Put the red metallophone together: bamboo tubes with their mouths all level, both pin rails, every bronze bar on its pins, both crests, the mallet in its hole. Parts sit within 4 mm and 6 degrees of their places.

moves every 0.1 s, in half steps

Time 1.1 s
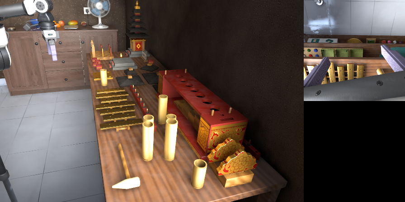C528 R380581508500600500450500587110e292542496

hold
R500496500
R500484500e500484500
R500468500e500468500
R500454500e500454500
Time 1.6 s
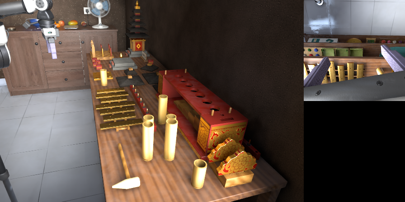C528 R380578508500600500450500587110e292539496

R500444500e502450501
R500444500e502450501
R500452500e500452500
R500456500e500454500
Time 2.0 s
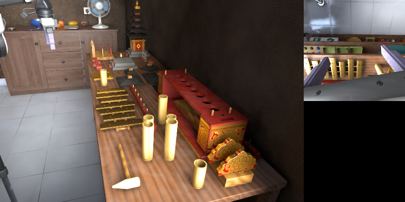C528 R380569508500600500450500587110e292529496

R500454500e500454500
R500454500e500454500
R500454500e500454500
R500456500e500454500
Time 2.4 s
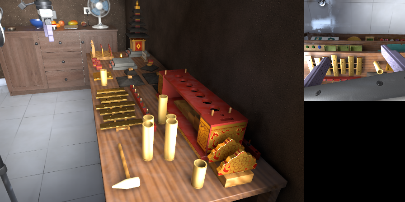C528 R380558508500600500450500587110e292520496

R500464500e498458499
R500478500e498470499
hold
hold
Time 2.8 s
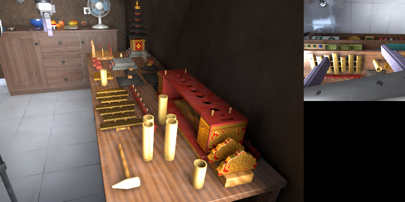C528 R380553508500600500450500587110e291514496

hold
hold
hold
hold
B506496500
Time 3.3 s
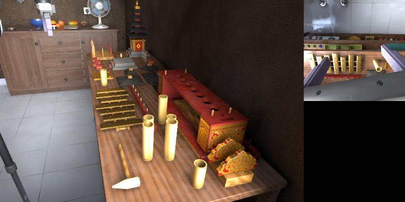C528 R380553508500600500450500587110e292514496

B516490500
B529482500
B539475500
B548469500
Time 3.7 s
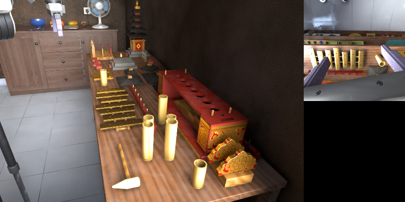C528 R394553507500600500450500587110e303514495

B554465501
B557463501
B556464500
B552466500
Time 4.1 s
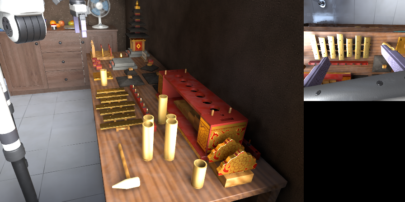C528 R421553506500600500450500587110e329514494

B547470500
B539475501
B528482500
B516489500
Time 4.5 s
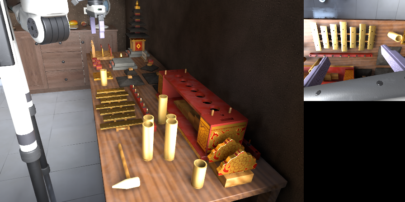C528 R438553505499600500450500587110e349514493

hold
hold
hold
hold
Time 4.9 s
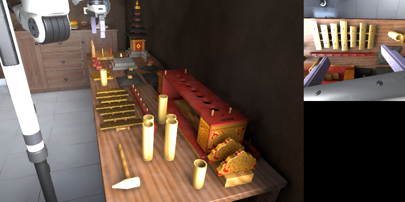C528 R438553505500600500450500587110e350514493

hold
R521504489500496500500
R544506476500490500494
R570512459500484500500
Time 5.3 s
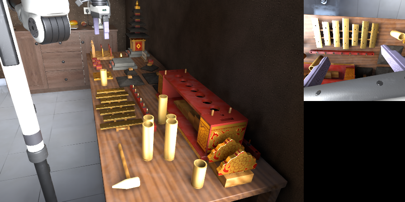C528 R444554502500600500446500584109e353512496

R587514448500478500490e576452547
R594518440500476500500e590448550
R596518437500476500495e602454551
R595520434498476499500e612486559
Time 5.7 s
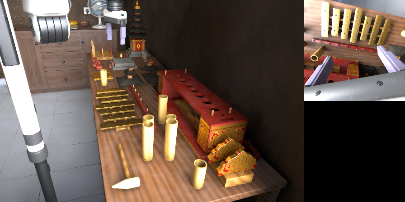C528 R463558490499600501433499574095e371503506

R595520432499474497496e622498556
R592522429499474497500e630514553
R589522425501474498496e633504539
R586524424500474500500e636510532
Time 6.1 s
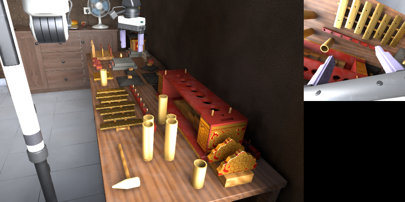C528 R481562476499600501421499561087e396503516

R585524421500474500495e638510520
R582526418498474499500e635504506
R578528417499474497496
R576528416501474498500e630506486
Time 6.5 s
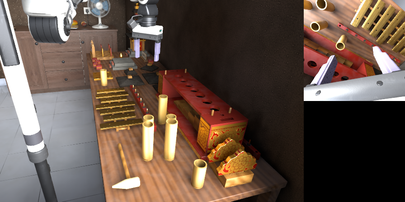C528 R497568459500600500411500546078e424503518

R573530413501474498496e632524481
R569532411500474500500e628522471
R565532410500474500496
R562532408501474498500
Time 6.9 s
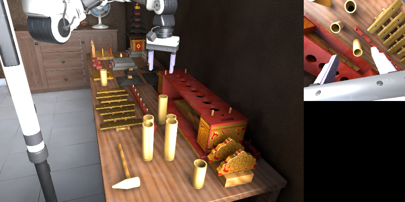C528 R511574441499600501404499529070e450506512

R561534406499476497500
R557536404499476497500
R555538403498476499500
R551538402500474500500
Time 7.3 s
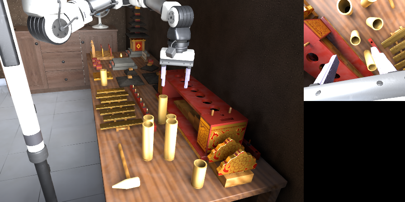C528 R520580424500600500401500515070e471508499

R547540402500476500500
R543544401501476498500
R541548400499476497500
R537550401499478497500
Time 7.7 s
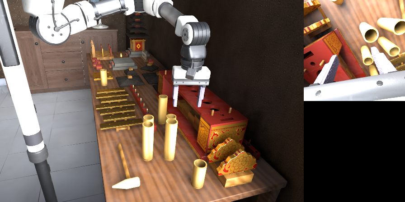C528 R530590401500600500400500495070e487513482

R534552402500478500500
R532556403500478500500
R528562406499480497500
R524566411499482497500
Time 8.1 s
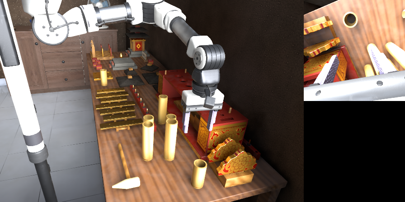C528 R536600384500600501402500482070e498520464

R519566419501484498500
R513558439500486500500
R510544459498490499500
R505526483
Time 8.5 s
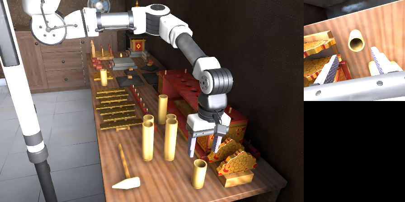C528 R539612370499600500404500472070e503528451

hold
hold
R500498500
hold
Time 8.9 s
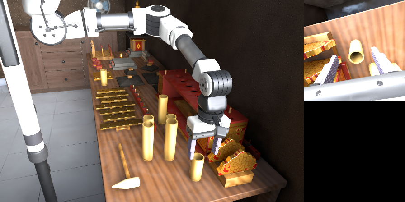C528 R539613370500600500404500472070e503529450

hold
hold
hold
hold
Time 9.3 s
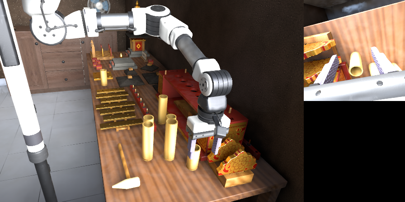C528 R539613370500600500404500472070e503529450

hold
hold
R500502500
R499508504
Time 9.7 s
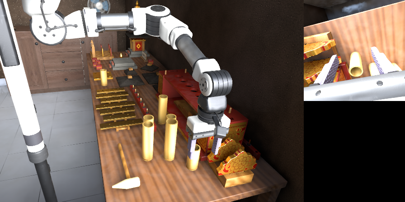C528 R539613370500600500404500472070e503529450

R494516509
R493520512502500501500
R493522512
R494526510
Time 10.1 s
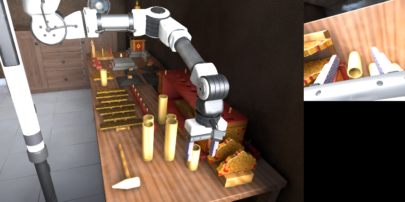C528 R537617372500600501404500472070e503530451

R495532507
R497536503
R499536502
R499524502
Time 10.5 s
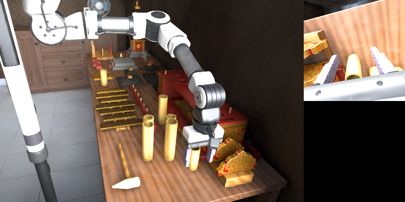C528 R537624373500600501404500472070e503534451

hold
hold
R501500498500500500460
R501500498500500500460
R500500500500500500460
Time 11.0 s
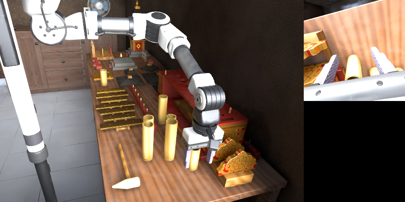C528 R537625373500600501404500472070e503535451

hold
hold
R500500500500500500460
R500500500500500500460
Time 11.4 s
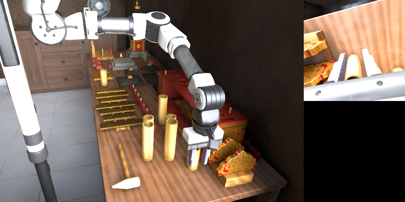C528 R537625373500600501404500472034e503535451

hold
hold
hold
hold
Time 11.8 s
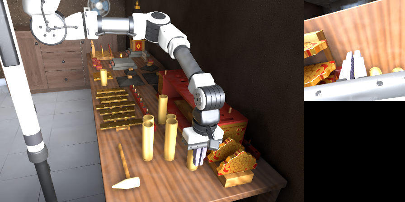C528 R537625373500600501404500472000e503535451

hold
R500496500
R500478500
R502454501
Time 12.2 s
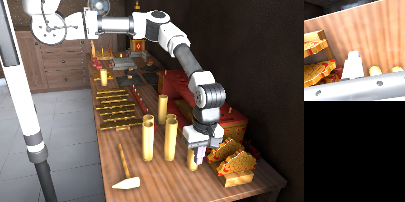C528 R537623373500600501404500472000e503534452

R503424503
R505406510500496500500
R510396519500492500500
R513396527500488500500
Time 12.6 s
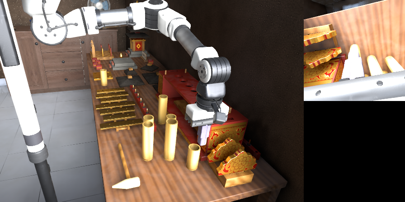C528 R538603376500600501405500469000e502524455

R517398539500484500500
R520402549502480501500
R526412560502476501500
R531420568500472500500
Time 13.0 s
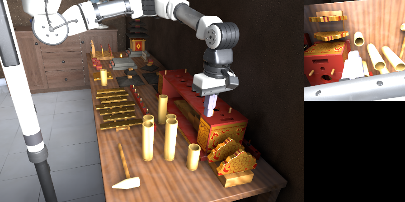C528 R542584386500600501410501456000e498514462

R536432578500466500500
R539442586500464500500
R540458591500462500500
R540472595500462500500
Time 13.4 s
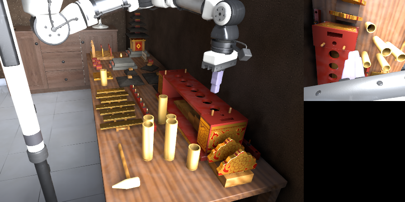C528 R550573403500600500424500435000e492508471

R540490595500462500500
R539504593502462501500
R537524587502464501500
R534540578500468500500
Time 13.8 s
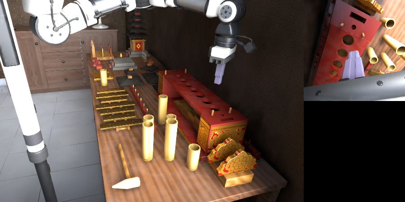C528 R557574419499600501441500419000e489508478

R524546559500476500500
R514540536500486500500
R505524515501494498500
hold
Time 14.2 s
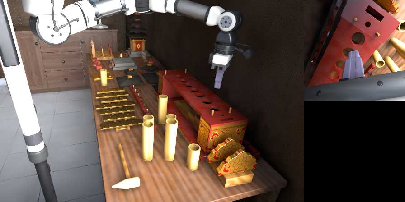C528 R561582427500600500452500413000e488512481

hold
hold
hold
R490500481500494500513
R477500461500486500537
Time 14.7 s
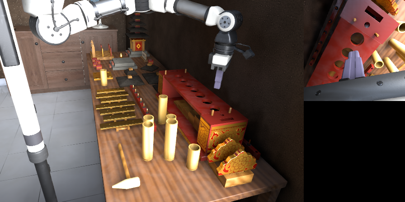C528 R560582427500600501453500412000e488512481

R463502436500478500500
R453506422500470500540
R447516410500468500540
R447526410500468500540
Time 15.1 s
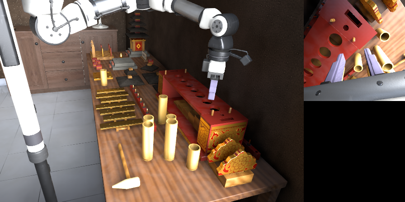C528 R550584410500600501472501404049e490509477

R449538411498468499528
R452550419498470499500
R458566427498472499500
R462578438500476500500
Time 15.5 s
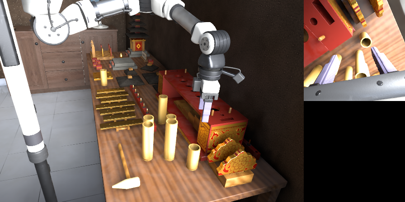C528 R541595394500600500493500400070e494511470

R468586449500482500500
R477584461500486500500e521534468
R484572474e516530476
R492552486498494499500
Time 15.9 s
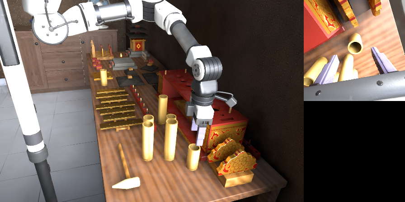C528 R537611387500600501501501400070e498518463

R496528494
hold
R500500500
hold
R500500500
R500508500
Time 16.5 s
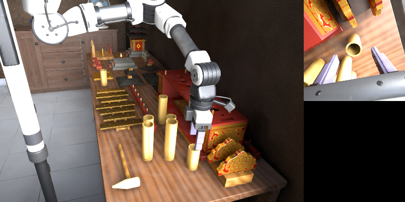C528 R536613387500600500502500400070e499520463

R500522500
R500536500
R500544500
R500544500502502501500
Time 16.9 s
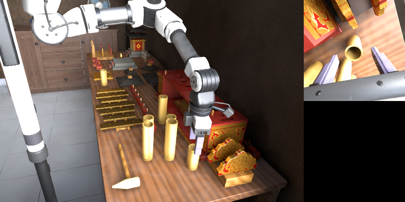C528 R537619387500600500502500400070e500523462

R500538500
R500526500
hold
R500504500
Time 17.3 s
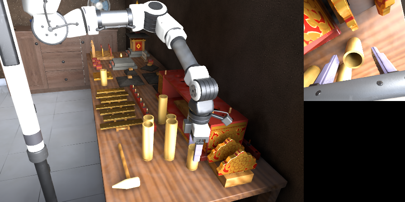C528 R537625387500600501502501400070e501527460

hold
R500500500500500500460
R500498500500500500460
R500498500500500500460
hold
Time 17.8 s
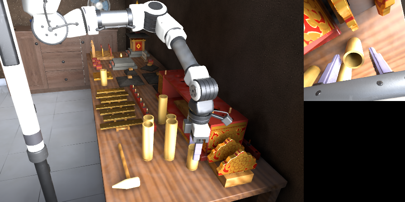C528 R537625387500600501502501400060e501527460

R500500500500500500460
R500500500500500500460
R500500500500500500490
R500500500500500500490
R500488500500500500490
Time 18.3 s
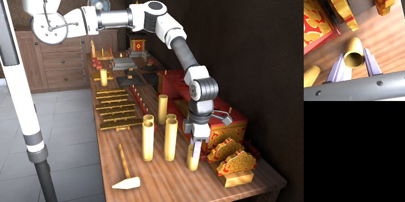C528 R537625387500600501502501400038e501527460

R500468500
R502438501
R503414503
R506396507500502500500
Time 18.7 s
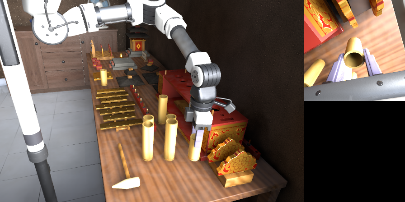C528 R537614387500600501501501400038e499521462

R506390511500504500500
R512390518500506500500
R517392524500510500500
R522398532499514502500
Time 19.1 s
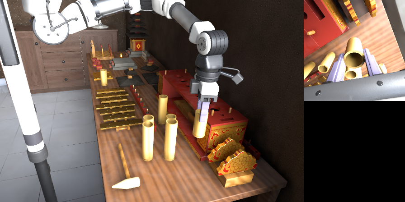C528 R539589391500600500495500400038e495509467

R528402543499516502500
R538416558500522500500
R546430570502528501500
R552456581502532501500
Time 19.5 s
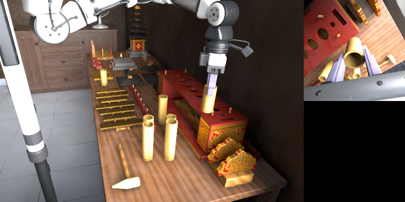C528 R545575401500600500482500402038e490503472

R558482587500534500500
R557512589500534500500
R552536581500534500500
R540548563501528498500
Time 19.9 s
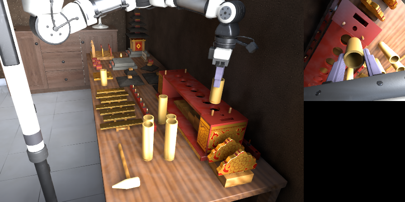C528 R558576419499600500457499410038e489508478

R526548543501518498500
R515534523501508498500
R505516509500504500500
hold
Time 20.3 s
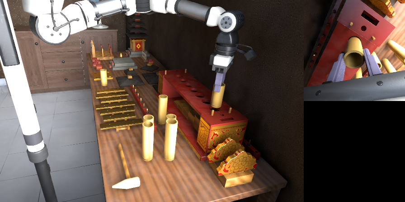C528 R561582423500600500452500412038e489513480

hold
R500500500
hold
R500504500
R498506499502500501500
R498508499
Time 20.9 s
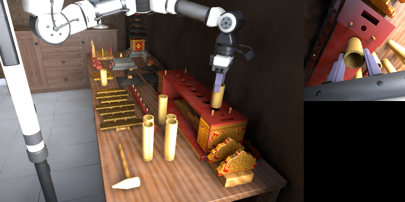C528 R561583424500600500451500413038e489513479

R498508499
R499510502
R499512502
R500516500
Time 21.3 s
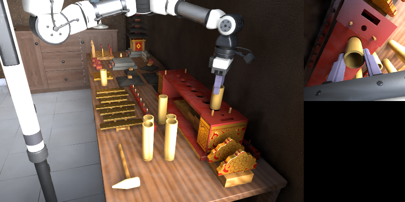C528 R560585424500600501451500413038e490514479

R501520498
R500530500
R500542500
R498556499
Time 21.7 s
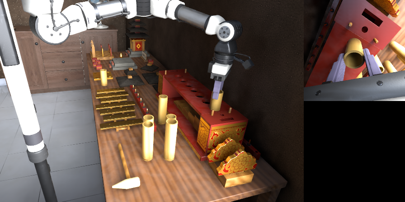C528 R561590424500600501451500413038e490517479

R498560499
R500550500
R500536500
R500516500
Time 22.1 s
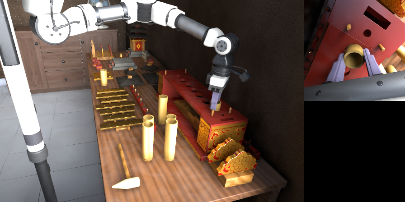C528 R561600424500600501452500412038e491522479

R500506500
hold
hold
R500502500500500500511
hold
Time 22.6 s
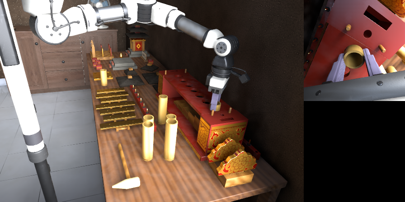C528 R561601424500600501452500413038e491522479

hold
hold
R500486500
R500464500
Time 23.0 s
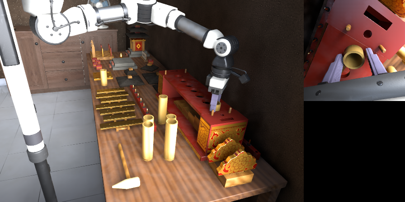C528 R560601424500600500452500413049e491522479

R494450509
R481450521
R462462541500500500503
R442476561
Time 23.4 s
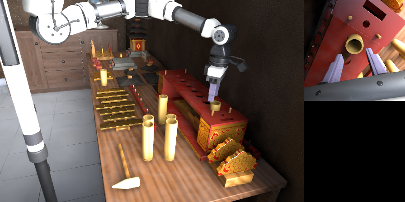C528 R557592427500600501451501413049e487516484

R427488577500500500505
R422496583
R420502583499500502507
R420504583
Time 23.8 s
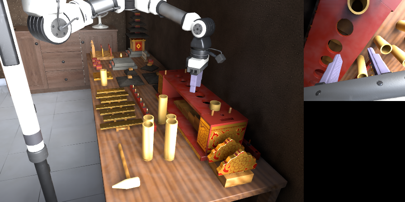C528 R542590444500600501451501413056e472511499

R420504584
R421506585
R422508583500500500504
R420510583
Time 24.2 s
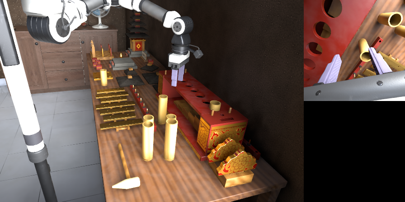C528 R527592461500600501451501413060e454509511

R420510583
R421510585
R421512585499500502504
R420512583
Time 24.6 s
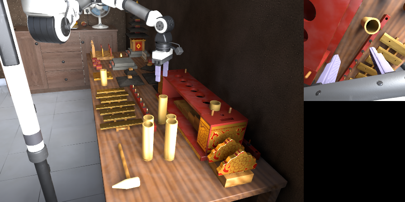C528 R513593476500600501451501413064e433508518

R420514583
R422512583
R421514585500498500504
R420514583
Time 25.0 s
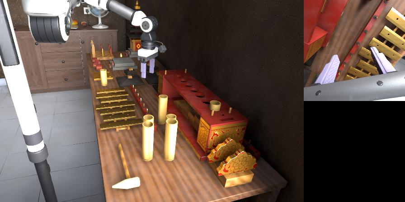C528 R497596493500600501451500413068e412508519

R420516583
R422514583
R421514585
R421516585
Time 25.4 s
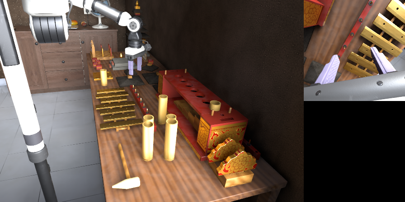C528 R479599512500600500452500412068e394509517

R422516583500500500503
R422516583
R420516583
R420516583
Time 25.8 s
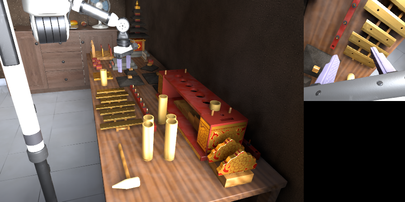C528 R464603529500600500452500412068e380511513

R422516583502500501503
R421516585502500501503
R420518584502500501503
R420516583
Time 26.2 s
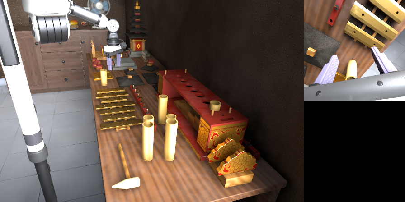C528 R448606546500600500452501412071e371514509

R423518581
R426516580499500502500
R434516569
R452512552
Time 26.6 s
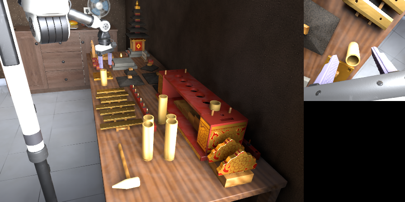C528 R433609562500600500452500412071e367519508

R470506533
R485502516
hold
hold
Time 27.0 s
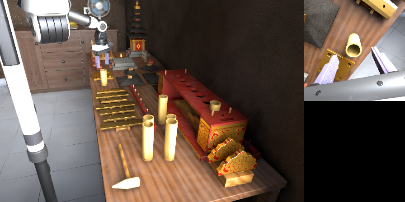C528 R429610566500600500452500412071e366520508

R503500499
R502502501
R502514501
R501528503
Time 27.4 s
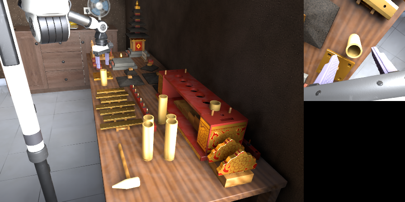C528 R429612566500600500452500412071e367520508

R501542503
R499546504
R499542502
R500534500
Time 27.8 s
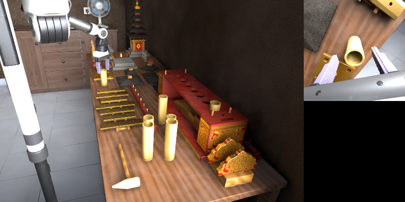C528 R429620567500600500452500412071e368525510

hold
R500508500
R500500500
R500500500501500498460
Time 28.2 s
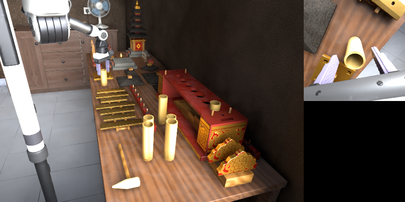C528 R429622567500600500452500412071e368527510

R500498500501500498460
R500500500500500500460
hold
R500500500500500500460
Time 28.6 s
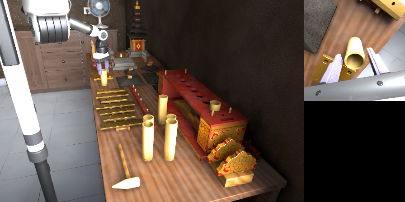C528 R430622567500600500452500412054e368527510

R498500499500500500460
R500500500500500500460
hold
R503488499
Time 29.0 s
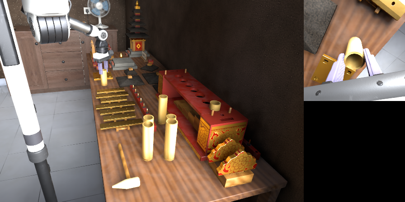C528 R430622567500600500452500412039e368527510

R501466496
R514446486
R534434468e495464491
R553436448e502460494
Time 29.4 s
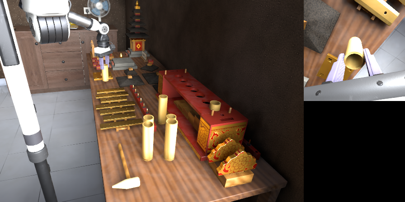C528 R434611563500600501452501412039e367521509

R564440435
R573446430
R576450427
R577454425
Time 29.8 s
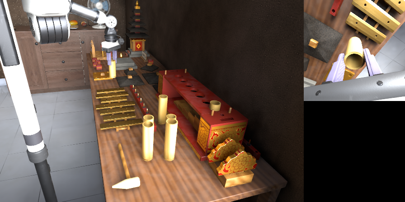C528 R446601550500600501452501412039e370513509

R577458423
R577460423
R577462423
R579466424e542494519
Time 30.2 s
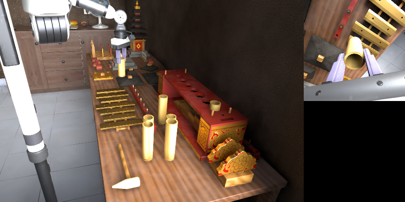C528 R463592532500600501452501412039e378506511

R579466424e542514523
R579470424
R580470422
R580472422
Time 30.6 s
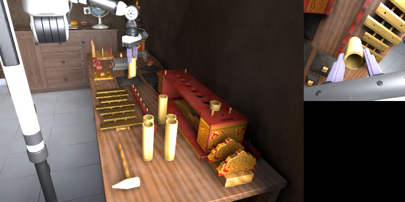C528 R479586517500600501452500412039e389507515

R581472420
R581474420e580514521
R581476420e583522519
R581480420
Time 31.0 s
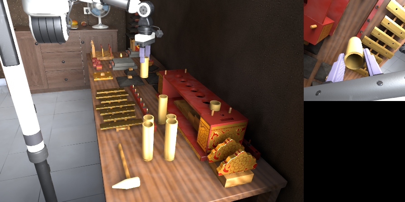C528 R495581500500600501452500412039e405507519

R580480422
R581482420
R581484420
R583486421
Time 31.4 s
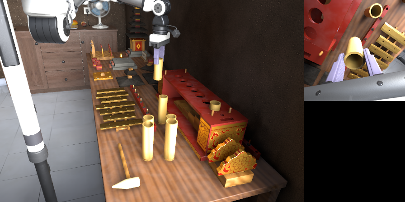C528 R509578486500600501452500412039e425506518

R582488418
R582490418
R581492420
R583494421
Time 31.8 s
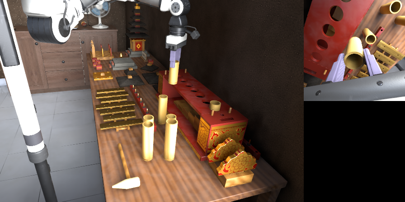C528 R527576467500600500452500413039e446505513

R583498419
R583502419
R581504420
R580508422
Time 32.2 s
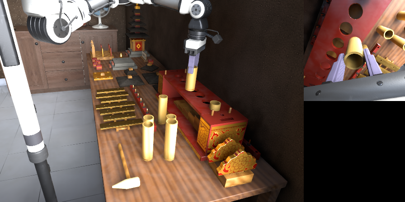C528 R544576451499600500452500412039e466507502

R577512423
R568514432
R552512450
R531508469
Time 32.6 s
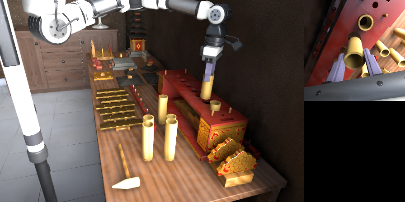C528 R556578438500600500452500412039e480511491

R513504488
hold
hold
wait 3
R500502500
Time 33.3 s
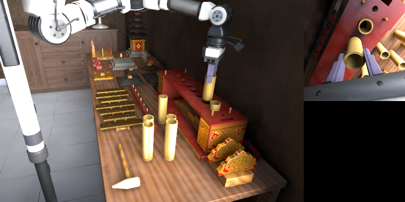C528 R557579437500600500452500412039e482511489

R502506501503500499500
R502508501
R503508499
R500510500
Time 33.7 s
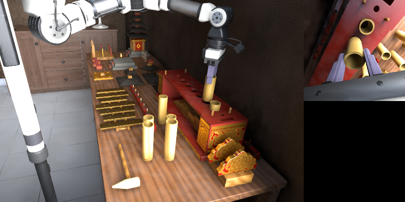C528 R557580437500600501452501412039e482512489

R500514500
R500516500
R500520500
R500534500
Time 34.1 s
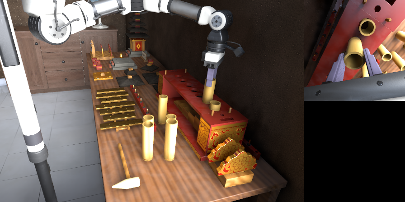C528 R557583437500600501452501412039e483513489

R500552500
R500568500
R500572500
R500560500
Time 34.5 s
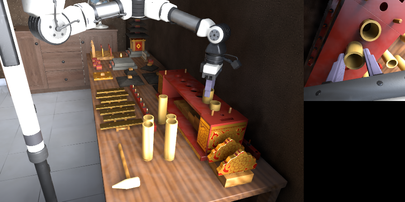C528 R557594437500600501452501412039e484519489

R500542500
R500522500
hold
hold
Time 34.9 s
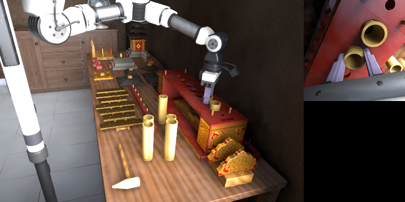C528 R557601437501600501452501412039e485522489

R500502500502500501510
hold
hold
hold
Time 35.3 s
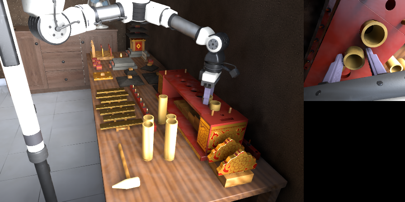C528 R557601437500600502452502412048e485522488

R500500500
hold
R500494500
R500476500
R496454499500500500505
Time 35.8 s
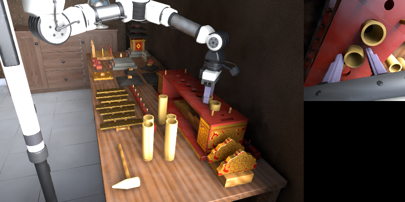C528 R557600437500600502452502412049e485521489

R479444494
R458450488498500499515
R427470478
R403492468497500501514
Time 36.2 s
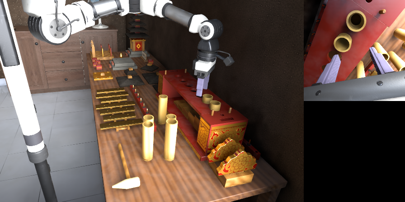C528 R547590434501600501452501413069e480514492

R389514465
R391532466
R402554470
R418568472
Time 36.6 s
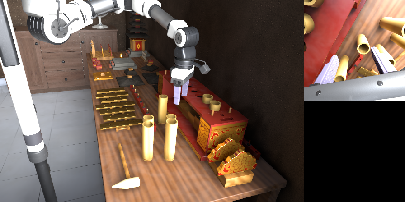C528 R526598428501600501452501412070e474512498

R443566480
R466552489
R484530496
hold
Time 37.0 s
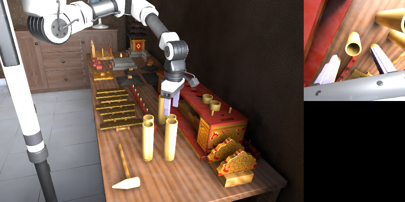C528 R520607427500600501452501412070e474517498

hold
hold
R504514501498500499500
R504530501497500501500
R504542501
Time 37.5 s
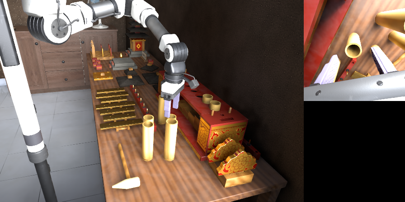C528 R520610427500600500452500412070e475519499

R502544501
R500542500
R500534500
R500518500
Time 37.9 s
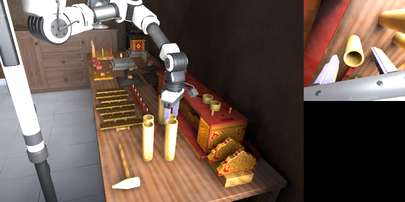C528 R521617427500600500452500412070e477523498

hold
R500500500
R500500500500500500460
R500500500500500500460
R500500500500500500460
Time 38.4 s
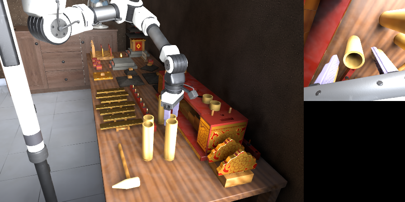C528 R521619427500600500452500412070e477524498

hold
R500500500500500500460
R500500500500500500460
R500496500
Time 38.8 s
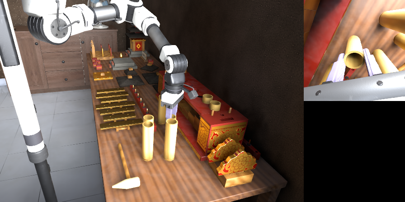C528 R521619427500600500452500412038e477524498

R500476500
R502450501
R503422503
R507400505
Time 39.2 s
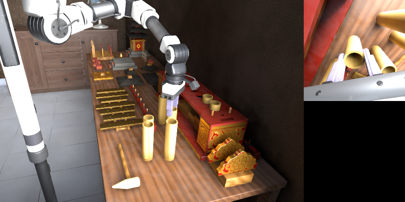C528 R521610427500600500452500412038e475519499

R513390510
R522388515
R530392522
R540396531
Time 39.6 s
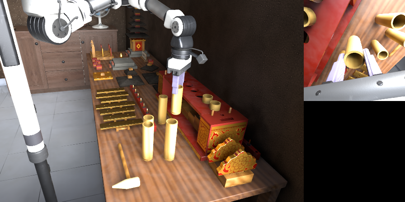C528 R525585430500600500452500413038e470508500

R551406539
R561416547e498508506
R572438558e507524505
R580462566
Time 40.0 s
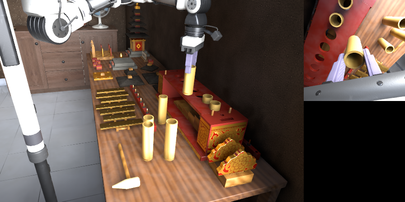C528 R538570440499600499451499413038e469507500

R584494565
R577520560
R558540544503500499500
R536542529
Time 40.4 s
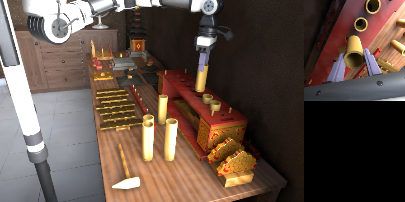C528 R552574450499600499451499413038e473511498

R515528512
hold
hold
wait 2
R501504498
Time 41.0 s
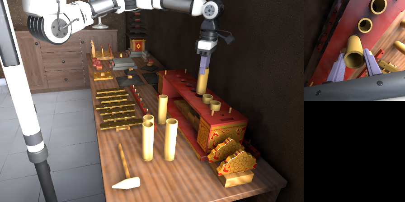C528 R553576452500600500451500413038e474513498

R501510498
R500514500
R500516500
R500516500
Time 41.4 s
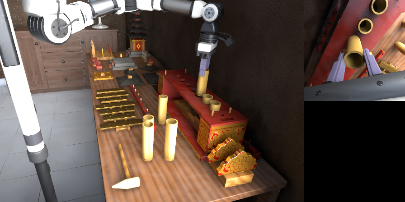C528 R553578451500600500452500413038e474514498

R500520500
R500530500
R500542500
R500556500499500497500
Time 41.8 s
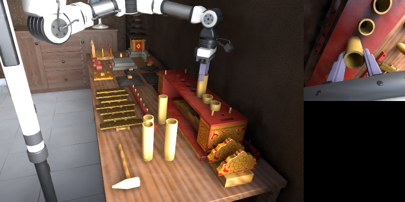C528 R553584452500600500452500413038e475517498

R500564500
R500566500
R500558500
R500546500
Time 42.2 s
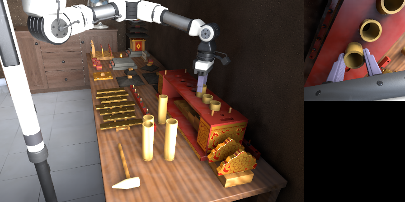C528 R553597452501600500452500412038e476523499

R498532499
R498516499
R500506500
hold
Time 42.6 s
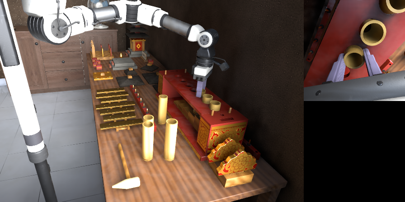C528 R553601452501600500452500412038e476525499

hold
R500500500500500500511
hold
hold
hold
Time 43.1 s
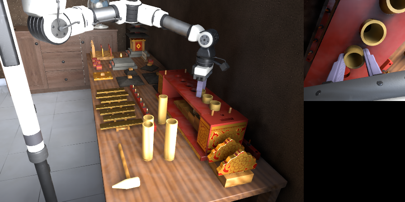C528 R553601452500600499452500412042e476525499

hold
hold
R500488500
R500466500
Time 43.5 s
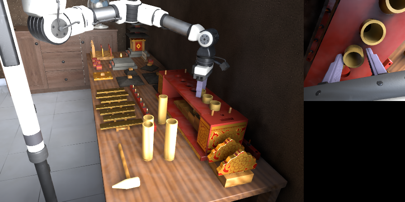C528 R553600452500600499452500412049e476525499

R493450495
R478450485500500500503
R453464471500500500508
R429482457
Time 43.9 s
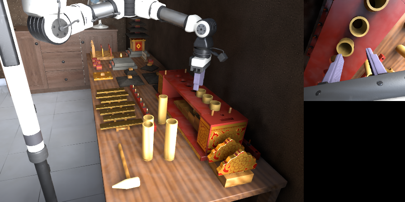C528 R547591448501600500452500412054e473519500

R411498448500500500514
R402510442
R401516440499500502506
R401520440
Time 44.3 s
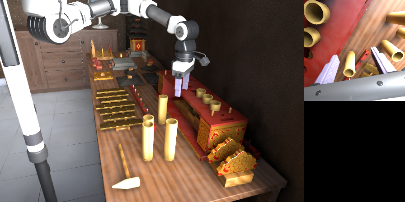C528 R528593437501600500452500413069e468516504

R402524442
R402528442
R404532443
R409532443
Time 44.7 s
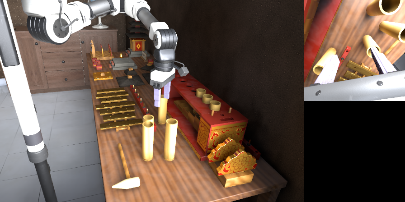C528 R508599426501600500452501412069e468516504

R422532452
R443528465
R465522480
hold
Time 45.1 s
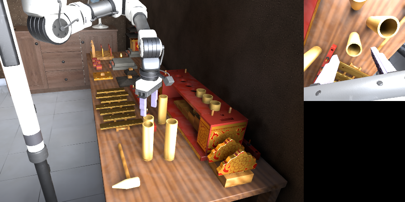C528 R498604419501600500452501412069e471518502

R496502499
hold
hold
R502516501502500501500
R504530501
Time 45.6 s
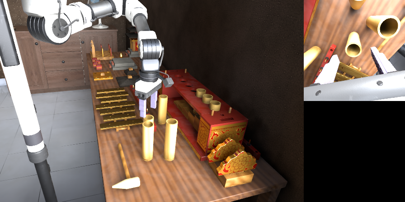C528 R498606420500600501452501412069e471518502

R504544501
R501544503
R499542502
R500532500
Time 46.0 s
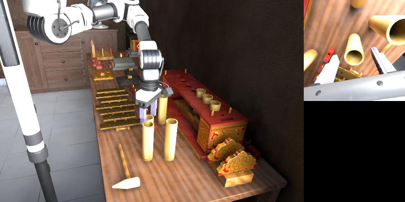C528 R498615420500600501452501412069e473523501

R500520500
hold
R500500500
R500498500500500500460
R500500500500500500460
R500500500500500500460
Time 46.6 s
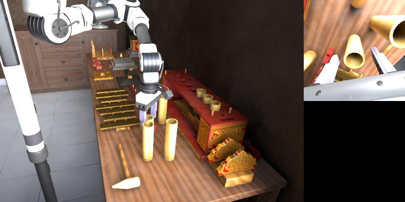C528 R498616420500600501452501412069e474525501

hold
R500500500500500500460
R500500500500500500460
R500500500500500500461
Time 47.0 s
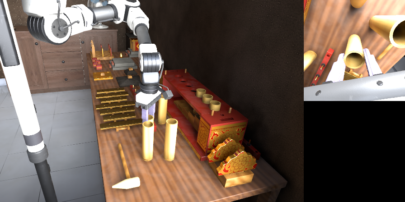C528 R498616420500600501452501412038e474525501

hold
R500496500
R500478500
R504454501
R512428509e478464513
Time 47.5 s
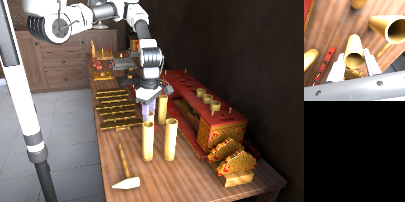C528 R499610420500600501452501412038e473522501

R521412519
R533406530
R544408541
R552414548
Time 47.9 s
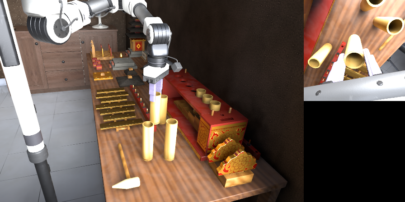C528 R505592426500600501452501412038e466513505

R558420550
R561426554
R563432559
R566438562
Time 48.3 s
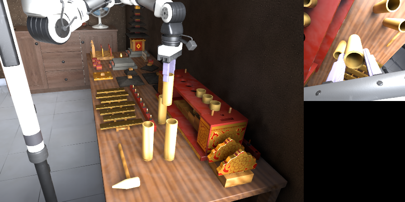C528 R516578436500600500452500413038e460507507

R570442564
R573450565
R576456569
R577470571
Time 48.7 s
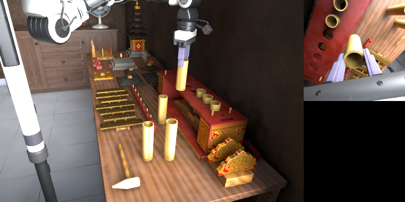C528 R532567450500600500451500413038e459506506

R578484574
R574508570
R567528560
R547540544
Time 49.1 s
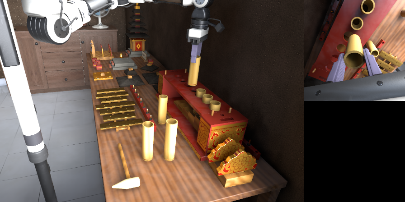C528 R547569463499600500452499413038e464509504

R528538526
R513526511
hold
hold
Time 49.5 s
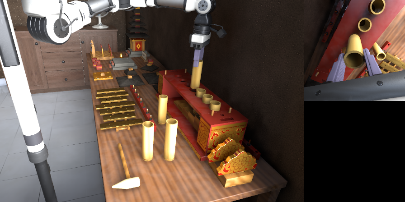C528 R549573466500600500452500413038e466512504

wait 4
R498498499
hold
hold
hold
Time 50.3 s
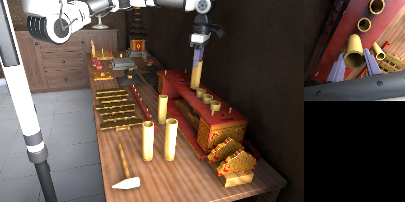C528 R549573465500600500452500413038e466512504

R499506502
R499512502
R499516502502500501500
R500516500
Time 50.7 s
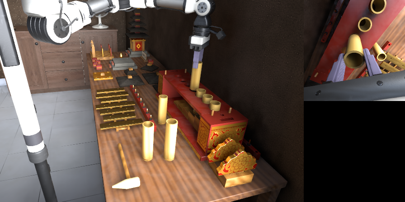C528 R549575466500600501452501413038e466513504

R500516500
R500520500
R500532500
R500546500
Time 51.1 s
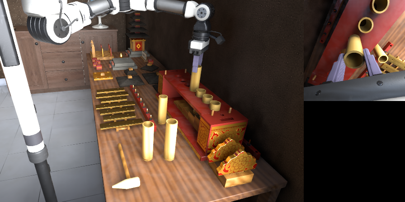C528 R549580466500600501452501413038e467515504

R500562500
R500572500
R500574500
R498570499
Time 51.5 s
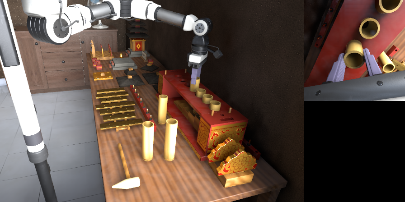C528 R549593466500600501452501412038e468522505

R498554499
R500538500
R500520500
hold
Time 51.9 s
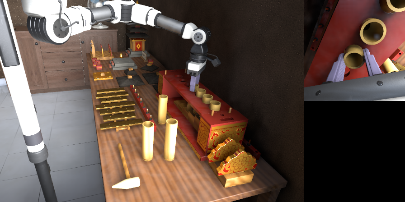C528 R549601466500600501452501412038e469526505

hold
R500502500500500500511
hold
hold
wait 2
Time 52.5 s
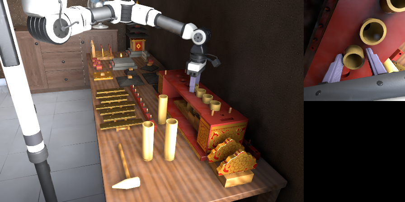C528 R549602466500600501452501412049e469526505

hold
R500488500
R502468501
R494452500500500500503
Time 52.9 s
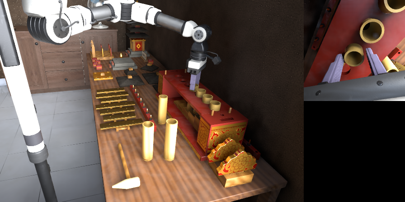C528 R549598466500600501452501412049e468525505

R482448497
R459458490498500499512
R431476484
R409500479500500500516e441492535
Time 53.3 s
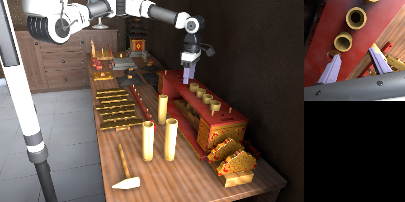C528 R539591464500600501452501412068e462519508

R402518477500500500500
R402532477
R409540479
R425538483497500501500
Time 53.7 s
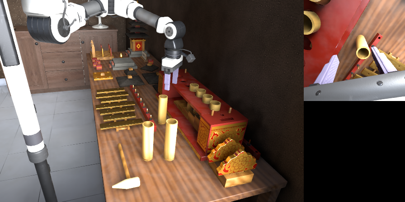C528 R522596460501600501452501412070e451519515

R445534487
R467524491
hold
R496504499
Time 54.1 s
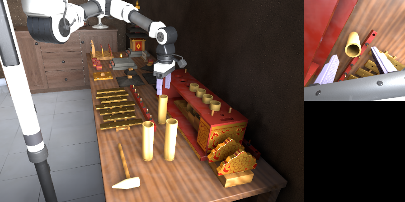C528 R514601458500600500452500412070e447521516

hold
hold
R501514503
R502530505
R500542504
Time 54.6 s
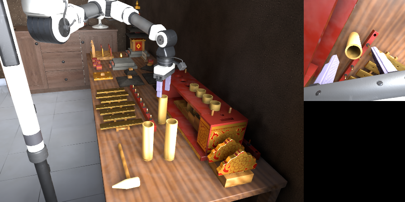C528 R514605459500600500452500412070e447523517

R500544504
R499540502502500501500
R500534500
R501520498
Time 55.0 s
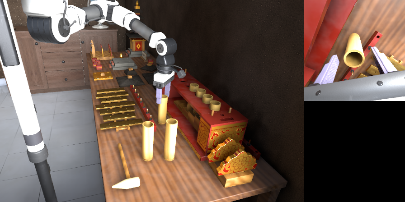C528 R514613459499600501452500412070e449527516

hold
hold
R500498500500500500460
R500500500500500500460
R500500500500500500460
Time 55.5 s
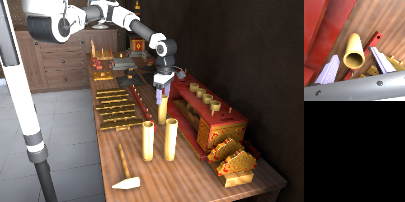C528 R514613459500600501452501412061e449527516

R500500500500500500460
R500500500500500500460
R500500500500500500490
R500496500500500500490
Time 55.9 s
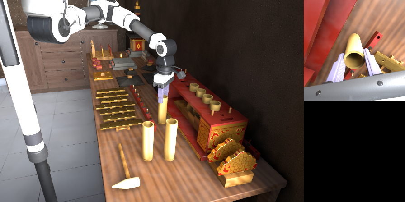C528 R514613459499600501452501412038e449527516

R500478500500500500490
R501454503
R503426503
R505408504
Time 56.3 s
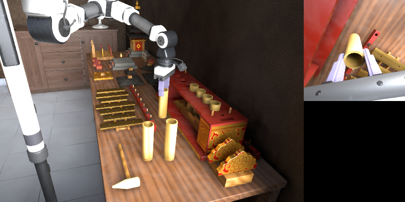C528 R515605460500600501452501412038e448523516

R510396506
R517394511
R526394517
R534400524
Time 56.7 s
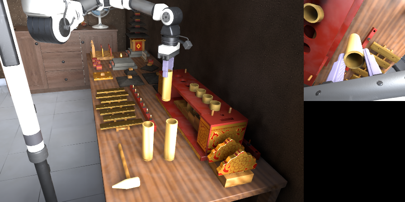C528 R518581462500600501452500413038e445512515

R546408531
R556418539
R570436547
R578456554
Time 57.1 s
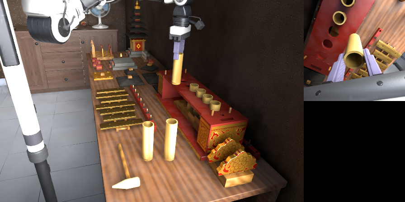C528 R530566470499600500451500413038e448506512

R581488556
R576512551
R557530540
R535532525
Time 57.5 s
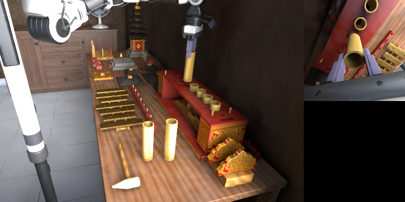C528 R543567478499600500451499413038e457509509

R517524511
R505510504
hold
hold
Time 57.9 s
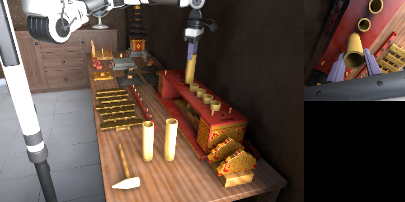C528 R545570480500600500451500413038e458511509

hold
R500504500
R500510500501500498500
R500514500
R500516500
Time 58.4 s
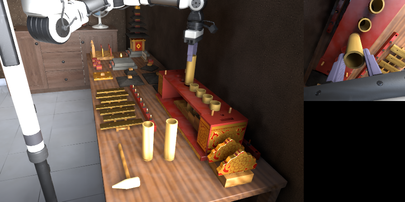C528 R545572480500600501451501413038e458512509

R500518500
R498522499
R498534499
R500552500
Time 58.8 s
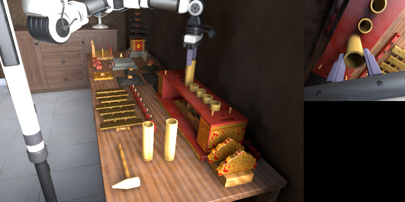C528 R545578480500600500452501413038e458514510

R502570501
R500580500
R500582500
R498578499
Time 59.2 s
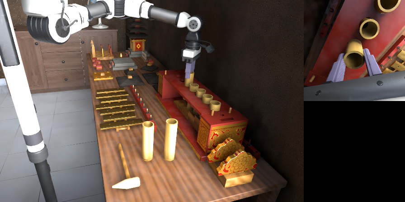C528 R545593480500600500452501412038e460521510

R501562498
R500544500
R500522500
hold
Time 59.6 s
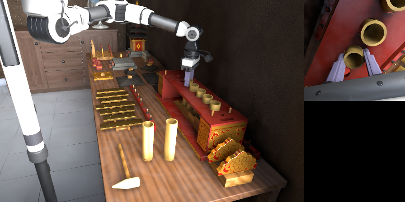C528 R545601480500600500452501412038e460526511

R500500500
hold
hold
R500500500500500500511
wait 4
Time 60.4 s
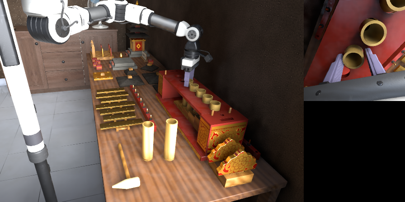C528 R545601480500600501452501412049e460526511

hold
R500486500
R500464500
R495446490
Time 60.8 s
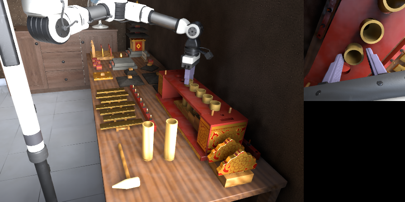C528 R545598480500600501452501412049e460525511

R485442473500500500503
R470454445500500500506e491474501
R453472422e490482503
R442488402499500502511
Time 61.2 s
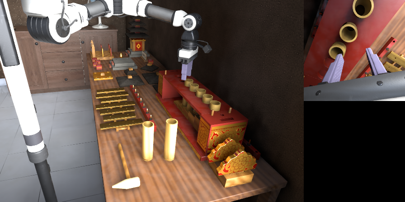C528 R538589468501600501452501412054e458519511

R438496394
R439502392499500502504
R438508394
R440512395498500499504
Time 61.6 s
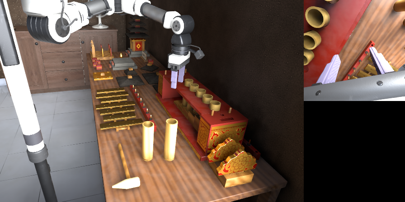C528 R525590447500600501452501412068e460517509

R440514395
R440514395
R438514394
R440516395
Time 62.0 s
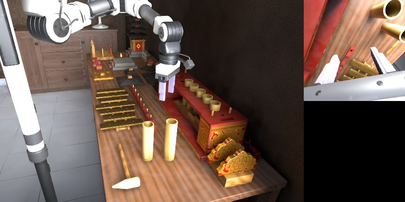C528 R513593426501600501452501412068e467516504

R439518397
R441520398499500502503
R442520400
R451518412
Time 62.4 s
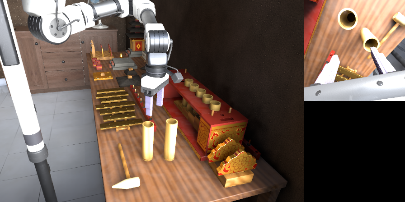C528 R501597406500600501452501412068e480517493

R460514433
R474508457
R488504480
hold
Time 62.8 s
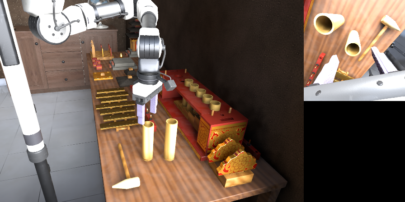C528 R497598398500600501452501412071e486518486

hold
hold
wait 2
R501514503
R503530503
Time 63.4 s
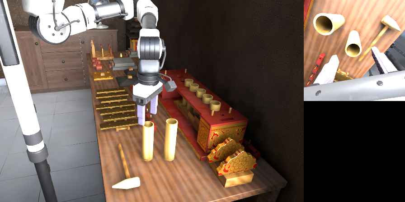C528 R497600398500600501452501412071e486519486

R503542503
R502546501498500499500
R500542500
R500534500
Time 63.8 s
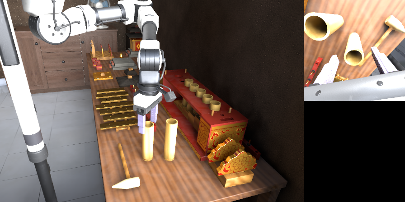C528 R498609399500600500452500412071e487524486

R500518500
R500506500
hold
R500500500500500500460
R500500500500500500460
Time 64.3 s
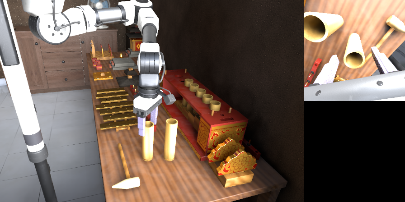C528 R497610399500600500452500412071e488525486

R500500500500500500460
hold
R500500500500500500460
R500500500500500500460
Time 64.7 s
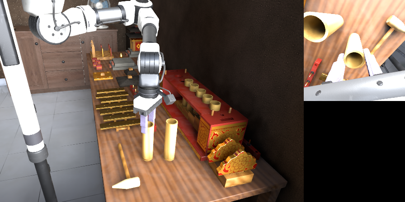C528 R497610399500600500452500412039e488525486

R500496500500500500490
R501476503500500500490
R503452508500500500490
R513430527
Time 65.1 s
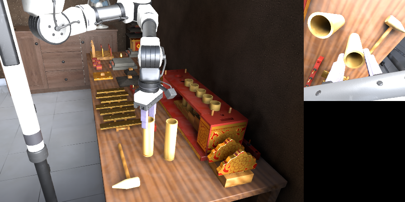C528 R498604400501600500452500412039e487522487

R523418550
R532416571
R536420578e432466557
R538428584e431474555
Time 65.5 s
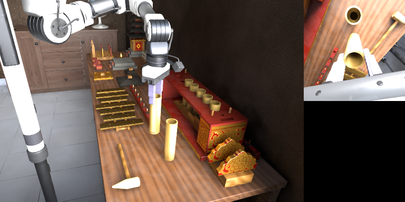C528 R504588414500600500452500412039e475513497

R539432586e434478547
R541434591e437480540
R541438591
R543442594
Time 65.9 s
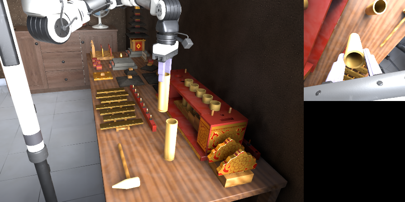C528 R512574431500600499452499413039e462510506

R543444594
R544448597
R544452597
R545456599
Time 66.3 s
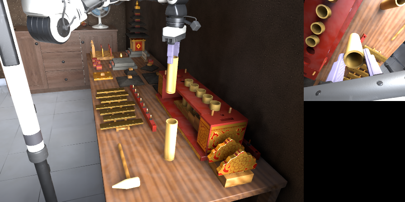C528 R520565448500600499451499413039e453508511

R546460602
R547468604
R546476606
R546488606
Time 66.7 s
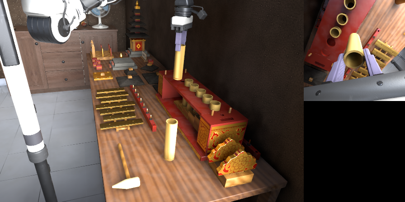C528 R531558471500600499451499413039e449508512

R547500604503500499500
R545522599
R541538587
R529548563
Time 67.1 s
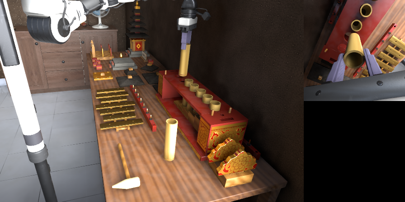C528 R539562490500600499451499413039e451511513

R517544539
R509528516
hold
hold
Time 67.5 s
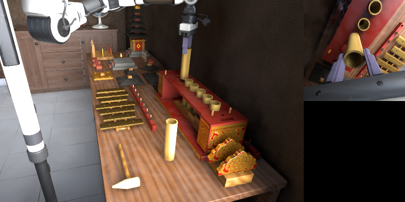C528 R541567494500600500451500413039e452515513

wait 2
R497504501
R497508501
R497514501
R500514500
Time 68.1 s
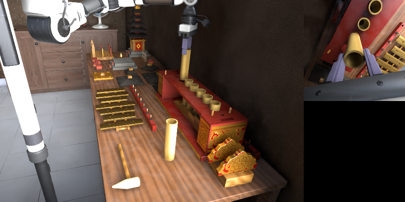C528 R541568494500600500452500413039e451515514

R500516500
R500520500
R500532500
R500544500
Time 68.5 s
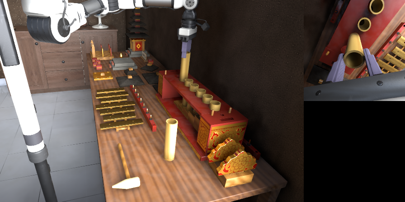C528 R541572494500600500452500413039e451517514

R500558500
R500568500
R500574500
R501574498
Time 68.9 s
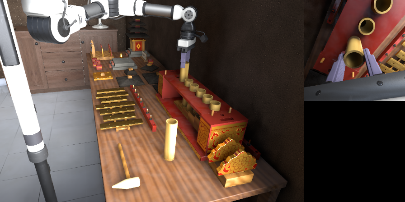C528 R541586494500600500452500412039e452524515

R500570500
R500564500
R498550499
R501534498
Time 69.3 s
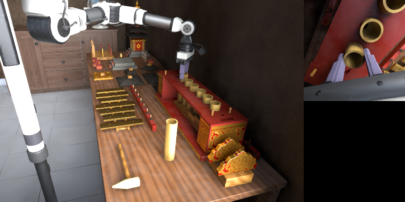C528 R541599494500600500452500412039e452530515

R500518500
hold
hold
R500500500
hold
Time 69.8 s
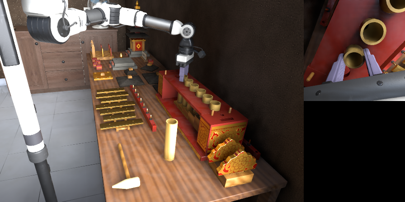C528 R541601494500600500452500412039e452531515

R500500500502500501510
hold
hold
hold
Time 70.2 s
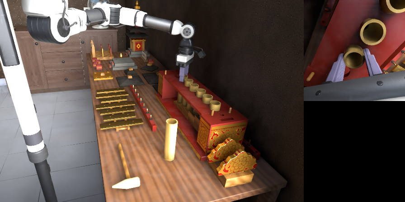C528 R541601494500600500452500412046e453531515

hold
hold
R500488500
R500466500
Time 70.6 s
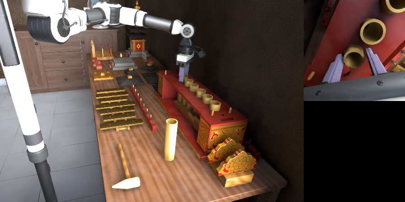C528 R541600494500600500452500412049e453531515

R499448491498500499500
R494444476497500497500e488480504
R489452451496500494505e483484506
R481466422494500489500e482494508
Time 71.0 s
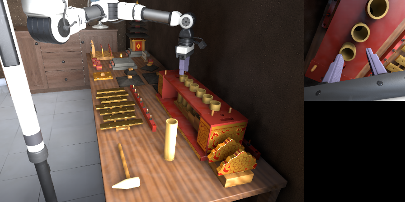C528 R539589487503600498452500412049e451527516

R477480399492500486509
R475492389491500486500
R475498389491500486512
R475500389491500486500
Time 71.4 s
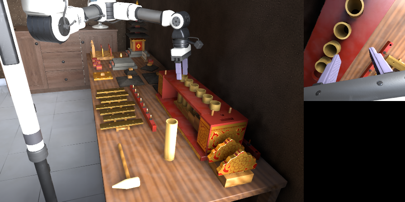C528 R535588469512599494452500412062e448527517

R475502389491500486504
R475504389491500486500
R475508389491500486504
R473510388491500486500
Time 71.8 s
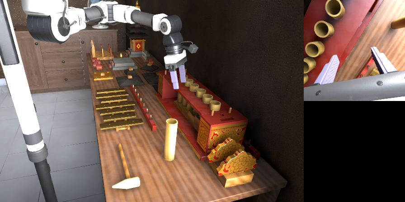C528 R530589447522597488452500412070e450529516

R473510388491500486500
R475510389491500484500
R475510389491500484500
R475512389491502486500
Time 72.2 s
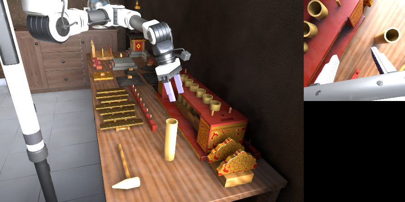C528 R524591425533593483452501412070e458532512

R473512393491502486500
R474514397491500486500
R477512410492500488500
R485508430495500491500
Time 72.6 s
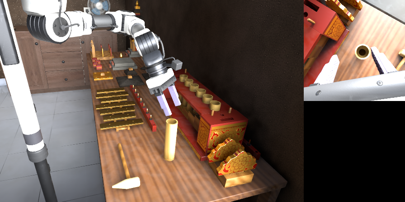C528 R519594404541588477452500412070e469538505

R491504458498500495500
R497502481
hold
hold
hold
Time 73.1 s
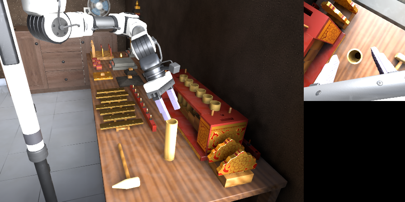C528 R518594398543587477452500412070e473540501

hold
R501514503
R503530503498500499500
R503542503
R504544501
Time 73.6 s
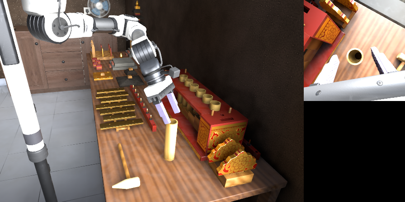C528 R518598399543587476452500412070e472543502

R502542501
R500534500
R498518499
hold
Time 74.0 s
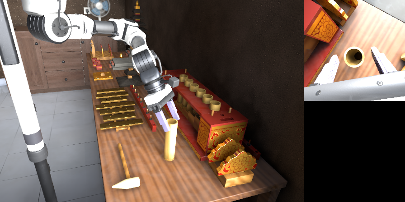C528 R519606399543587476452500412070e472547502

R500500500
R500500500501500498460
R500500500501500498460
R500500500500500500460
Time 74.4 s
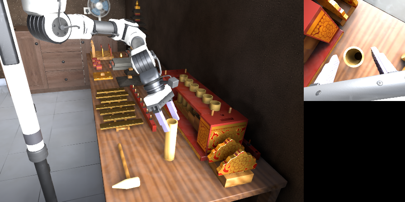C528 R519606399544587476452500412067e472547502

hold
R500500500500500500460
R500500500500500500460
R500500500500500500490
R500500500500500500490
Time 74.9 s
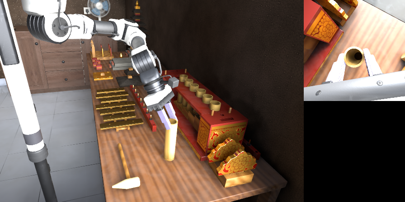C528 R519606399544587476452500412039e472547502

R500496500500500500490
R500476500
R502450501
R506418500e509444499
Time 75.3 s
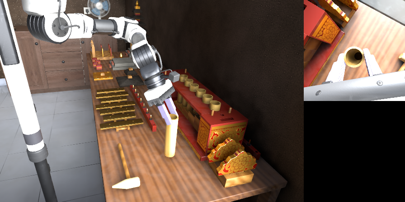C528 R519602399544587476452500412039e472545502

R513398499500498500500
R523388496500494500500
R536388497500490500500
R552394494500486500500
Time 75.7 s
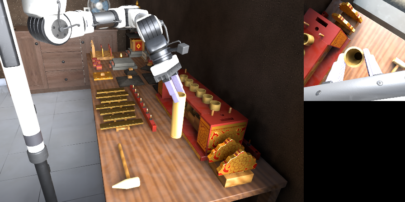C528 R524577398545587478456500410038e475532500

R567402494500482500500
R583416492500478500500
R594428490501476498500
R603444489501472498500
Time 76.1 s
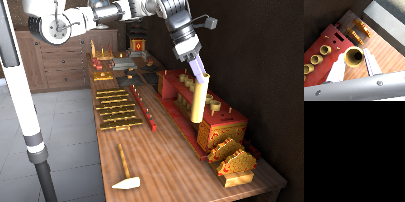C528 R538562396547587484468499405038e482522492

R609456489501470498500
R614468489500470500500
R616478490500470500500
R618488490501468498500
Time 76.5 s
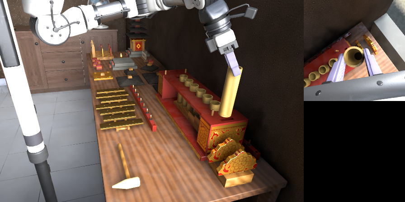C528 R563554393548587495491499400038e491517479

R618496488501468498500
R618506488501468498500
R618510488501468498500
R616516490501470496500
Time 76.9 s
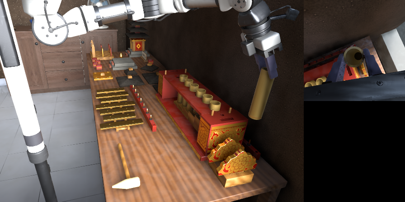C528 R586555390548587505513499401038e499516460

R609518491501472496500
R586520493501476496500
R562516496501484498500
R533510498503492499500
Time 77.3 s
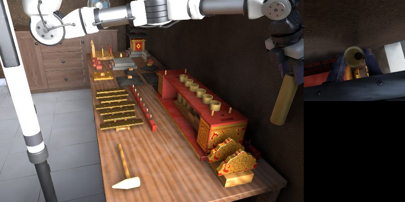C528 R601558389547587512527499404038e504519440

R514504501
R502502501
hold
hold
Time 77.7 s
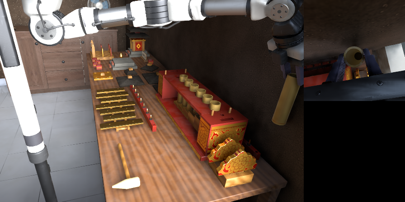C528 R602558389548587513528499404038e504519438

hold
R500524500
R500552500
R500582500
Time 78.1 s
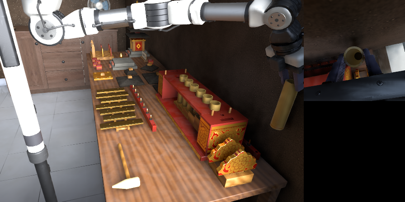C528 R602565389548587513528500404038e504522438

R501596498
R498606499
R499606497498500499500
R500606500
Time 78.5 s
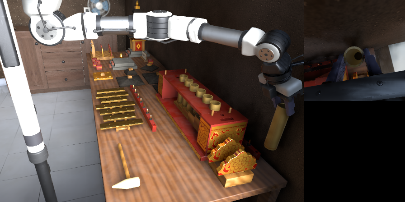C528 R602586388548587513528499404038e505531440

R500604500
R498590506
R495570513
R491540535
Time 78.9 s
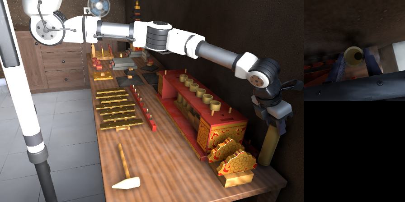C528 R602602390548587513528499404038e505540440

R484516552
R481500565
R480498567
R480500567
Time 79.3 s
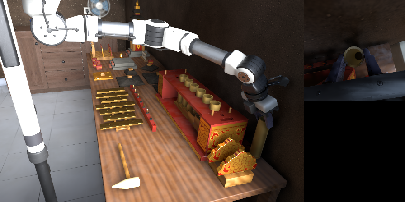C528 R599603403548587513528499404038e503541453

R481500565
R480500567
R480498567
R481500565
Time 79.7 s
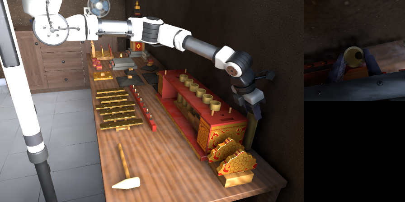C528 R595603416548587513528499404038e499540466

R481498565
R481500565
R481500565
R481500565
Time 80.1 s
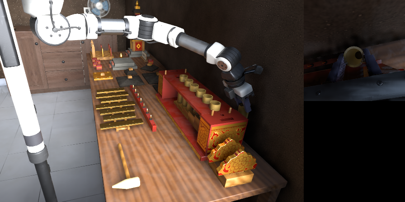C528 R592603428548587513528499404038e493539477

R481498565
R480500567
R481500565
R481500565
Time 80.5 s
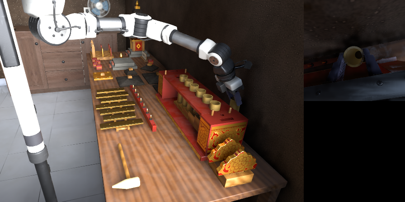C528 R588603442548587513528499404038e487539487

R481500564
R483500560
R485500550
hold
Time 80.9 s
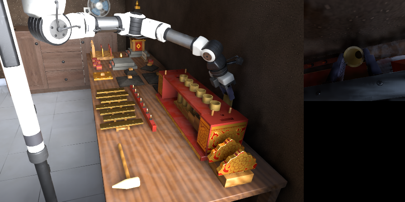C528 R584603454548587513528499404038e480539495

R499500504504500501500
R503500493
hold
hold
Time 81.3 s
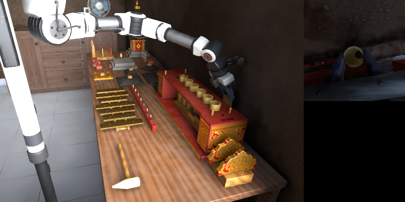C528 R585603453548587514528500404038e481538494

R500500500498500499500
hold
hold
R500474500
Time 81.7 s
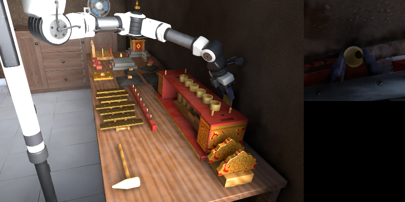C528 R585603453548587514528500404038e481538495

R500448500
R500420500
R500408500
R499398504
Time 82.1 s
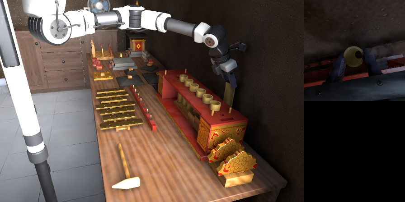C528 R585590453548587513528500404038e480532495

R494392509500502500500
R484388519500508500500
R472390532500514500500
R459402549500520500500
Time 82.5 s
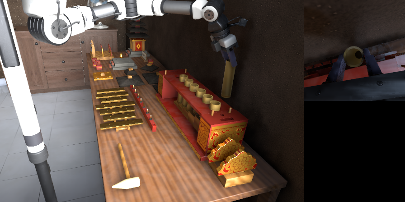C528 R580565458549587510521500402038e475521499

R451416560500524500500
R442432572500528500500
R436444576500532500500
R429462582499534502500
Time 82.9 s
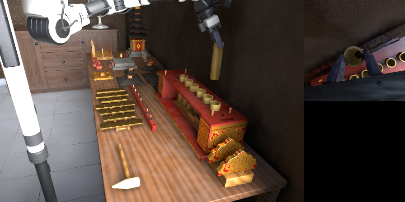C528 R570553470550586502504500400038e460517509

R426476585499536502500
R425490587500536500500e412536545
R424500589500536500500e416544538
R425512587499536502500
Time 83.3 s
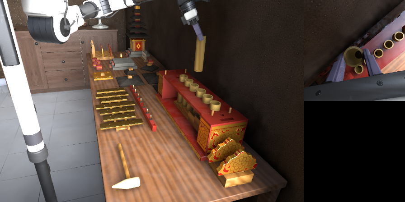C528 R553550490548587488476500403038e441523519

R425522587499536502500
R430536580500534500500
R435546571500530500500
R455550549500522500500
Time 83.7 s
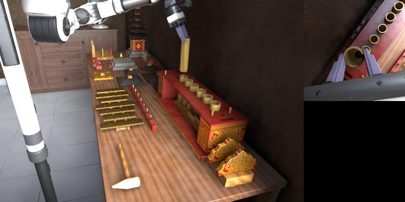C528 R540558505545586477455499411038e427532522

R474546528500512500500
R490530509502506501500
hold
hold
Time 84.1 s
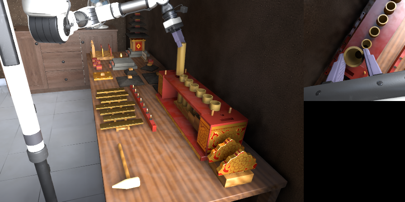C528 R538563507543587476451500413038e424537523

hold
R499504502
R499510504
R499516504
R499516502
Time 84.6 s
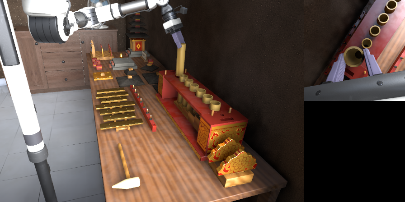C528 R538564508543587476451500413038e424537523

R500516500
R498520499
R498534499
R501558498499500502500
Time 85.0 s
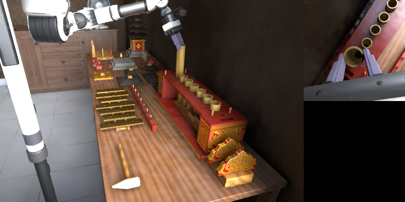C528 R537566508545586475452500413038e423539523

R503588499
R507604498
R507614498
R505614498
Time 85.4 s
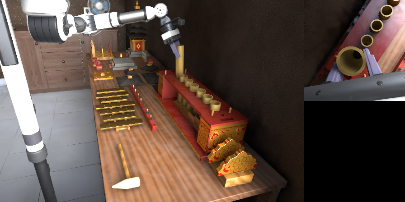C528 R537579508544586474451499413039e421546522

R506614496
R509608495
R503560499
R498534499
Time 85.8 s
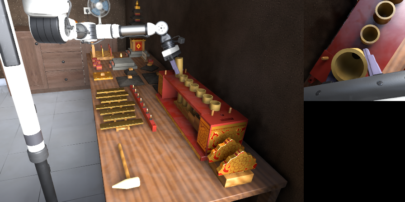C528 R538597508543587475452499413038e421554521

R499520502
hold
hold
hold
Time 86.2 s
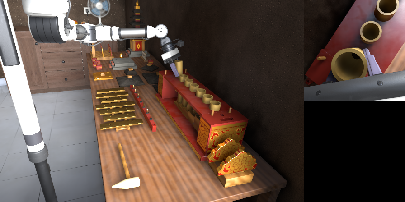C528 R538600508543587475452499413038e421556520

R498478499502500505500
R498458499505500510500e519470505
R500440500506500511500e523456507
R503436499506500511500
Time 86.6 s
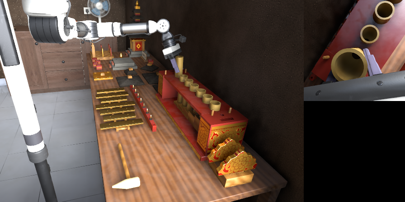C528 R538594508539589478452499412038e424551521

R503428499505500509500
R500426500
R498432510
R494444521
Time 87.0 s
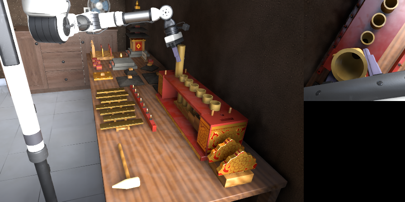C528 R538581508535591480452499412038e427541522

R489468539
R486490552
R486512552
R489524539
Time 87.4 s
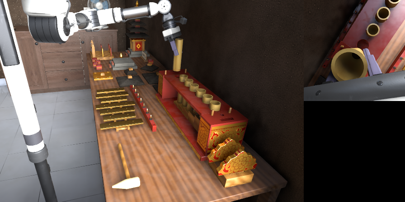C528 R536576517536591479451499413038e425539523

R493528519
R498526506
R500516500
hold
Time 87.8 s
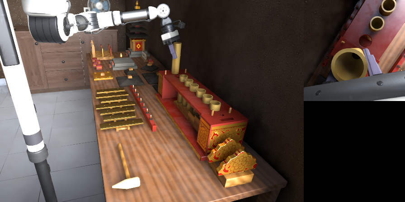C528 R535581519536591479452499413038e424542522

hold
R500502500500500500522
hold
hold
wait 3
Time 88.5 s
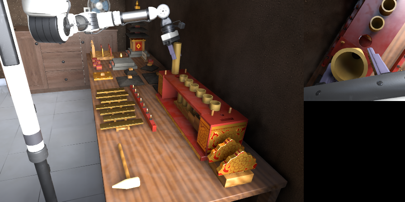C528 R535581519535591479452499413055e424542522

hold
hold
R500488500
R500466500
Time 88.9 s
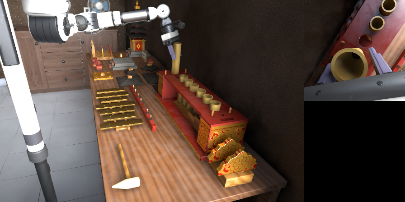C528 R535581519535591479452499413060e424542522

R499454502502500505500
R499458502508500514500
R499470502513500522500
R497478501516500530500
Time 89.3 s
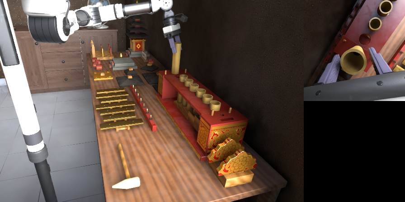C528 R535572520528595484452499413060e428534522

R497482503519500533500
R497482503519500533500
R497484501516500530500
R497486501513500522500
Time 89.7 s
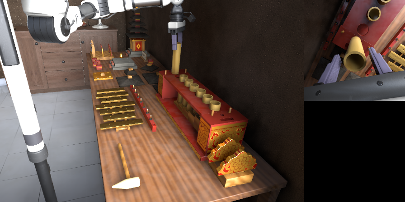C528 R534569520507600496452499413060e439523519

R497492501509500514500
R499496502
hold
R500500500
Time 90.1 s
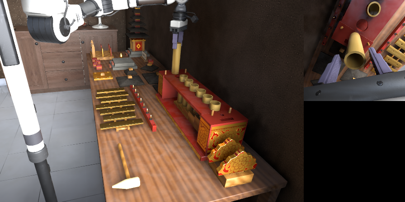C528 R534568520500600500452500412060e443520518

hold
hold
R500498500
R499498497500500500460
R499498497500500500460
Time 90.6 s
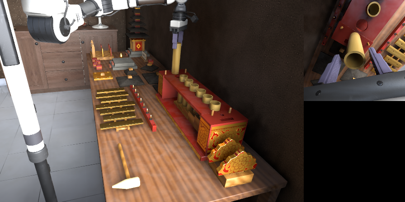C528 R534567520500600500452500413060e443520518

R498500499500500500460
hold
R500500500500500500460
R500500500500500500460
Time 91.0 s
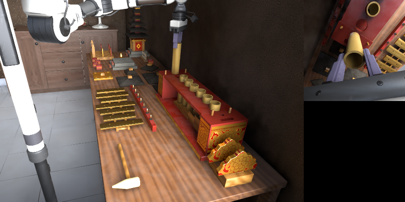C528 R533567520500600500452500412038e442520518

R500498500
R501484496
R504472489
R510476469
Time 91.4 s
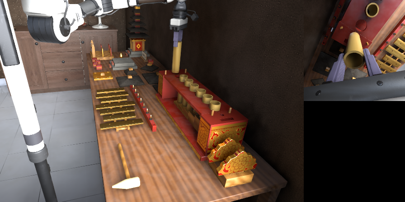C528 R534565519500600500452500412038e443519518

R515492452
R517502445
R517504451
R510502469
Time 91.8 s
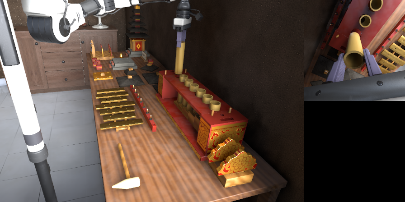C528 R537564509500600500452500413038e446518516

hold
R500500500
hold
hold
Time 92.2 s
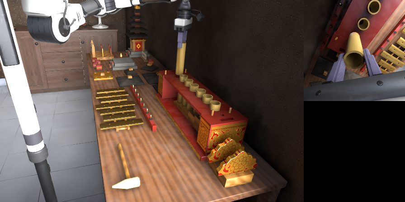C528 R537564508500600500452500412038e447518516

R500506500
R499512502
R499516502
R499514502
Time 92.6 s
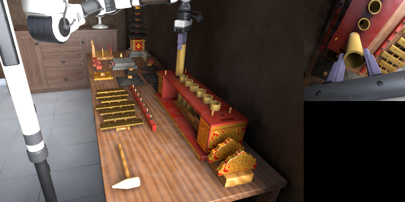C528 R537566508500600500452500413038e447519516

R500516500
R500520500
R500534500
R500548500
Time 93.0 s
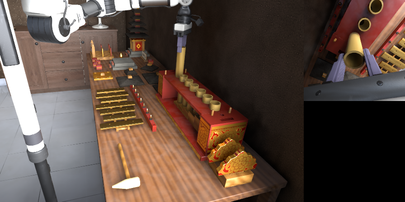C528 R537569508500600500452500412038e446521517

R500564500
R500574500
R500580500e503546503
R500580500
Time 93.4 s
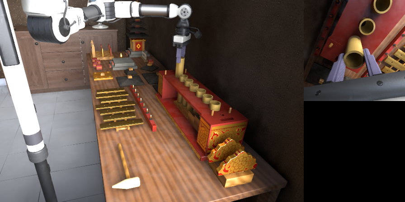C528 R537585508500600500452500412038e446528517

R500578500
R500570500
R500556500
R500540500
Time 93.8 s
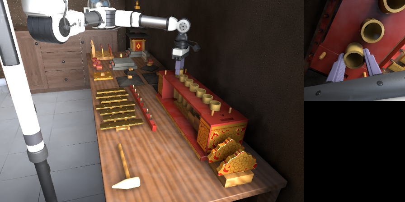C528 R537599508500600500452500412038e446536517

R500520500
hold
hold
R500500500502500501511
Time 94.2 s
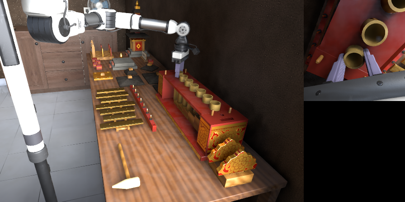C528 R537601508500600500452500412038e446537517

hold
hold
hold
hold
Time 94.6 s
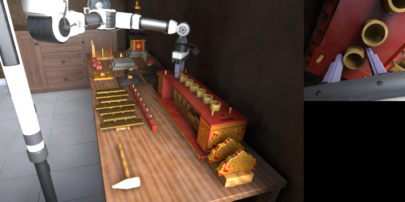C528 R537602508500600501452501412049e447537517

hold
R500498500
R500486500
R500472500
R500456500
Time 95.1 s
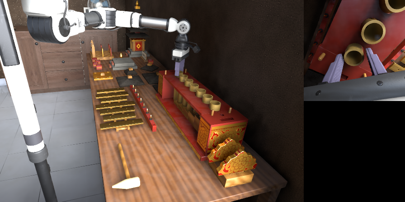C528 R537598508500600501452501412049e447536517

R500448500
R500452500
R500464500
R500482500
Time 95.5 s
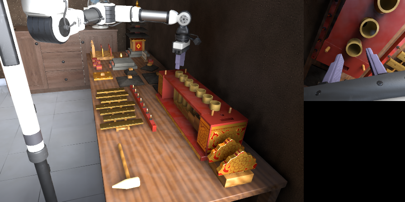C528 R537589508500600501452501412049e446531518

hold
R500500500
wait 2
B500502500
B501508500
B503517500
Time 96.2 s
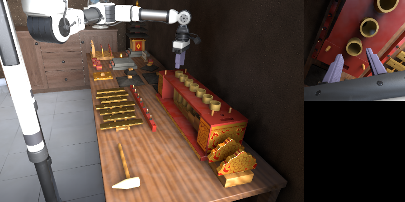C528 R537589509500600501452501412049e446530518

B506525500
B508532500
B509537500
B509540501
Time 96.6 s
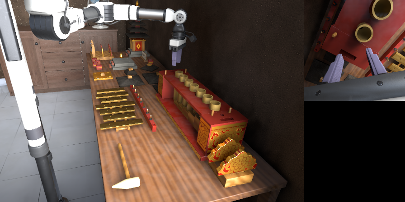C528 R533589521500600501452501412049e442530530

B509541501
B509539500
B509536500
B507530500
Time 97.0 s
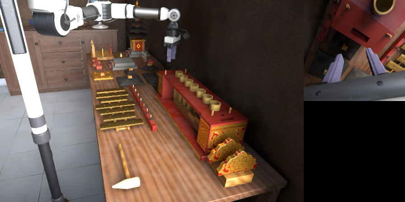C528 R528589536500600501452500412049e437530546

B505522500
B503513500
hold
hold
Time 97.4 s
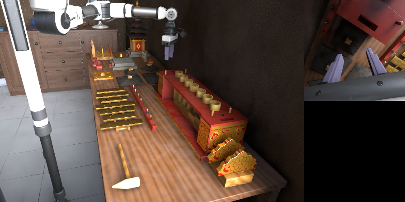C528 R526589543500600501452500412049e435530552

hold
hold
hold
R506510507501506498497
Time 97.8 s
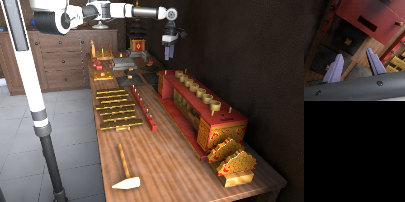C528 R526589543500600501452501412049e435530552

R512520513504514495500
R519534523506522491500
R523542528506528490493
R525548534505532487500
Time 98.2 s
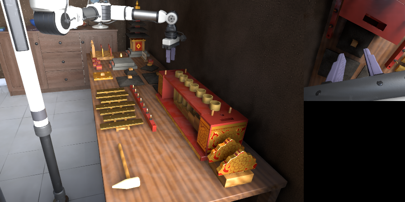C528 R530595547505600503441506420039e436534552

R528548532505534487496
R530550533505534487500
R530550533506534485497
R530550533504534484500
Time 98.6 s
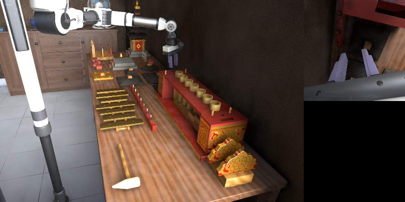C528 R536605553515599504424514436032e436540551

R528548532504534484500
R531550531501534486500
R529550531501534486500
R529548531501532486500
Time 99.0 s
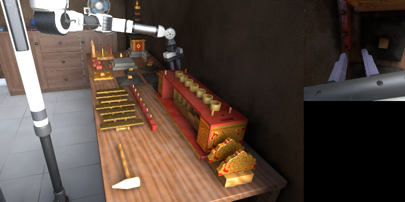C528 R542615560526597500414523455032e436547550

R526544527501530487500
R522536521498524488500
R516524515498516493500
R507512509500508496500
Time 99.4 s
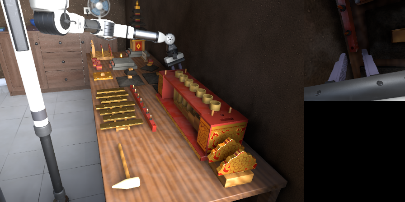C528 R546622564533594495409530470032e439554548

hold
R500500500
hold
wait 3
R501500498
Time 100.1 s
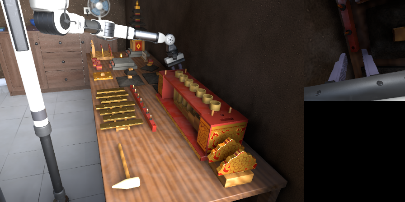C528 R547623565533594494409530471032e439554548

hold
hold
hold
R503500499506500502506
R503502499509498504500
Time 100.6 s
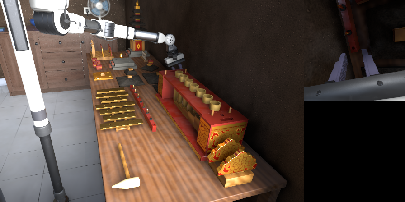C528 R547623565533594495409530472032e439554548

R503500497
hold
hold
hold
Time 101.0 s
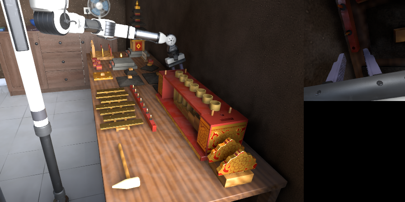C528 R547623564532595499409530472038e440553548

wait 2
R504516501497500501500
R509532504494502500500
R512544503
R514546503496502499500
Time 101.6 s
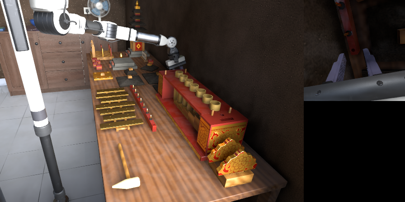C528 R549628565532595495409529472038e443556546

R514544501
R513544499498500499500
R513538501
R511532500
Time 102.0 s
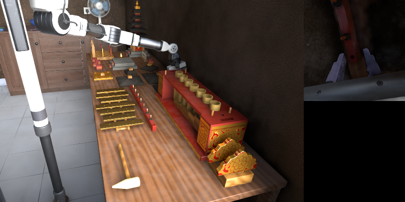C528 R551637565532594494409529472038e448560541

R508518501
hold
hold
R498500499500500500462
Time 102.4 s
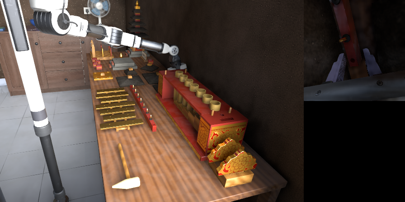C528 R552639565532594494409529472038e450561540

hold
hold
hold
hold
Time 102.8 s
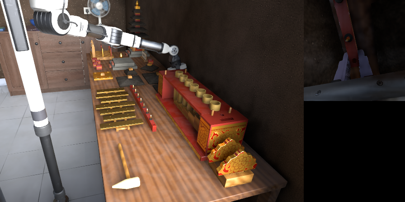C528 R552639565532594494409529472018e449561540

hold
R500498500
R496482500
R489464500
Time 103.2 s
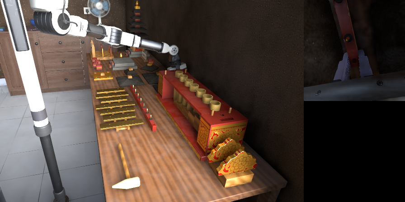C528 R552637565532595495409529472018e449561541

R487442499498500506500
R486430497494500510500
R490422494492500514500
R488420493492502514500
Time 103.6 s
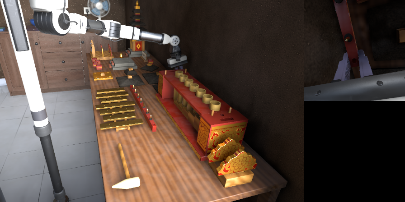C528 R549626564526596493407523472018e447554544

R490418494492502514500
R489418496493500512500
R489414496494500510500
R487406495494500509500
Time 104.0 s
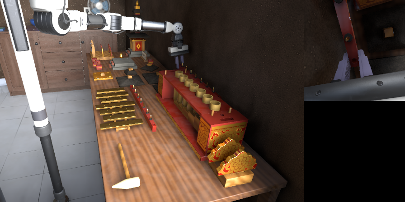C528 R547609563517598490405514472018e449544545

R487400495
R489404496
R491422496
R494444498
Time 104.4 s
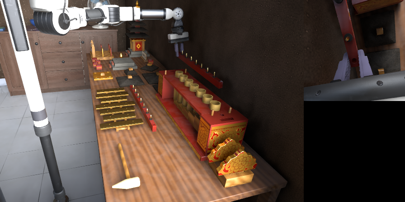C528 R544589562515598489405512472018e447535547

R496470499
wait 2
R501500498
hold
R501500498496500499500
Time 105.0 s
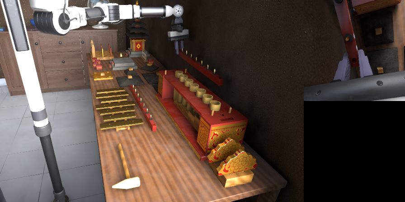C528 R544587562515598489405512472018e447533547

R500498496
R497496480494498500500
R493494457492498503500
R488494427493498506500
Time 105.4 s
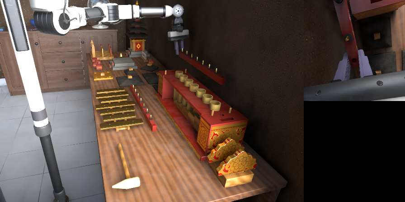C528 R543586557514598487405509471018e446533547

R485492408494498509500
R482490398494498510500
R484492404494498510500
R487502424494500509500
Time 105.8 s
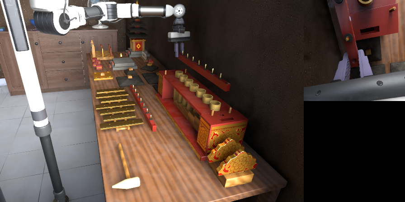C528 R540585538507599486405502469018e444531548

R490514449495500507500
R494532476e502524501
R498548493e500534500
R499550502e497532501
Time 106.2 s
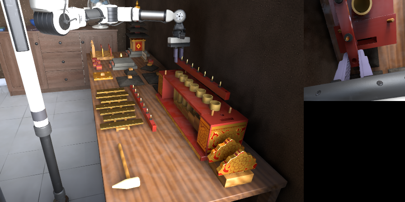C528 R539591533504599485405500469018e445535548

R499540502e500526500
R499534502
R499530502
R500520500
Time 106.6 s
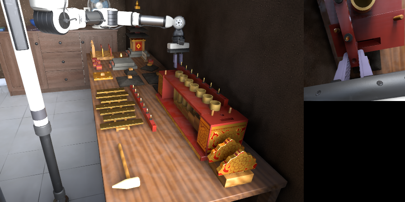C528 R539600534505599485405500469018e445539548

hold
R500500500
hold
R500500500502500501500
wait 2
R500500500502500501510
R500500500502500501509
hold
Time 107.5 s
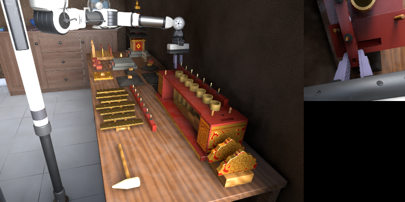C528 R539600534505599484405500469018e445540548

hold
hold
hold
R499486502
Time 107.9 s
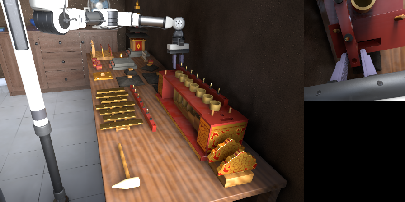C528 R539600534505599485405500469027e445539548

R499464502
R500438500
R501422496
R508424480502500501500
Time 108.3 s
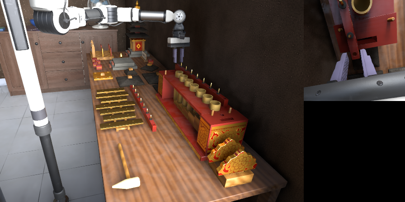C528 R539592534505599485405500469027e445534548

R517444451504500501500
R524468421506500502503
R532484401507500503500
R537494390507500503500
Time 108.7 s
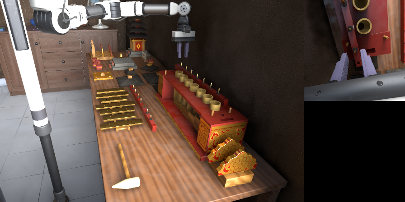C528 R543581520503599489405500469027e451529544

R538502386508500501500
R537506388508500501500
R537510388507500503500
R537512390507500503500
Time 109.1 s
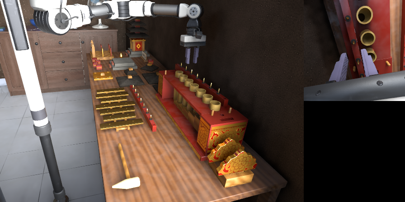C528 R550582497502600495405500469030e464527534

R536514392508500501500
R531512405508500501500
R524510428
R515506456502500501500
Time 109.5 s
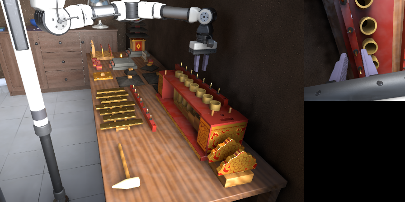C528 R556584478500600500405500469030e476526522

R505504481
hold
R500500500
hold
R500504500
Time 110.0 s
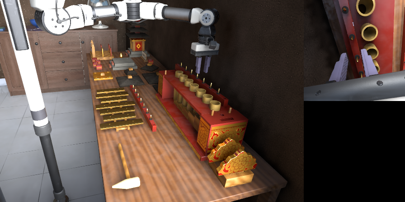C528 R557585475500600500405500469030e477527520

R500520500
R500540500
R500556500
R500560500
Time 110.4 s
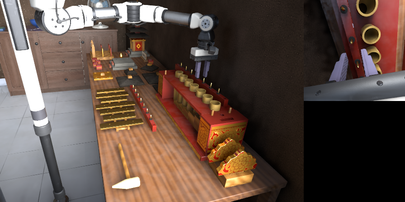C528 R557592475500600500405500469030e477530520

R500556500
R498546499
R500526500
R499510502
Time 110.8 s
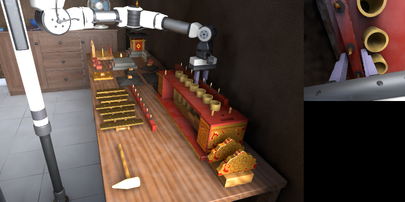C528 R557600475500600500405500469030e477534520

hold
R500500500502500501470
hold
hold
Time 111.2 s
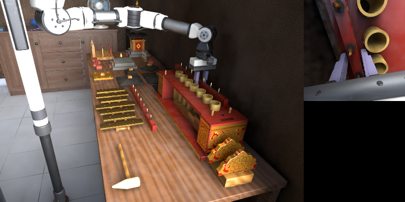C528 R557601475500600500405500469030e478534519

hold
hold
hold
R500496500
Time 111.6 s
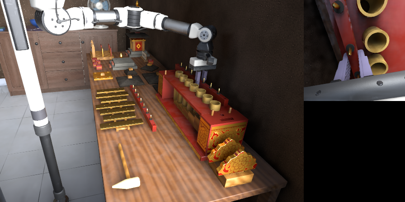C528 R557601475500600501405500469018e478534519

R500480500
R500460500
R503450493500502500500
R508454480500504500500
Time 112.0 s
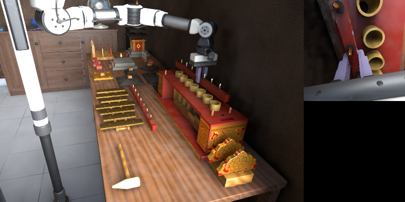C528 R557595475500600500405500469018e478531520

R517472457500508500500
R522490440500510500500
R522502440500510500500
R516504453500506500500
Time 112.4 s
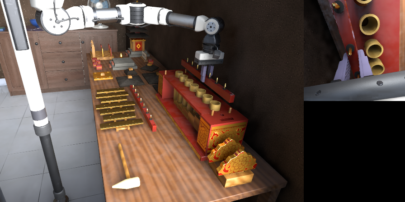C528 R561592465500600500403500475018e482530512

R509502476
hold
hold
hold
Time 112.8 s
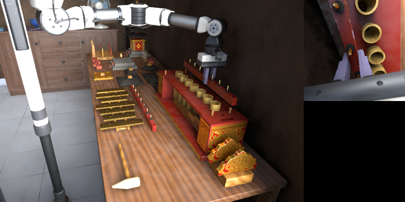C528 R562592462500600500403500476018e484530509

R500500500
R500504500501502498500
R500508500
R498512499
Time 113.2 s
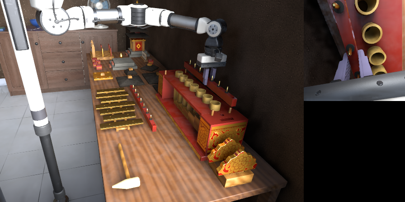C528 R562593462501600500403501477018e484531510

R498514499
R498516499
R500516500
R500518500
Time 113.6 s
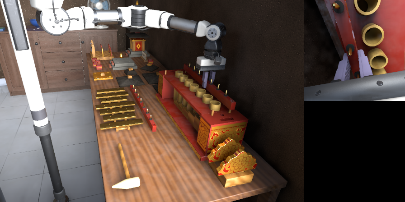C528 R562597462500600500403500477018e484532510

R500518500
R500520500
R500518500
R500512500
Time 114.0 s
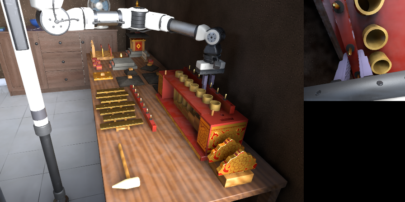C528 R562601462500600500403501477018e484534509

R500504500
R500500500
hold
hold
R500502500500500500510
R500502500500500500509
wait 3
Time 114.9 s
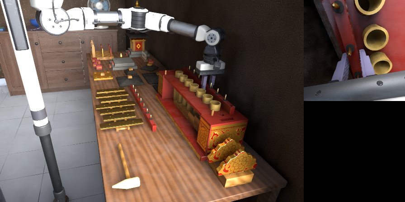C528 R562601462500600500403500477027e484535509

hold
R500486500
R500464500
R500440500
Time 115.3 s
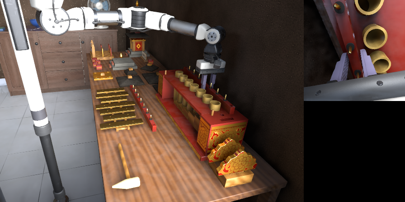C528 R562600462500600500403501477027e484533509

R499422502
R485424505500500500503
R460444514
R432474525499498502505
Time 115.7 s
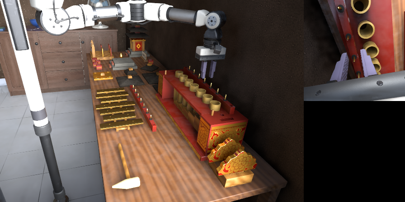C528 R558585463501600501403501477030e482526513

R410494533e445500579
R396512536499498502500e434508586
R392524539500498500500
R393532538500496500505
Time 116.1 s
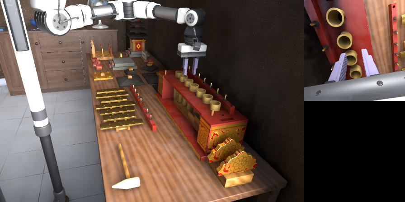C528 R539586470501600501403501476032e469526529

R396538536
R396544536499498502500
R397548537499498502500
R400552536499496502500
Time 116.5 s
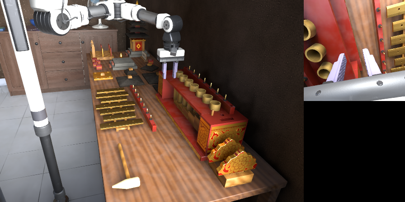C528 R519594478501600501404501474037e454528542

R403554535
R408560533499498502500
R410568531
R423576528499498502500
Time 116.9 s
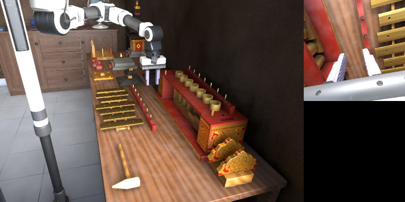C528 R500606485500600501404501472037e438533551

R437586523
R460582514
R480570507e484544502
R497544503e499530497
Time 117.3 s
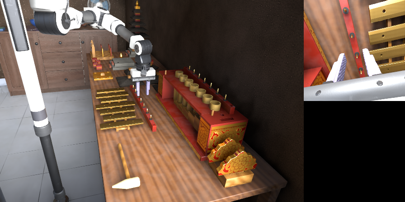C528 R491622489500600501404500471037e431541553

R500520500
R501504498
hold
hold
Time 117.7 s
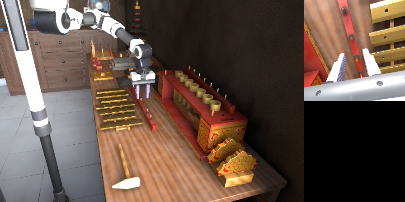C528 R491625489500600501404500471037e431543553

R502520501
R503542499498500499500
R501558498
R500558500
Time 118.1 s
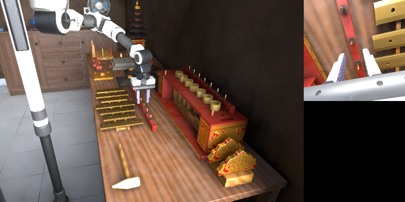C528 R491633489500600500404500471037e432546552

R500554500
R499546502
R500528500
hold
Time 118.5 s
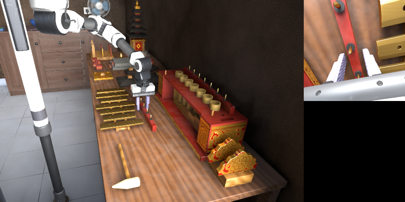C528 R491641489500600500404500471037e432551551

hold
R500498500501500498463
hold
hold
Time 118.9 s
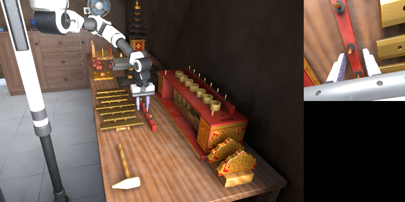C528 R491641489501600501404501471037e432551551

hold
hold
hold
R500498500
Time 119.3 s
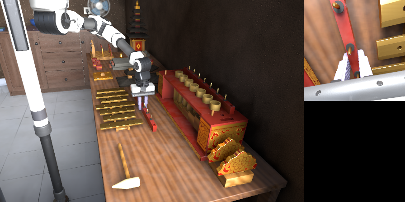C528 R491641489501600501404501471018e432551551

R500480500
R503456497
R514430492
R526414484499498502500e523466496
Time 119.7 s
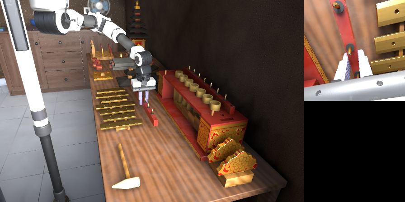C528 R493631488501600500404501471017e433547552

R540406475
R549408468
R555414464
R558418461
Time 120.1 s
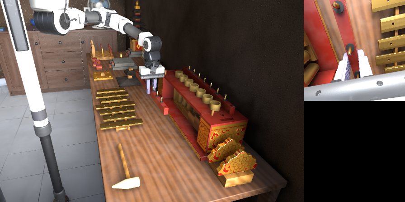C528 R502613481500600500404500470017e441539549

R563424460503498499500
R568428458
R572432453500498500500
R575438452
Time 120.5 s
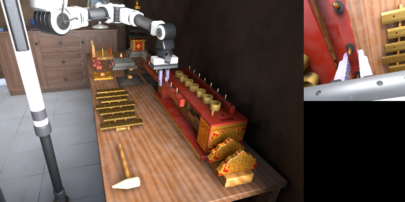C528 R516598472500600500405500469017e455533542

R580446450500498500500
R582458449
R583472447
R578488449501498498500
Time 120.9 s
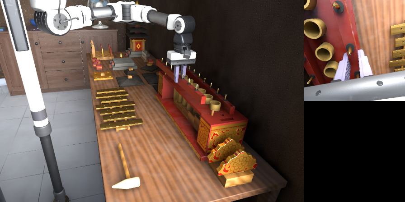C528 R532591461500600500405500468017e469529530

R564502458
R543512472
R522510487
hold
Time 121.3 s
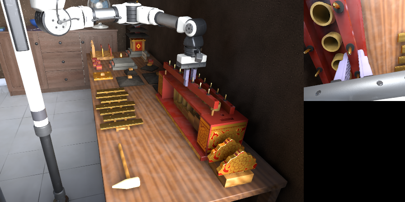C528 R540592456500600500405500468017e476530521

hold
hold
hold
R500504500
R500508500502500501500
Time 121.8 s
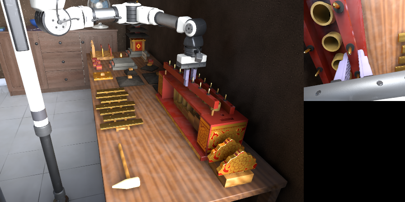C528 R540593456500600500405500468017e476530522

R500512500
R499512502
R499516502
R500518500
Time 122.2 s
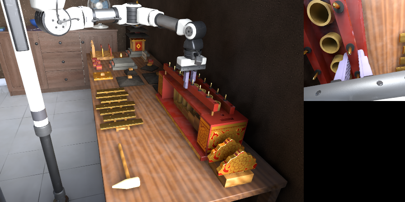C528 R540595456500600501405500468017e476531521

R500520500
R500520500
R500518500
R500516500
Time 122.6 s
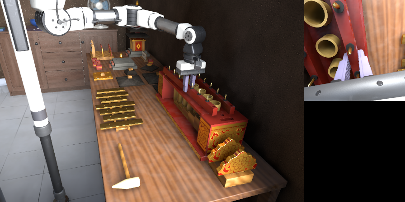C528 R540600456500600501405500468017e476533521

hold
hold
Re501508498
hold
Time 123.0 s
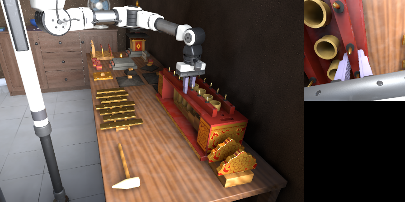C528 R540601456500600500405500468017e476534521

hold
hold
R500502500502500501510
hold
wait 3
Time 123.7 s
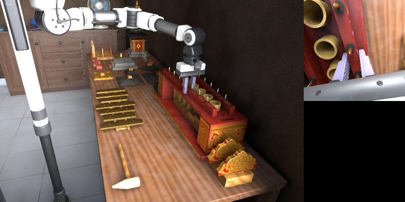C528 R540601456500600500405500468027e476535521

R500500500
R500486500
R500468500
R500442500
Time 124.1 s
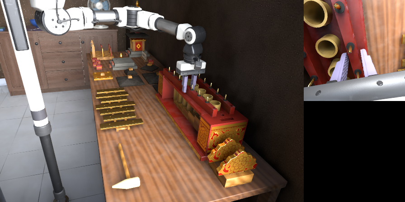C528 R540598456500600501405500468027e476534521

R500424500
R500420500
R500436500
R500460500
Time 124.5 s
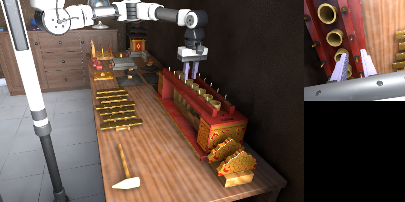C528 R540584456500600501405500468027e476526521

R500482500
hold
hold
hold
B497497500
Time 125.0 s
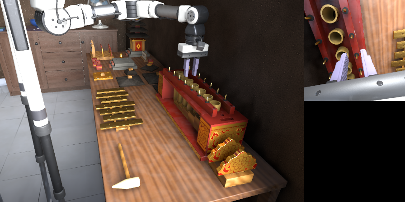C528 R540581456500600501405500468027e476525521

B489491500
B478481500
B468472499
R499498497500500500500 B461466499
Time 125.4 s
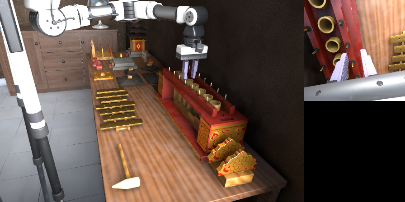C528 R537582447500600501405500468027e473525512

B458463499
B459465500
B465470500
R500500500 B474478500
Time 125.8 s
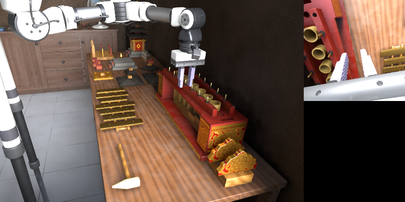C528 R530581426500600501405500468027e466525492

B486488500
hold
hold
hold
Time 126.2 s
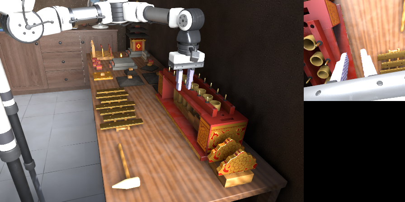C528 R528582422500600501405500468027e465525487

hold
hold
hold
hold
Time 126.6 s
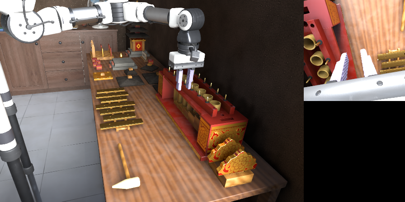C528 R528581422500600501405500468027e465525487

R485508516500492500500
R470518533500482500505
R450532556500472500500
R439540568500466500508
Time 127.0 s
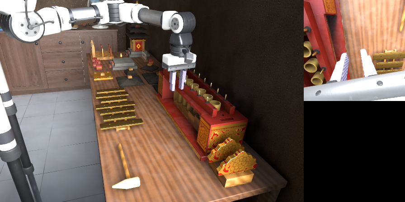C528 R522586429500600501411500455027e460526493

R431544576500462500500
R429544577500460500512
R429544577500460500500
R429546577500460500503
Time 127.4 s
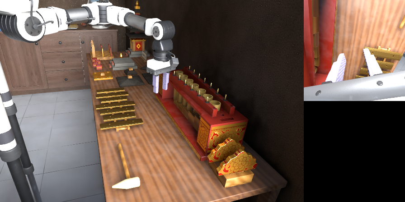C528 R508595445500600501426501432042e445529507

R429544577500460500500
R428544579500460500504e407524550
R428544579499460502500
R431544578499460502504
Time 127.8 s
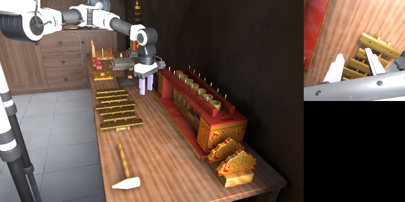C528 R494604462500600501448500415050e426534517

R431544578500458500500
R429544577500458500500
R429544577500460500500
R429544577500460500500
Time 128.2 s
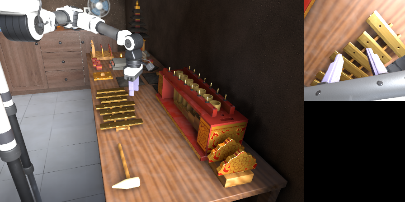C528 R480613477500600500474500403050e405537523

R431544578500460500500
R428544579500460500500e399518499
R430544580500460500500e402520494
R429546577500460500500e406520489
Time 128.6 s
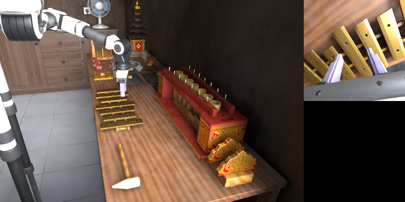C528 R467621492500600500499500400050e384540523

R431544576502462501500e413518485
R435540571502464501500e425514483
R448532557500470500500
R462524541500478500500
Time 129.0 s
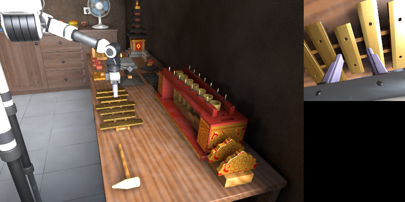C528 R454630507500600500526500403050e369543520

R480512522500488500500
R494504509
hold
hold
R500500500
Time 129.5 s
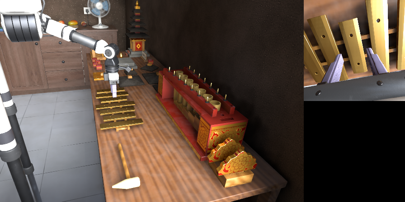C528 R452631509500600501529501404050e366544519

hold
R499500502
R501500503
hold
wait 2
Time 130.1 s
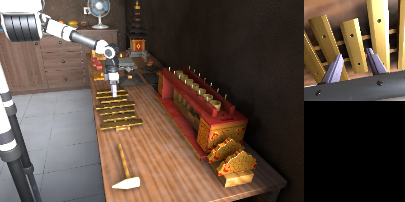C528 R452631509500600501529501404050e366544519

R499520497
R498540495
R498552495
R499544497
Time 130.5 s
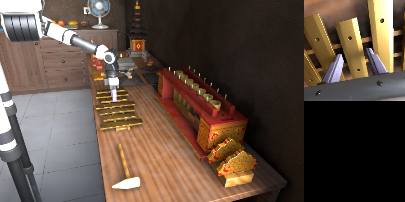C528 R452638508500600500529500404050e367547519

R501528498
hold
R500502500
R497500501500500500460
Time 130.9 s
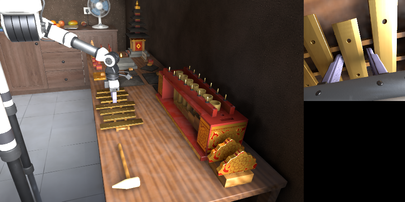C528 R452641508500600501529501404050e368549519

R497500501500500500460
R500500500500500500460
hold
R500500500500500500490
R500500500500500500490
R500496500500500500490
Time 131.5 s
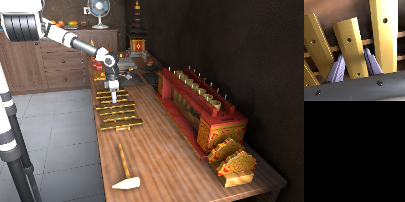C528 R452641508500600501529501404040e368549519

R503476499
R506452496
R521424485
R536408473
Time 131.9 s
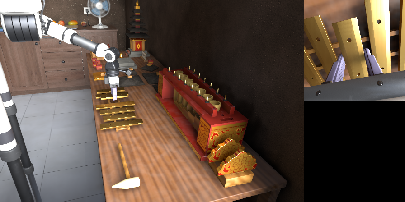C528 R453633507500600501529501404040e368545520

R555406459
R563414454e565474515
R570422448
R573426445
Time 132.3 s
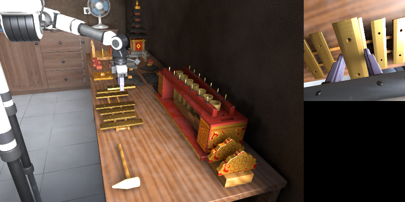C528 R465616498500600501529501404040e379539523

R576430444
R578436443
R581440442
R582442440
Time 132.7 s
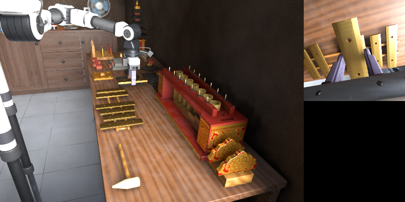C528 R481603486500600500529501404040e398534524

R582444438
R582446438
R585450437
R585454437
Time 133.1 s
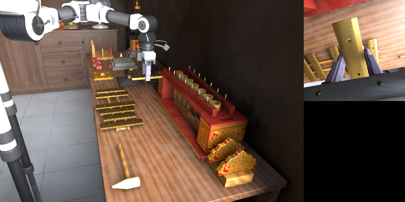C528 R497592473500600500529500404040e419529520

R588458436
R588462436
R588464434500502500500e598490446
R588468434e597494439
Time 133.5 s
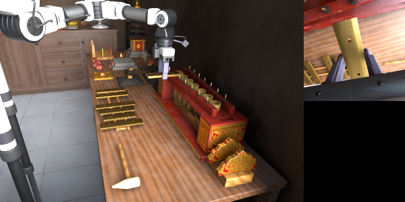C528 R515585460500600500528500404040e439526511

R590474430
R592480431501500498500
R592486431
R591492433
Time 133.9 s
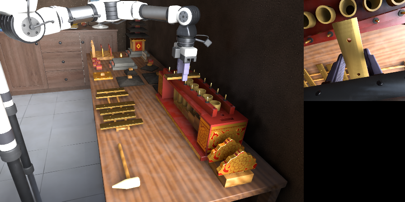C528 R533581445499600500528500404040e457525496

R593500433
R593506433
R588516436
R582524440
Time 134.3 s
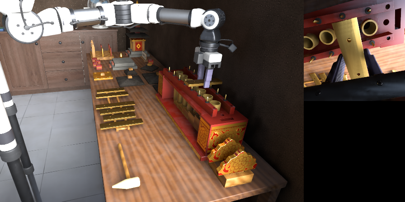C528 R551582431499600499528500404040e472527477

R563524454
R545520468
R524510488
R510502497
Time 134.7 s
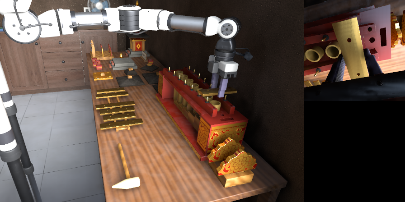C528 R560587423499600499528499404040e478529462

hold
hold
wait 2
R500502500
R500506500501502498500
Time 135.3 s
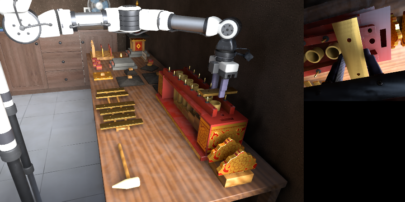C528 R561587423500600499528499404040e478530462

R500510500
R500510500
R500514500
R498516499
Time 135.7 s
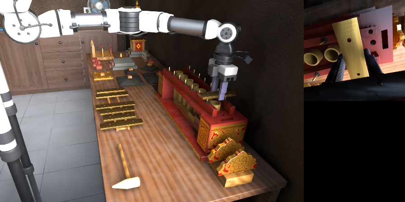C528 R561590423501600500527500404040e478531463

R498522499
R499526502
R499518502
hold
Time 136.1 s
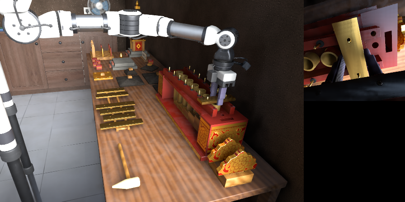C528 R561595424500600500527500404040e478533463

hold
R500498500
hold
R500500500502500501510
R500500500502500501509
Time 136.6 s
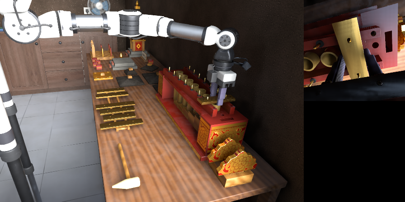C528 R561595424500600500527500404040e478533463

hold
hold
hold
hold
R500488500
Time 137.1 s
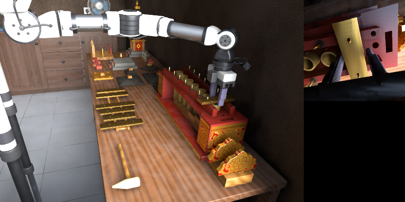C528 R561595424500600500527500404049e478533462

R500464500
R490444503
R470442510
R442456522
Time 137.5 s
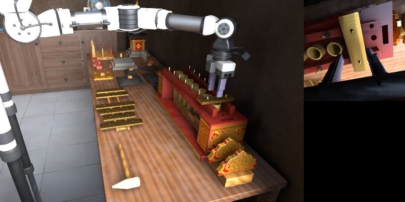C528 R557585425500600501527500404049e477529466

R413474535
R395494543497498501503
R386506545
R386516545e427506598
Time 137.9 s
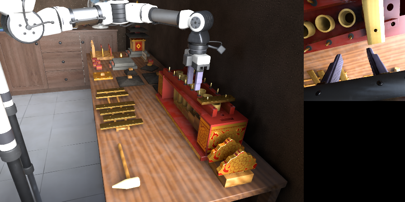C528 R537584434501600500528500404052e465526487

R386522543e424510589
R389530542e424518580
R389534542
R391540541
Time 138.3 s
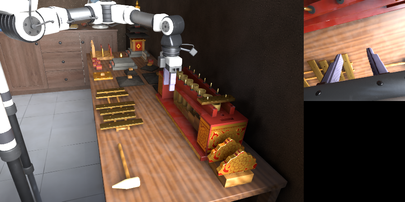C528 R515590443501600500528500404052e450528503

R393544542499500502503
R396548541
R396552541
R399558538
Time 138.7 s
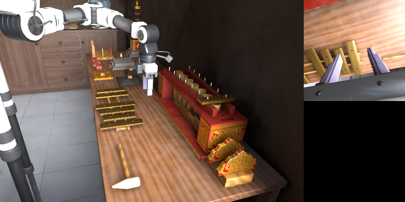C528 R497599450501600501528500404055e432532515

R404562537
R408568537
R411574534
R417582530
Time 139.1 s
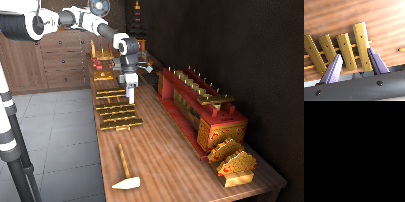C528 R476614459500600501528501404055e414537521

R429586528
R444580523
R462566515e463532502
R477542508e477528499
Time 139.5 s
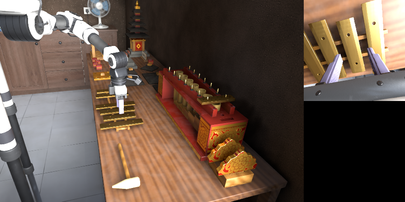C528 R466630463500600501528501404055e403543523

R490520503e492514499
hold
hold
hold
R501520503500498500500
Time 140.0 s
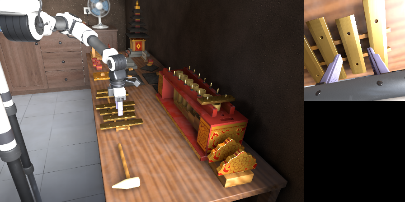C528 R465631464500600501528501404055e402545522

R500542504
R499552504
R499544502
R500526500
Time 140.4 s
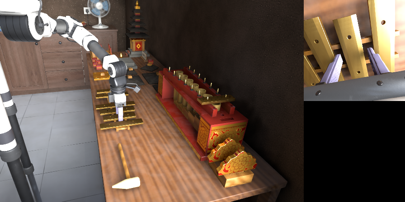C528 R465639464500600501529501404055e402550522

R500512500
hold
R500500500500500500460
R500498500500500500460
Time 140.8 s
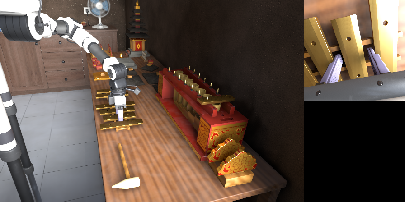C528 R465641464500600501529501404055e402551522

R500498500500500500460
hold
R500500500500500500460
R500500500500500500490
R500496500500500500490
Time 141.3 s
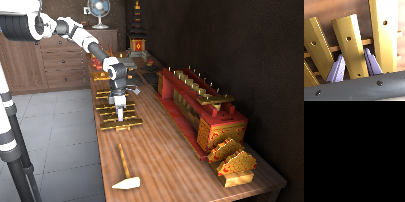C528 R465641464500600501529501404040e402551522

R500476500500500500490
R503450499
R510418497
R519398495
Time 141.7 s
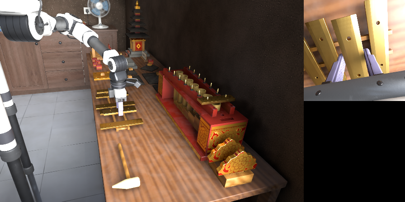C528 R466630464500600501529501404040e402546522

R535390492
R548392487
R562400484
R571408483
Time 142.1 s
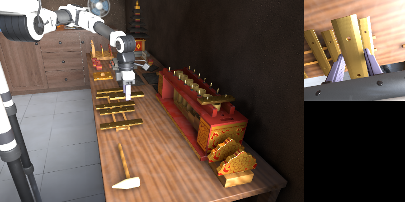C528 R476609461500600501529501404040e409535522

R579418479
R586424478
R592434474
R598440476e584484466
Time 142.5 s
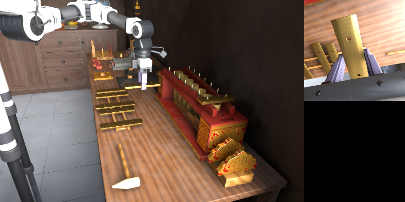C528 R493594456500600500528500404040e424528518

R601446473
R603452474
R605460473
R608466471501502498500
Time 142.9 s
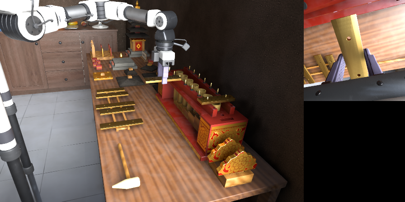C528 R514586450500600500528500404040e441526509

R610474470
R610482470
R612490471
R612498473
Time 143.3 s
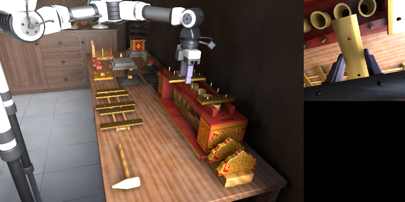C528 R536583443499600500528500404040e458525495

R607508473
R600516475
R581518480
R556516488503500499500
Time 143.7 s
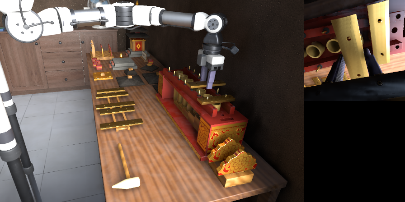C528 R555586438499600499528499404040e471527478

R529508496
R511502500
hold
hold
hold
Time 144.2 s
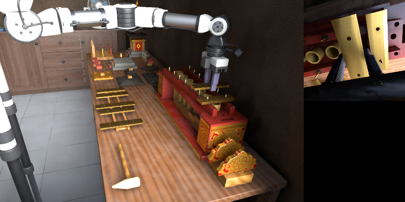C528 R557587437500600500528500404040e473528474

R499500502
R499506502498500499500
R497510501
R497512501
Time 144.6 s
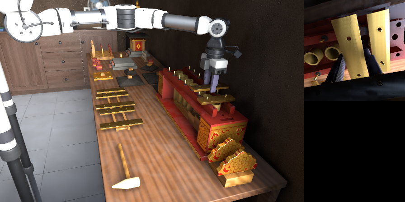C528 R557589438500600499528499404040e473529474

R498512499
R500516500
R500522500
R500526500
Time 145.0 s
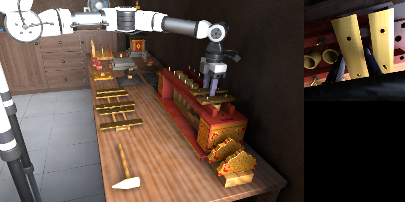C528 R557593438500600499528499404040e473531475

R500518500
hold
hold
R498500499500500500510
R498500499500500500509
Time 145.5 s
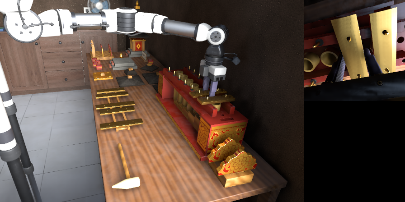C528 R557595438500600499528499404040e473533474

hold
hold
R500498500
R500478500
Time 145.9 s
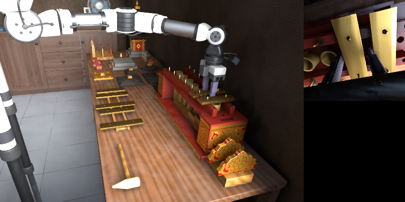C528 R557595438500600499528499404049e473532474

R499454502
R487438510
R471438525
R448452546
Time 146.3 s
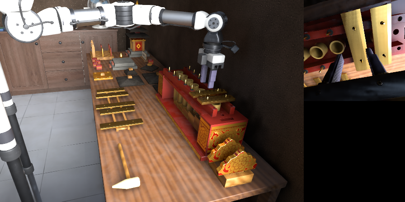C528 R554585440500600499527499404049e471527478

R428472564
R415490574
R410502576500500500503
R410510576e418508584
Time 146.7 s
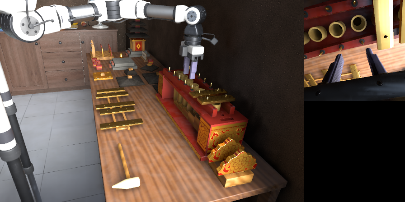C528 R536581455501600500527500404049e457524496

R412516577
R412520575
R412524575
R413526573
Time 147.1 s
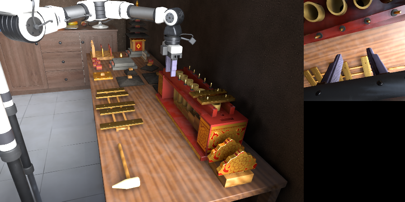C528 R521585469501600500527500404052e439526510

R413528573
R414530572499500502500
R416534572
R416536572
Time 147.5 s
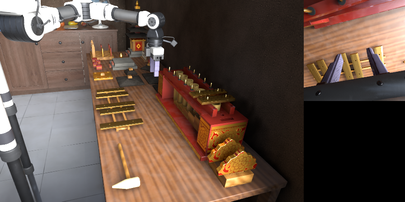C528 R502592486501600500528500404052e420528519

R416538572499498502503e400522525
R416540572
R417542570
R419544569502500501500
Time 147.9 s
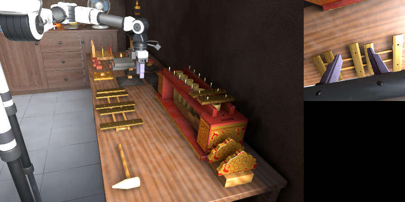C528 R488599499500600500528500404055e400532523

R419544569
R419546569
R417550569
R420552567
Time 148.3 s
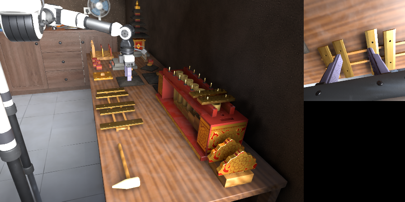C528 R469610515500600500528500404055e382535523

R422554566e426524486
R422556566e429528483
R423558564
R426558563
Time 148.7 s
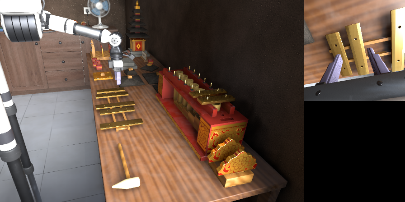C528 R456620527500600500529500404055e367540520

R432558557
R446548545
R463536533
R480518518
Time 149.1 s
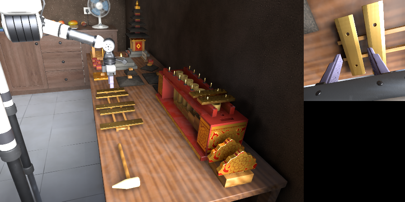C528 R444630537500600500529500404055e360544517

hold
hold
hold
hold
R500520500
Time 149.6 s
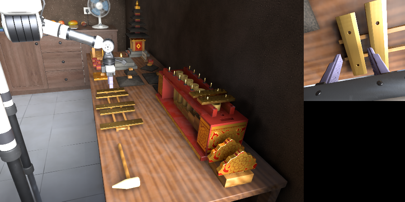C528 R444631537500600501529501404055e359544517

R500542500
R500552500
R499546502
R497528501
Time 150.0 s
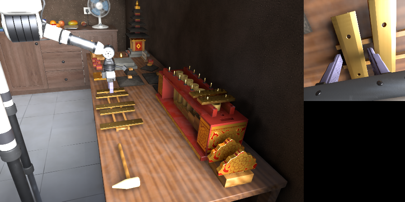C528 R444640537500600500529500404055e361548517

hold
R500500500
R500500500500500500460
R502500501500500500460
R500500500500500500460
hold
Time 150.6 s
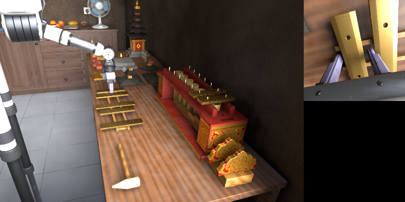C528 R444641537500600500529500404052e361549517

R500500500500500500460
R502500494498500499460
R502496494
R504476495
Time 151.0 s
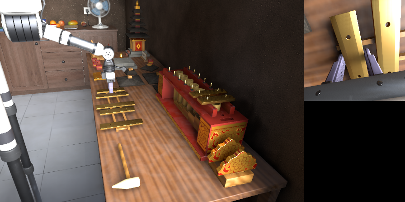C528 R443640538500600501529501404040e361549517

R507450492
R523418481e504468506
R537402472
R555402459
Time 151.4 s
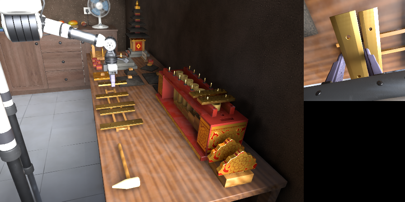C528 R447627534500600500529500404040e361543517

R563408454
R570416448
R573420445
R576426442
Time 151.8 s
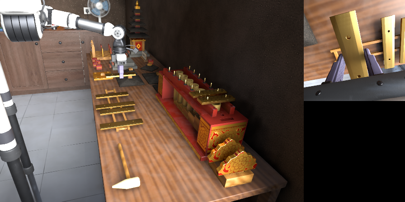C528 R462609523500600500529500404040e371535521

R576430442
R579434441
R580436439
R582440438
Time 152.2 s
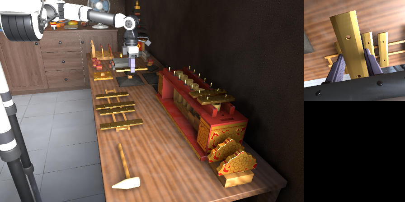C528 R476597512500600500529500404040e386529523

R584442439
R586448435
R586450435
R588454434e599484483
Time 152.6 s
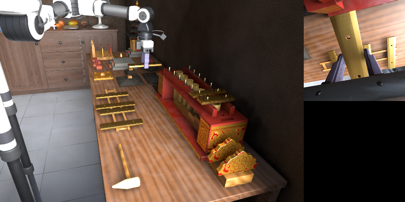C528 R495586497500600500528500404040e405524522

R589458432e604488476
R592464431
R592468431
R592474431
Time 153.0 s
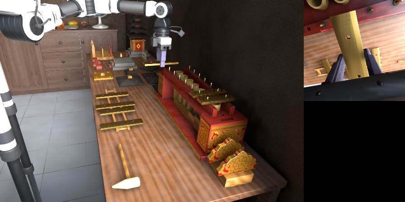C528 R514579483500600500528500404040e426522517

R592480429501502498500
R592490429
R592496429
R592506431
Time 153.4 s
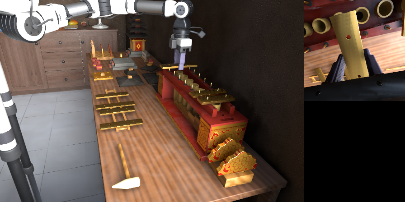C528 R530578470500600500528500404040e445521506

R592516431
R588526434
R582534440
R563534454
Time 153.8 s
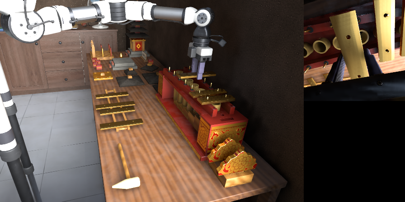C528 R549584454500600499528499404040e462525490

R544526470
R520514486
hold
R500498500502500501500
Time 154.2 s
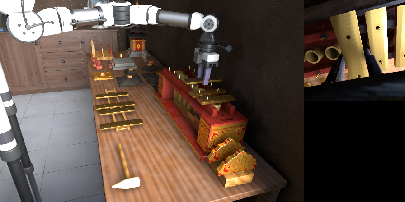C528 R553587451500600499528499404040e467527484

hold
R500496500
hold
hold
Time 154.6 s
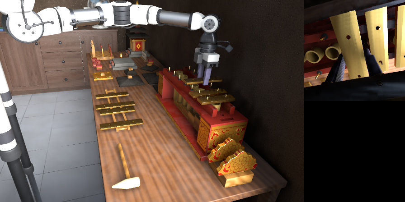C528 R553587451500600500528500404040e468527483

hold
R499494502
hold
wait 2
R499502497
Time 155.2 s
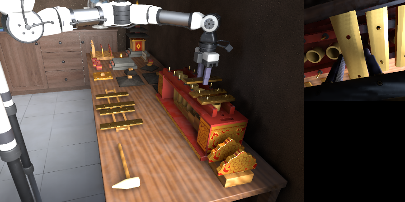C528 R553587452500600500528500404040e467527484

R499508497498500499500
R498512499
R499512502
R500514500
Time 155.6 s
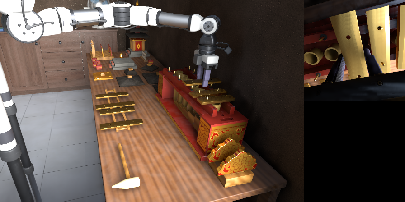C528 R553589452500600499528499404040e467528484

R501516498
R501522498
R500526500
R498518499
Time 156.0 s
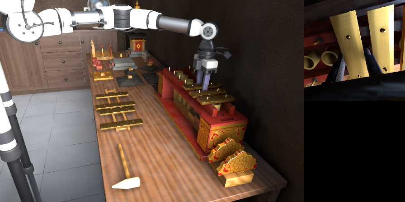C528 R553594451500600499528499404040e468531484

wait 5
R500498500
hold
hold
R500502500501500498510
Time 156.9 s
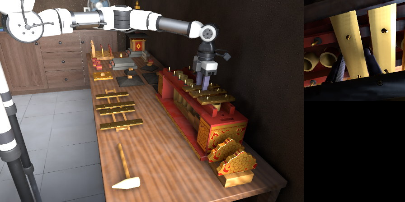C528 R553595451500600499528499404040e468531484

R500502500501500498509
hold
hold
hold
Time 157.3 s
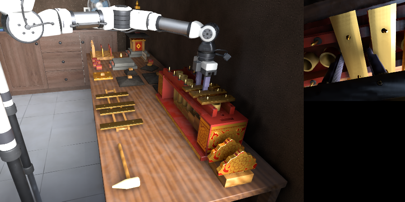C528 R553596451500600500528499404049e467531484

hold
R500486500
R500464500
R490446503
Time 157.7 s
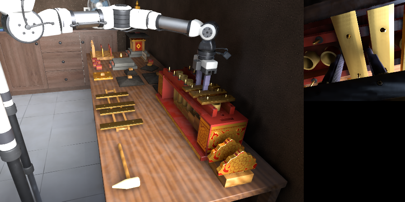C528 R553593451501600500528499404049e467530484

R476442508
R449454514
R420472522
R397492528499500502503
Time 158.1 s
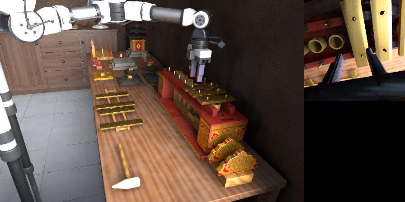C528 R544584454501600500528500404049e460524493

R387504531e414500582
R387514531
R390524530
R391530530
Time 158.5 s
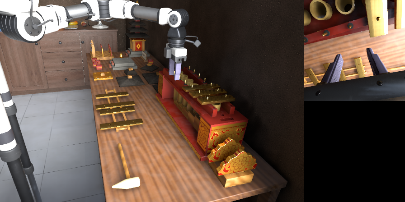C528 R522586461501600500528500404052e443524508

R391534530
R392538529499498502500
R395544527499498502503
R397548528
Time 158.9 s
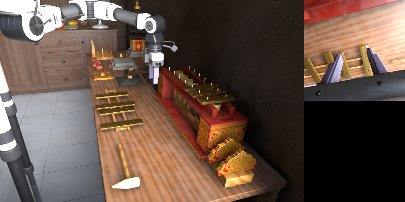C528 R500594467501600501529500404052e424526518

R401552528
R404558527
R406564526
R411570525
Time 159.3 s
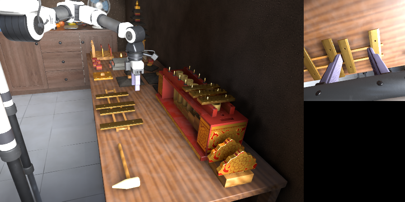C528 R481605473500600501529501404055e406530523

R416576523
R424580519e426540503
R433584519
R449578514
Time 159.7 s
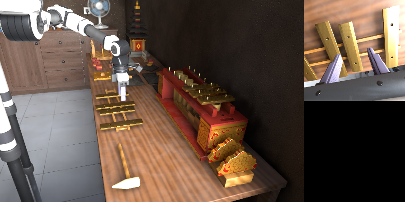C528 R465621478500600501529501404055e391538524

R464564510
R481542505
hold
R497504501
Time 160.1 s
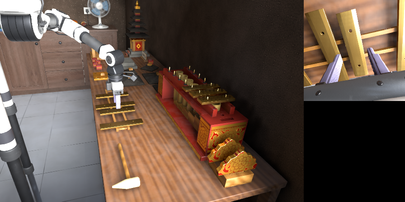C528 R460631479500600501529501404055e387542523

hold
hold
R501520498
R501540496
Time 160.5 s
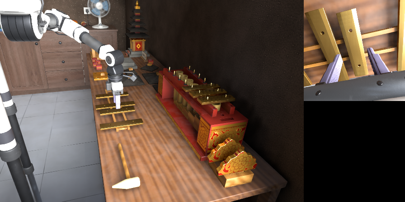C528 R460631479500600501529501404055e387542523

R501552496
R501544498
R500528500
hold
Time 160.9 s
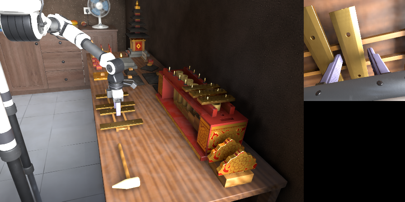C528 R460641479500600501529501404055e389548522

hold
R500498500500500500460
R500500500500500500460
R500500500500500500460
hold
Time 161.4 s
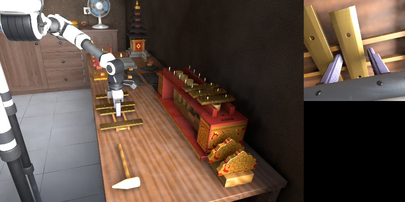C528 R460641479500600501529501404052e389548522

R500500500500500500460
R500500500500500500460
R500496500
R500476500
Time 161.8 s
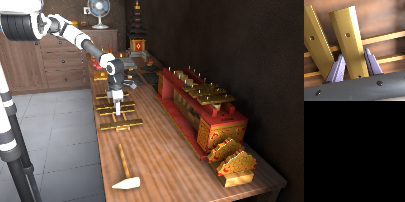C528 R460641479500600501529501404040e389548522

R503450499
R507420498
R512398498
R522388498
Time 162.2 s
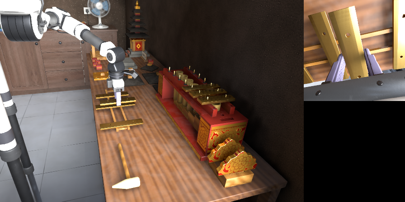C528 R462624478500600501529501404040e388539523

R534390496
R550398494
R561402492e548464499
R572410492e559470497
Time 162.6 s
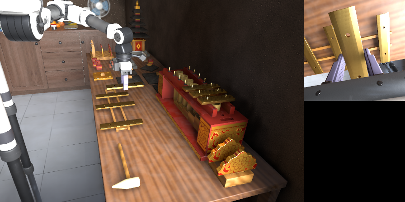C528 R472604477500600501529501404040e395529524

R579420490e569468493
R590430490e582468487
R595438488e586478484
R601446488
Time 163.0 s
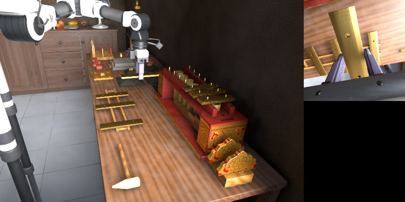C528 R488592474499600500529500404040e410524521

R604456487
R606466486
R608472487501502498500
R610480487
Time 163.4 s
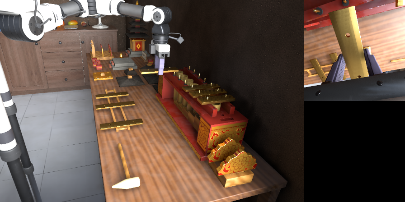C528 R512584471500600500528500404040e429522515

R612486488
R613494486
R612502488
R608510488
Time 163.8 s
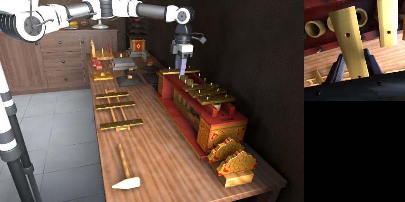C528 R534583467500600499528499404040e447523504

R599514489503500499500
R579514490
R556512494
R530508501
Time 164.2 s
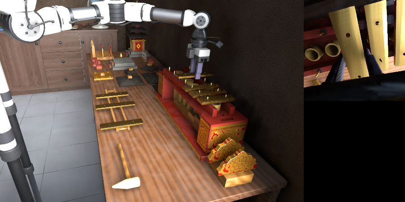C528 R549586465500600500528500404040e461526492

R510502502
hold
hold
R499498502
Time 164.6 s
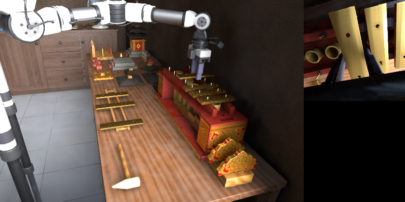C528 R549587465500600500528500404040e461526491

R500502504
R500504504
R499504502
R500506500
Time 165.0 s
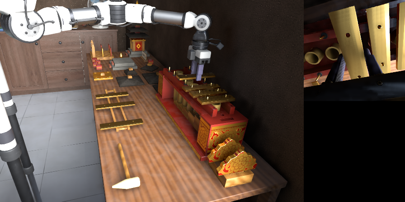C528 R549588466500600500528500404040e461527492

R500510500
R500514500
R498516499
R498522499
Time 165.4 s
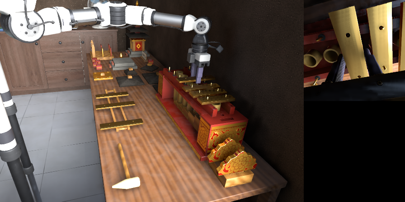C528 R549592466500600500528500404040e462528492

R499528502
R500518500
R500504500
hold
hold
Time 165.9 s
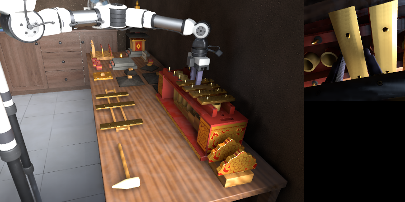C528 R549595466500600500528500404040e462530491

R498500499498500499510
R500500500498500499509
R500500500500500500500
hold
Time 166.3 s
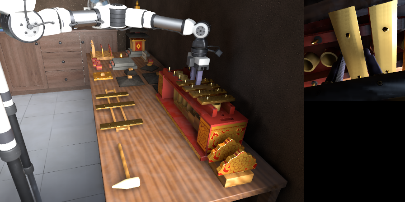C528 R549595466500600500528500404047e462531492

hold
hold
R498488499
R500464500
R491442505
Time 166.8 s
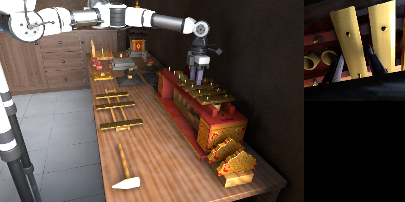C528 R549594466500600500528500404049e461529492

R477432515
R450444528
R424464541
R402488552500500500503
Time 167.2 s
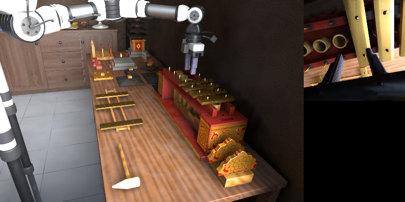C528 R543582469501600500527500404049e453523499

R395506555
R395518555
R396526556e402514558
R399532555499500502504
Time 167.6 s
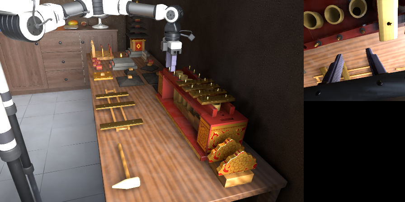C528 R520584482501600501527500404049e433522513

R399538555
R400540553
R402544554
R402548552
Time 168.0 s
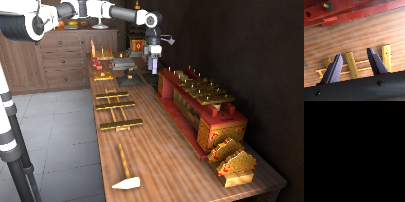C528 R502591492501600500527500404053e413525521

R405550551
R406552549
R407556550
R407560550499498502500
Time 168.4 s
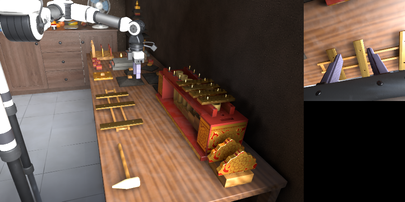C528 R481603504500600501528501404053e393529524

R410562549
R413564547
R413568546
R416570544e425534483
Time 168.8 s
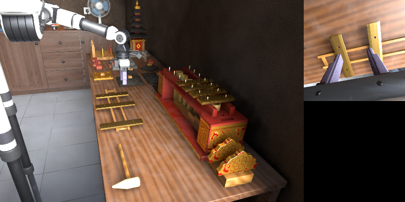C528 R463616514500600500528500404053e375534522

R420572544
R434564536
R449552527
R468532515
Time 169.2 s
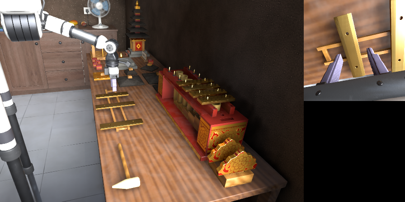C528 R450629522500600500529500404053e364540519

hold
R497502503
hold
hold
R500520500
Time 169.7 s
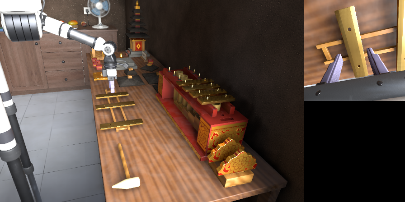C528 R448631523500600500529501404053e362540518

R500540500
R501552498
R501546498
R501528498
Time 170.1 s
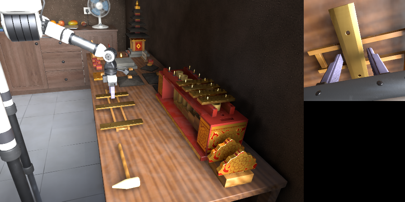C528 R448640523499600500529500404053e364545518

R500510500
hold
R500500500500500500460
R500500500500500500460
R500500500500500500460
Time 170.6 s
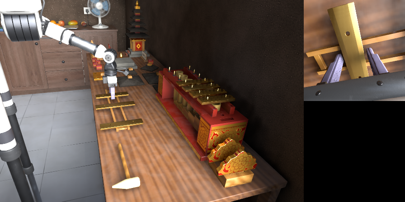C528 R448641523499600500529501404044e364546518

R500500500500500500460
R500500500500500500490
R500500500500500500490
R500496500500500500490
R500476500
R503450499
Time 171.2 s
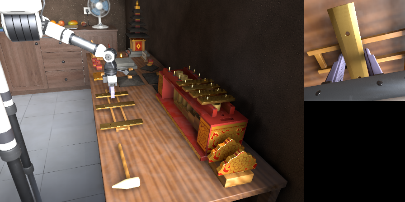C528 R448638523499600500529500404040e364545518

R510418497
R518396492e499452504
R533388487e510454506
R546394481e526454510
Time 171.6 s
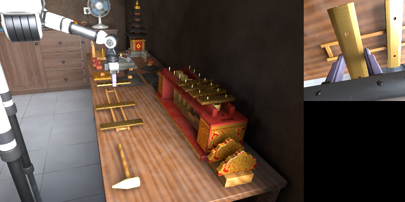C528 R452619520500600500529501404040e364536519

R561402477e546450514
R569408471e554456515
R575418467e568466514
R581422468
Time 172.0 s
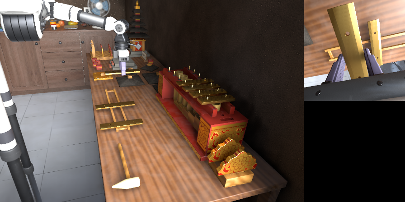C528 R466601514499600500528500404040e375528522

R587432465
R592434463
R593442459
R596448458
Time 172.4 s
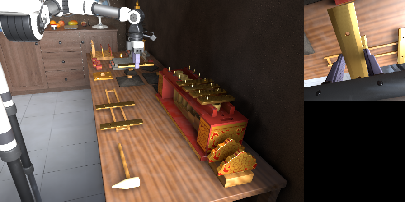C528 R484589506499600500528500404040e393522523

R600456460
R602462458
R603468457
R604474455
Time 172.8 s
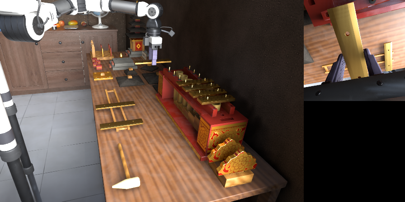C528 R505582497499600500528500404040e414519520

R605482457
R607490458
R606498455
R606506455
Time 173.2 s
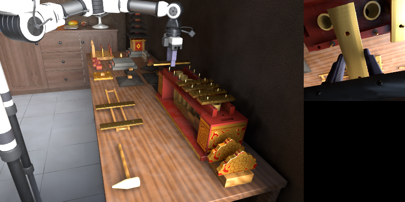C528 R526581488499600499528500404040e435520512

R600516458501502498500
R592524463
R574524471
R553520480
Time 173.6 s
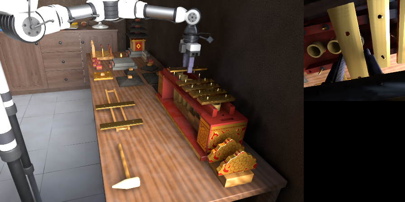C528 R543586480500600499527499404040e453524500

R527512491
hold
hold
hold
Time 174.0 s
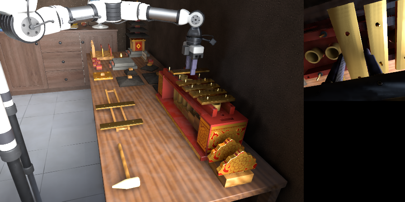C528 R545587479500600499527499404040e456525498

hold
R499500502
R499506502
R497510501502498501500
R498512499
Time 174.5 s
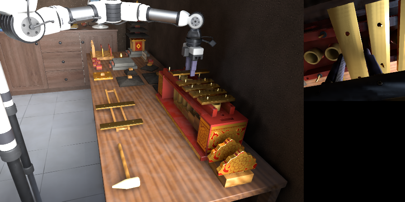C528 R545589480500600500528500404040e456526498

R500512500
R500516500
R500522500
R498528499
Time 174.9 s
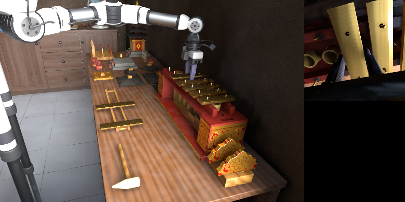C528 R545593480500600500528500404040e456528498

R500518500
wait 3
R500500500500500500510
R500500500500500500509
hold
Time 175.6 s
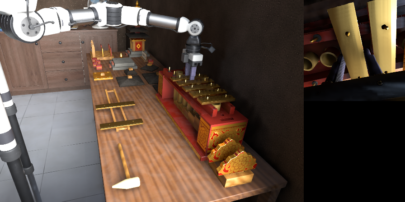C528 R545595480500600500528500404040e456529497

hold
hold
hold
R498488499
R498464499
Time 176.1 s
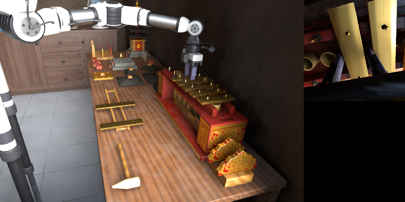C528 R545595480500600500528500404049e456529497

R491444496
R478436491
R452446481
R424464468
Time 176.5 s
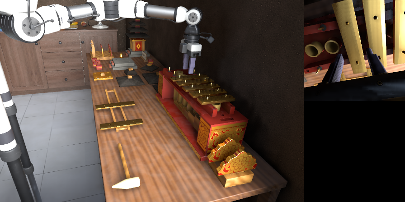C528 R542585478500600500528500404049e452522500

R403490458498500499503
R395508455
R395524455499500502504e436502542
R399534456499500502500e443510536
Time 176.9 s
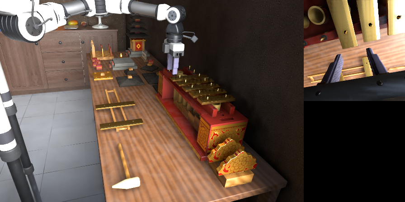C528 R523583471501600500528500404051e439519510

R401544457
R402552459
R406560459
R410564461
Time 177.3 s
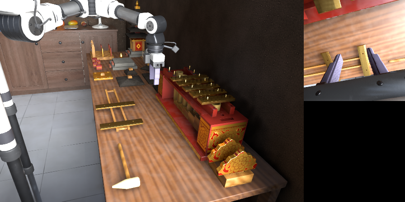C528 R501594462500600501528501404053e429522515

R414570462
R417574465
R423578467
R426582469
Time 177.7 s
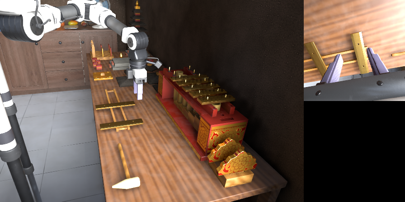C528 R485609455500600501528501404053e423528518

R431586469
R437588473
R449578478
R462562483
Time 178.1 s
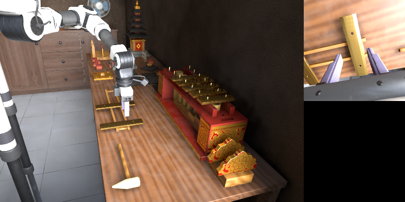C528 R472626450500600501528501404053e421537519

R478538491
R491516496
hold
hold
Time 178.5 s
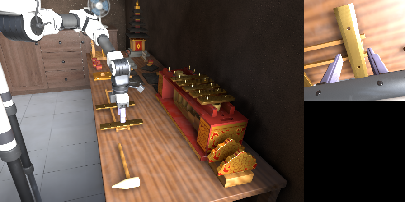C528 R469631449500600501528501404053e421540519

R500500500
R500504500
R500522500
R500540500498500499500
R500548500
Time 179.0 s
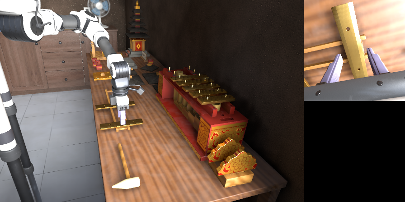C528 R469635449500600501528501404053e421543518

R499544502
R498528499
R500512500
hold
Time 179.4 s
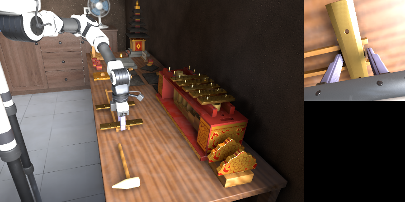C528 R469641449500600501528501404053e422547518

R500500500500500500460
R500500500500500500460
R500500500500500500460
hold
hold
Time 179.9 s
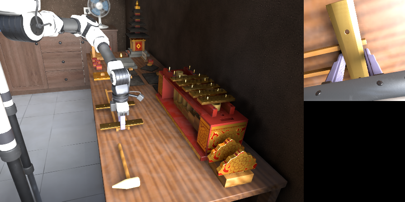C528 R469641449500600500528500404040e422547518

R499498502500500500460
R499496502
R500476500
R502452501
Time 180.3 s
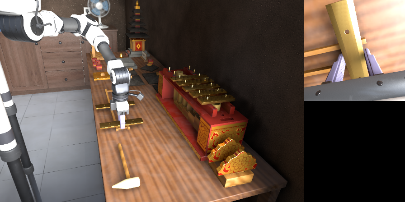C528 R469639449500600500528500404040e421546518

R506420502
R509400506e488442508
R515388510e487438506
R522390515
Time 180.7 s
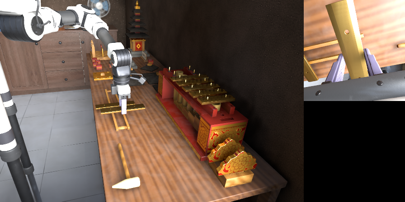C528 R471622450500600500528500404040e419535520

R534394522
R543402528
R555408535
R564416540
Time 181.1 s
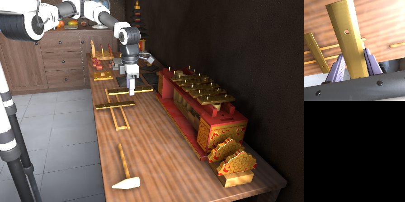C528 R480600456500600500528500404040e417524520

R572426546
R577436550
R582446554
R588454556503500499500e533494487
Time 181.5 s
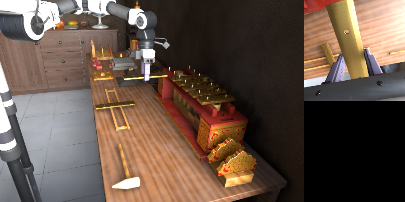C528 R494589464500600499528500404040e421518518

R590464557e541498484
R591474559
R593480560
R594486561
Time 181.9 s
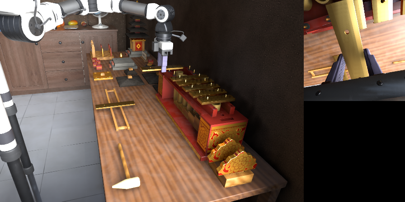C528 R515583477500600500528500404040e430519514

R594496561
R594502561
R589510558
R581514556
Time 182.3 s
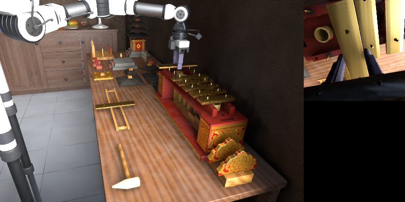C528 R533584488500600499528499404040e442521508

R564518545
R546516531
R524510516
hold
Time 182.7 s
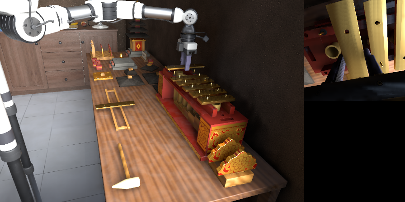C528 R541587493500600499528499404040e450525503

hold
hold
R500504500
R500510500499500502500
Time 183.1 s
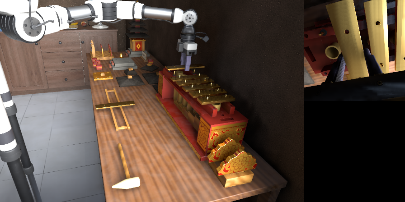C528 R541588493500600500528500404040e450525503

R500514500
R500512500
R500514500
R500516500
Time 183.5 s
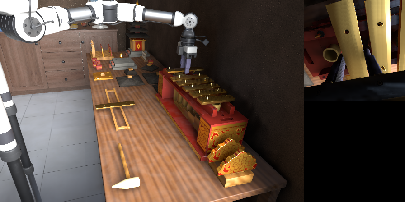C528 R541591493500600499528499404040e451527502

R500522500
R500526500
R498518499
hold
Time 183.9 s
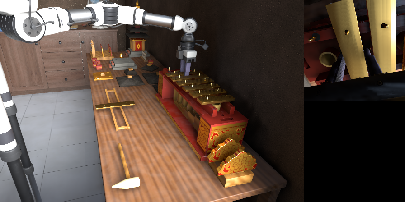C528 R542595493500600499528499404040e451529502

hold
hold
R500502500500502500510
R500502500500502500509
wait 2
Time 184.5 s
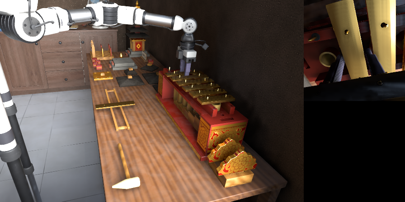C528 R541596493500600499527499404050e451530502

R500496500
R500476500
R497452501
R481438499
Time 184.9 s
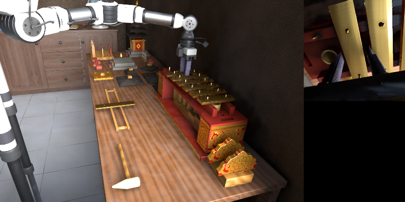C528 R541591493500600499527499404049e451527502

R461438500
R428454498500498500500
R402476498500498500503
R385500498
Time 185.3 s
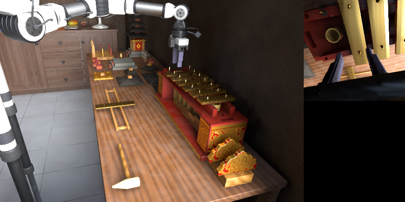C528 R531582493500600500528500404049e439521510

R383516497500500500504
R385530498
R387538497e402514537
R389546497
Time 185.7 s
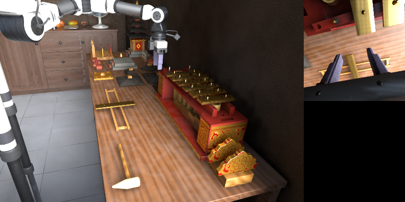C528 R506587493500600501528501404053e418520519

R394554497
R398560497
R403566496
R406572498
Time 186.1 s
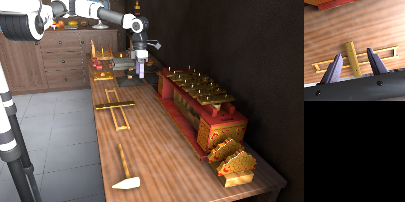C528 R485599493500600501528501404053e400524523

R410576499
R415580499
R419584498
R425588499
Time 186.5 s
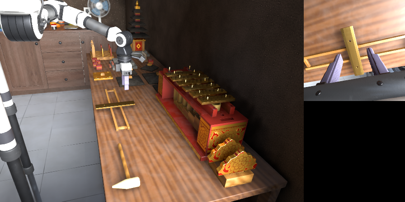C528 R468615494500600501528501404053e385531523

R434586498
R449570497
R466550499
R483526500500498500500
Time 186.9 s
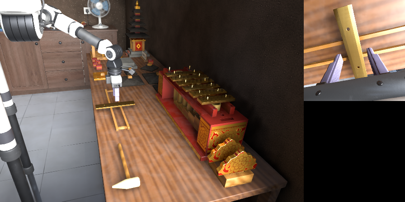C528 R457629494500600501528501404053e378537522

R494510500
hold
hold
R499520502
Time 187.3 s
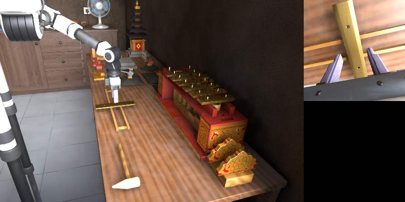C528 R456631494500600501529501404053e377538522

R499542502500502500500e505532498
R499552502
R500546500
R500528500500500500500
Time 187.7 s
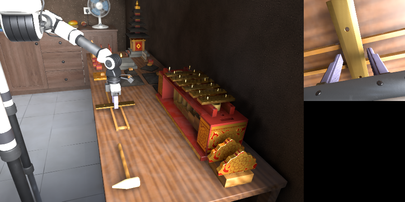C528 R456640494500600501528501404053e378543522

hold
hold
R499498502500500500460
R499500502500500500460
R500500500500500500460
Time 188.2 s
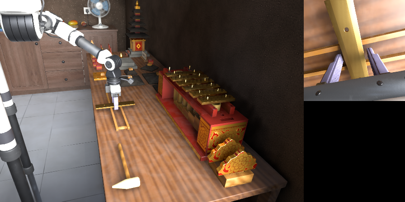C528 R456641494500600501528501404053e378544522

hold
R500500500500500500460
hold
R500496500
R502474501
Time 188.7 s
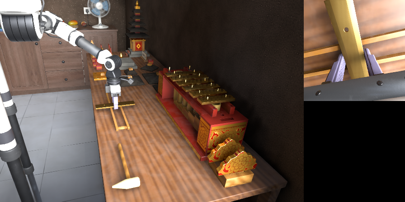C528 R456641494500600501528501404040e378544522

R502446501
R506414500
R512392503
R522380504
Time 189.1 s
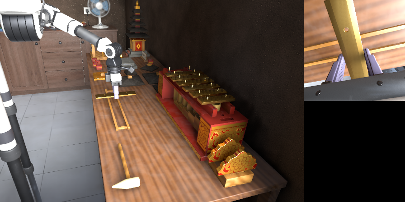C528 R457626494500600501528501404040e377535522

R534382507
R548388508
R560396511e538460502
R571406515e553466501
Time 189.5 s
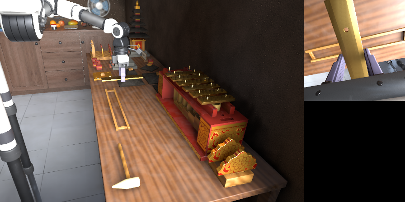C528 R466604495500600500528501404040e381524523

R583416518
R596426518
R602438519
R608452521
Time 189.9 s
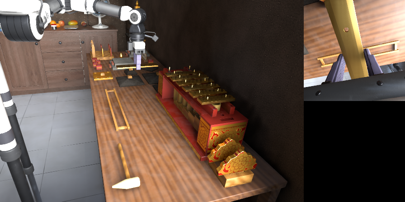C528 R487588499499600500528500404040e397518522

R612462522
R614472521
R616480522
R616490522
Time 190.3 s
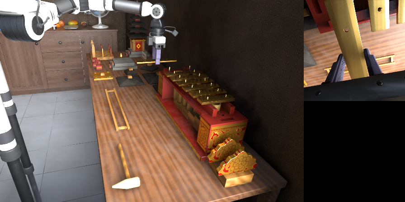C528 R510583502500600499528499404040e417518519

R616498522
R613508523
R607514523
R585518518503500499500
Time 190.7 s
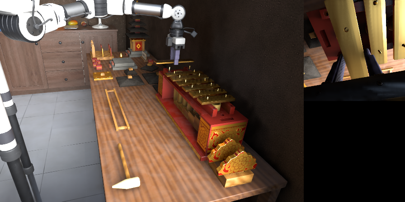C528 R532585506500600499528499404040e438522510

R560518513
R529512509
R509504506
hold
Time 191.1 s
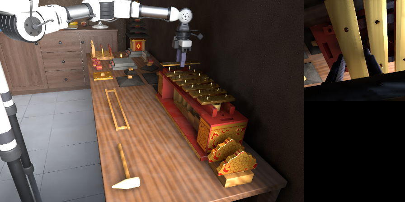C528 R538587507500600500528499404040e446525506

hold
hold
R497502501
R497508501
R497512501
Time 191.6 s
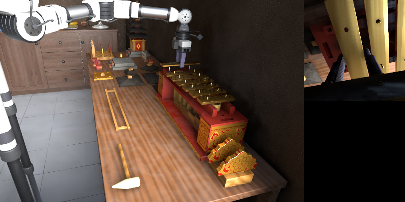C528 R537588507500600500528500404040e446525506

R500512500
R500514500
R499516497
R498522499
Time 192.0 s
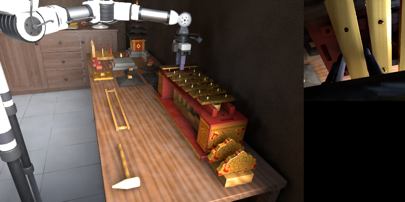C528 R537592507500600500528500404040e446527506

R500526500
R500518500
hold
hold
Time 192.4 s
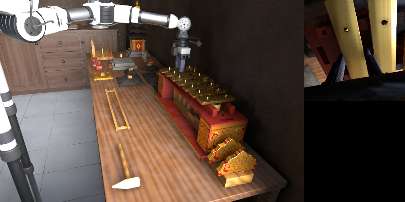C528 R537595507500600500528500404040e446529506

hold
R500500500500500500510
R500500500500500500509
hold
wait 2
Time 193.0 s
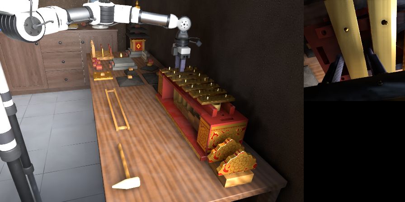C528 R537595507500600500528500404049e446529506

hold
R500492500
R500474500
R497456497
R493446491
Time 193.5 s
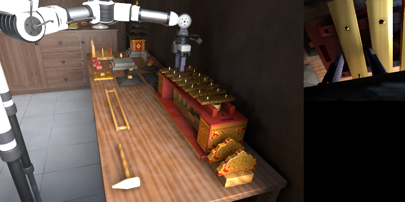C528 R537591507500600500528500404049e446527506

R482448474
R468460451
R457472434
R452482430
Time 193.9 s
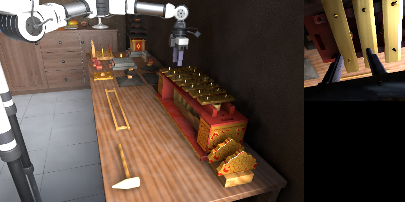C528 R531583499500600500528500404049e440521509

R458490436
R468498451
R482500469
R492500488
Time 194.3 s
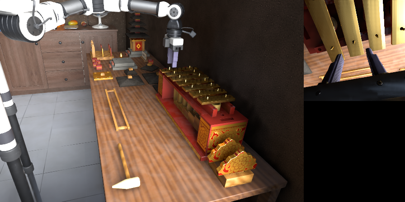C528 R525581489500600500528500404049e436518511

R497500497
hold
hold
B501500500
B508495500
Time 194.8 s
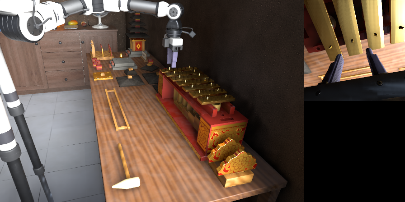C528 R524581488500600500528500404049e436518511

B521486500
B533477500
B539472499
B537474499
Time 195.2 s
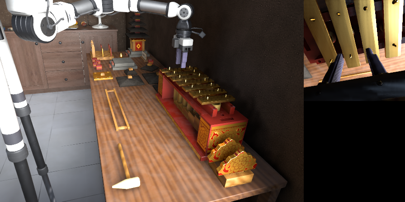C528 R538582487500600500528500404049e449518510

B527481500
hold
hold
hold
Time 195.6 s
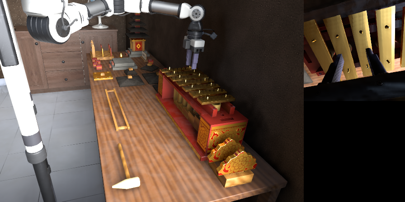C528 R546582487500600500528500404049e458518509

hold
hold
hold
hold
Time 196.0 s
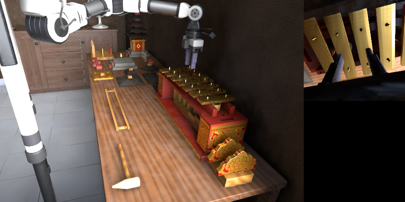C528 R546582487500600500528500404049e457518510

hold
hold
R504498478
R510496452
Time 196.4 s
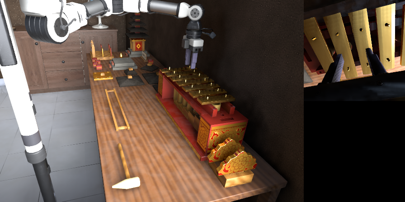C528 R546581487500600500528500404049e458518509

R517494423
R521496407500500500497
R525496394
R524498389500502500500
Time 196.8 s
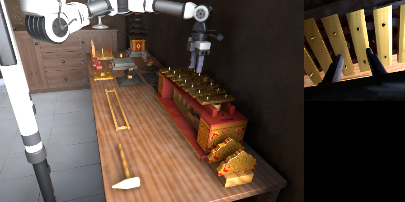C528 R550580468500600500528500404049e466517504

R524500389
R524502389500500500497
R524502389500500500500
R524504389
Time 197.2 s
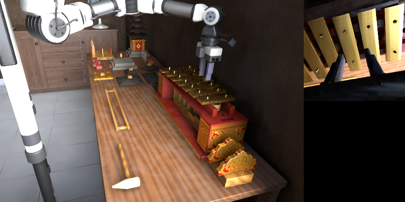C528 R554581446500600501527501404043e477516494

R524506389
R524510389498502499497
R524512389
R523514391
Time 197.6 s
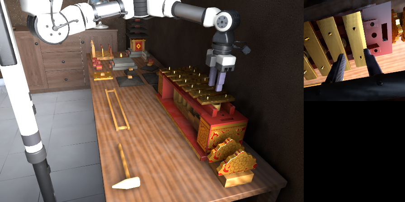C528 R558582426499600500526500403040e488518481

R523518391
R525522394
R525528394
R524532395
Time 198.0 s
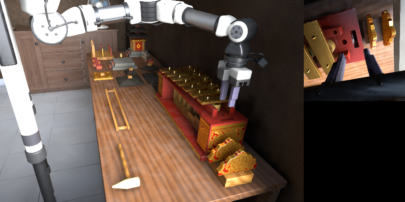C528 R563586404499600500526500403040e497521464

R521540397501502498500
R522546401
R521558409
R518562421
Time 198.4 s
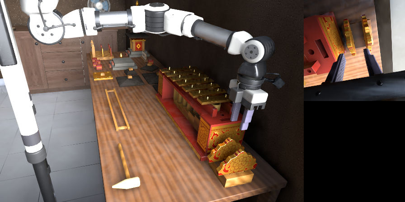C528 R567596381499600500525500403040e503528445

R512556442
R508544464
R504524484
hold
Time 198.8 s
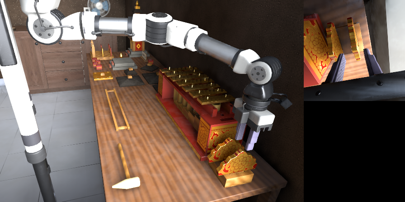C528 R569605373500600500525500403040e504533436

hold
R502498501
hold
hold
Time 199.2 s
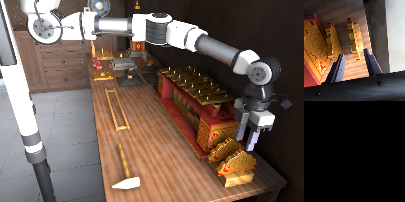C528 R569605373500600500525500403040e504533436

R501516498500502500500
R503534499
R503548499
R500550500
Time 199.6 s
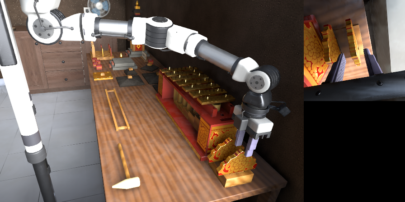C528 R570612373500600500525500403040e504536434

R498548499
R500538500
R502522501
hold
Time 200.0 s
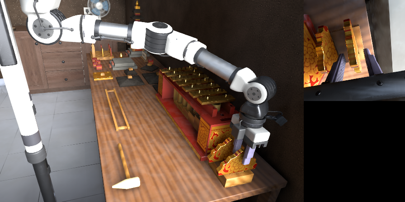C528 R570618373500600500525500403040e504541433

hold
R498500499500500500460
hold
R500500500
hold
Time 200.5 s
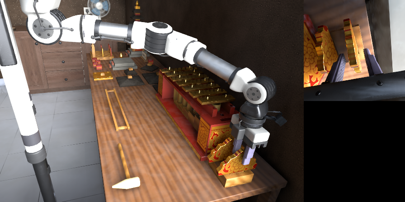C528 R569618373500600500525500403037e504541433

hold
hold
hold
hold
R500496500
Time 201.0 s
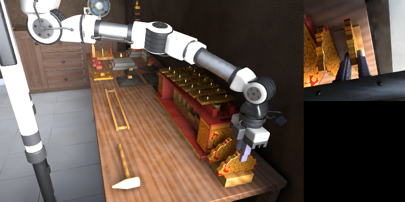C528 R570618373500600500525500403013e504541433

R500476500
R500450500
R500424500
R499408502
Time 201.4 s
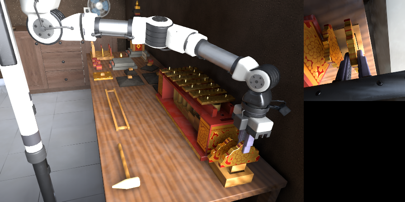C528 R569607373500600500525500403013e504536435

R498396510
R497390525
R495392545
R493400562499498502500
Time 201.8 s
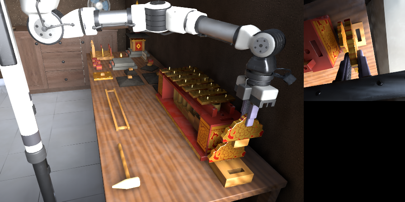C528 R569588377500600500524500403013e503525441

R490414580499496502500
R488428590
R485446599500498500500
R485462599500498500500
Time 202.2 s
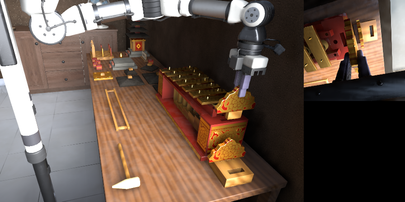C528 R566573397500600500526500404013e499516456

R488482586500496500500
R493496562
R496502531
hold
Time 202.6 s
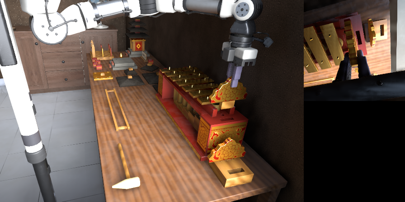C528 R565571408500600499528499404013e495514467

R500500500
R500500500
hold
R501506496
R503514488
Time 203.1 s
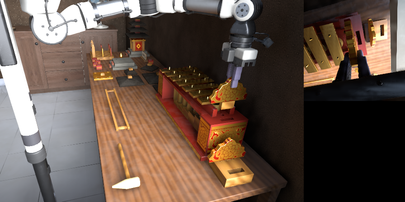C528 R565572408500600500528499404013e495514467

R505524483
R504526480
R504526484
R501522492
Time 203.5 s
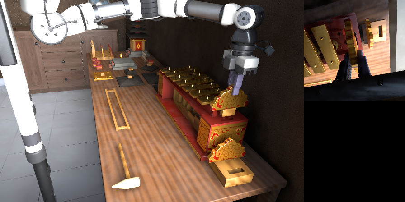C528 R566577404500600500528500404013e497517464

R501520498
R500518500
R500516500
R500516500
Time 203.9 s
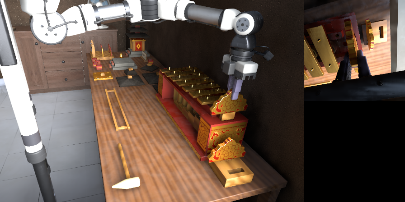C528 R566581404500600500528500404013e497518464

R500522500
R500528500
R498532499
R498528499
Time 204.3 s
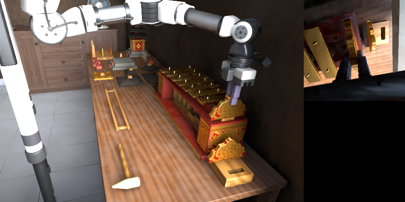C528 R566587404501600500528500404013e497521464

R498520499
hold
hold
hold
R498502499501500503521
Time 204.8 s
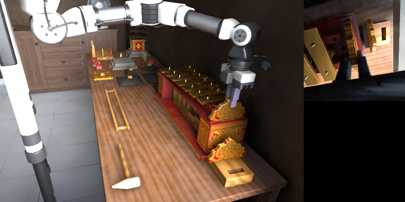C528 R566588404500600500528500404013e497522465

hold
hold
R498502499500500500500
hold
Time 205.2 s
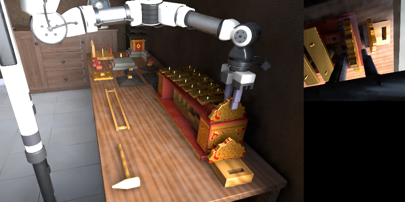C528 R566588404500600500528500404030e498522464

hold
R499486502
R500462500
R499442497501500498500
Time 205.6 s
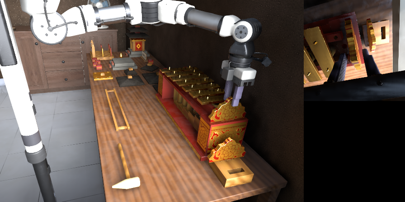C528 R566585404500600500528500404034e497521464

R497432492503500493500
R493442484505500483497
R491460475507502471500
R487480467510502463500
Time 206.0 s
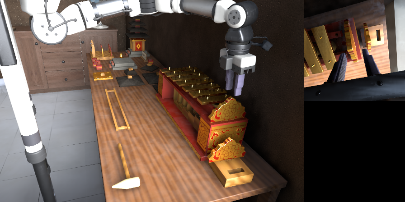C528 R565574401511599503527500404034e495513466

R486494464511502461500
R487506463511502461495e494478500
R486516464511502461500
R486530464512502459500
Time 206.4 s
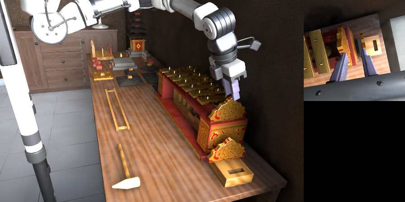C528 R562575393541590511526500404029e494507466

R484546464512502459500
R486568464508502462500
R486588469506500468500
R489604479505500476500
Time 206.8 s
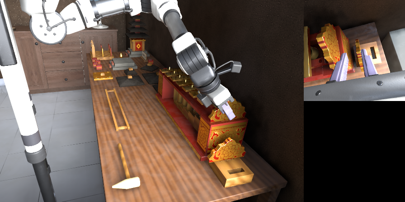C528 R559590387562577516526499403029e497510460

R492608486504500484500
R497598492503500493500e518560475
R499576497501500496500e512542481
R500548500
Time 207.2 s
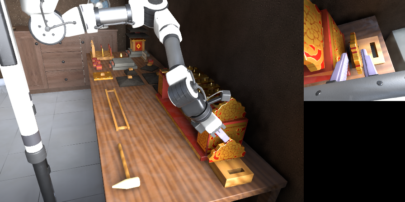C528 R559608386566573518526499403029e501522454

hold
R500506500
hold
R500500500
R500502500
R501516503
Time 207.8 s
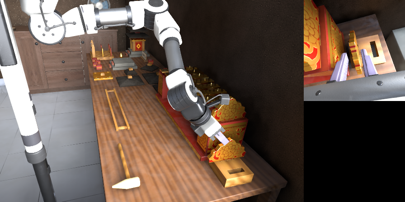C528 R559610386566573518526499403029e501524453

R501534503
R501546503
R502550501
R500546500
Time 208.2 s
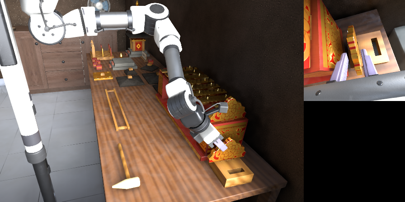C528 R559618386566573518526500404029e502529453

R498538499
R500522500
hold
hold
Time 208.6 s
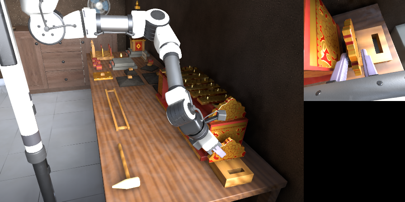C528 R559623386566573518526500404029e502533452

R500500500500500500471
hold
hold
hold
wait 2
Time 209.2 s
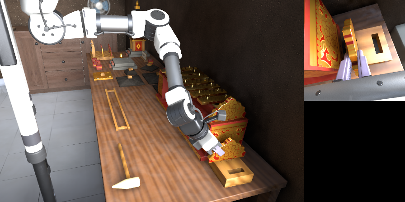C528 R559623386566573518526500404013e502533452

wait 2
R500496500
R500476500e499476504
R500450500e497460507
R500424500e494448515
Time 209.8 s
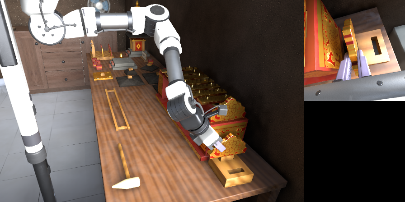C528 R559616386566573518526499403013e502529452

R500408500500500500500e491442518
R501402498e489434513
R500402500
R502402501
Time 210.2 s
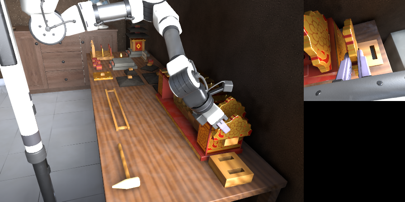C528 R559597386566573517526499403013e500517455

R500402500
R501400503
R499398508e479458526
R494398528e475474548
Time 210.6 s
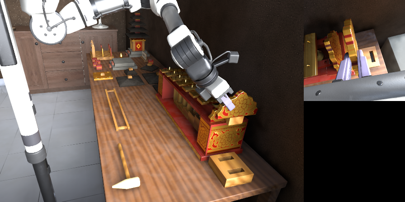C528 R558577387566573517526499403013e496507459

R488400547e470494572
R483410571e459492583
R479426586e453506593
R476442600e443506596
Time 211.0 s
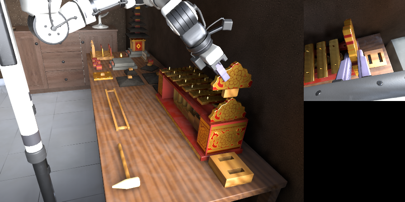C528 R554560402566573517525499403013e488505475

R475456606500498500500e433498594
R474466610
R473472612
R471482613
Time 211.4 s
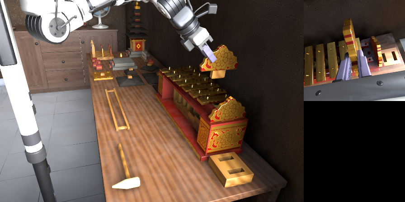C528 R549553424566573517526499403013e473504494

R472488616
R472494616
R472496616501498498500
R470502615
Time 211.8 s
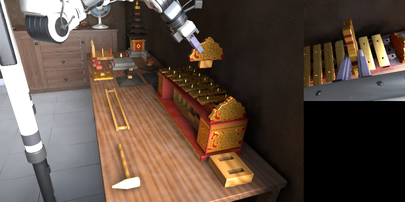C528 R544552447566573518527500404013e453506509

R470506615
R472510616
R472514616
R472518616
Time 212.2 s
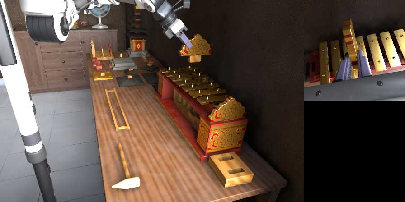C528 R539554468566573518527499404013e431512518

R470522615
R471526613500498500500e409528512
R471528611e416524506
R471530611
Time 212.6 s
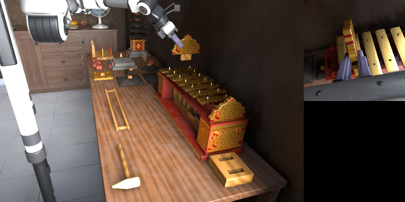C528 R533560493566573518527499404013e413518521

R472536609
R472540609
R473544608502498501500
R474546604
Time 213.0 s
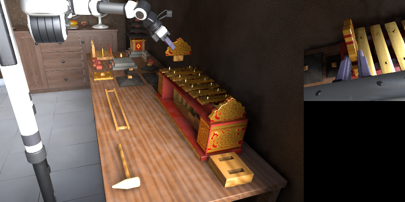C528 R528567513566573519528500404013e400525520

R476546594
R481540576
R486530552
R491516529
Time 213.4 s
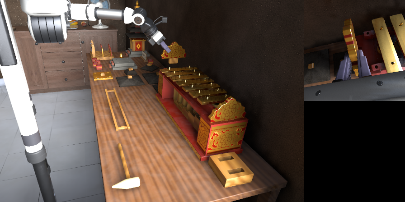C528 R524576529565573519528500404013e394530520

hold
R500500500
hold
hold
hold
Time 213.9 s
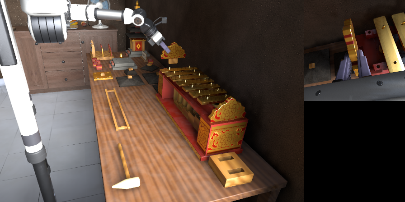C528 R524576530565573519528500404013e394531520

R503510493
R503520486498500499500
R505526481
R503526482
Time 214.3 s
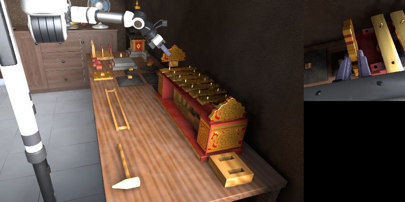C528 R525580527566573519528499404013e394533520

R503524486
R500524494
R500520500
R499516502
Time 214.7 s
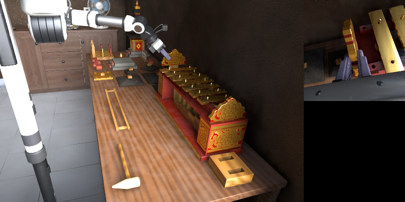C528 R525585526566573519528499404013e395536520

R499516502
R500518500
R500526500
R500530500e498514499
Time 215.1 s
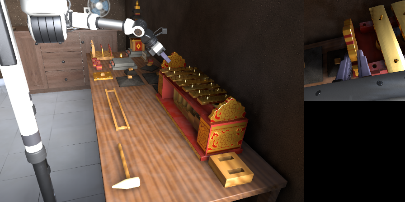C528 R525589526565573519528499404013e395538520

R498530499e498510499
R500524500
hold
R501504498
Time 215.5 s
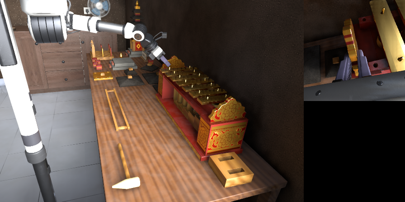C528 R525593526566573519528499404013e395540520

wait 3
R499500502500500500521
hold
R500500500
hold
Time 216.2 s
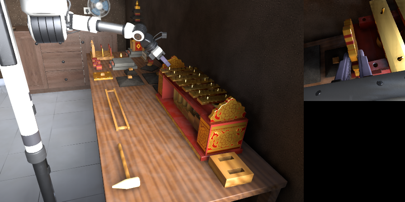C528 R525593526565573519528499404023e395540520

hold
hold
R500486500
R500462500
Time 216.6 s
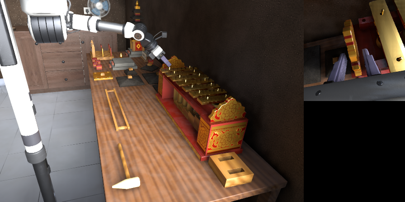C528 R525591526566573519528499404034e395540520

R498442495500502500500
R495436485499504504500
R491446462498510510500
R484466431497520518500
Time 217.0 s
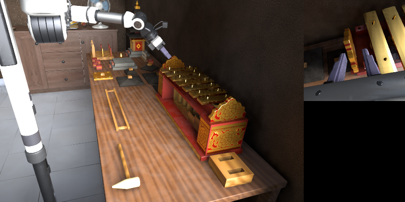C528 R523580521563576515524500403034e395532520

R475490404495528524500
R471506394496530526500
R470514390497530529500
R470520390497530529500
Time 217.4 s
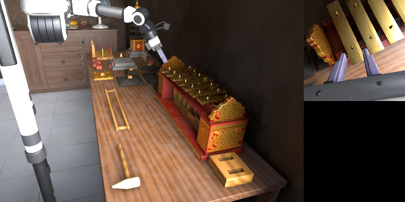C528 R517581500550587502503500400034e399524520

R470522390500530528503
R470526391502532529500
R469526393504532529500
R469528393504530529500
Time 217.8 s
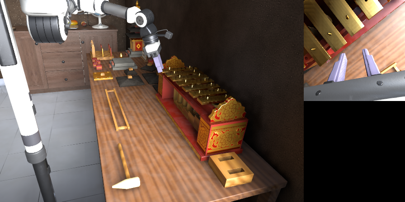C528 R512586481534594495484501401034e409518521

R469530393504530527500
R468530395507532526500
R467532397509532527500
R467532397511530526500
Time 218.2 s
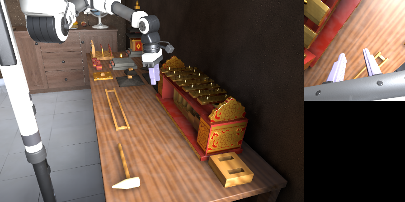C528 R505593457512599496461501408037e427515519

R467534397511530526500
R469534398512530524503
R471536398514530525500
R470538400517530524500
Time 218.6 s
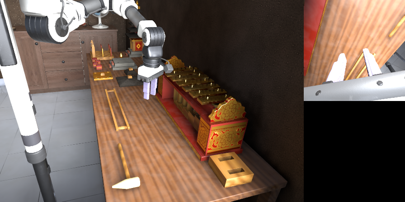C528 R498600437495600505443501418037e453515511

R468538400517532524500
R470538400517532522500
R472540401518530520500
R472542401519530518500
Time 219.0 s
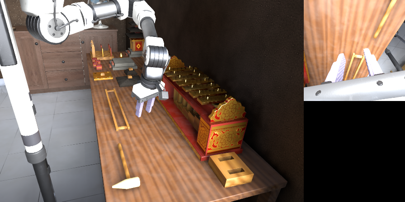C528 R493606419484597518428501431040e480519492

R472542401521530517500
R472544401521530517500
R472546401522530515500
R474548402523532513500
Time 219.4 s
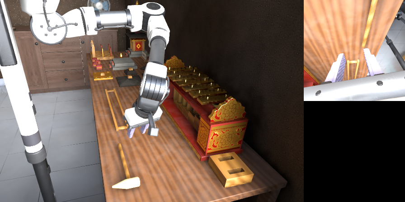C528 R487615399478591536415501447040e499528463

R475548404525532512500
R476548407523530511500
R480544419520526508500
R485536438515520506500
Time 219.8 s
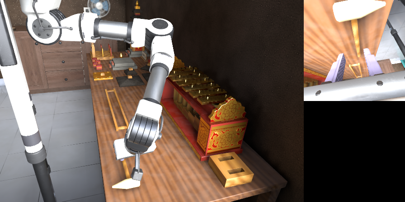C528 R482626379482581556405501467040e504538431

R491522462509512504500
R497510481504506501500
hold
hold
hold
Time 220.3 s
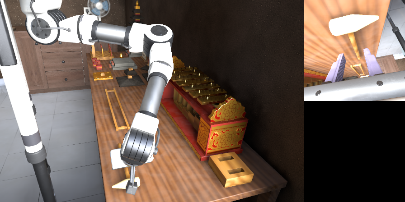C528 R481628376483579559404501471040e504542422

R500514500
R500530500
R498544499500502500500
R498548499
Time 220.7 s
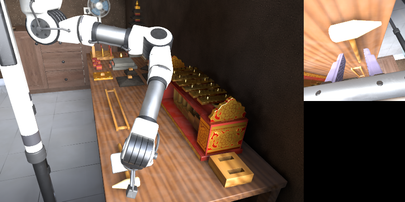C528 R481633376483579559404501471040e503544421

R498544499
R499534502
R500520500
hold
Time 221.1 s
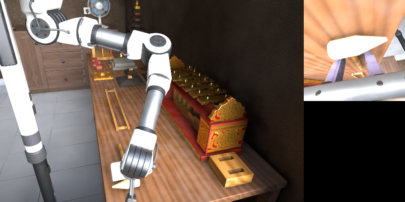C528 R481640376483579559404501472040e502549419

hold
R500500500500500500460
hold
hold
hold
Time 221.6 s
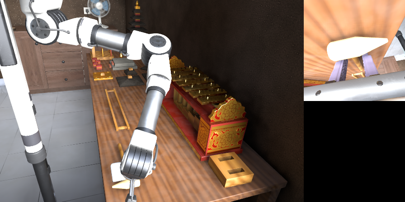C528 R481640376483579559404501472023e502549419

hold
hold
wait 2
R500496500
R500476500
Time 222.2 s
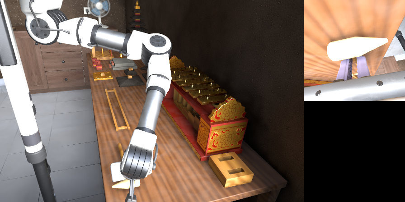C528 R481639376483579559404501472012e502549419

R502450501498500499500
R510420502494500498500
R517400507493500497500
R528390511488500497500
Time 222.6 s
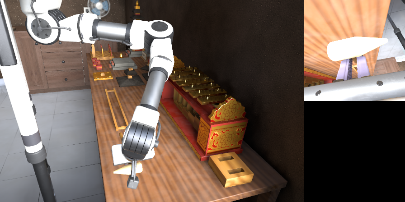C528 R483623376485582556404501472012e504539424

R535392516484500496500
R542394519479500494500e497432585
R546398520477500493500
R551400522474500494500
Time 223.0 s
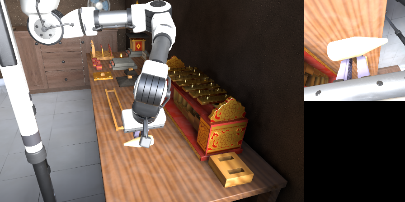C528 R491602380489590543404501472012e504525440

R558402523472500494500
R561406524471500491500
R563408527471500491500
R564410527469500492500
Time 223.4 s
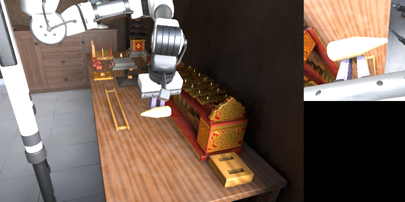C528 R503583385494597524404501473012e498514459

R568410529467500491500
R572412530465500491500
R574416531463500490500
R576420530461500489500
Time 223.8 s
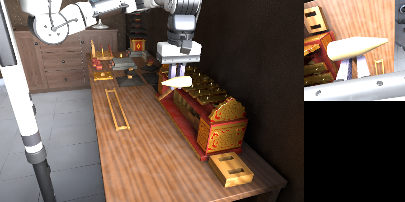C528 R518565391500600499404500473012e489511477

R576424530462498487500
R577430533462498487500
R577436533461500489500
R577444533461500489500
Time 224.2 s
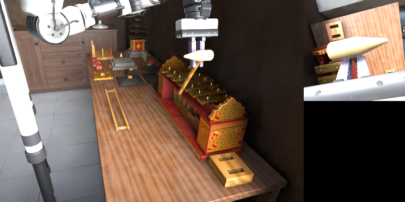C528 R533551397507596472404499473012e482516488

R577452533461500489500e482556534
R577464533460500487500
R577474533459500488500
R577492534461500489500
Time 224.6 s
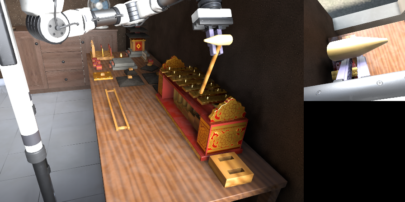C528 R549544404514583447404499473012e479527494

R576508532461500489500
R570538530466498489500
R560560528469498490500
R542564519477500493500
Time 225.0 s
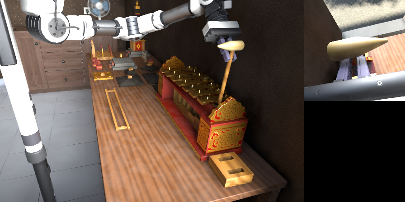C528 R562552410519568429404499473012e477543495

R525552512487500495500
R509528504
R504510501
R500500500500500500500
R500500500
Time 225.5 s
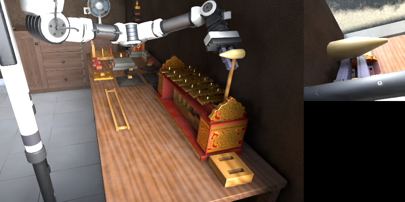C528 R564557411520565427404500473012e476550495

hold
R498504499
R498512499
R499516502499498502500
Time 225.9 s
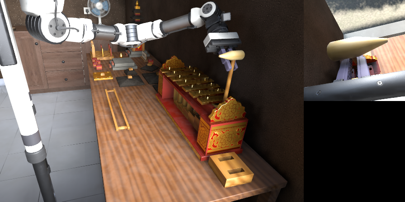C528 R564559411520565426404499473012e476551495

R501516503
R499516502
R500518500
R500516500
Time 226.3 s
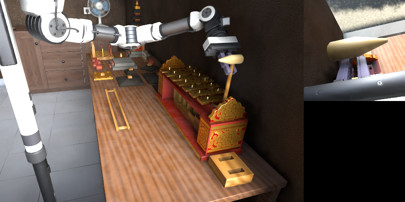C528 R564562411521565426404499472012e475553495

hold
hold
hold
R500518500501500498500
R500540500
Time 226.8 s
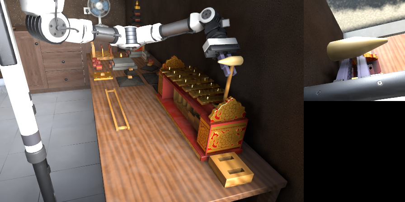C528 R564564411521565427404499472012e475554495

R500560500
R500564500
R500556500
R498542499
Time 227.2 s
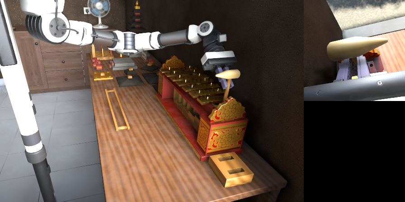C528 R564576411521564427404499472012e473560495

R500522500
R501510498
R501504498
hold
hold
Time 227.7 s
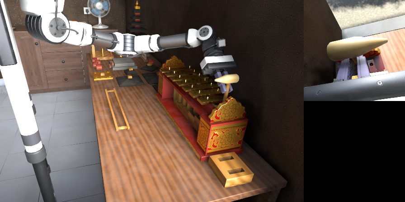C528 R564579411521565427404500472012e472562494

R501504498500502500510
R501504498500502500504
hold
hold
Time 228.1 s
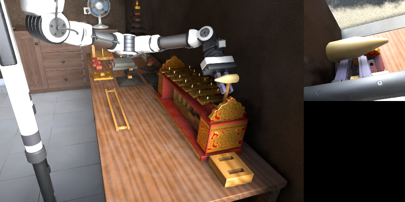C528 R565579411520565427404499473016e473562494

R500500500500498500516
hold
hold
hold
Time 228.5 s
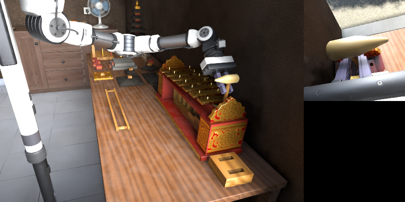C528 R564579411521565427404499472016e472562494

hold
hold
R497496512
R492488531
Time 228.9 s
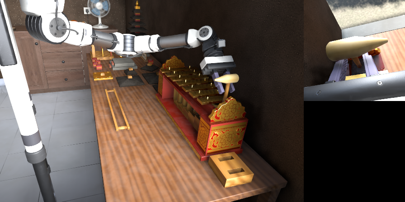C528 R564579411521565427404499472032e472562494

R482478551502500501503
R471470562506500500500
R459464549512500503509
R447460525521500506500
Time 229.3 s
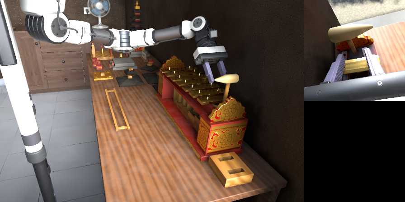C528 R558573423521569431404500472044e467559501

R437458501531502510511
R430456492536500512500
R428454487538500513511
R427454489538500513500e512412503
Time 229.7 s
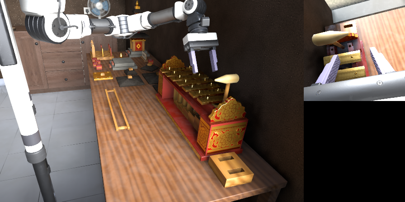C528 R544564421515585450404500472066e466543505

R428454487536500512510e515418495
R432454488534500511500e512420492
R440458489531502510505
R453472494524502509500
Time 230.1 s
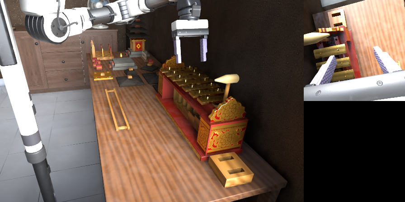C528 R531555419509595471404500472080e468527504

R472482495515500506500
R488492497
R496498499502500501500
hold
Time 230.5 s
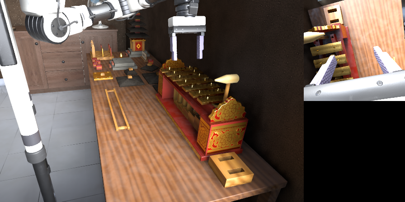C528 R528554419507597476404500472080e469522502

hold
hold
hold
hold
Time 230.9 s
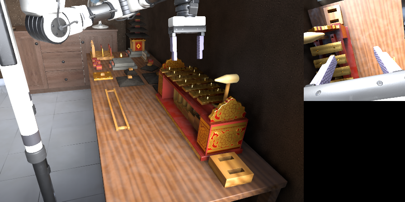C528 R528554419507597476404500472080e469522502

hold
hold
hold
hold
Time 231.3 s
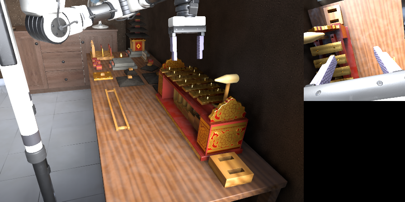C528 R528554419507597476404500472080e469522502

done
